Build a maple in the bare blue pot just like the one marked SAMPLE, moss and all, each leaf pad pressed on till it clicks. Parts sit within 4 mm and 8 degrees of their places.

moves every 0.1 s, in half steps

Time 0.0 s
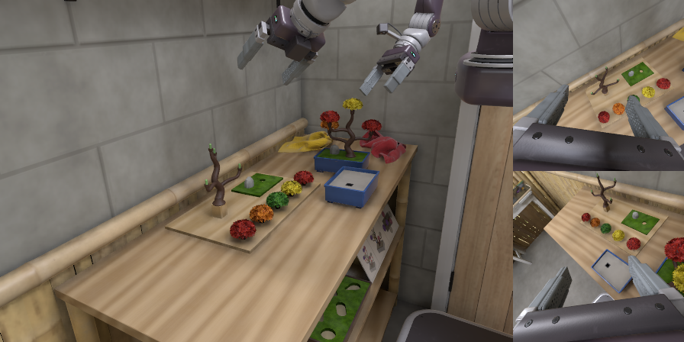C521 R576543500436567462466519592094e630438517 L502521442445564553583538540094e573427419

R503498500 L503498500
B499501498
B497504492
B493507483
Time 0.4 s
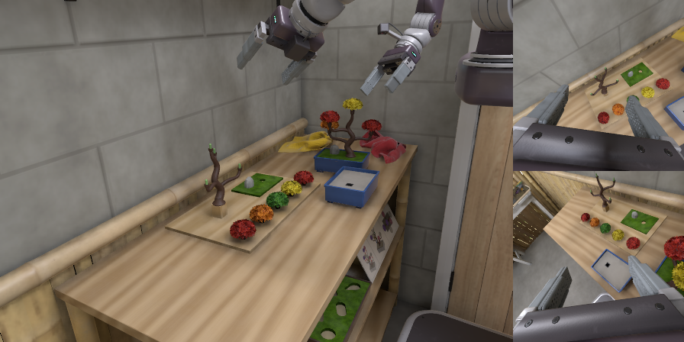C521 R577543500435567463467520592094e631438516 L502521443446564554584538539094e572427419

B490511475
B487515467
B484518460
B481521453
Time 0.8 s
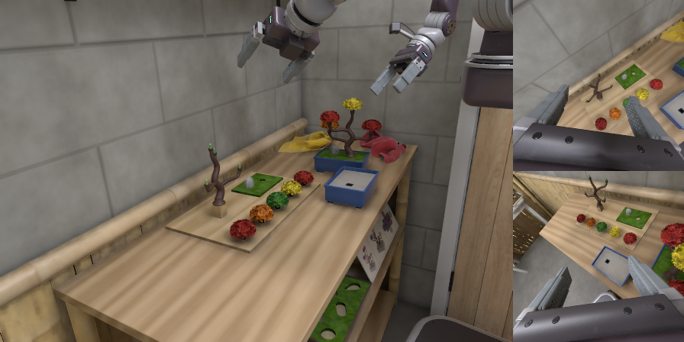C521 R583543499432567470477520595094e637438510 L502521450452564560588538530094e570427418

B479524446
B477527439
B475530434
B473533429
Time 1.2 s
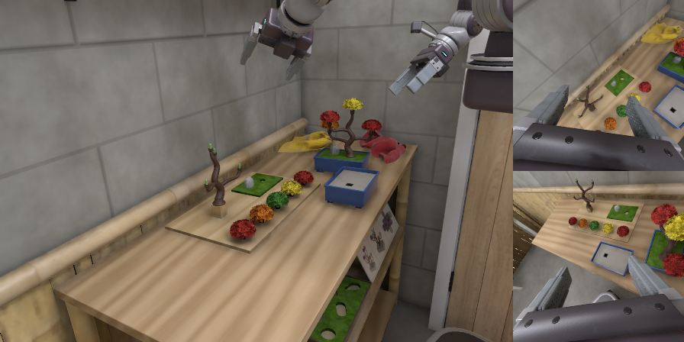C521 R593543495427567483496520598094e648438496 L504521462464564568592538512094e565427418

B471534425
B470535422
B470537420
B469538418
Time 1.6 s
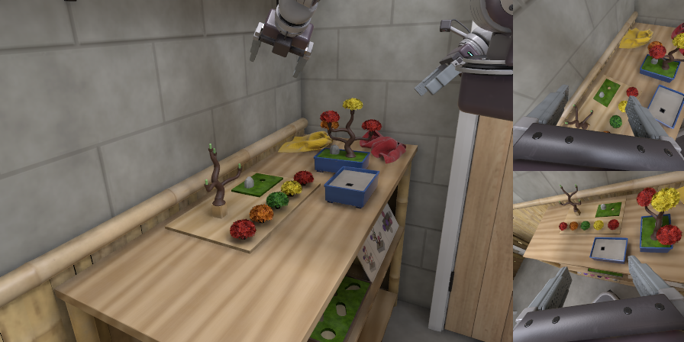C521 R604543487425567501519520596094e658438476 L511521476481564574592538490094e559427419

B468538417
R500500500 B469538418
B470538419
B470536421
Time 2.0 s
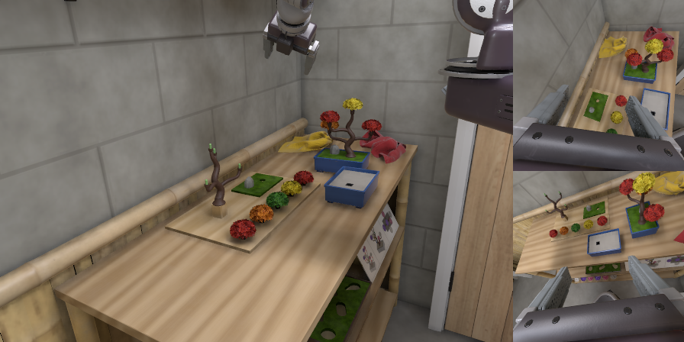C521 R612543478428567517539519590094e663438452 L518521487498564577588538471094e553427422

B471535423
B472533427
B474531431
B475529436
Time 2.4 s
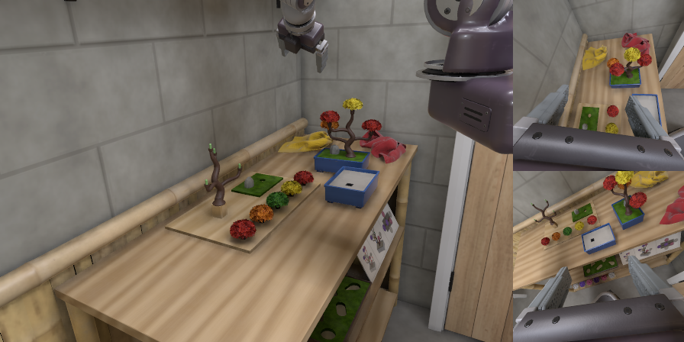C521 R619543465434567535560519577094e662438431 L530521498517564575578538450094e549427425

B477527441
B480524448
L503498500 B483520456
B485516462
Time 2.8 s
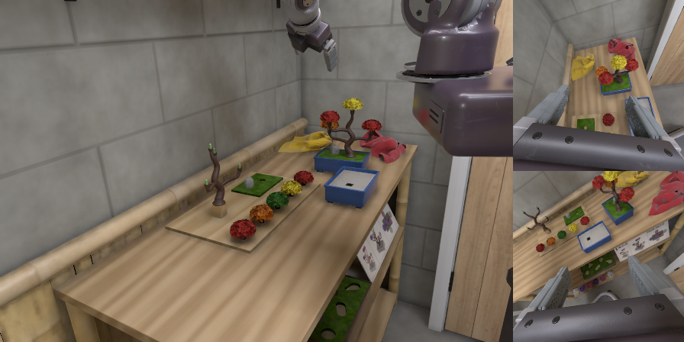C521 R621543457440567544571519567094e659438416 L538521503528564571570538439094e546427428

B488513470
B491510478
B495506487
hold
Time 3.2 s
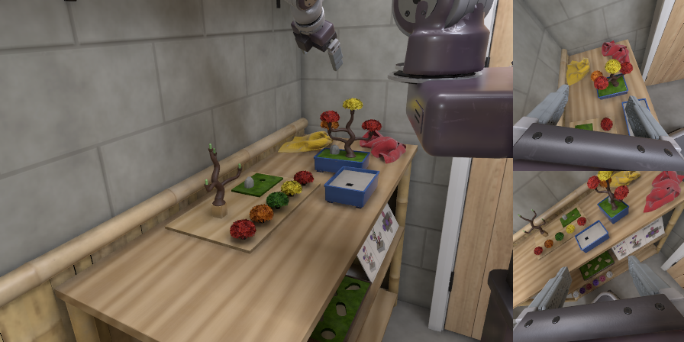C521 R622543454443567548575519563094e656438409 L542521504532564570566538435094e545427430

hold
hold
hold
hold
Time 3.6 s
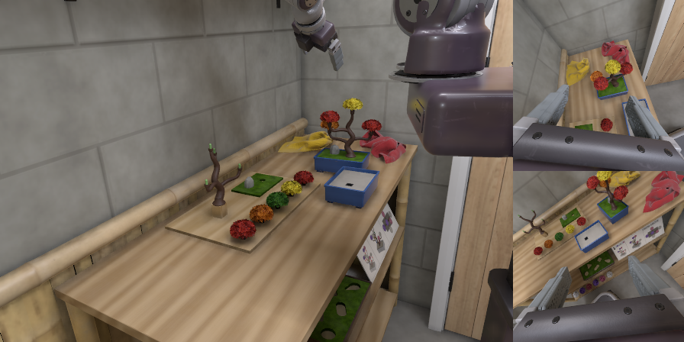C521 R622543455443567547575520563094e656438409 L543521504532564570566538435094e545427430

hold
L484516498497490500462
L467536500494478501500
L446556504492462501500
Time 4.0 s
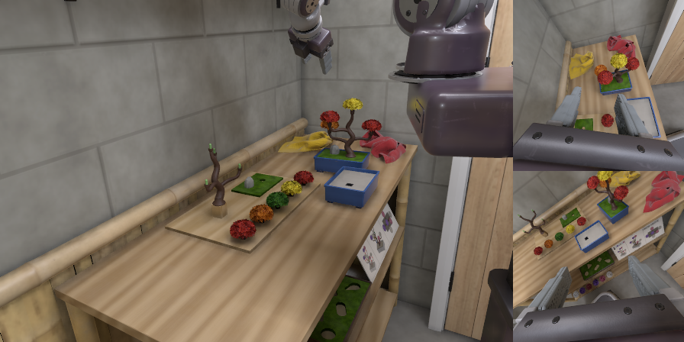C521 R622543454443567548575519563094e656438409 L537526505524566571573536442056e543429432

L429570504487450500500
L424576500486444499500
L426574498484440498500
L430572496484438495500
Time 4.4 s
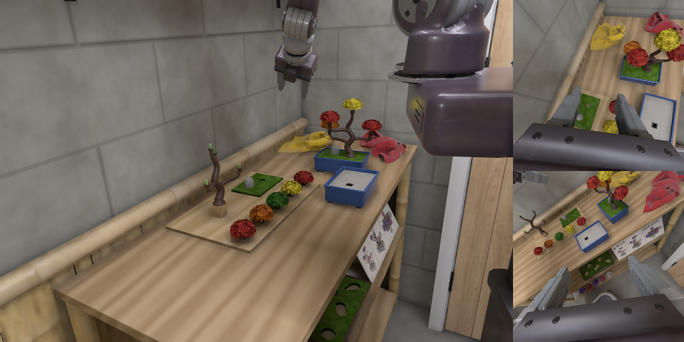C521 R622543455443567548575519563094e656438409 L523541506500573568590530467056e540437439

L435566496485440493500
L452550496489454494500
L468532496494468495500
L474524498497472498500
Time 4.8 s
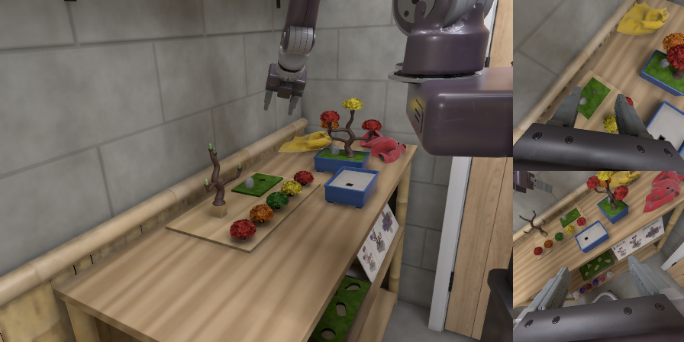C521 R622543455443567547575520563094e656438409 L511554505481580558597523500056e538445444

L475524496497474498500
L475524496495474496500
L472528496495470494500
L472534494495466494500
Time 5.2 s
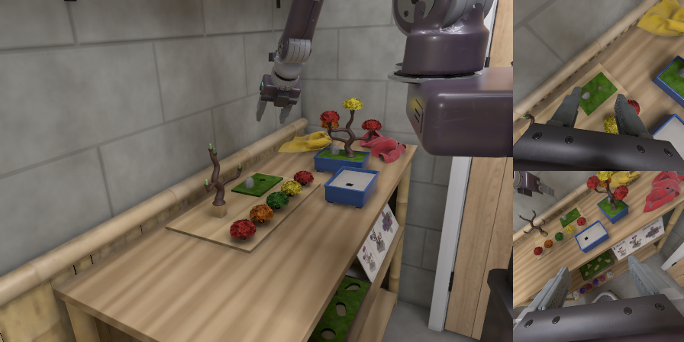C521 R622543455443567547575520563094e656438409 L506561505474583550596519519056e541456441

L472534491495466494500
Re499500502 L465544490497458490500e508582486
L454558495497448488500
Re499500502 L447570497497442485500e474566538
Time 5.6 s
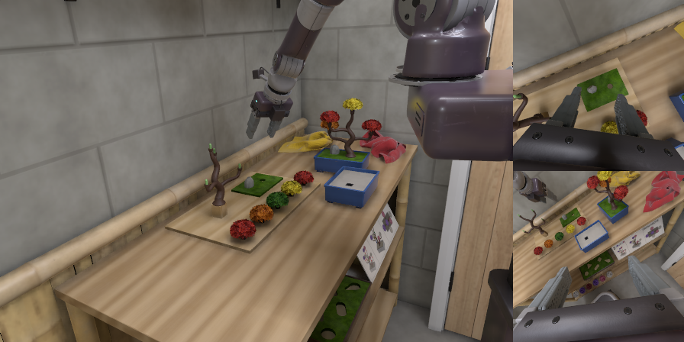C521 R622543454443567548575519563094e656438409 L497572504466587537586512550056e543475437

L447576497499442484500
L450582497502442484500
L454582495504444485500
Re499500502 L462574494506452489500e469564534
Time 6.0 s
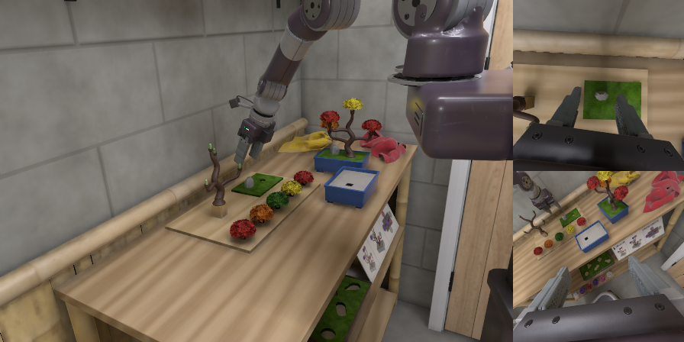C521 R622543455443567548575519563094e656438410 L487591504465591522559503581056e536491445

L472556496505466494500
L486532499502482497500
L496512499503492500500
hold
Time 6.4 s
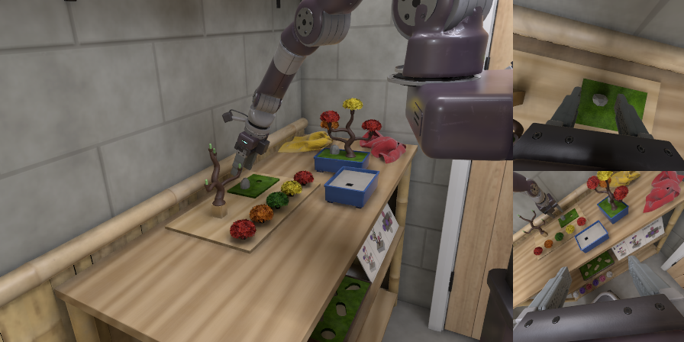C521 R622543455443567548575520563094e656437410 L484597504464591520548500588056e532498449

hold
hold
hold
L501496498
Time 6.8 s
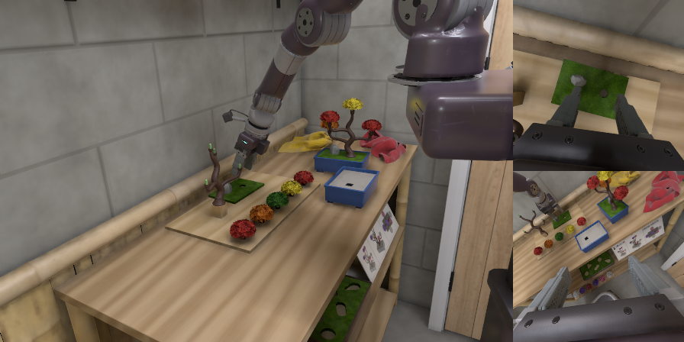C521 R622543455443567547575520563094e656438410 L484597504464591520548500588056e532498449

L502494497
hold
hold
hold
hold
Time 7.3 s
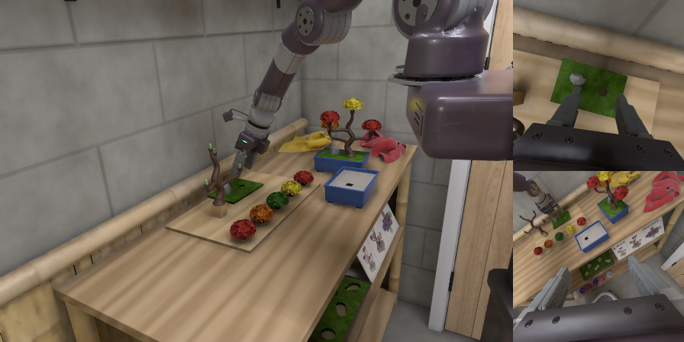C521 R622543455443567547575520563094e656438410 L484597504464591520548500588056e533498449

L500496497499504502500
L495494496494514505500e494490508
L489492494489526511500
L485490493483538515500
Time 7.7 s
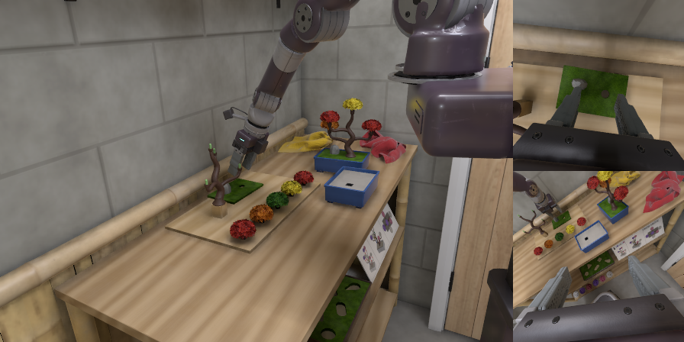C521 R622543455443567548575520563094e656437410 L483596504462591519557506582056e532496449

L483488492477550520500
L479484491473562525500
L478482493468574528500
Re500502493 L476480495460586532500
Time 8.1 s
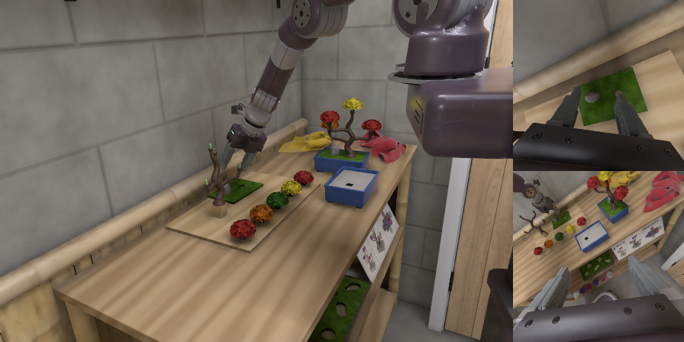C521 R622543455443567547575520563094e656437410 L477593502455587521586536536056e531494449

L478478499455598536500e492480504
Re500498503 L483476499448606538500e488474506
Re502498501 L489478501444614540500e489474504
L496482502440620542500
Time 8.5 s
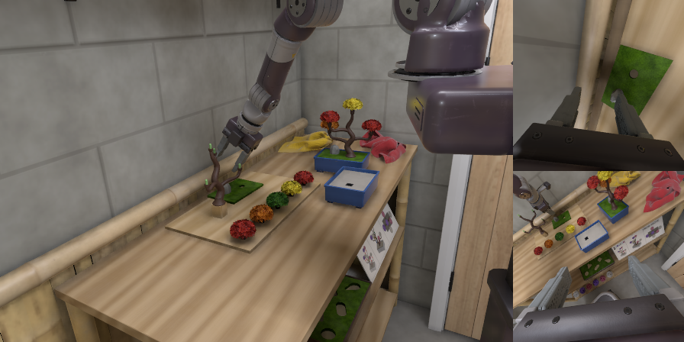C521 R622543455443567547575520563094e656438410 L474589503450582527564556448056e529489450

L502480501436628544500
L510484497433632544500
L518488493432636543500
L525490491432642543500
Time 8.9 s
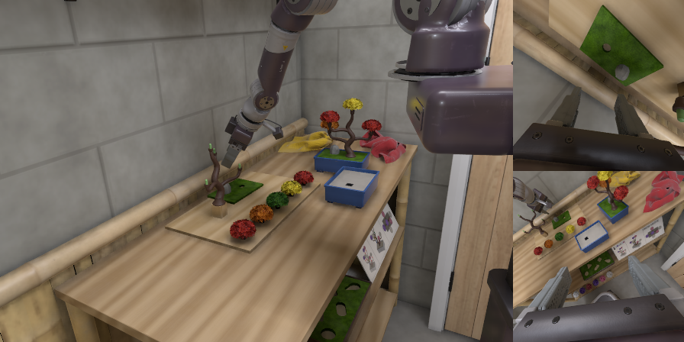C521 R622543455443567547575520563094e656438410 L476586503455582535467521408056e527483449

L532496484432644543500
L537498475433644544500
L540500468436644541500
L540500460438640538500
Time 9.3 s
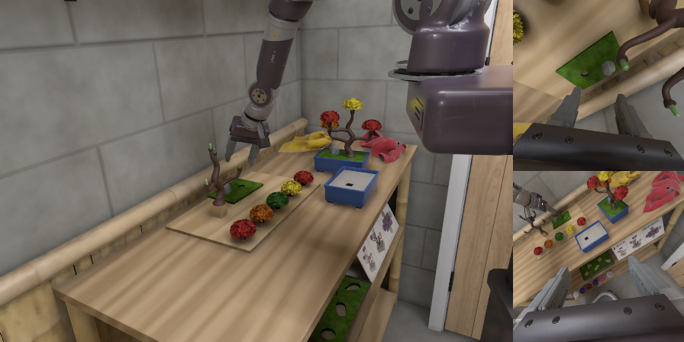C521 R622543455443567547575520563094e656438410 L484586497468588535405469491056e526477448

L538500454443638535500
L533500450448632531500
L530500448451626528500
L527498448456618524500
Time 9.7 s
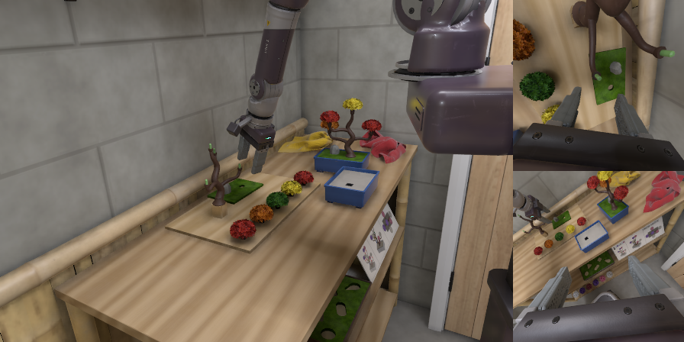C521 R622543454443567547575520563094e656438410 L491586487478594526454466582056e525472446

L522496449461610521500
L518494451465600516500
L516494457469588514500
L512494461474576511500
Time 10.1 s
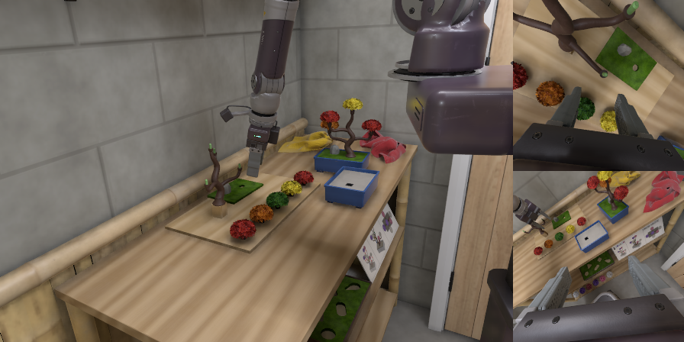C521 R622543455443567547575520563094e656438410 L495586478482597518518485597056e524467445

L509494469478562509500
L507496475485548506500
L503496482489534504500
L504496488493518502500
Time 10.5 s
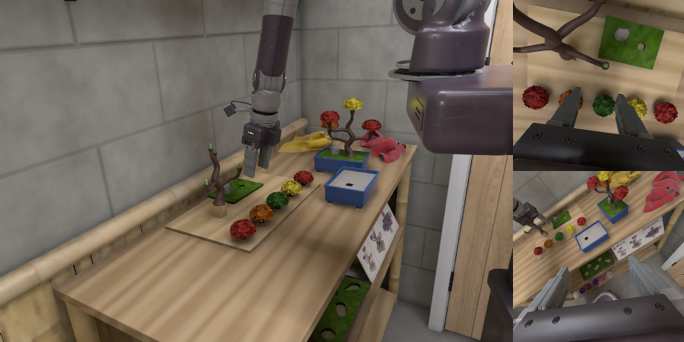C521 R622543455443567547575520563094e656438410 L496585472483598512556500583056e523465445

L504496495499506502500
hold
L502498497500500500500
hold
L500498500
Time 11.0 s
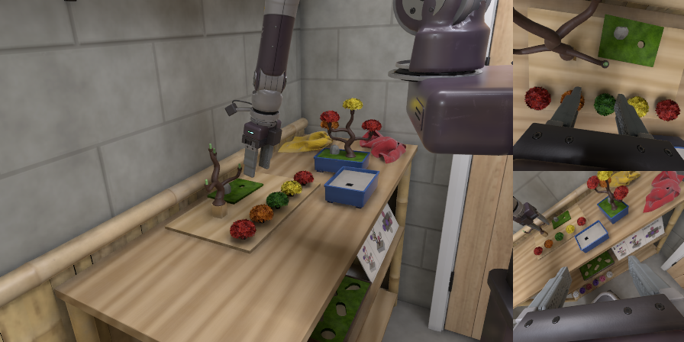C521 R622543455443567548575520563094e656438410 L496585472483598512557500582056e524464444

L497498518
L494496541
L486492570
L477490589
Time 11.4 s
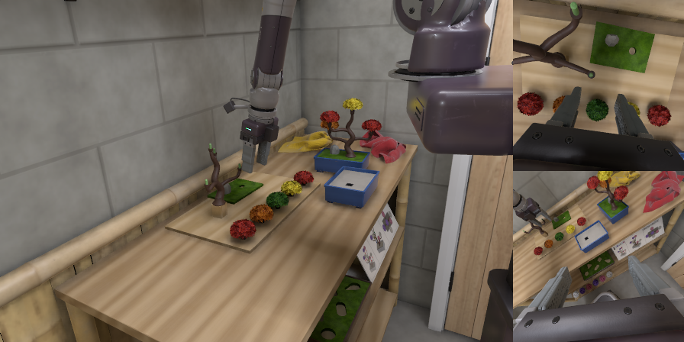C521 R622543454443567548575519563094e656437410 L494584481483598512557500582056e522465451

L461502584
L440516568
L426536544
L420550522
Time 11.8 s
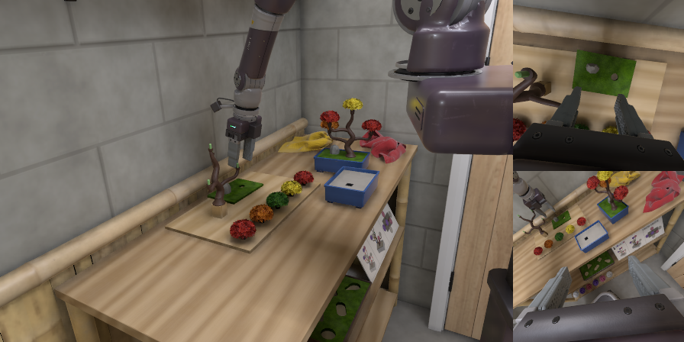C521 R622543455443567547575520563094e656437410 L484587496483598511557500582056e518477456

L437548507
L459538501
L480520497
L494504495
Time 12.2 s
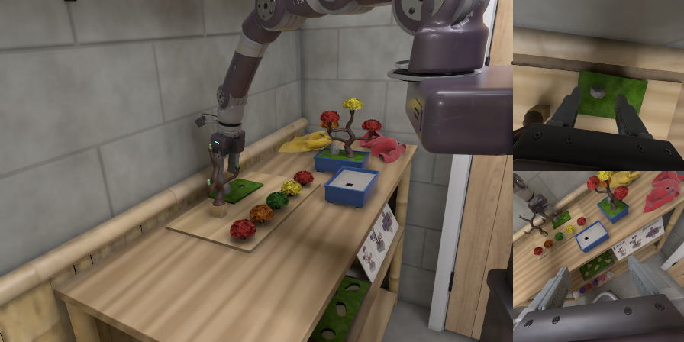C521 R622543455443567547575519563094e656438410 L473597498484598512557500582056e513490455

hold
hold
hold
L501498498
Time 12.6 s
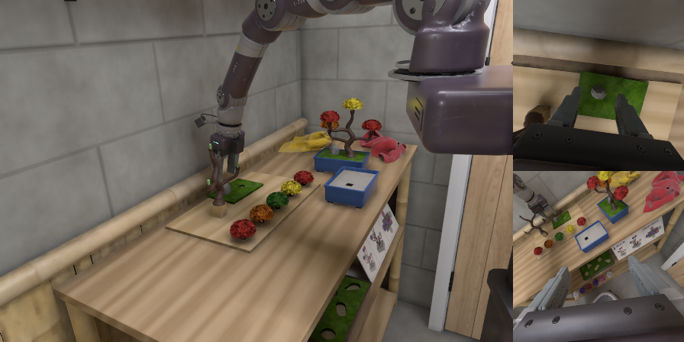C521 R622543455443567547575520563094e656438410 L472597498483598512557500582056e513490455

L502498501499496502500
L504500505499490504500
L507502510500484507514
L509506515500476510500
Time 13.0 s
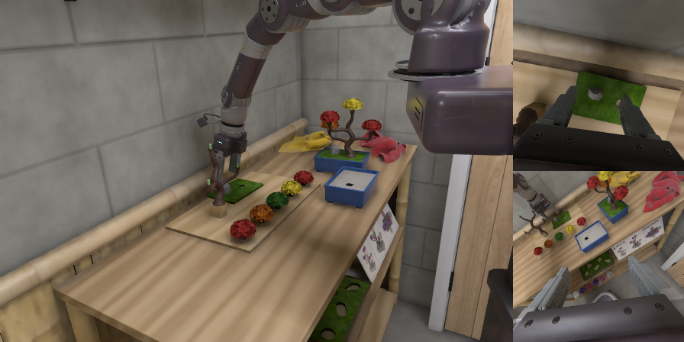C521 R622543455443567548575520563094e656438410 L473598500478597510549502587070e515491457

L507512513502474514500
L502522507504480521500
L500528503507488523500e517524513
L501528498508496519500e512526507
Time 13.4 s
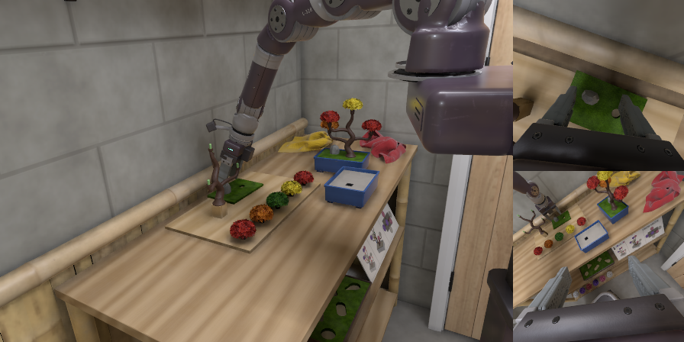C521 R622543455443567547575520563094e656438410 L473604501464593509537505593070e520496460

L502526497507498510500
L500522497504500505500
L500516497
L501506498
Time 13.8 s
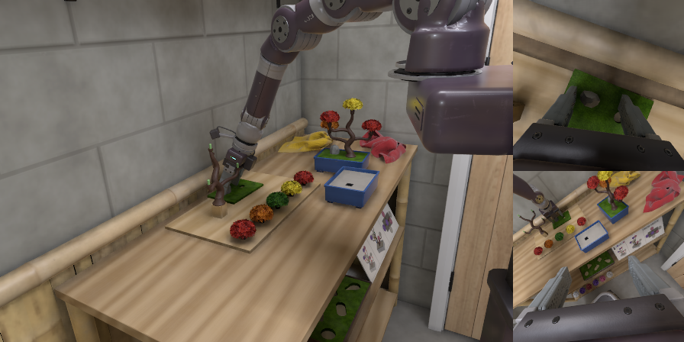C521 R622543454443567548575520563094e656437410 L473608501461591511537505593070e521501460

hold
hold
L501500498500498500460
L501500498500498500460
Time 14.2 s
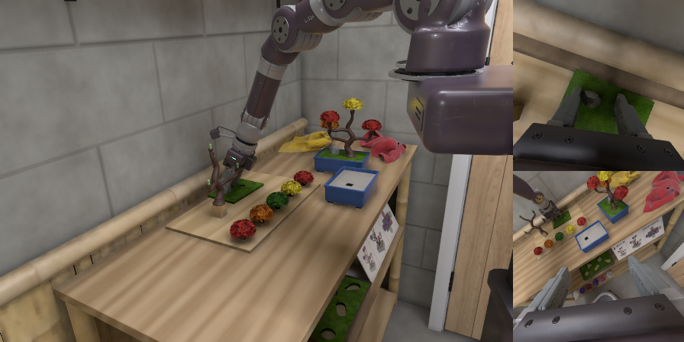C521 R622543454443567548575520563094e656438410 L473608501461591511537504593055e521501460

L501500498500500500460
L501500498500500500480
hold
hold
L501482498
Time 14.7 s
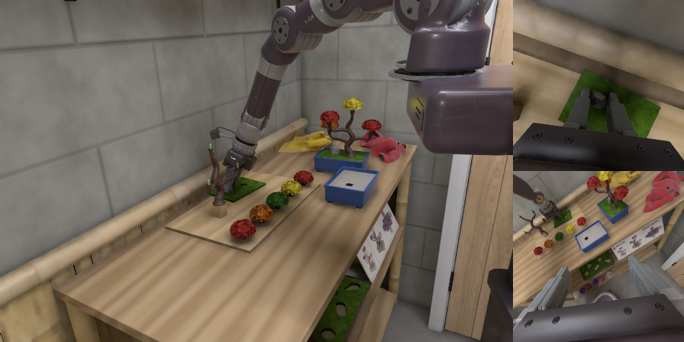C521 R622543454443567548575520563094e656438410 L473608501461591511537505593030e521501460

L504464498500504500500
L516450499500518500500
L532448497500532500500
L551450496500546500500
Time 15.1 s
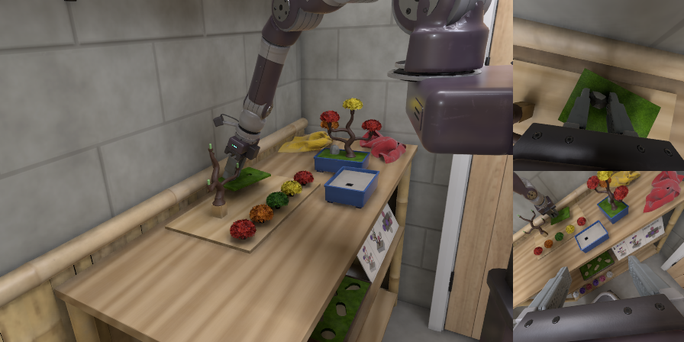C521 R622543455443567547575520563094e656437410 L478598502463591518552505585030e522490459

L564456496500558500500
L568464494500562497500
L568472494500562497500
L568476494500562497500
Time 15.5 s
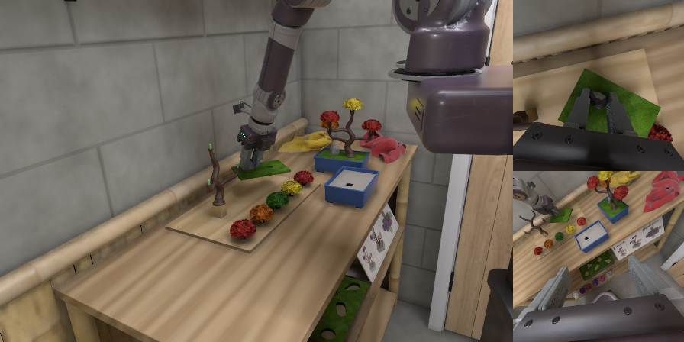C521 R622543455443567547575520563094e656438410 L490592501473591531581504558030e526480453

L565476494500562497500
L565478494501562498500
L565480494501562498500
L563482493500562497500
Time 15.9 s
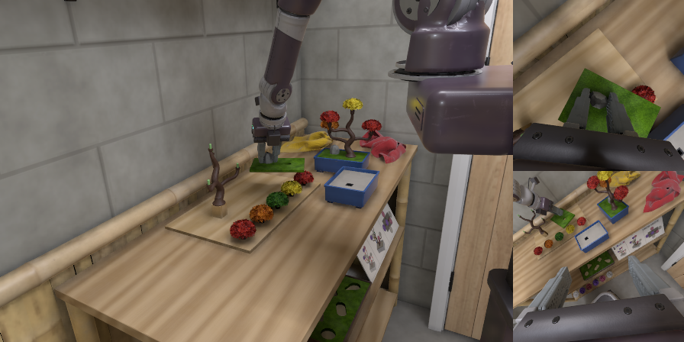C521 R622543455443567547575520563094e656438410 L505587500492591540599504511030e530475448

L564484492500564497500
L563484493500564497500
L563486490498562499500
L563486490500562500500
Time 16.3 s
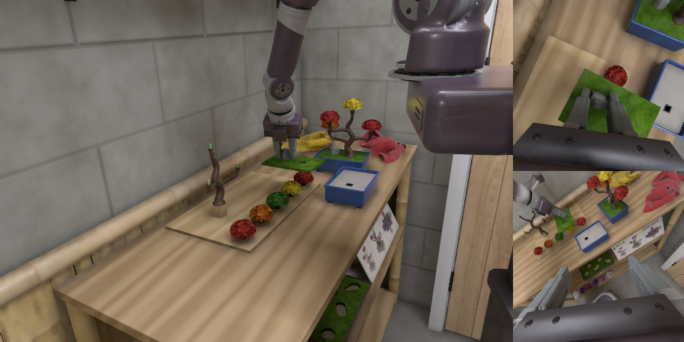C521 R622543455443567547575520563094e656438410 L517585499510592539595503470030e531471448

L563486490501564498500
L563488490500562497500
L563490490498562499500
L564490489498562499500
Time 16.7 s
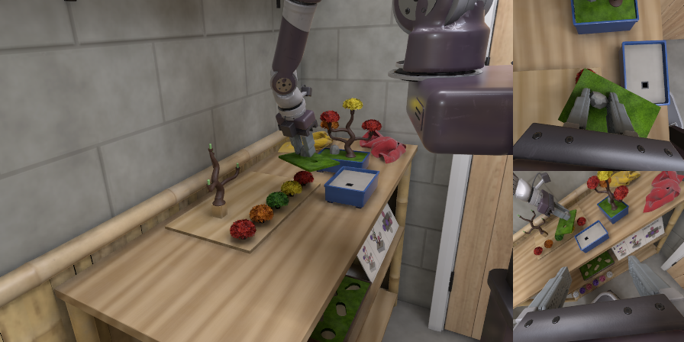C521 R622543455443567547575519563094e656438410 L532582497528592528567502426030e533470450

L564492489498562499500
L566494490498562499500
L567496488498562499500
L567500488500562500500
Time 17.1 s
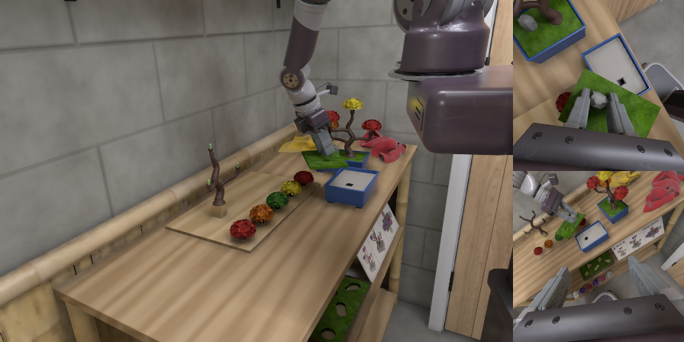C521 R622543455443567548575519563094e656437410 L546582495538592511527501404030e538469454

L569504490500562500500
L569512492498560499500
L565520494498556499500
L550524498500542500500
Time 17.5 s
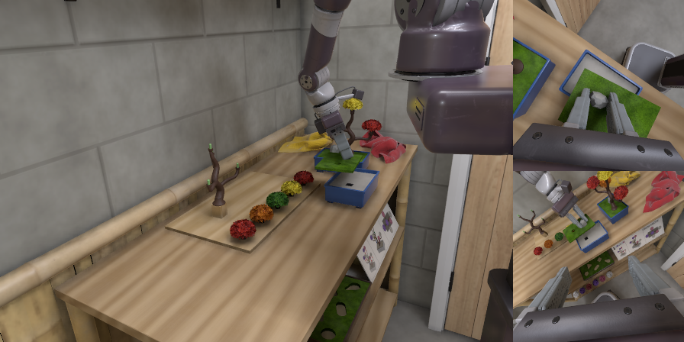C521 R622543455443567548575519563094e656437410 L560586493540591493484500401030e546474460

L531524499500528500500
L514512501501514498500
L504502498
L501498498500500500500
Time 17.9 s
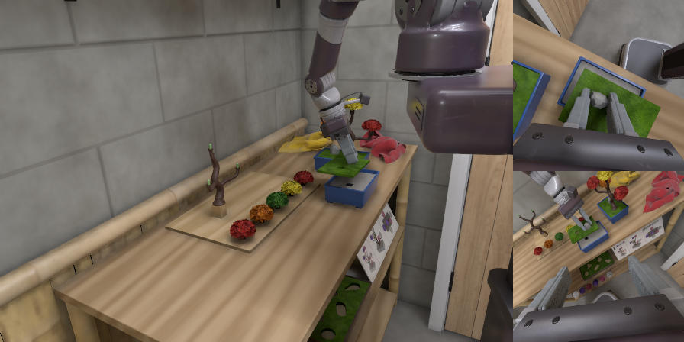C521 R622543455443567548575519563094e656437410 L563588494540591490474500403030e549478463

hold
hold
L517500501503498500500
L532506504507496498500
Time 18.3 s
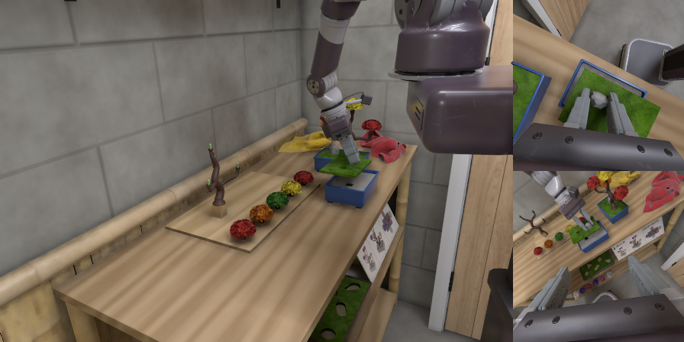C521 R622543455443567547575520563094e656437410 L565589494540591491475501403030e550478463

L532514504507496498500
L523520503506498499500
L513522500
L503520500
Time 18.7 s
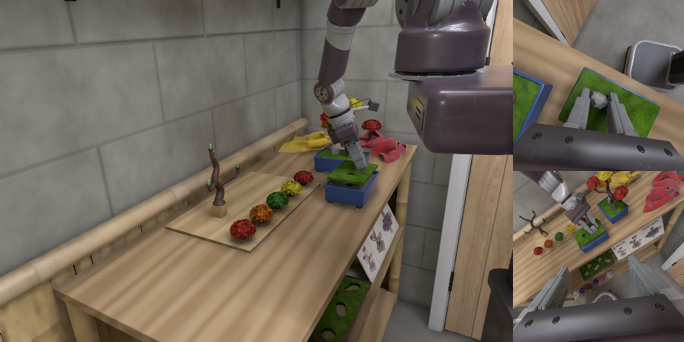C521 R622543455443567547575520563094e656437410 L569594495541591494476504403030e552481463

L501516498
L501514498
L501512498
L501510498
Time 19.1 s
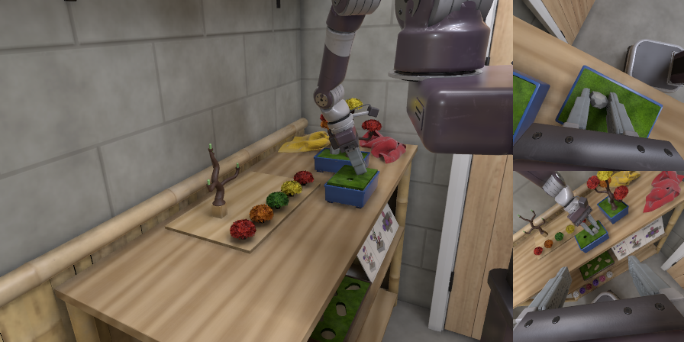C521 R622543455443567547575520563094e656437410 L569597495541591494476504403030e552484464

L500510497
L500510497
L501506498
L501500498
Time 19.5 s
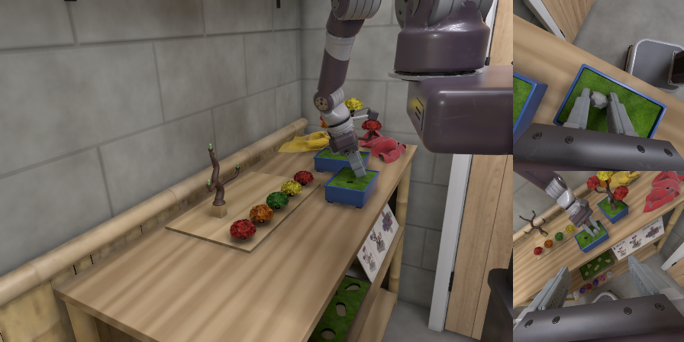C521 R622543455443567547575520563094e656437410 L569599495541591494476504403030e552487464

hold
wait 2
L501498498500500500516
hold
hold
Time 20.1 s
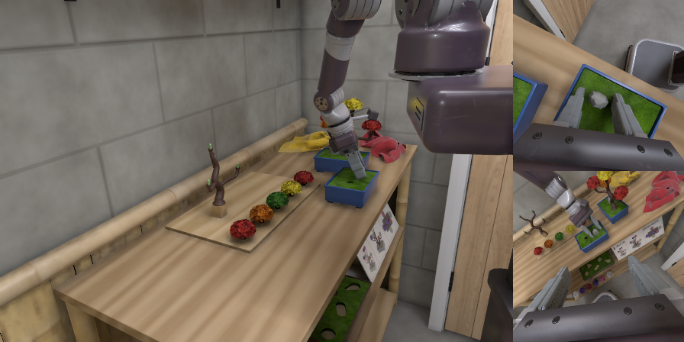C521 R622543455443567547575520563094e656437410 L569599495541591494476504403046e552487464

hold
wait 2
L500478497
L500456497
L498442496500496500500
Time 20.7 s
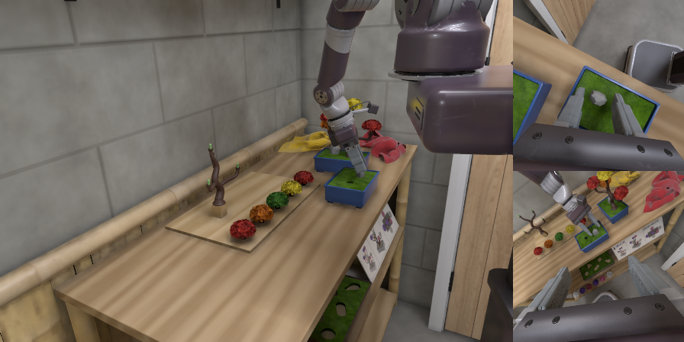C521 R622543455443567547575520563094e656437410 L569593495541591494477504403046e552482464

L489438494500494500494
L466438489500488500500
L439444481498480499500
L421452475497474500500
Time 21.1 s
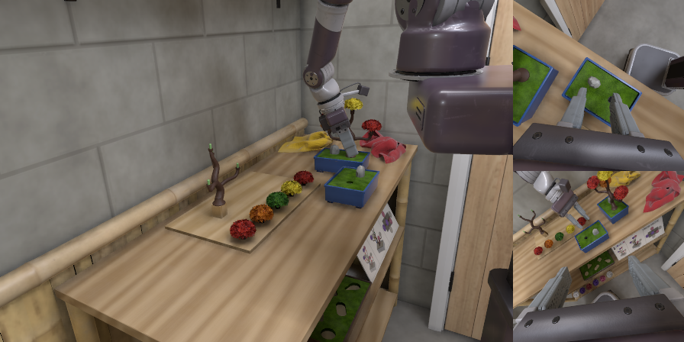C521 R622543455443567547575520563094e656437410 L560581493541591499489504401040e548471459

L409456473497470500500
L405460473499468502500
L404464471499466502500
L404468471497466500500
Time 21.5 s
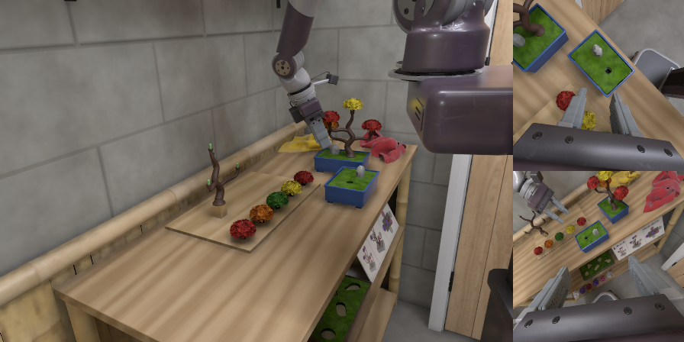C521 R622543455443567547575520563094e656438410 L539573487540591509513504401040e536463450

L404470471497466500500
L401470472497464500500
L402472470496464502500
L402474470498464503500
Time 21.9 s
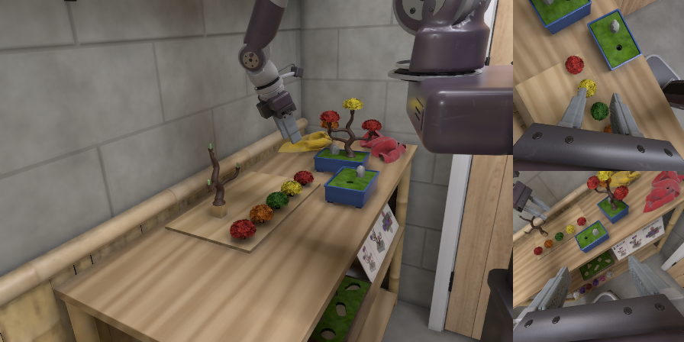C521 R622543455443567547575520563094e656438410 L518567482537591517539502408040e525459442

L402474470499464502500
L396476471499464502500
L398478469497466500500
L400482469497466500500
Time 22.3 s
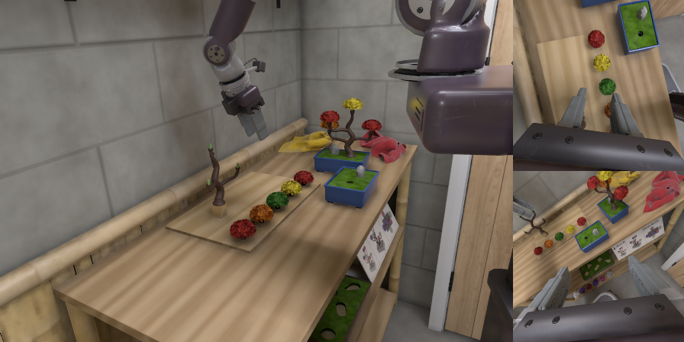C521 R622543454443567547575520563094e656438410 L496562476531592525562501421040e516458434

L398484469499468502500
L402488467499472502500
L409492468499474502500
L429500474499482502500
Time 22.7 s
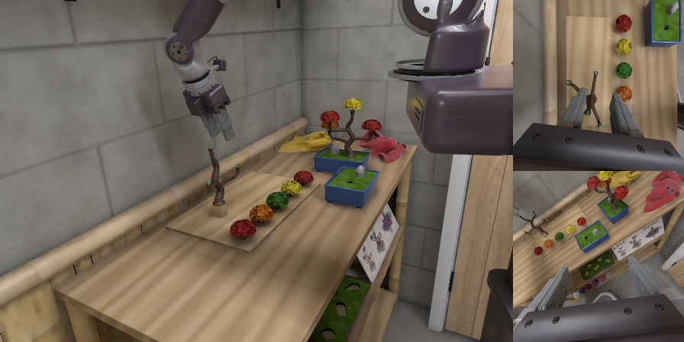C521 R622543454443567548575520563094e656438410 L477560470526592530575500434040e508461428

L453504482499490502500
L477502490
hold
hold
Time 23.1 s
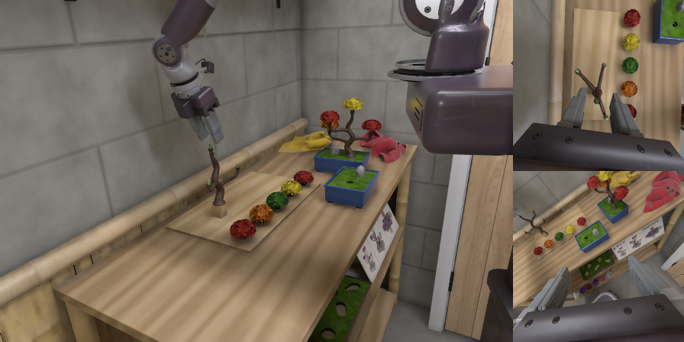C521 R622543454443567548575519563094e656438410 L471561468524592530578500438040e505464426

hold
hold
hold
L502514501
L503530502
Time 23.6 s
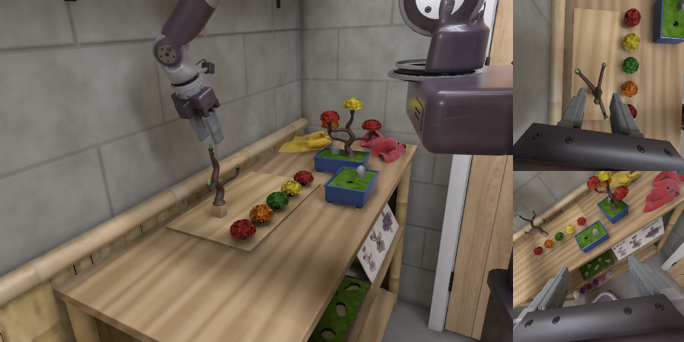C521 R622543454443567548575519563094e656438410 L471562468524592530578500438040e504465426

L503542502
L504548501
L503546500
L501538498
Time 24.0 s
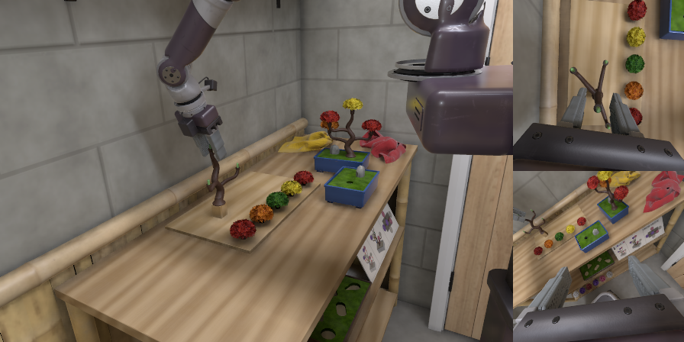C521 R622543454443567548575519563094e656438410 L471572468525592530578500437040e502472428

L501526498
L501516498
L501506498
hold
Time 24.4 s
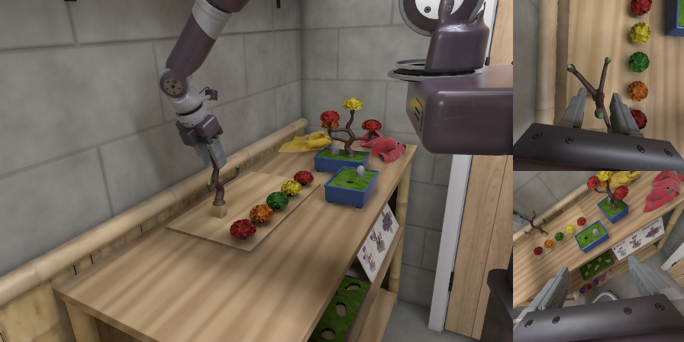C521 R622543454443567548575519563094e656438410 L471577468524592530578500438040e501476428

hold
L501498498
L501498498500498500466
hold
hold
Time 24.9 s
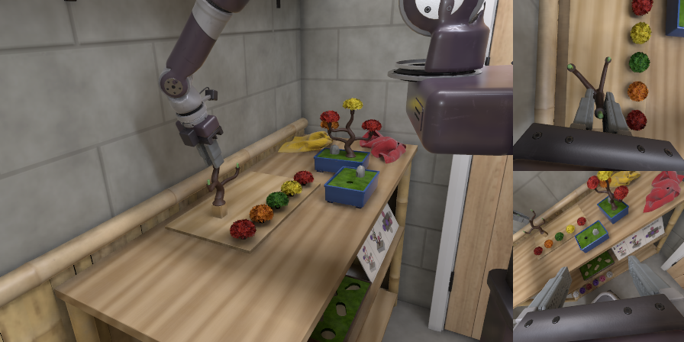C521 R622543454443567548575519563094e656438410 L471577468524592530579500438012e502475428

hold
hold
hold
L500480500
L501462498
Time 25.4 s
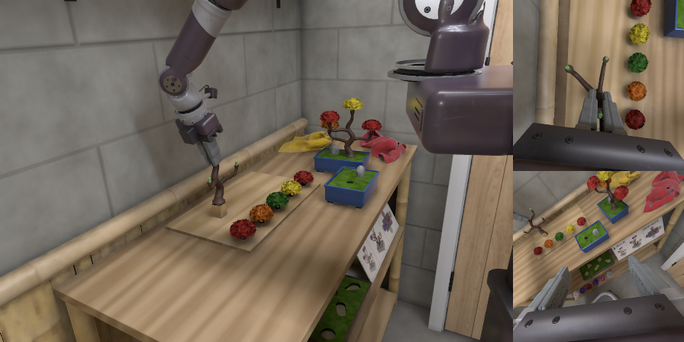C521 R622543455443567548575519563094e656438410 L471575468525592530579499438011e502475428

L501448498
L506446499
L522452504502502501500
L543458510
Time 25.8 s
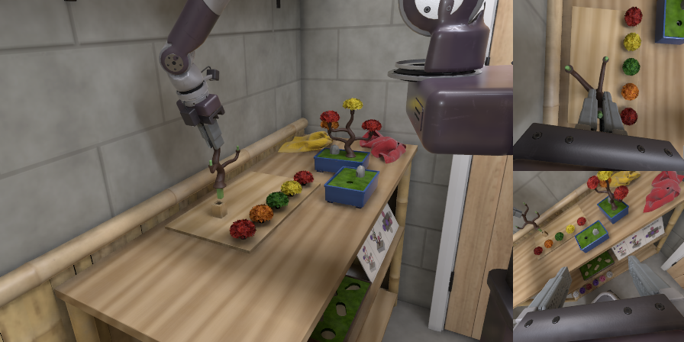C521 R622543454443567548575519563094e656438410 L474564469524592531578501438011e505466427

L571466516
L593474521500502497500
L604482522500504497500
L607486524501504498500
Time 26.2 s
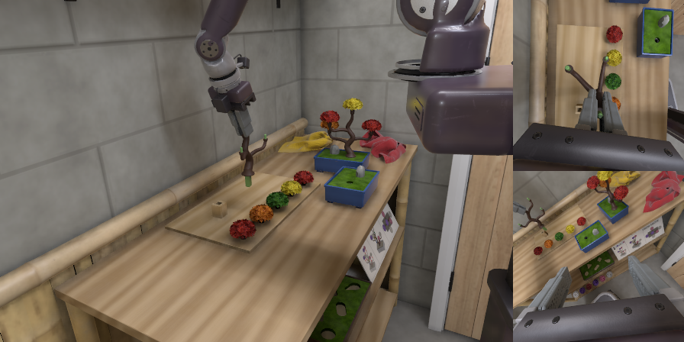C521 R622543454443567548575519563094e656438410 L494560474524592530577500437011e515455430

L606490523501504498500
L606492523501504498500
L606494523501504498500
L607496522500504497500
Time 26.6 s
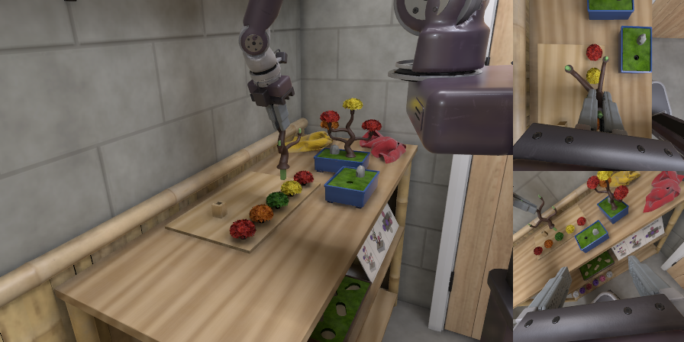C521 R622543455443567548575519563094e656437410 L516558479525592530576501435011e528448433

L607498522501504498500
L607500522501504498500
L607502522
L605506520501504498500
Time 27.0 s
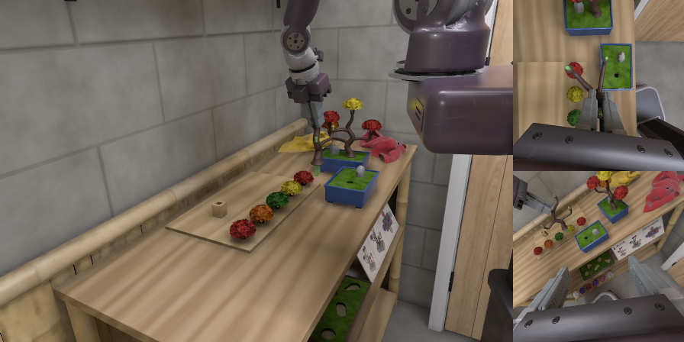C521 R622543455443567548575519563094e656437410 L539559483526592529574500433011e540446436

L604510519
L597514519
L575516514501502498500
L551514509
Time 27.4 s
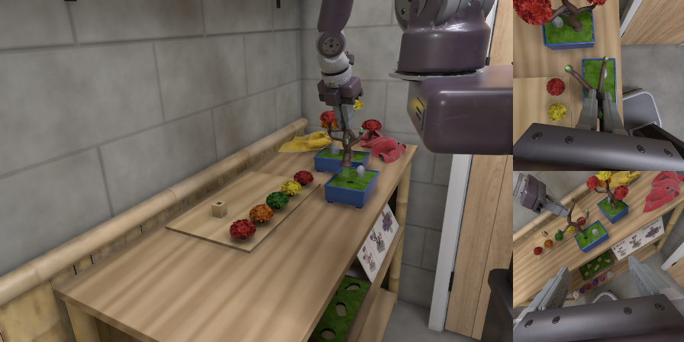C521 R622543455443567547575520563094e656437410 L557563487526592529573500431011e551448440

L525508504
hold
hold
hold
hold
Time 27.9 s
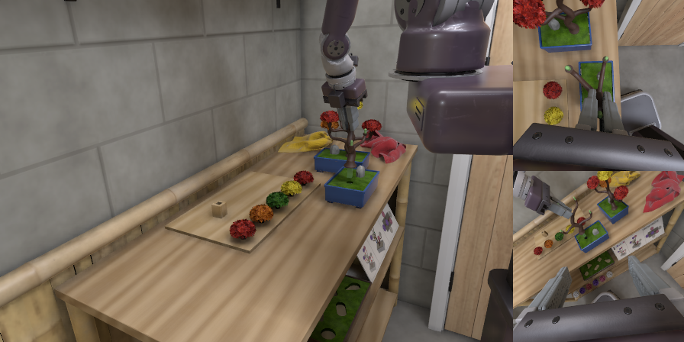C521 R622543455443567547575520563094e656438410 L559564487527592529573500431011e552449440

L501502498498504499500
L501508498497506500500
L500510497499506502500
L501510496500504500500
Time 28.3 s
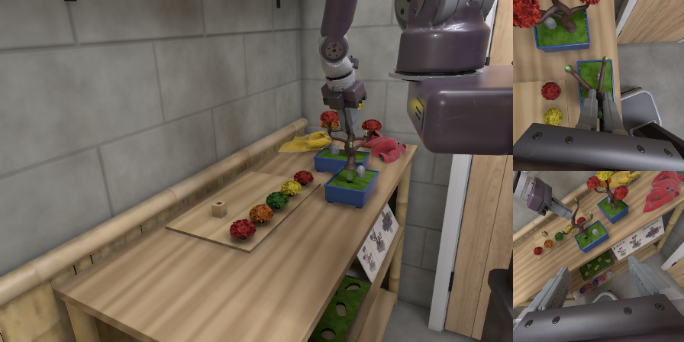C521 R622543455443567548575520563094e656438410 L559565487528592527571499429011e552450442

L501508496500502500500
L501508498500502500500
L501508498
L501508498
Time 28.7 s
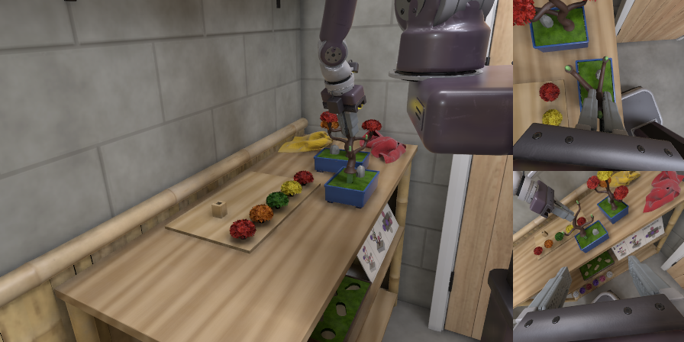C521 R622543455443567548575520563094e656437410 L559568487528592526569499428011e551452443

L501508498
L501510496
L500508497
L501508498
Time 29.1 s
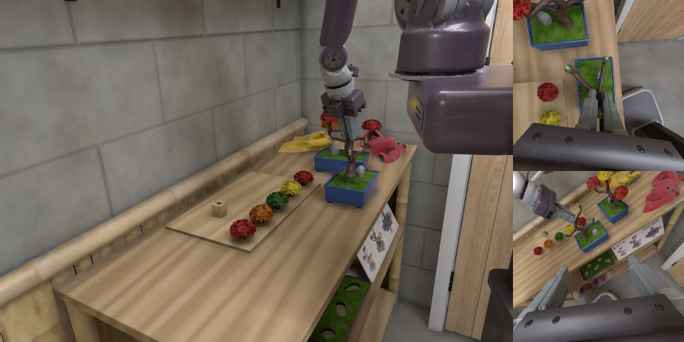C521 R622543455443567547575520563094e656438410 L559570487528592526569499428011e551454444

L501508498
L501508498
L501510498
L501510498
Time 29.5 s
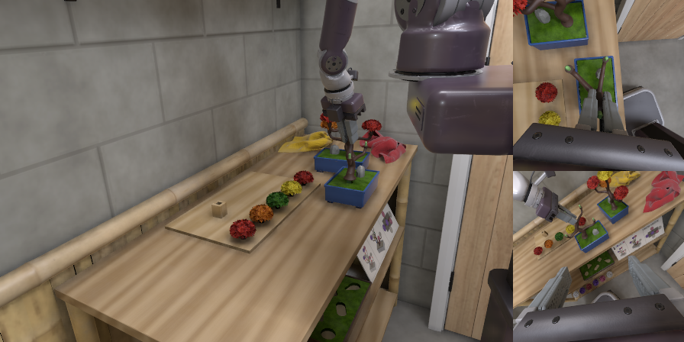C521 R622543455443567547575520563094e656438410 L559573487528592526569499428011e551456444

L501508498
L501508498
L501508498
L501508498
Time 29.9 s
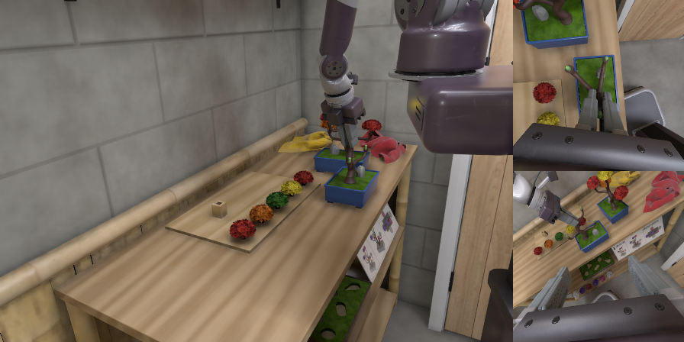C521 R622543455443567547575520563094e656438410 L559575487528592526569499428011e551459445

hold
hold
hold
L501502498500500500525
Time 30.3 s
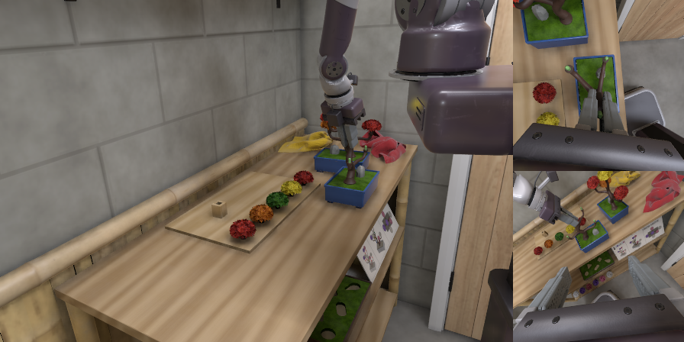C521 R622543454443567548575520563094e656438410 L559575487528592526569499428011e550459445

hold
hold
hold
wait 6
L501498496
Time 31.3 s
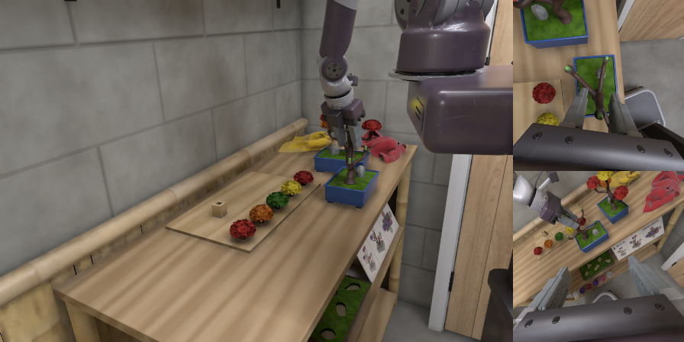C521 R622543455443567547575520563094e656438410 L559576487528592526569499428036e550459445

hold
hold
hold
L496476492
L488456486
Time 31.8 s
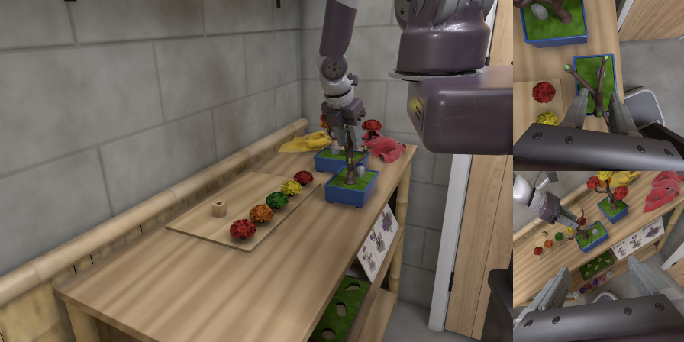C521 R622543455443567547575520563094e656438410 L559575487528592526569499428036e550457444

L483442482
L479438479500498500534
L467456474499490502500
L452480471498482503500e483482469
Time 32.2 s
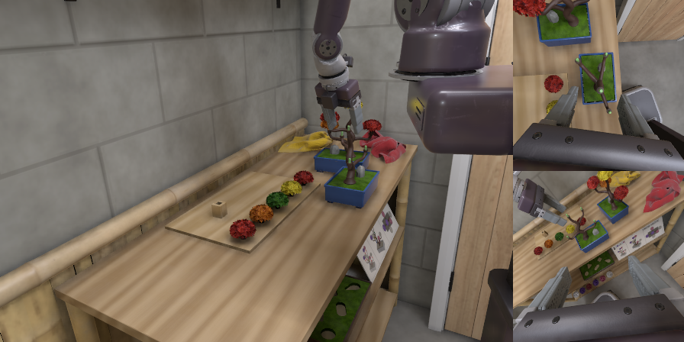C521 R622543454443567547575520563094e656438410 L554563483528592527570500429066e549447438

L434508464496474502500
L422528458496466502500
L420538456495462504500
L423542459495462504500
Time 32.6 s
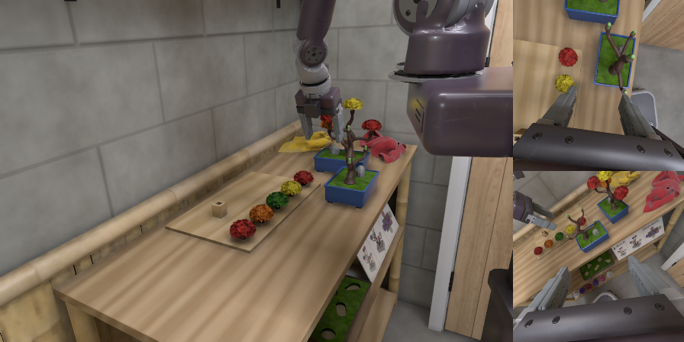C521 R622543454443567547575520563094e656438409 L537567475519593530586499449070e542450433

L428542462495462504500
L430542464494462505500
L432544463495462504500
L430544464495460504500
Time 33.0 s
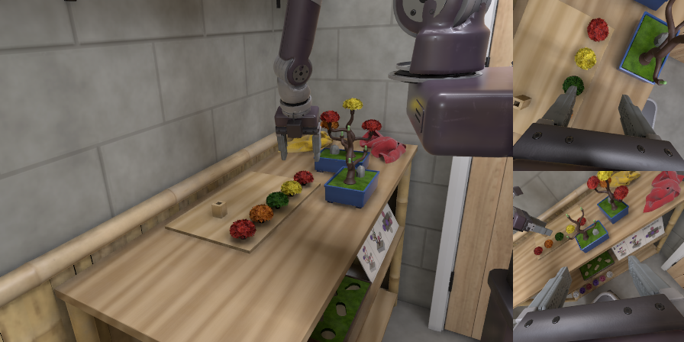C521 R622543454443567547575520563094e656438409 L522577467509595530597499475070e534458431

L428546462495460504500
L428548460495462504500
L429554458495462504500
L430554459496464502500
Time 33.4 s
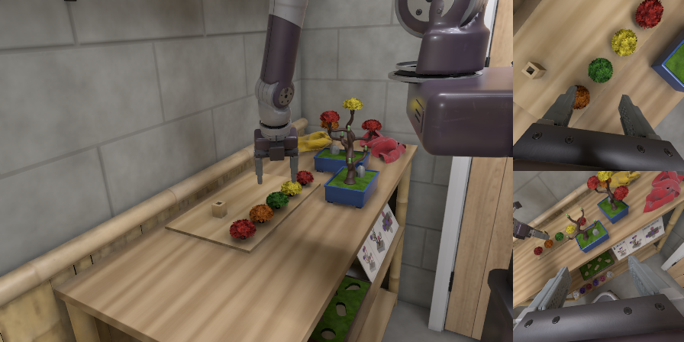C521 R622543454443567547575520563094e656438409 L506588459500596528600499503070e525468428

L446546466496474502500
L463534476496484502500
L483518487
hold
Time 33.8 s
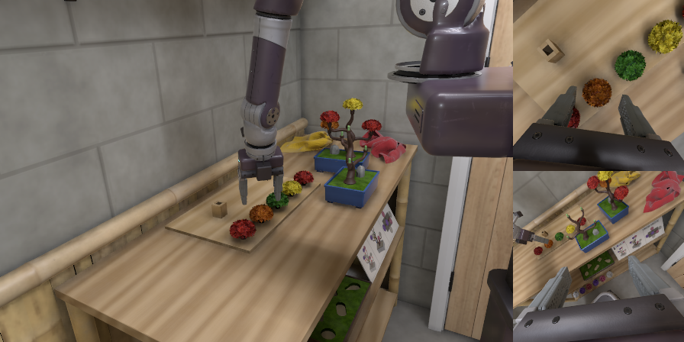C521 R622543454443567548575519563094e656438409 L498596454497597525599499516070e519475427

L501498498
hold
hold
hold
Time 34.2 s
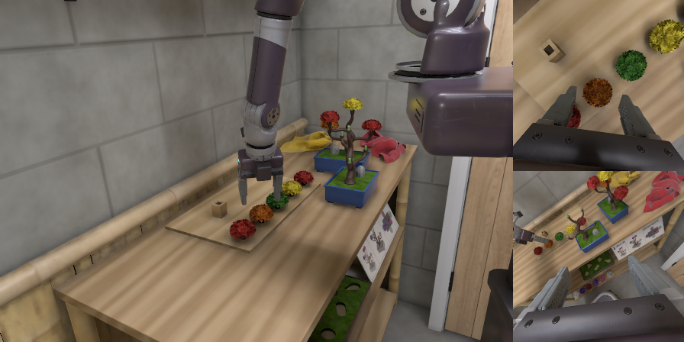C521 R622543454443567548575519563094e656438409 L498596454496597525599500516070e519475426

L502518501
L502536501
L502546501
L502548501502498501500
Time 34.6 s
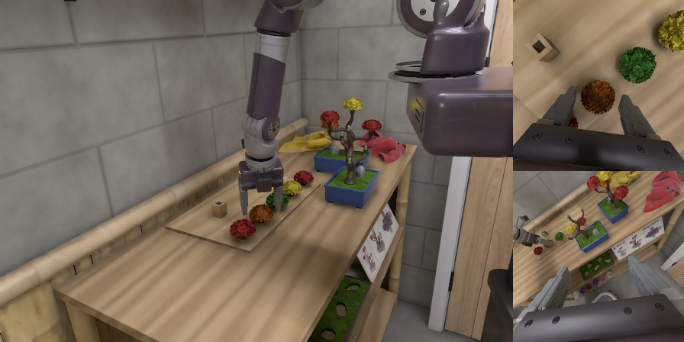C521 R622543454443567548575519563094e656438409 L498603455496597525599500516070e519482427

L500536500
L501522498
hold
L501500498
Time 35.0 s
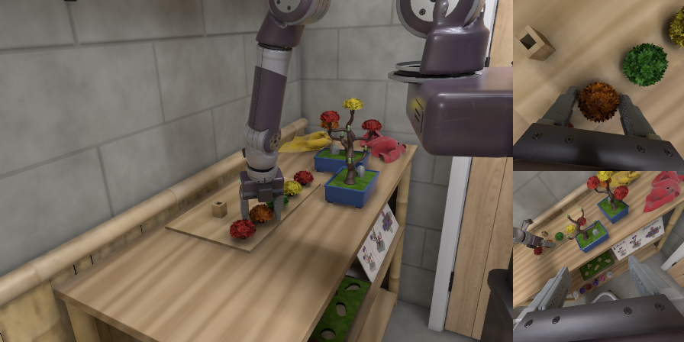C521 R622543454443567548575519563094e656438409 L498609455496597526599500517070e519488427

hold
hold
L500498500500500500474
hold
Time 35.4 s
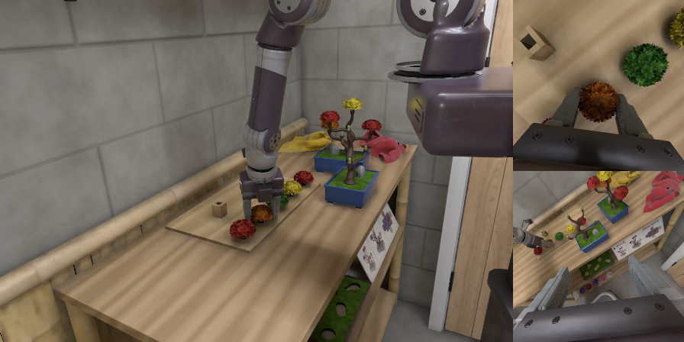C521 R622543454443567548575519563094e656438409 L498609455496597526599500517056e519488427

hold
hold
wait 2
L501484498
L503468500
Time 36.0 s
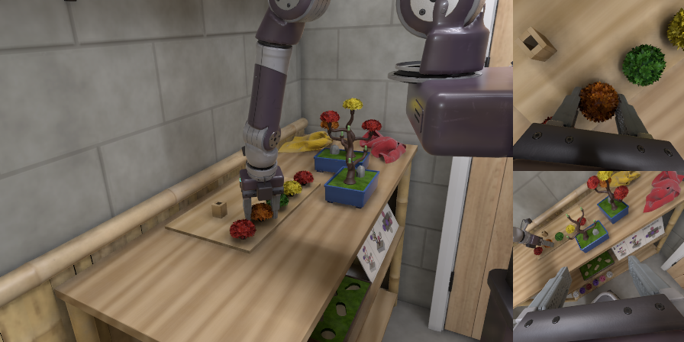C521 R622543455443567548575519563094e656438409 L498607455496597526599500517055e519487427

L509456502
L520448503
L541436512
L564428519500496500500
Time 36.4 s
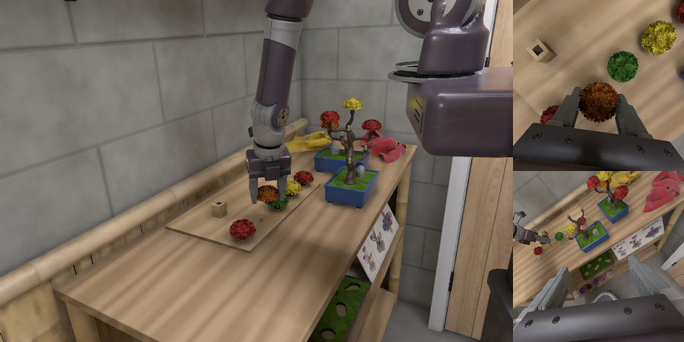C521 R622543454443567548575519563094e656438409 L504595457495597526598501518055e524476427

L579428522500494500500
L586432523500494497500
L591438522501494496500
L593442523501494498500
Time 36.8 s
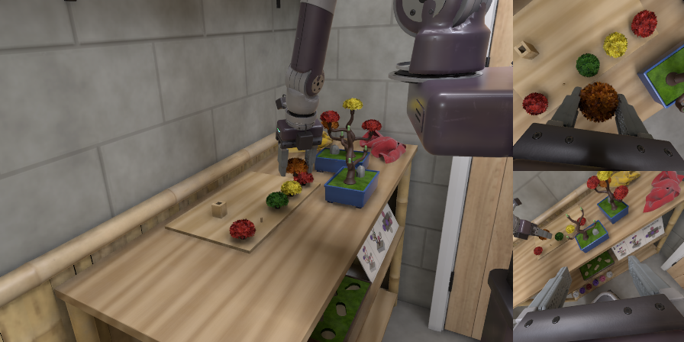C521 R622543455443567547575519563094e656438409 L522581462493597525597501523055e539462428

L596448523501494498500
L599452523500494497500
L601458522500494497500
L605462525500494497500
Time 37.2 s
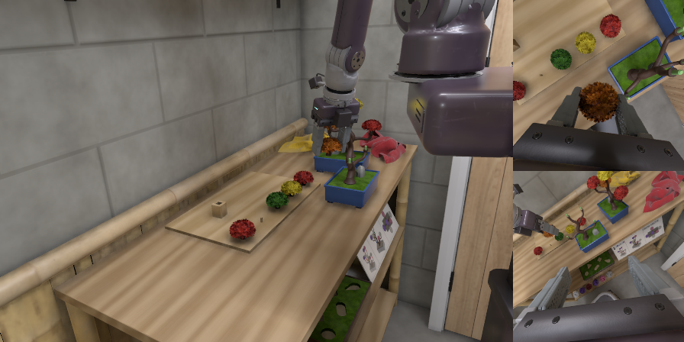C521 R622543454443567548575519563094e656438409 L543571466491597525596501528055e554452427

L605470528501492498500
L605480530501492498500
L604492539501494496500
L599504548501494496500
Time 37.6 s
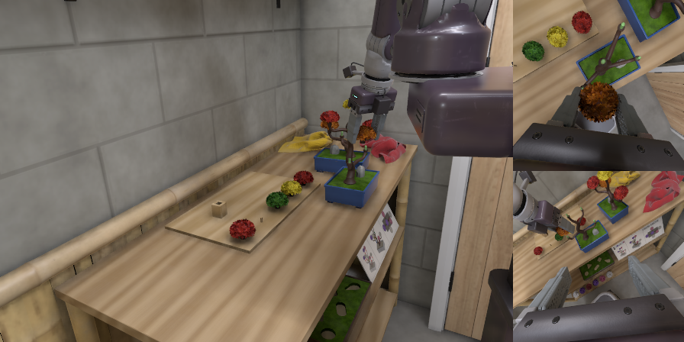C521 R622543454443567548575519563094e656438409 L564568474490597524594501534055e567449430

L582518561
L565528570501496498500
L541528562501496498500
L520520546501498498500
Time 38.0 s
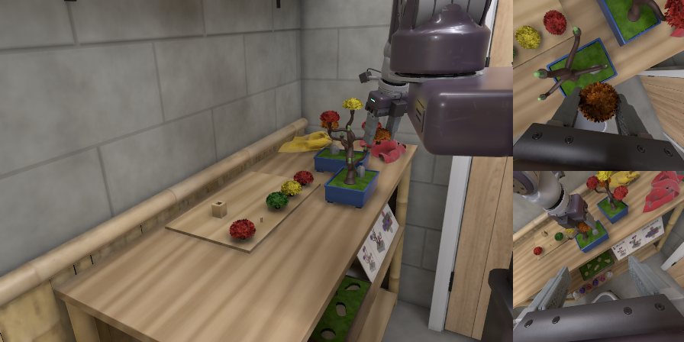C521 R622543455443567548575520563094e656438409 L576573487490597523593501537055e575454443

L507510523
hold
hold
hold
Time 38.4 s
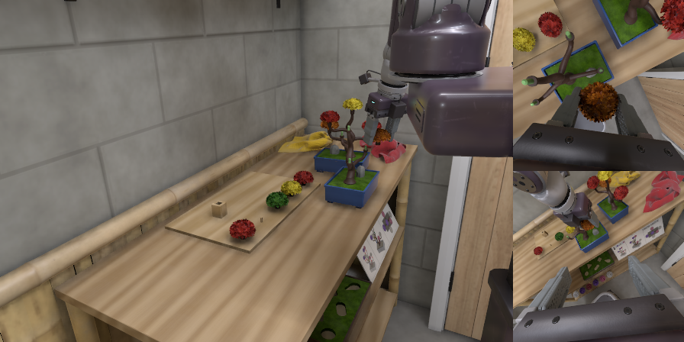C521 R622543454443567548575519563094e656438409 L577574489490597524593500537055e576456445

L493500515
L487500530
L481500538503500500500
L480502543
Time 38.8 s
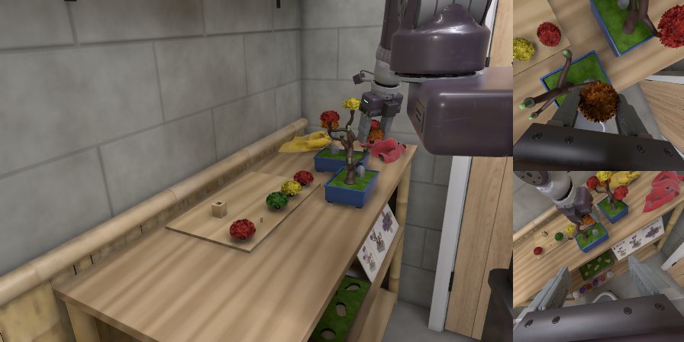C521 R622543455443567547575520563094e656438409 L574575496491596525593500537055e575457450

L484506533
L492508517
L496506505
L500500500
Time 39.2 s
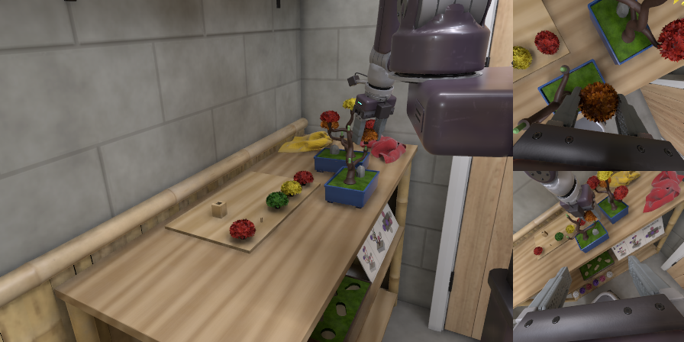C521 R622543455443567548575520563094e656438409 L572577499491596525593500537055e573459454

hold
hold
hold
L500502497
L500506497
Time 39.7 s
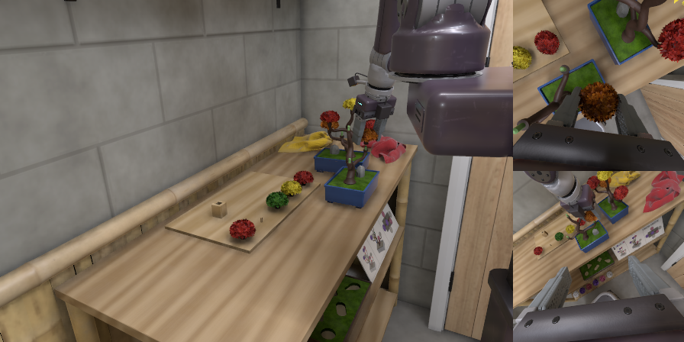C521 R622543455443567547575520563094e656438409 L572577499491596525593500537055e573459454

L501510498
L501510498
L500508500
L500508497
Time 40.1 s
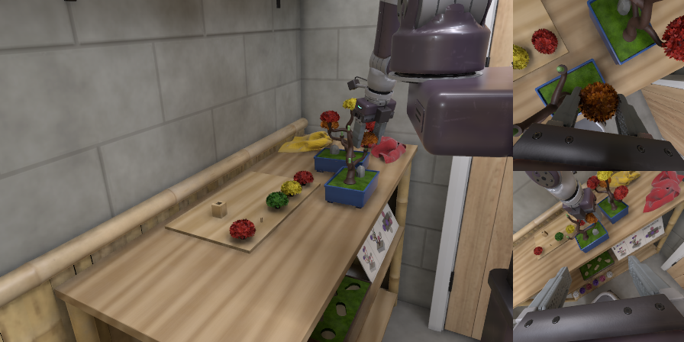C521 R622543455443567547575520563094e656438409 L572580500491596525593500537055e573462454

L500508497
L500508497
L501508498
L500510497
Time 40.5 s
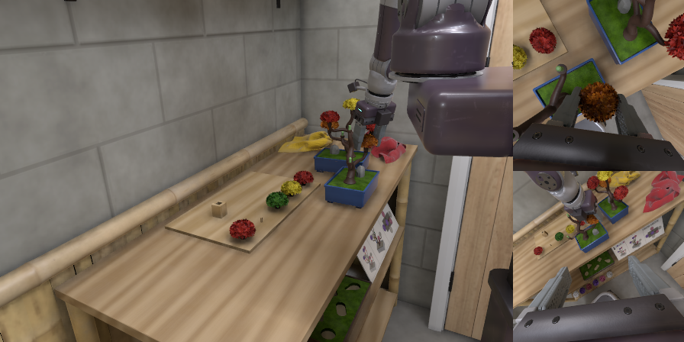C521 R622543454443567548575520563094e656438409 L572581500491596525593499536055e573463454

L498514496
L496516495
L496520492
L496522492
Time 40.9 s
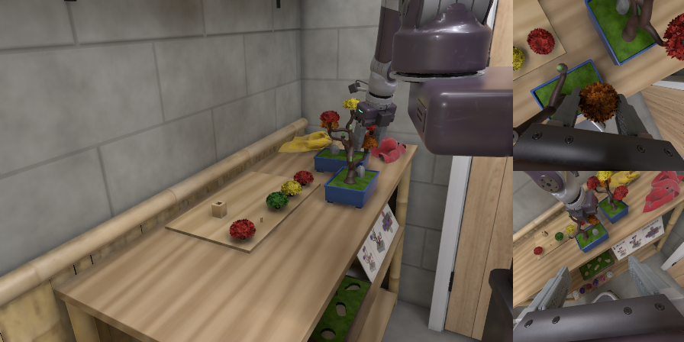C521 R623543454443567548575520563094e656438410 L573582500490596527593499536055e574465454

L495526491497498500500
L495528491
L497500500500500500500
hold
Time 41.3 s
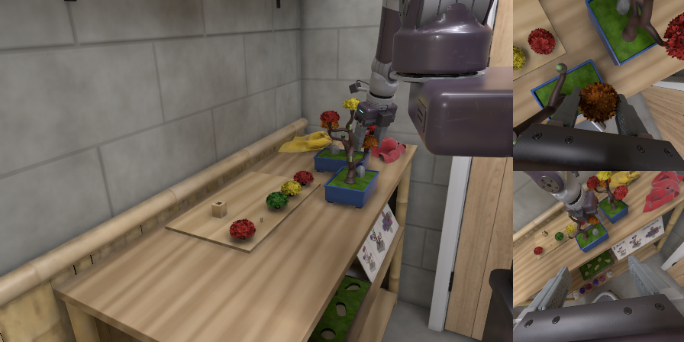C521 R623543454443567548575520563094e656438410 L573582500490596527593500537055e574465454

hold
L500502500
hold
hold
L500498500
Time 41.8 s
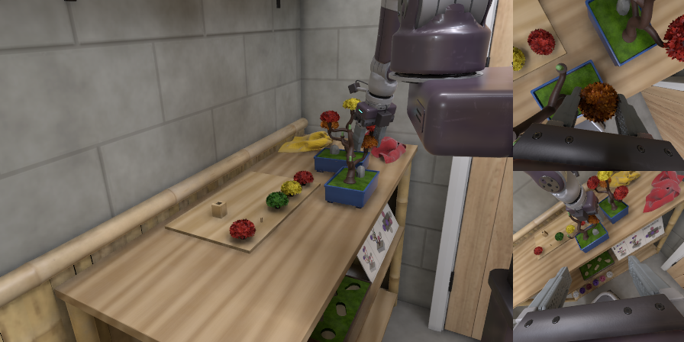C521 R622543454443567548575520563094e656438409 L572582501490596527593500537055e574465454

L500496500501500498515
hold
hold
L501496498
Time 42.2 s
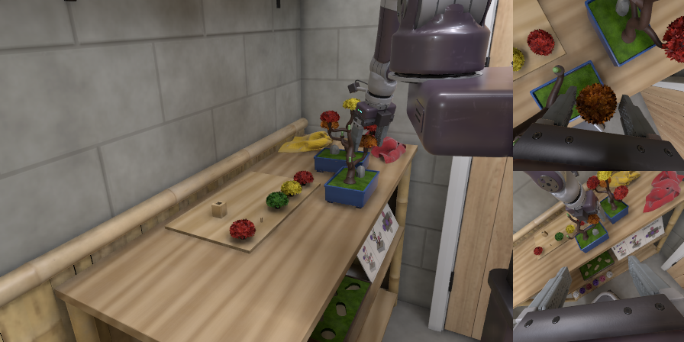C521 R622543455443567547575520563094e656438409 L572582501490596527593499537070e574465454

hold
hold
hold
L502478491
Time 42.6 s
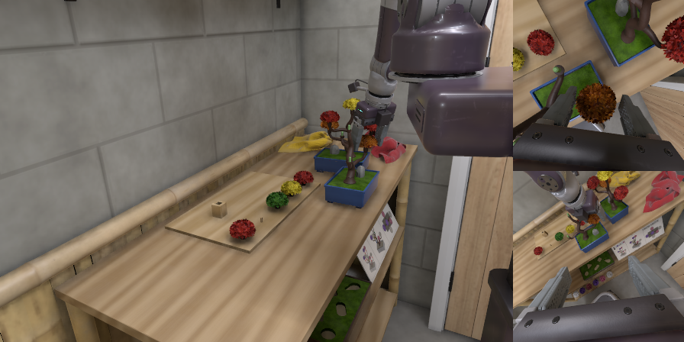C521 R622543455443567547575520563094e656438409 L573581501491596527593499537070e574464454

L504456485
L502444484500502500500
L495444491500504500500
L470456510500508500500
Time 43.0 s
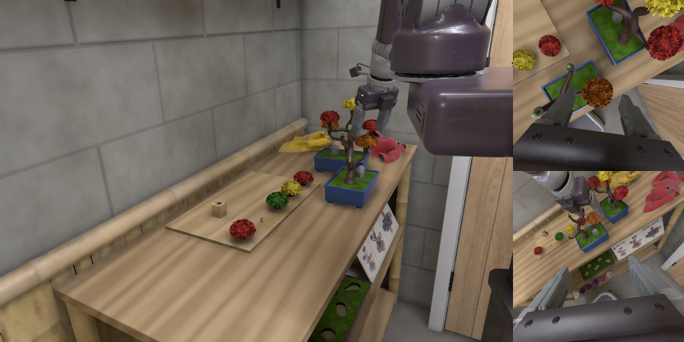C521 R622543454443567548575520563094e656438409 L573571499491596528594498535070e573454450

L445472529502512501500
L423494542503516502500
L411512547503520502500
L407530542503522502500
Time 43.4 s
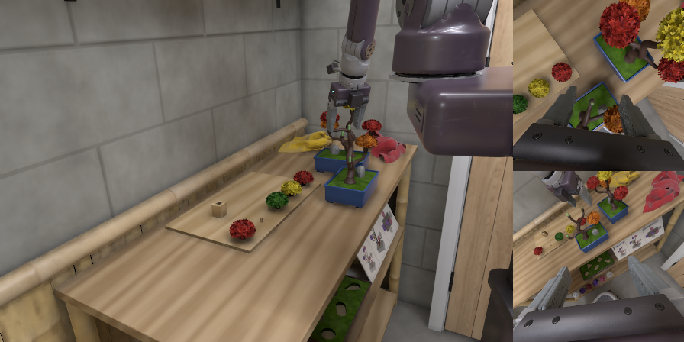C521 R622543455443567548575520563094e656438409 L558569507494595530597499524070e563452458

L408542535505524504500
L413556524506524502500
L423568512506522502500
L434578497506520502500
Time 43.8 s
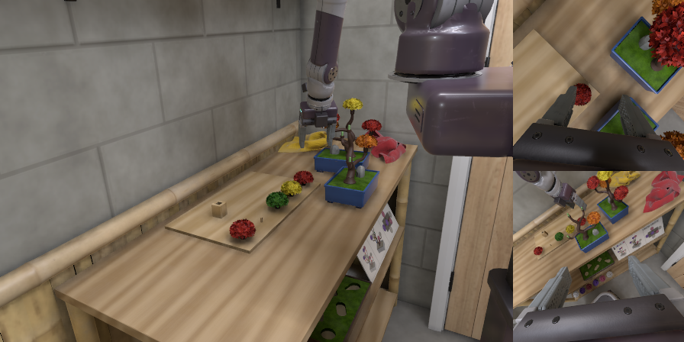C521 R622543455443567548575520563094e656438409 L537584513499594534600499505070e547464465

L447578484504518501500
L465564480504514501500
L481546483504508501500e478546496
L491522488502504501500
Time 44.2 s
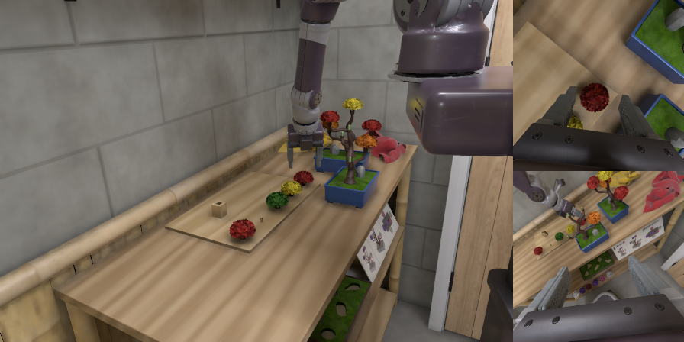C521 R622543455443567548575520563094e656437409 L531597509502593536600499496070e539477465

hold
hold
hold
L501516498
L498534499
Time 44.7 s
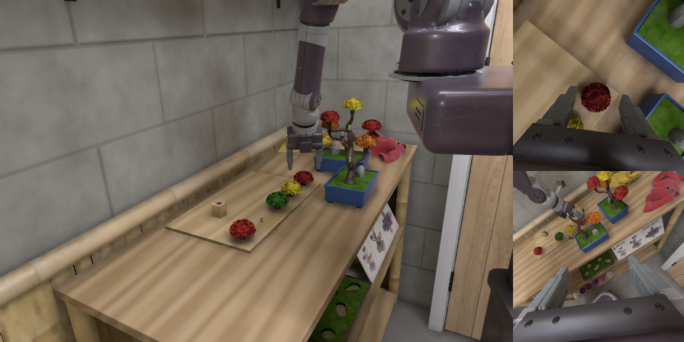C521 R622543454443567548575520563094e656437410 L530599509502593536600499495070e538480465

L498544499
L500546497
L501536498
L502520497
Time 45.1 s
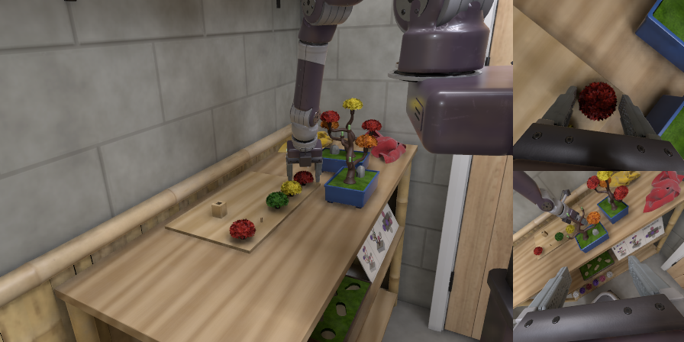C521 R622543455443567547575520563094e656437410 L530608509502593536600499495070e538489466

L502508497
hold
hold
L500496500500500500474
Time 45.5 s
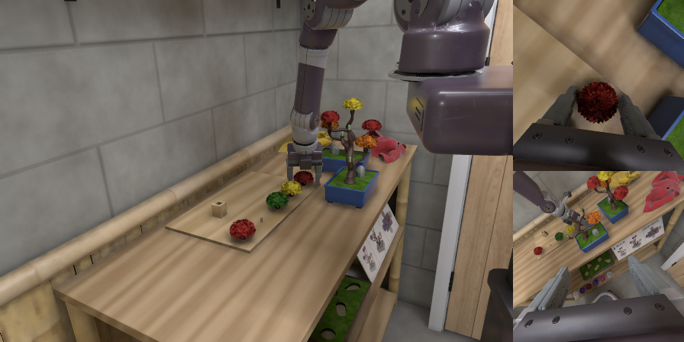C521 R622543455443567548575520563094e656437410 L530610509502593536600499495070e538491465

hold
hold
hold
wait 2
L500484497
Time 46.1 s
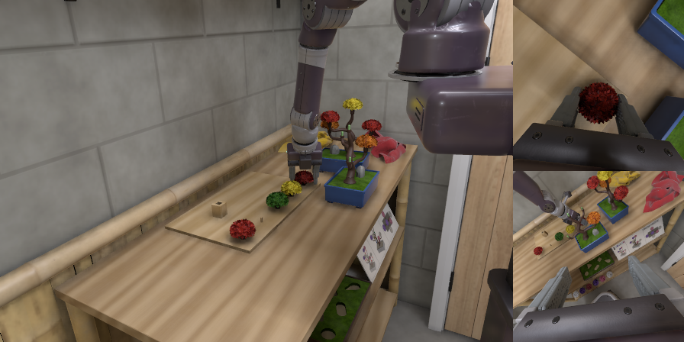C521 R622543455443567547575520563094e656437410 L530609509502593536600499495056e538490466

L501470496
L503458492500502500500
L505450486500506500500
L513440467500510500500
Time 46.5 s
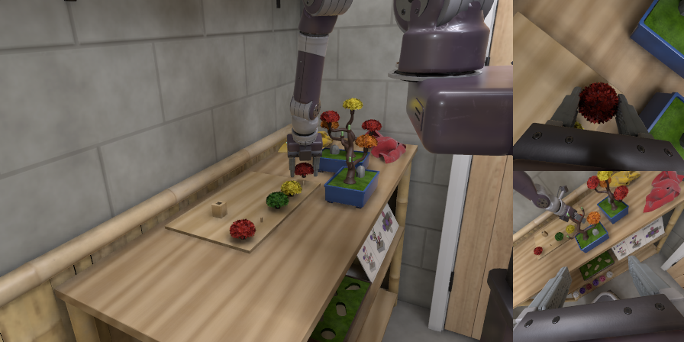C521 R622543455443567547575520563094e656438410 L530601508503593536600499494056e538482464

L519430446500516500500
L525428431500520500500
L531432420498522499500
Re499500502 L533440414498522499500e509438442
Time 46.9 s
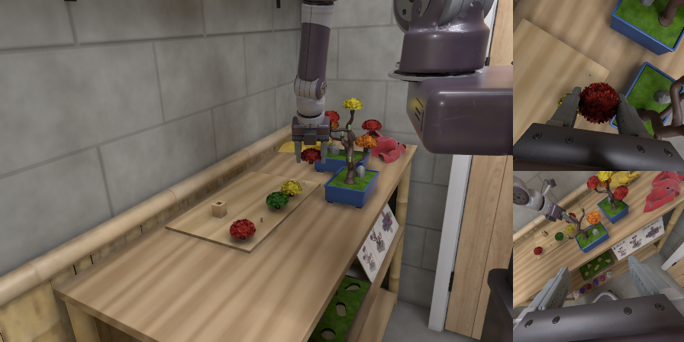C521 R622543454443567547575520563094e656438410 L535586495507593536598500480056e539466456

Re498500503 L534448413498524499500e515448431
Re498500503 L538454411498524499500e519454429
L539458406498522499500
L541468408498520499500
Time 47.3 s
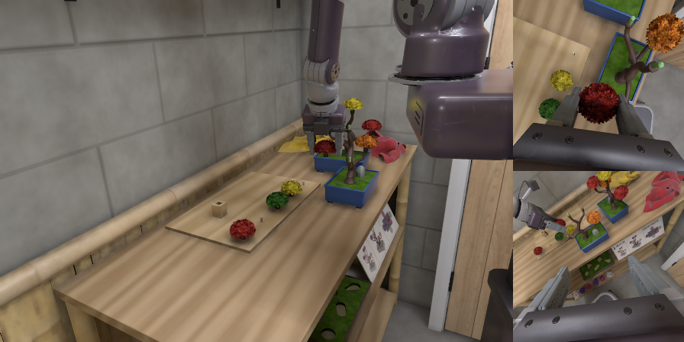C521 R622543455443567547575520563094e656437410 L542576476513593534593500464056e543455440

L542476416498518499500
L536488434498512499500
L525496454498506499500
L515500474
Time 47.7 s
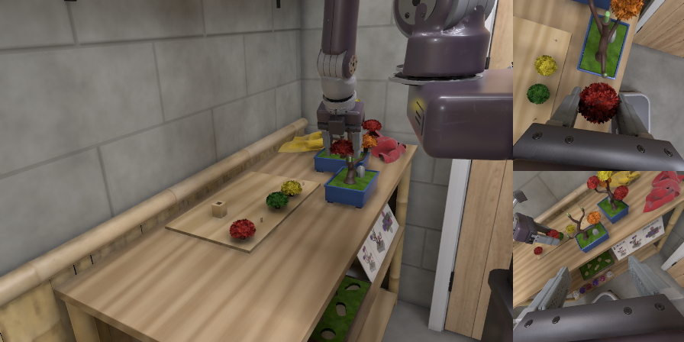C521 R622543454443567547575520563094e656437410 L549573463516593533590500456056e546451430

L506500492500502500500
hold
L501498498
hold
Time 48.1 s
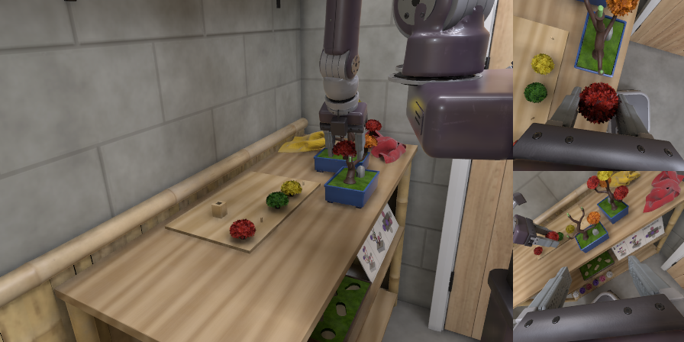C521 R622543455443567547575520563094e656437410 L550573461517593532589500455056e547451430

L502498501
L509500515
L515500529e516504512
Re498500499 L523500543500500500500e525508514
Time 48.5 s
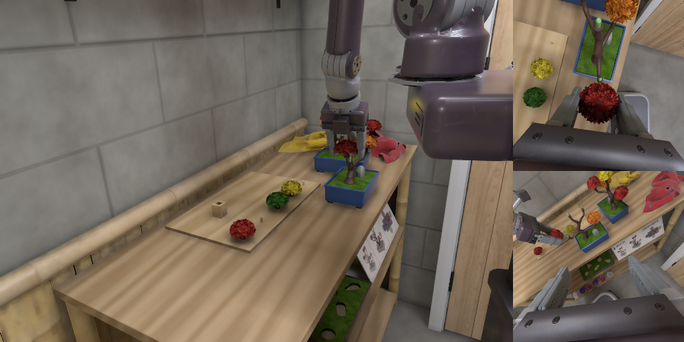C521 R622543454443567548575519563094e656437410 L551573464516593532589500455056e548452431

L525502547e521508521
Re499500504 L519506535e514512521
Re499500504 L512512517e506514512
L505508506e504510505
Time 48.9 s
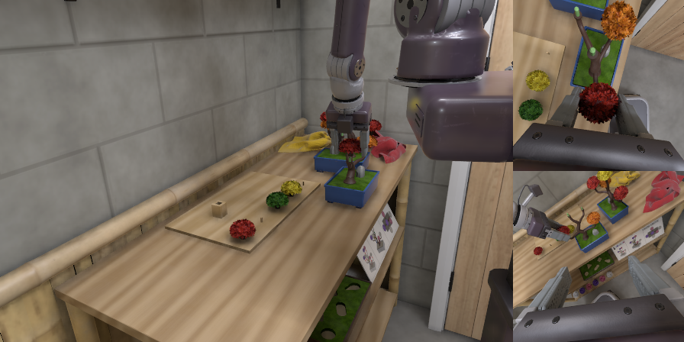C521 R622543455443567548575519563094e656437411 L555575472517593532590499455056e552454436

Le500504500
hold
hold
hold
L501502498
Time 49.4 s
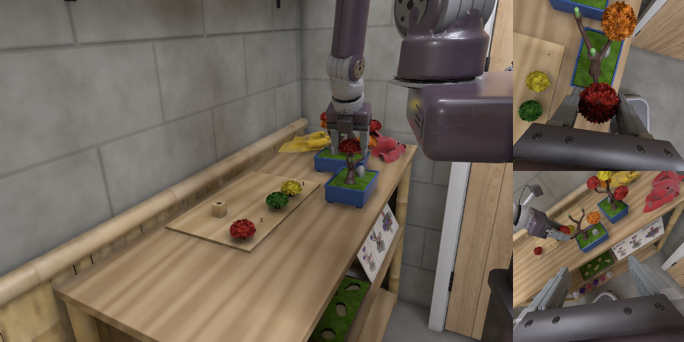C521 R622543455443567548575520563094e656437411 L555575472517593532589499455056e552455436

L501508498
L501510498
L501508498500500500500
L502510501
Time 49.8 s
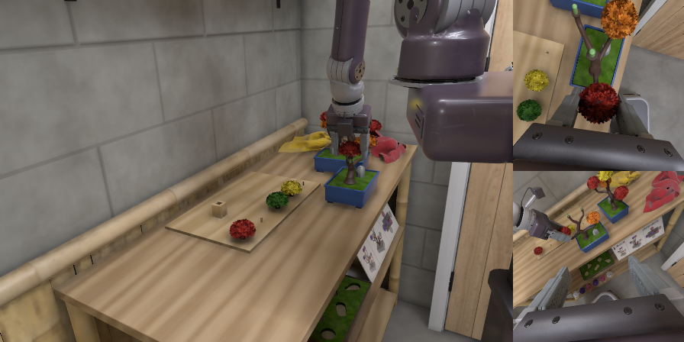C521 R622543454443567548575519563094e656437411 L555577471516593532590499455056e552456436

L500514503
L502514501
L501508498
L501510498
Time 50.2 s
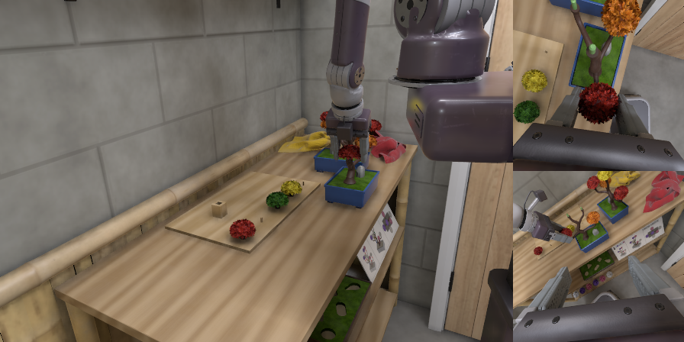C521 R622543454443567548575519563094e656437411 L555579472516593532590500455056e552458436

L502514501
L503518502
L503520502
L500500503
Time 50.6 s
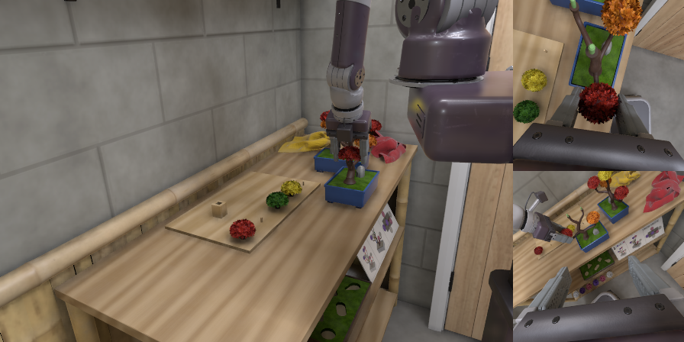C521 R622543454443567548575519563094e656437411 L555580471516593533590500455056e551459436

L502500504
hold
hold
hold
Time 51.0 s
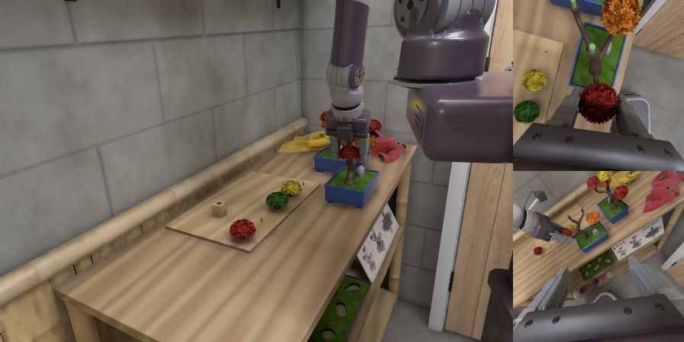C521 R622543454443567548575519563094e656437411 L555579472516593532590500455056e551459436

hold
L503502502
L503500502498500499514
hold
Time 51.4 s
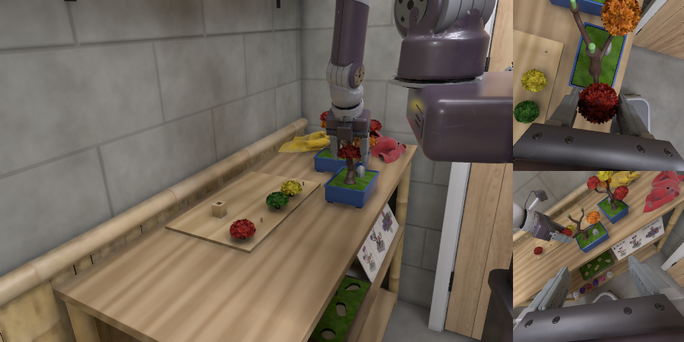C521 R622543454443567548575519563094e656437411 L555579472516593532590499456058e551458436

Le501502496
hold
hold
hold
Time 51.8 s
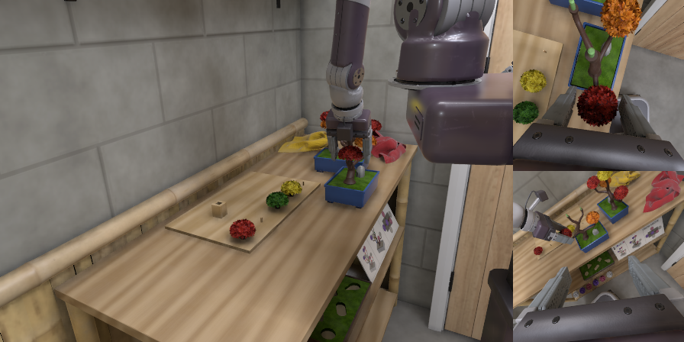C521 R622543454443567547575520563094e656437410 L556580472517593531590499456070e552459436

hold
hold
L497478490
L492456484
L487448477500498500500
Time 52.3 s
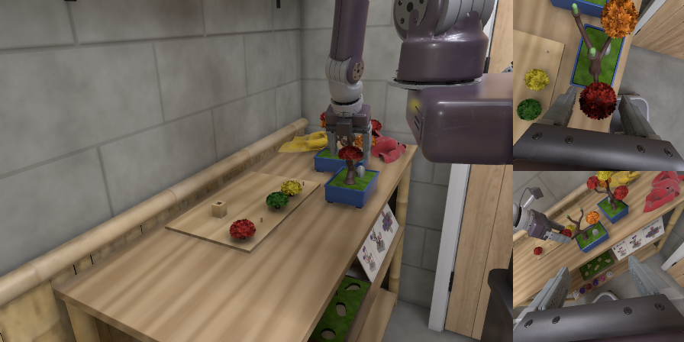C521 R622543455443567547575520563094e656437410 L555576471517593532589499455070e551455434

L478452473500492500500
L454470465500482500500
L432494458500474500500
L418512452499468502500
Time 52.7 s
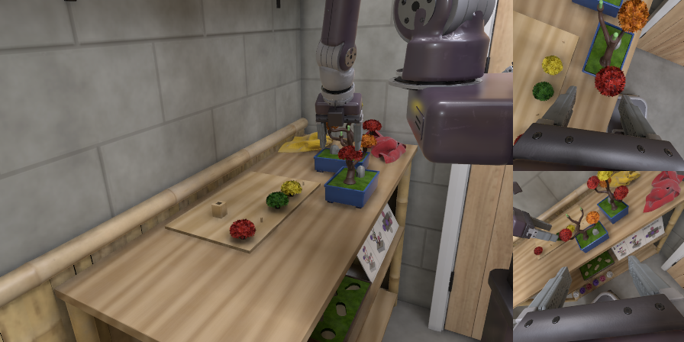C521 R622543454443567547575520563094e656437410 L545569464513593534594499466070e547449427

L413522456499462502500
L414528457499460502500
L419530458499462502500
L422530460499462502500
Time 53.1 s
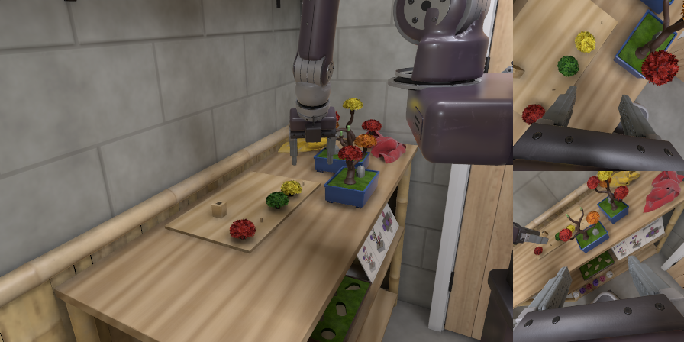C521 R622543454443567547575520563094e656437410 L527575455504593536600499493070e538454422

L422532460499460502500
L422532463499460502500
L422534463500460503500
L419538461500460503500
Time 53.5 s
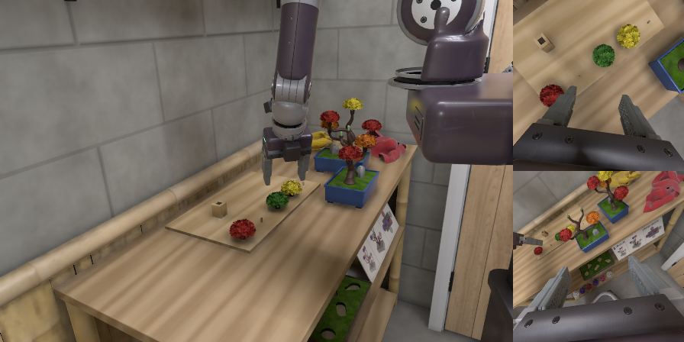C521 R622543454443567547575520563094e656437410 L512581448495593535598498519070e530462417

L418540459499460502500
L418544459499462502500
L420548459498464503500
L437542467498472503500
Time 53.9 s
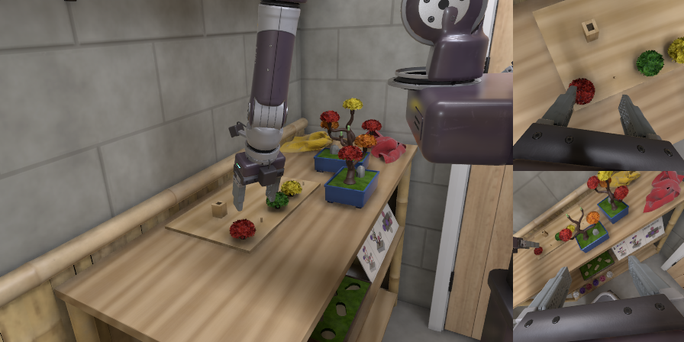C521 R622543454443567548575520563094e656437410 L492593439484594532588499548070e520472413

L459530478499482502500
L480514487
hold
hold
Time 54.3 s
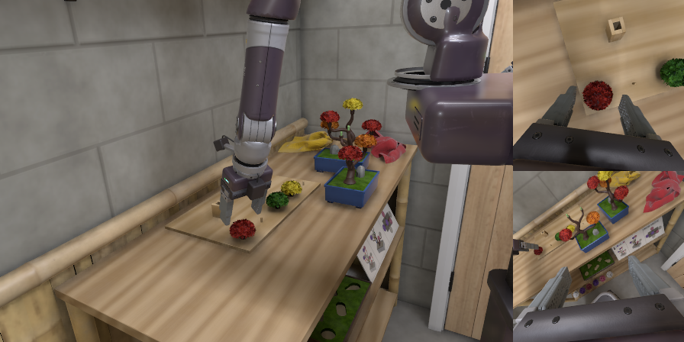C521 R622543454443567548575519563094e656437410 L486597436481594530584499555070e517477412

hold
hold
hold
L500516503
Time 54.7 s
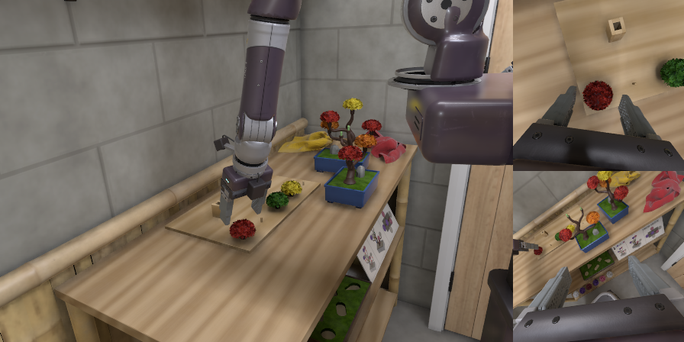C521 R622543454443567548575519563094e656437410 L486597436481594530584500555070e517477412

L502536504502498501500
L503546502
L502546501
L503536500
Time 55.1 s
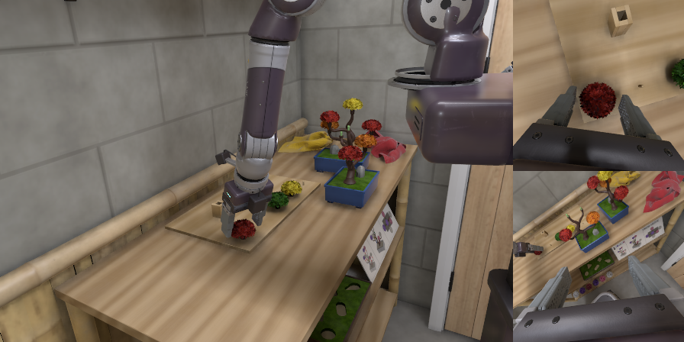C521 R622543454443567548575519563094e656437410 L486606437481593530583499556070e517486413

L503520500
L501508498
hold
hold
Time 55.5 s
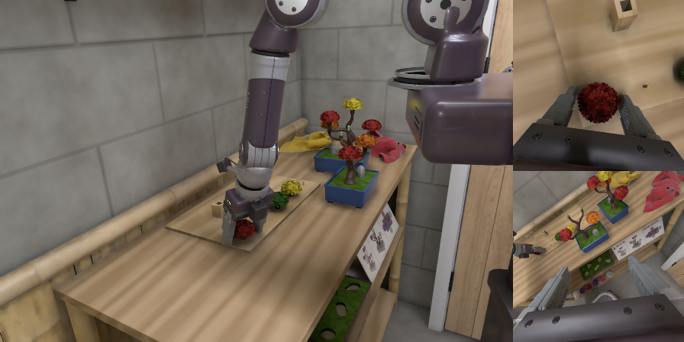C521 R622543454443567548575519563094e656437410 L487610437480593530583500556070e517489413

L501498498500500500474
hold
hold
hold
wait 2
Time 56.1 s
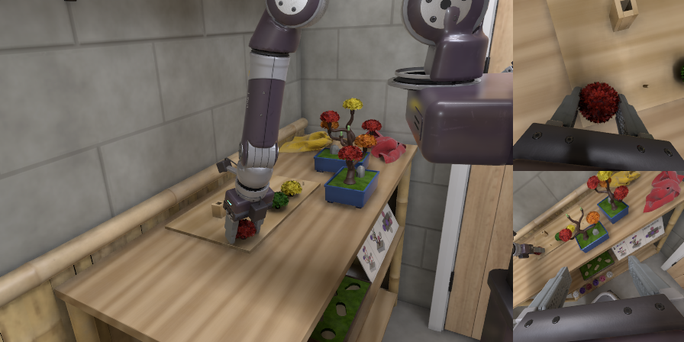C521 R622543454443567548575519563094e656437410 L487610437480593530583500556056e517489413

L500484500
L502470501500502500500
L506462505500506500500
L513456510500514500500
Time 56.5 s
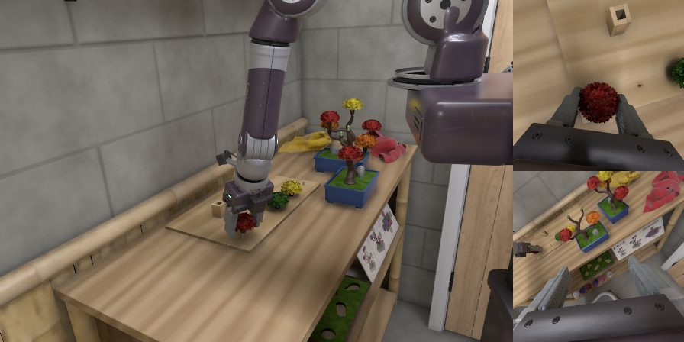C521 R622543454443567548575519563094e656437410 L487604438481593530584500554056e517484413

L526444528500526500500
L543438546500536500500
L558438559500546500500
L563442566501552498500
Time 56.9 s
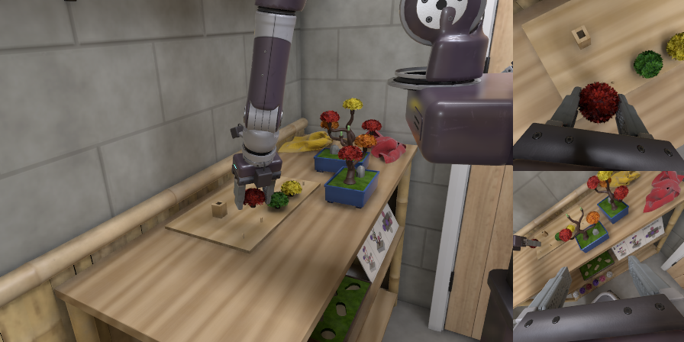C521 R622543454443567548575519563094e656437410 L493593444486593533593501536056e521472417

L566446568501554498500
L568448570501558498500
L569454568501558498500
L569456568500558497500
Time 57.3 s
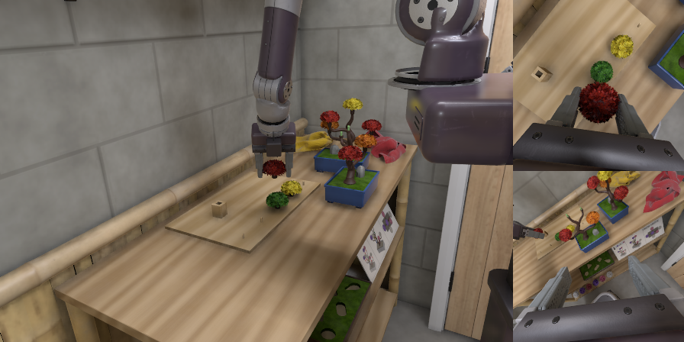C521 R622543454443567548575519563094e656437410 L509581461502593535600501490056e525461427

L569458568500558497500
L570460566501558498500
L572462568501558498500
L573464569501558498500
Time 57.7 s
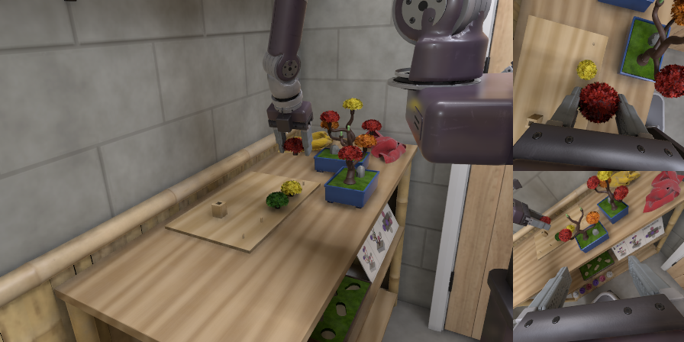C521 R622543455443567548575519563094e656437410 L523572476517594531586500450056e529454438

L572466570501556498500
L572468570501552498500
L573472566501548498500
L569478561501542498500
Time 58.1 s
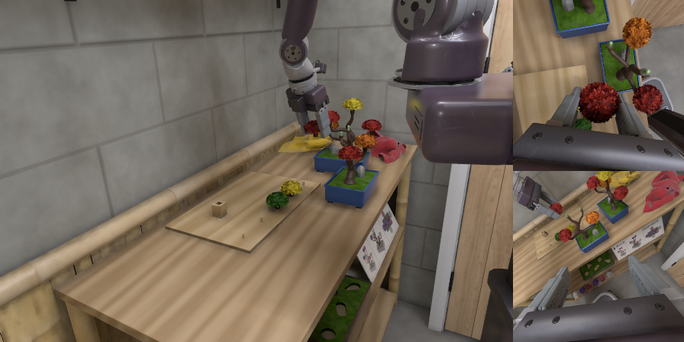C521 R622543455443567548575519563094e656437410 L537567489527594523564500423056e538451449

L555486547501532498500
L538494532501520498500
L519498515
L506496505500502500500
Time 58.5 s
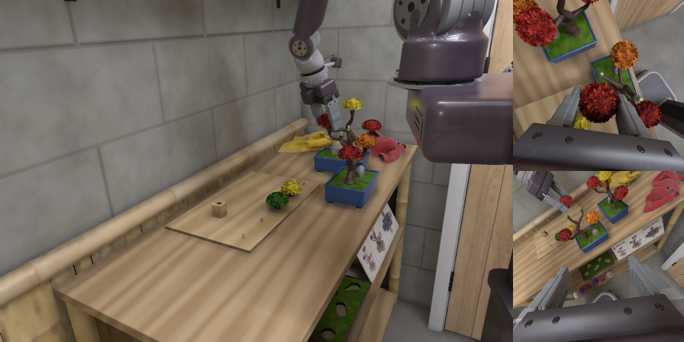C521 R622543455443567547575520563094e656437410 L547565498532593517547500412056e542452453

L501496498
hold
L504500498
L516500505
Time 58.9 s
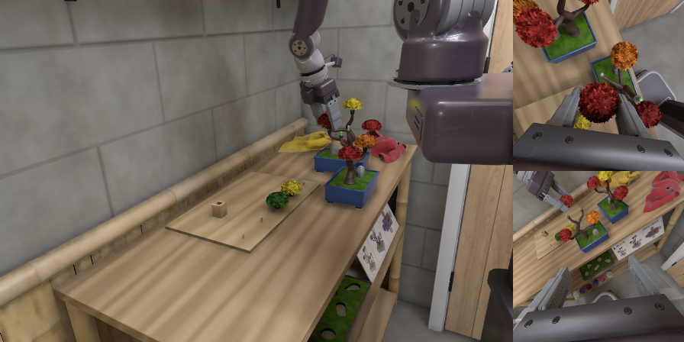C521 R622543455443567547575520563094e656437410 L547564498532593516547500412056e542452454

L529500512
L539500518
L544500518
L533506513
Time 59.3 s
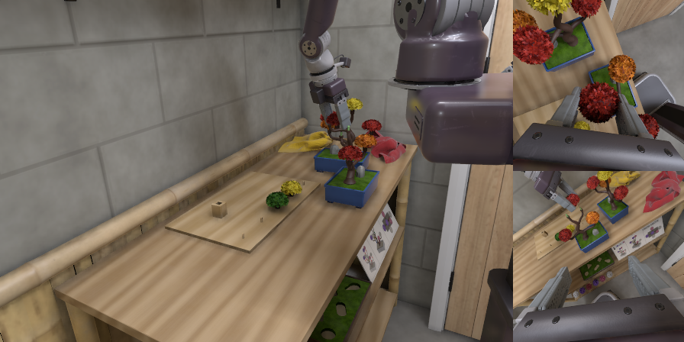C521 R622543455443567547575520563094e656437410 L553565501531594516547500412056e547453456

L518510506
L507506500
hold
hold
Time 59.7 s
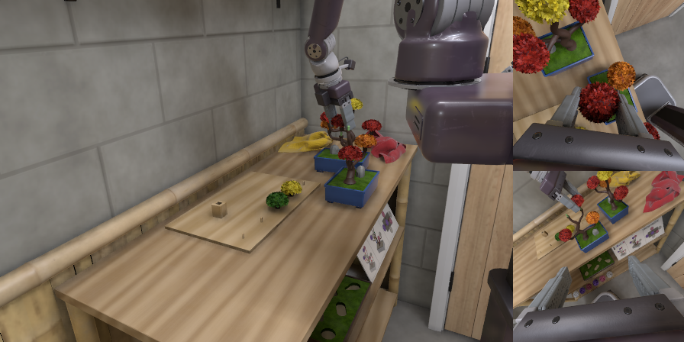C521 R622543455443567547575520563094e656437410 L557567503532593516547500412056e548454457

hold
L501500498
L501506498
L501508498
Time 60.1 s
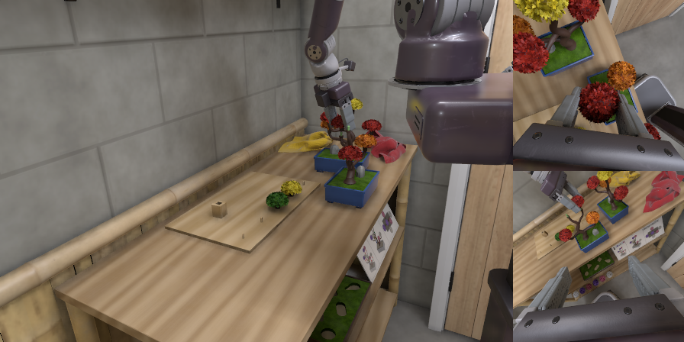C521 R622543455443567547575520563094e656437410 L557568503532593516547500412056e548455458

L501508498
L501508498
L500508497
L501508496
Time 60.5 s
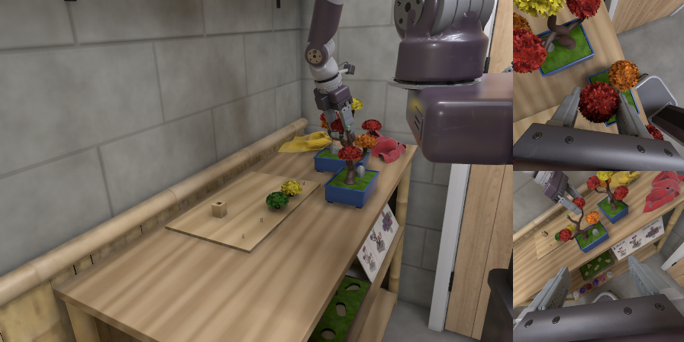C521 R622543455443567547575520563094e656437410 L557570503532593516547500412056e548457459

L502508497
L502508497
L501510496
L501514496
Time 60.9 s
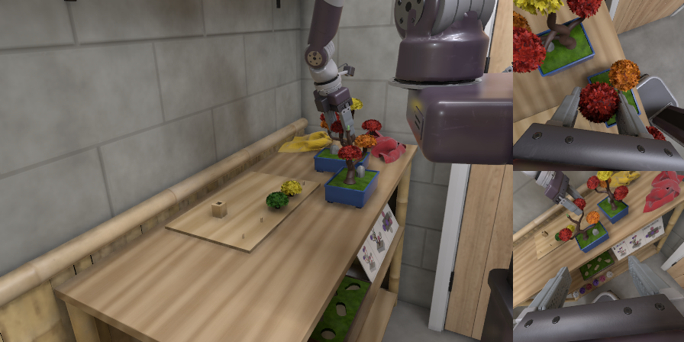C521 R622543454443567548575520563094e656437410 L557571504532593517547500412056e548458459

L502516494
L502520494
L503524492
L503528490
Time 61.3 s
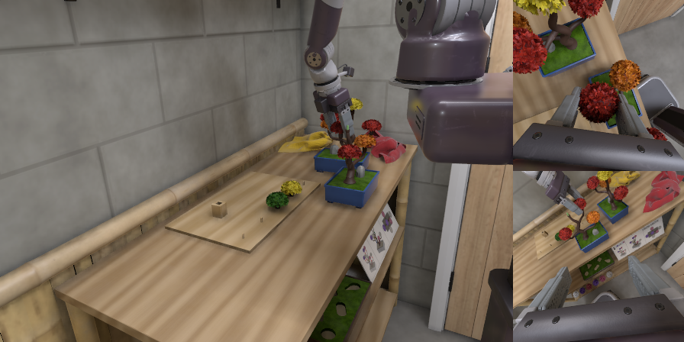C521 R622543454443567548575520563094e656437410 L557572504532593517547500412056e548459460

L500500500500500500500
hold
L500500500
hold
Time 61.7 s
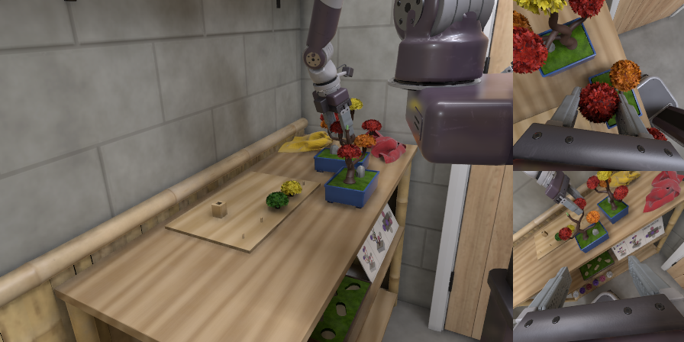C521 R622543455443567547575520563094e656438410 L556572504532593517547500412056e548459460

hold
hold
L501496498
L501496498502500501514
hold
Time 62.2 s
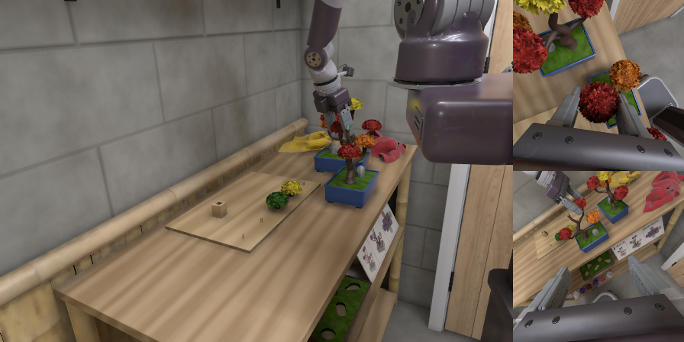C521 R622543455443567547575520563094e656437410 L557572504532593517547500412056e548458459

L500494500
hold
hold
hold
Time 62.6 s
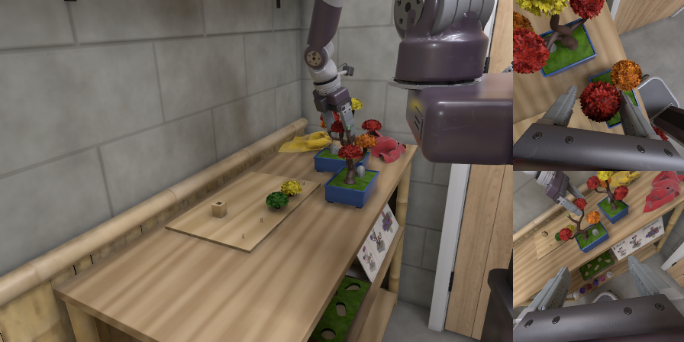C521 R622543455443567547575520563094e656437410 L556571504532593518547501412070e548458459

L493478492
L486456489
L479446484500494500500
L471448482500484500500
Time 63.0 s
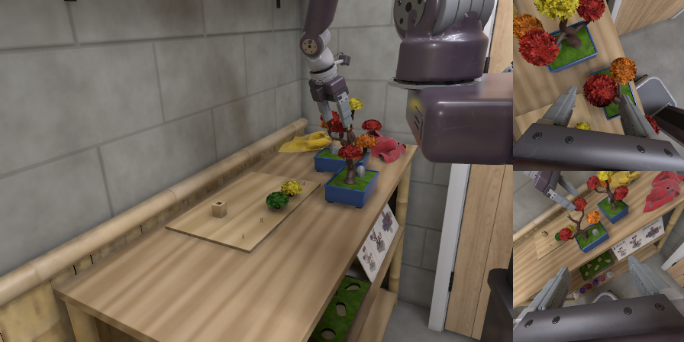C521 R622543455443567547575520563094e656437410 L553564503531593518549501413070e547452455

L458474476498472499500
L446504471498462499500
L439532471500450500500
L439550471500442500500
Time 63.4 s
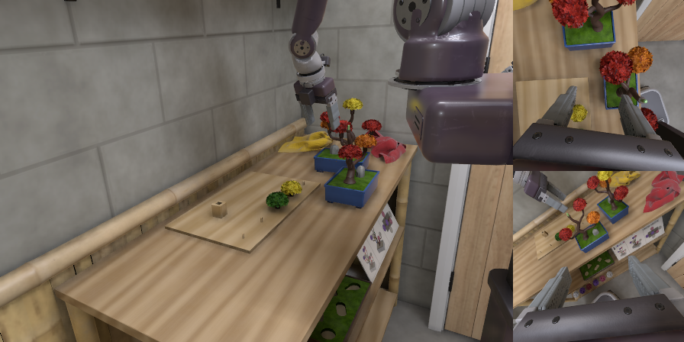C521 R622543455443567547575520563094e656437410 L541565497524593528575500434070e541450450

L442558473500438500500
L445560476500438503500
L450564479500438503500
L452568481500438500500
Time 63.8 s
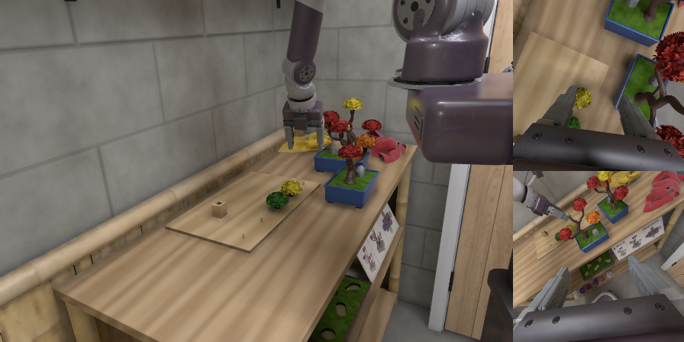C521 R622543455443567547575520563094e656437410 L529579493509593535597500475070e537460448

L452574483500438500500
L454574487500442503500
L466564492500454503500
L478546496502470501500
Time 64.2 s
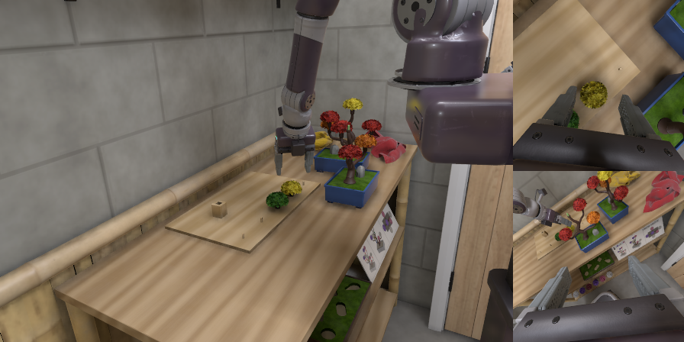C521 R622543455443567547575519563094e656437410 L520594491496593536599499513070e537476446

L490524497502486501500
hold
hold
hold
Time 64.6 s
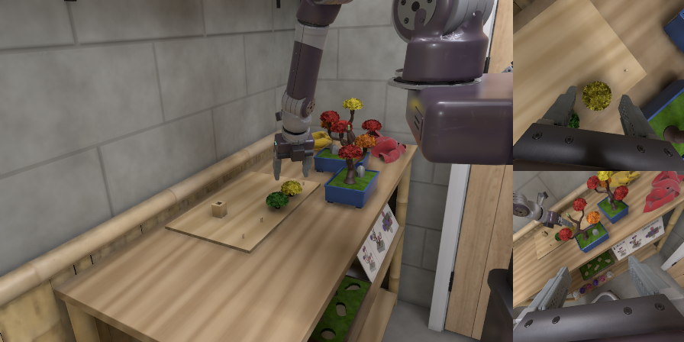C521 R622543455443567547575520563094e656437410 L519596490494593536599500516070e537479445

hold
hold
L502496501
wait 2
L501498498
hold
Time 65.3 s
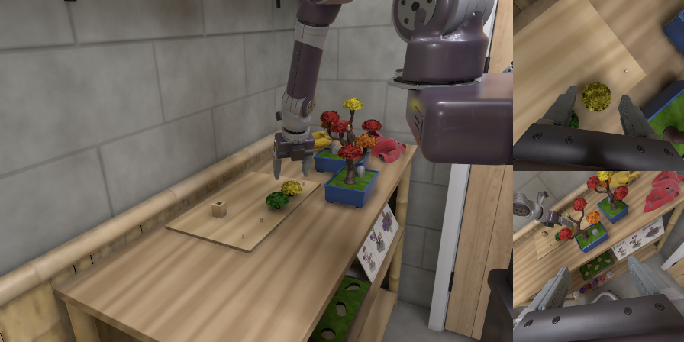C521 R622543455443567547575520563094e656437410 L519596491494593536599500516070e537479445

hold
L501516498
L500536500500498500500
L500548500
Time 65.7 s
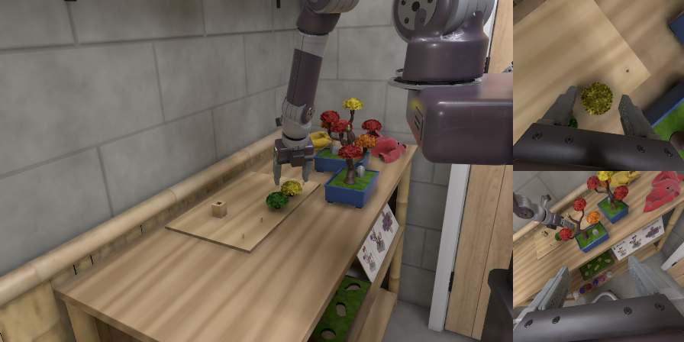C521 R622543455443567548575520563094e656437410 L519602491494593536599500517070e537483446

L501548498
L500536497
L500522497
L501508498
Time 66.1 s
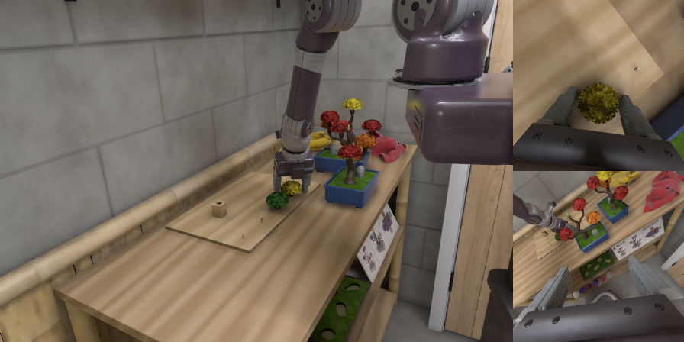C521 R622543455443567547575520563094e656437410 L519609491494593536599500517070e536492446

hold
hold
hold
L501498498500500500474
hold
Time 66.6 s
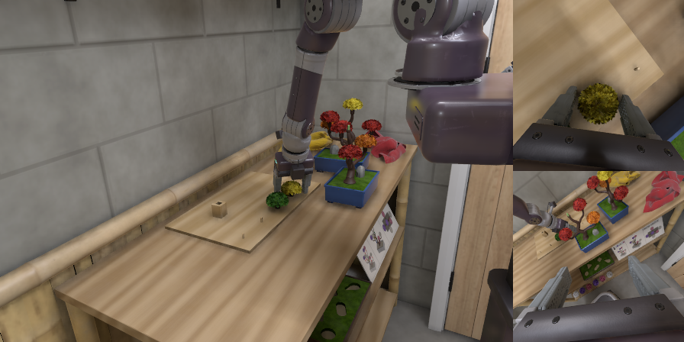C521 R622543455443567547575520563094e656437410 L519609491494593536599500517065e537492446

hold
hold
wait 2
L501484496
L502470497
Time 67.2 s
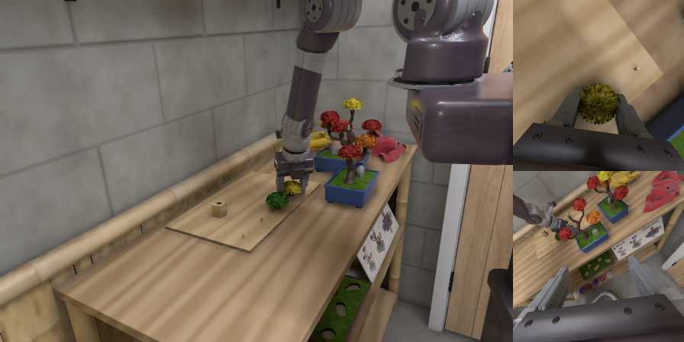C521 R622543455443567547575520563094e656437410 L519609491494593536599500517055e537491446

L504458495499502502500
L508448493499506502500
L519432489500512500500
L531418483500516500500
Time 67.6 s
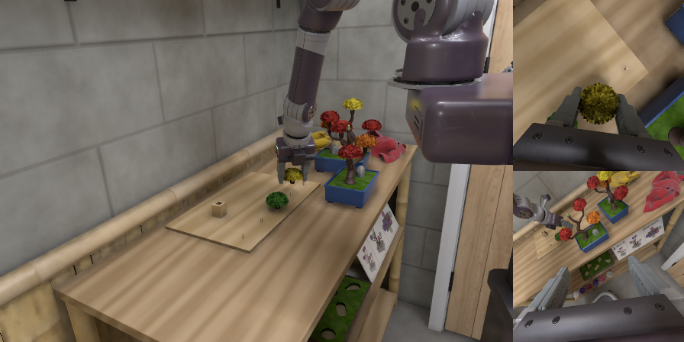C521 R622543455443567547575520563094e656437410 L521597490495593536599501512055e538480444

L543410477498520499500
L551410473498522499500
L555412471498522499500
L560418471500524497500
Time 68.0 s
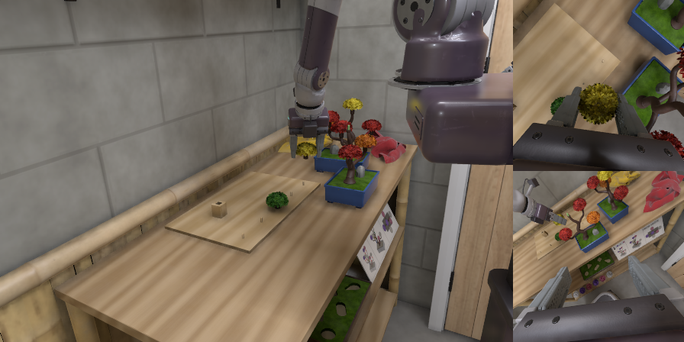C521 R622543455443567547575520563094e656437410 L530578485500593536600501497055e543461439

L566424470500524497500
L572428469498522499500
L576434467498520499500
L574444469498518499500
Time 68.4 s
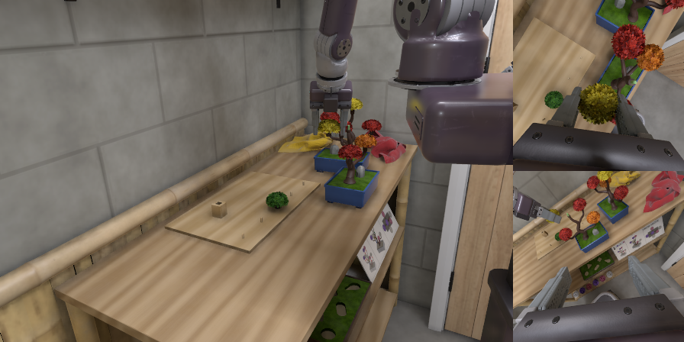C521 R622543455443567547575520563094e656437410 L545562479506593536598501481055e552445431

L559458475498512499500
L542472482500506497500
L520486490
L506496495
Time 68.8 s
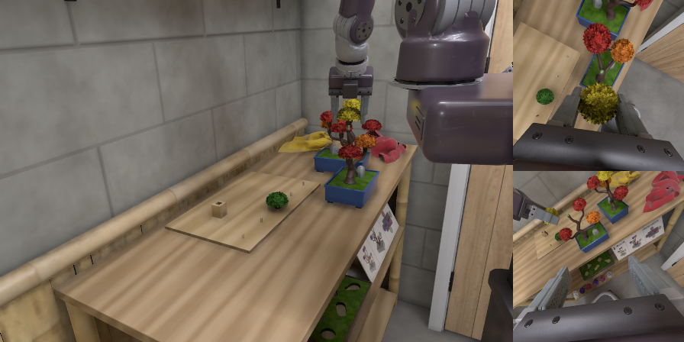C521 R622543454443567547575520563094e656437410 L554556475508593535597501476055e557439427

L501498498500502500500
hold
hold
L505500516
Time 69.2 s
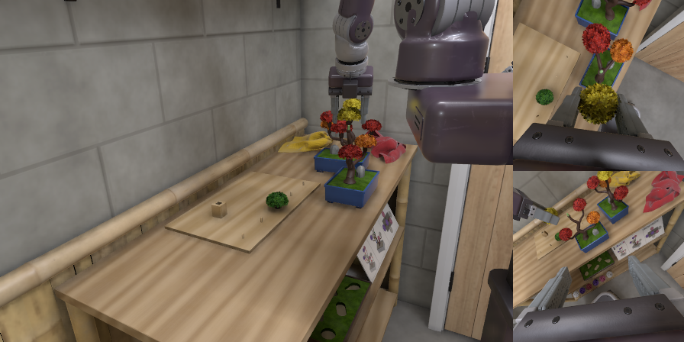C521 R622543455443567548575520563094e656437410 L554556475509593535597500475055e557439427

L510500536
L513502548501500498500
L514502551502500497500
L511506539
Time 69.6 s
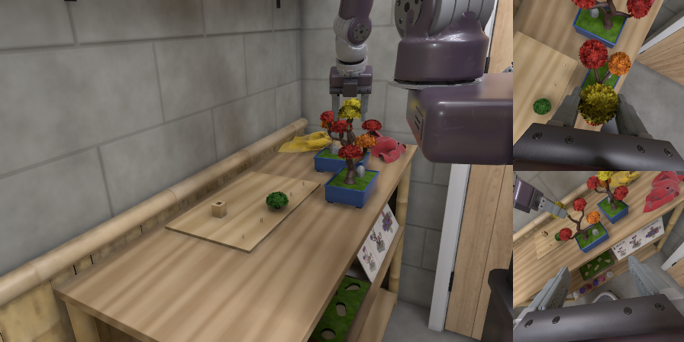C521 R622543455443567548575520563094e656437410 L557557485510593535597499475055e557440435

L506510522
L502506507
hold
hold
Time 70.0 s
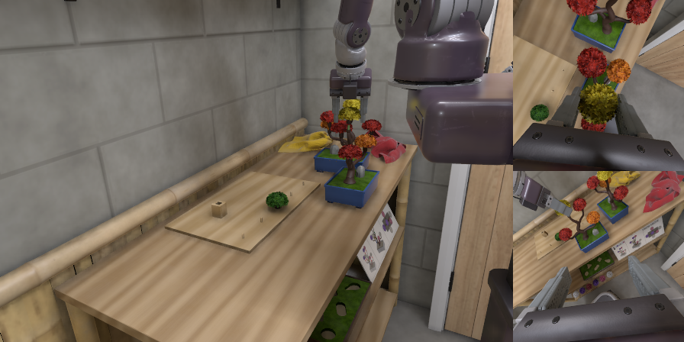C521 R622543455443567548575520563094e656437410 L557558488510593536597499475055e557442437

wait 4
L500498497
hold
hold
hold
L501502498
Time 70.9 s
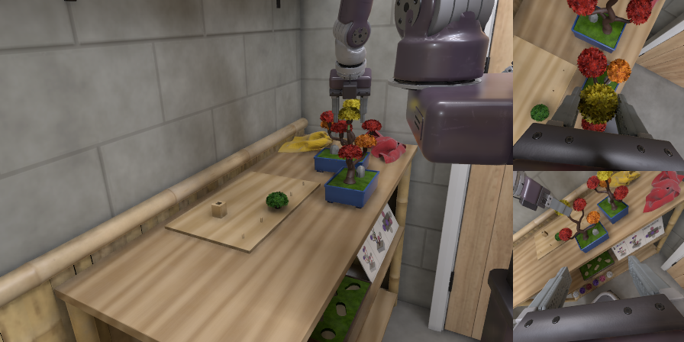C521 R622543455443567547575520563094e656437410 L557558488510593536597499475055e557442437

L501506498
L500508497
L500508497
L501508498
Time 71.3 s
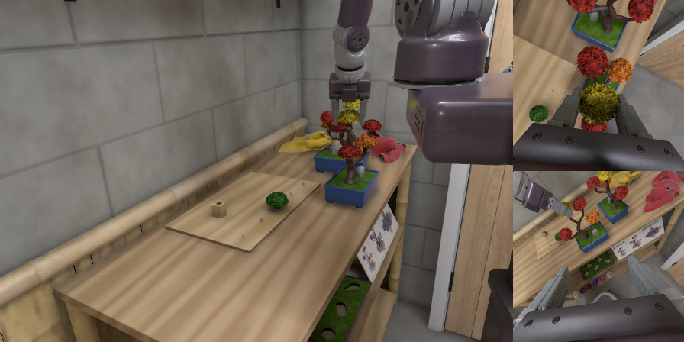C521 R622543455443567547575520563094e656437410 L557561488510593536597499475055e557444438

L502510497
L501508498
L500508497
L500510497
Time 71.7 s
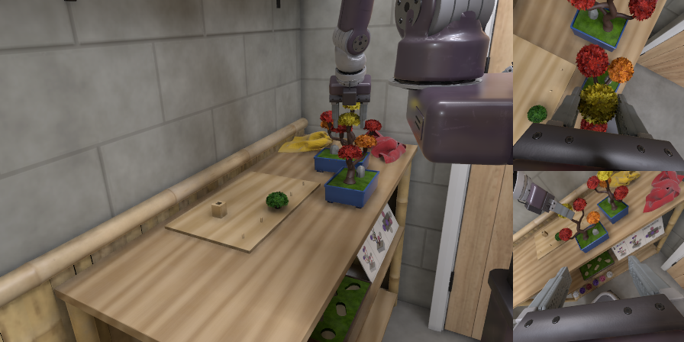C521 R622543454443567548575520563094e656437410 L557562487510593536597499475055e557446438

L501514498
L500518500
L500522500
L501526498
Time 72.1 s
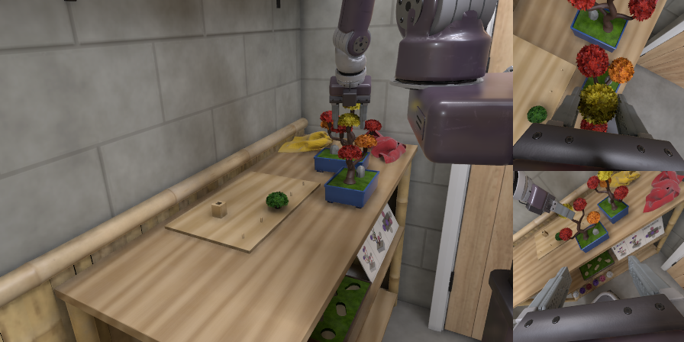C521 R622543454443567548575519563094e656437410 L557562487510592537597500475055e557447438

L500500503500500500500
L500500500497500500500
hold
hold
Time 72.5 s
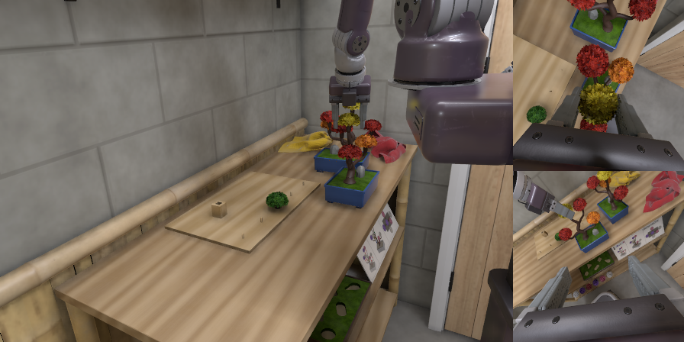C521 R622543455443567547575520563094e656438410 L557562488510593536597499475055e557446438

hold
hold
hold
L499500494
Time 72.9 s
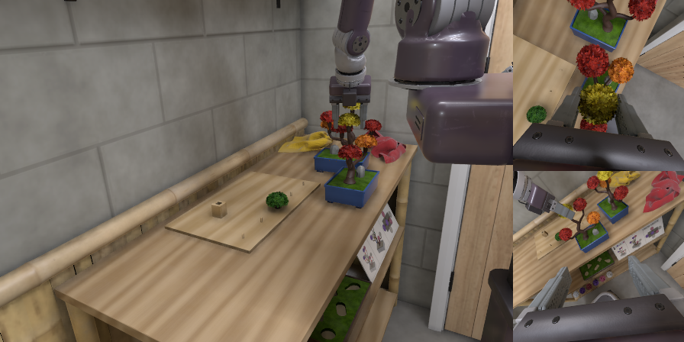C521 R622543454443567548575520563094e656437410 L557562488511593536597499475055e557446438

L497498490
hold
L499498494499500502515
hold
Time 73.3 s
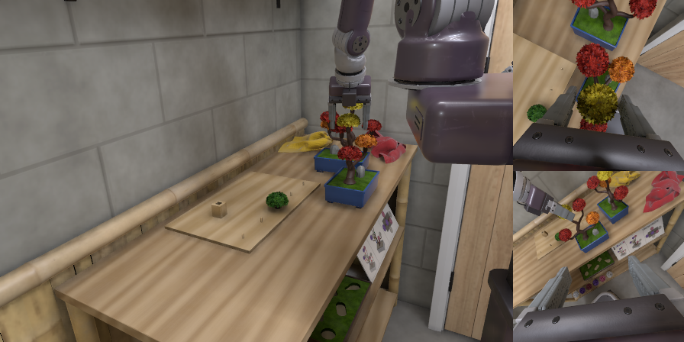C521 R622543455443567547575520563094e656437410 L557562487510593536597499475070e557446437

L501498498500500500500
L501498498
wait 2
L499482492
L497464485
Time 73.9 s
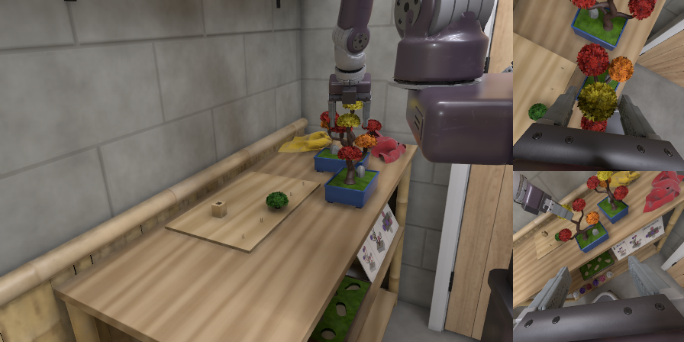C521 R622543455443567547575520563094e656437410 L557560486510593536597499475070e557445436

L495452481
L496444482
L499434489
L500430497
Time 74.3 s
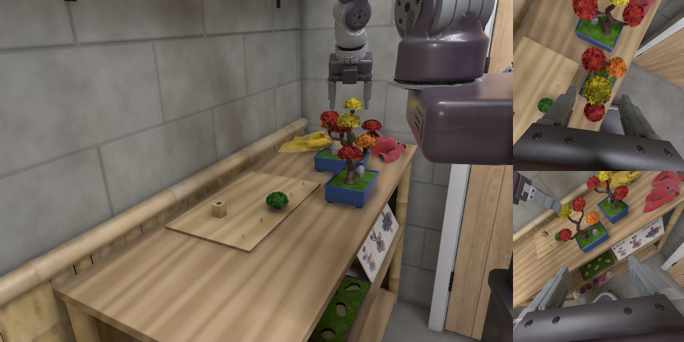C521 R622543454443567548575520563094e656437410 L556547483510593536597499475070e557433432

L501442498
L501460498
L500478500
hold
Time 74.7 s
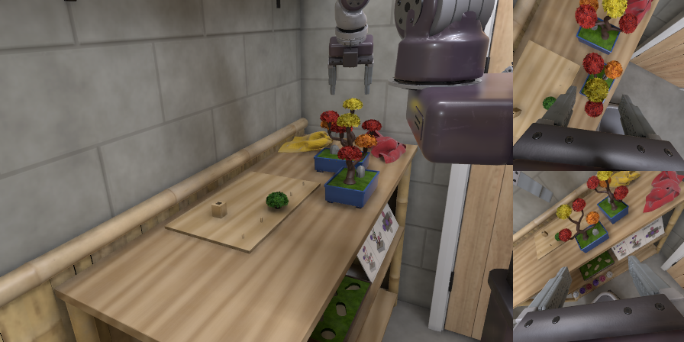C521 R622543455443567548575520563094e656437410 L556540483510593536597499475070e558426429

hold
hold
L490492480500496500500
L476486459500490500500
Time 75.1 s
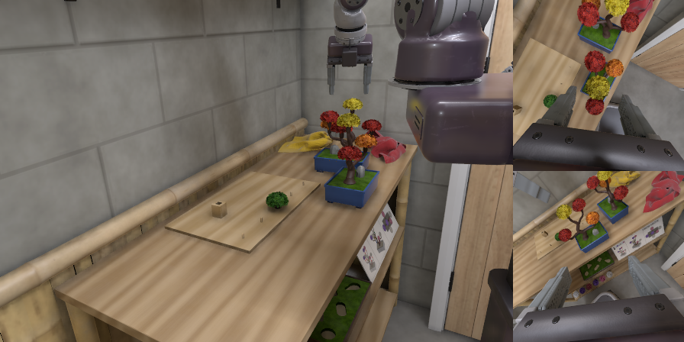C521 R622543455443567547575520563094e656437410 L554539481510593536597499477070e557425428

L457478437500484500500
L445474420500478500500
L443478413500474500500
L447484414499476502500
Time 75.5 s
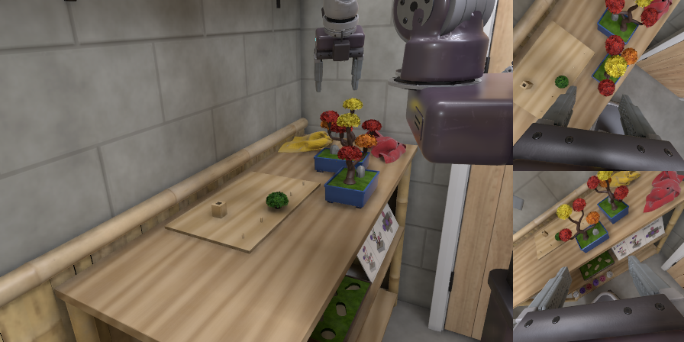C521 R622543454443567547575520563094e656437410 L543534464504592538600498493070e557421414

L461492430499482502500
L475498451499488502500
L487500475
L496500492497498500500
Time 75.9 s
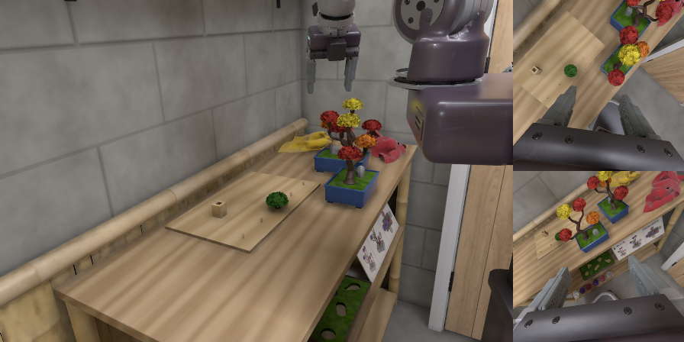C521 R622543454443567548575520563094e656437410 L538533456501593538600499501070e558419407

hold
hold
hold
hold
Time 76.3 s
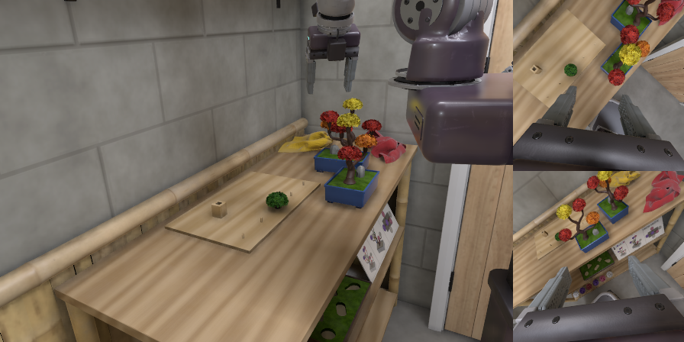C521 R622543454443567548575520563094e656437410 L538533456501593537600499501070e557419408

hold
hold
hold
hold
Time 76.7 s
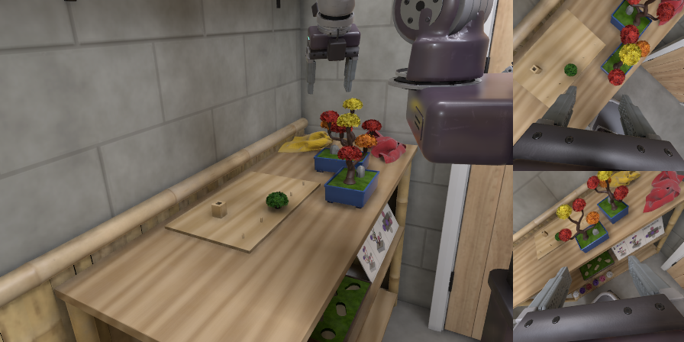C521 R622543454443567548575520563094e656437410 L538533456501593537600499501070e557419408

hold
hold
hold
hold
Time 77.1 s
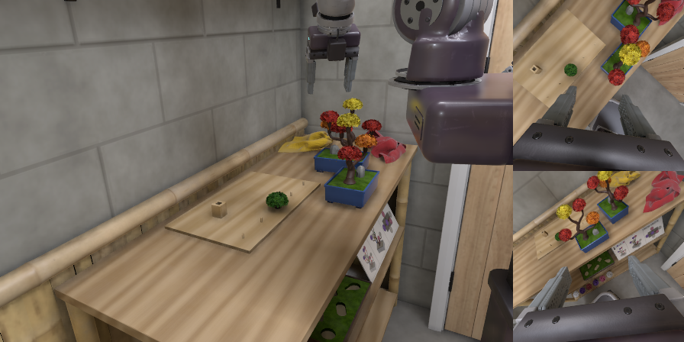C521 R622543454443567548575520563094e656437410 L538533456501593537600499501070e557419408

done
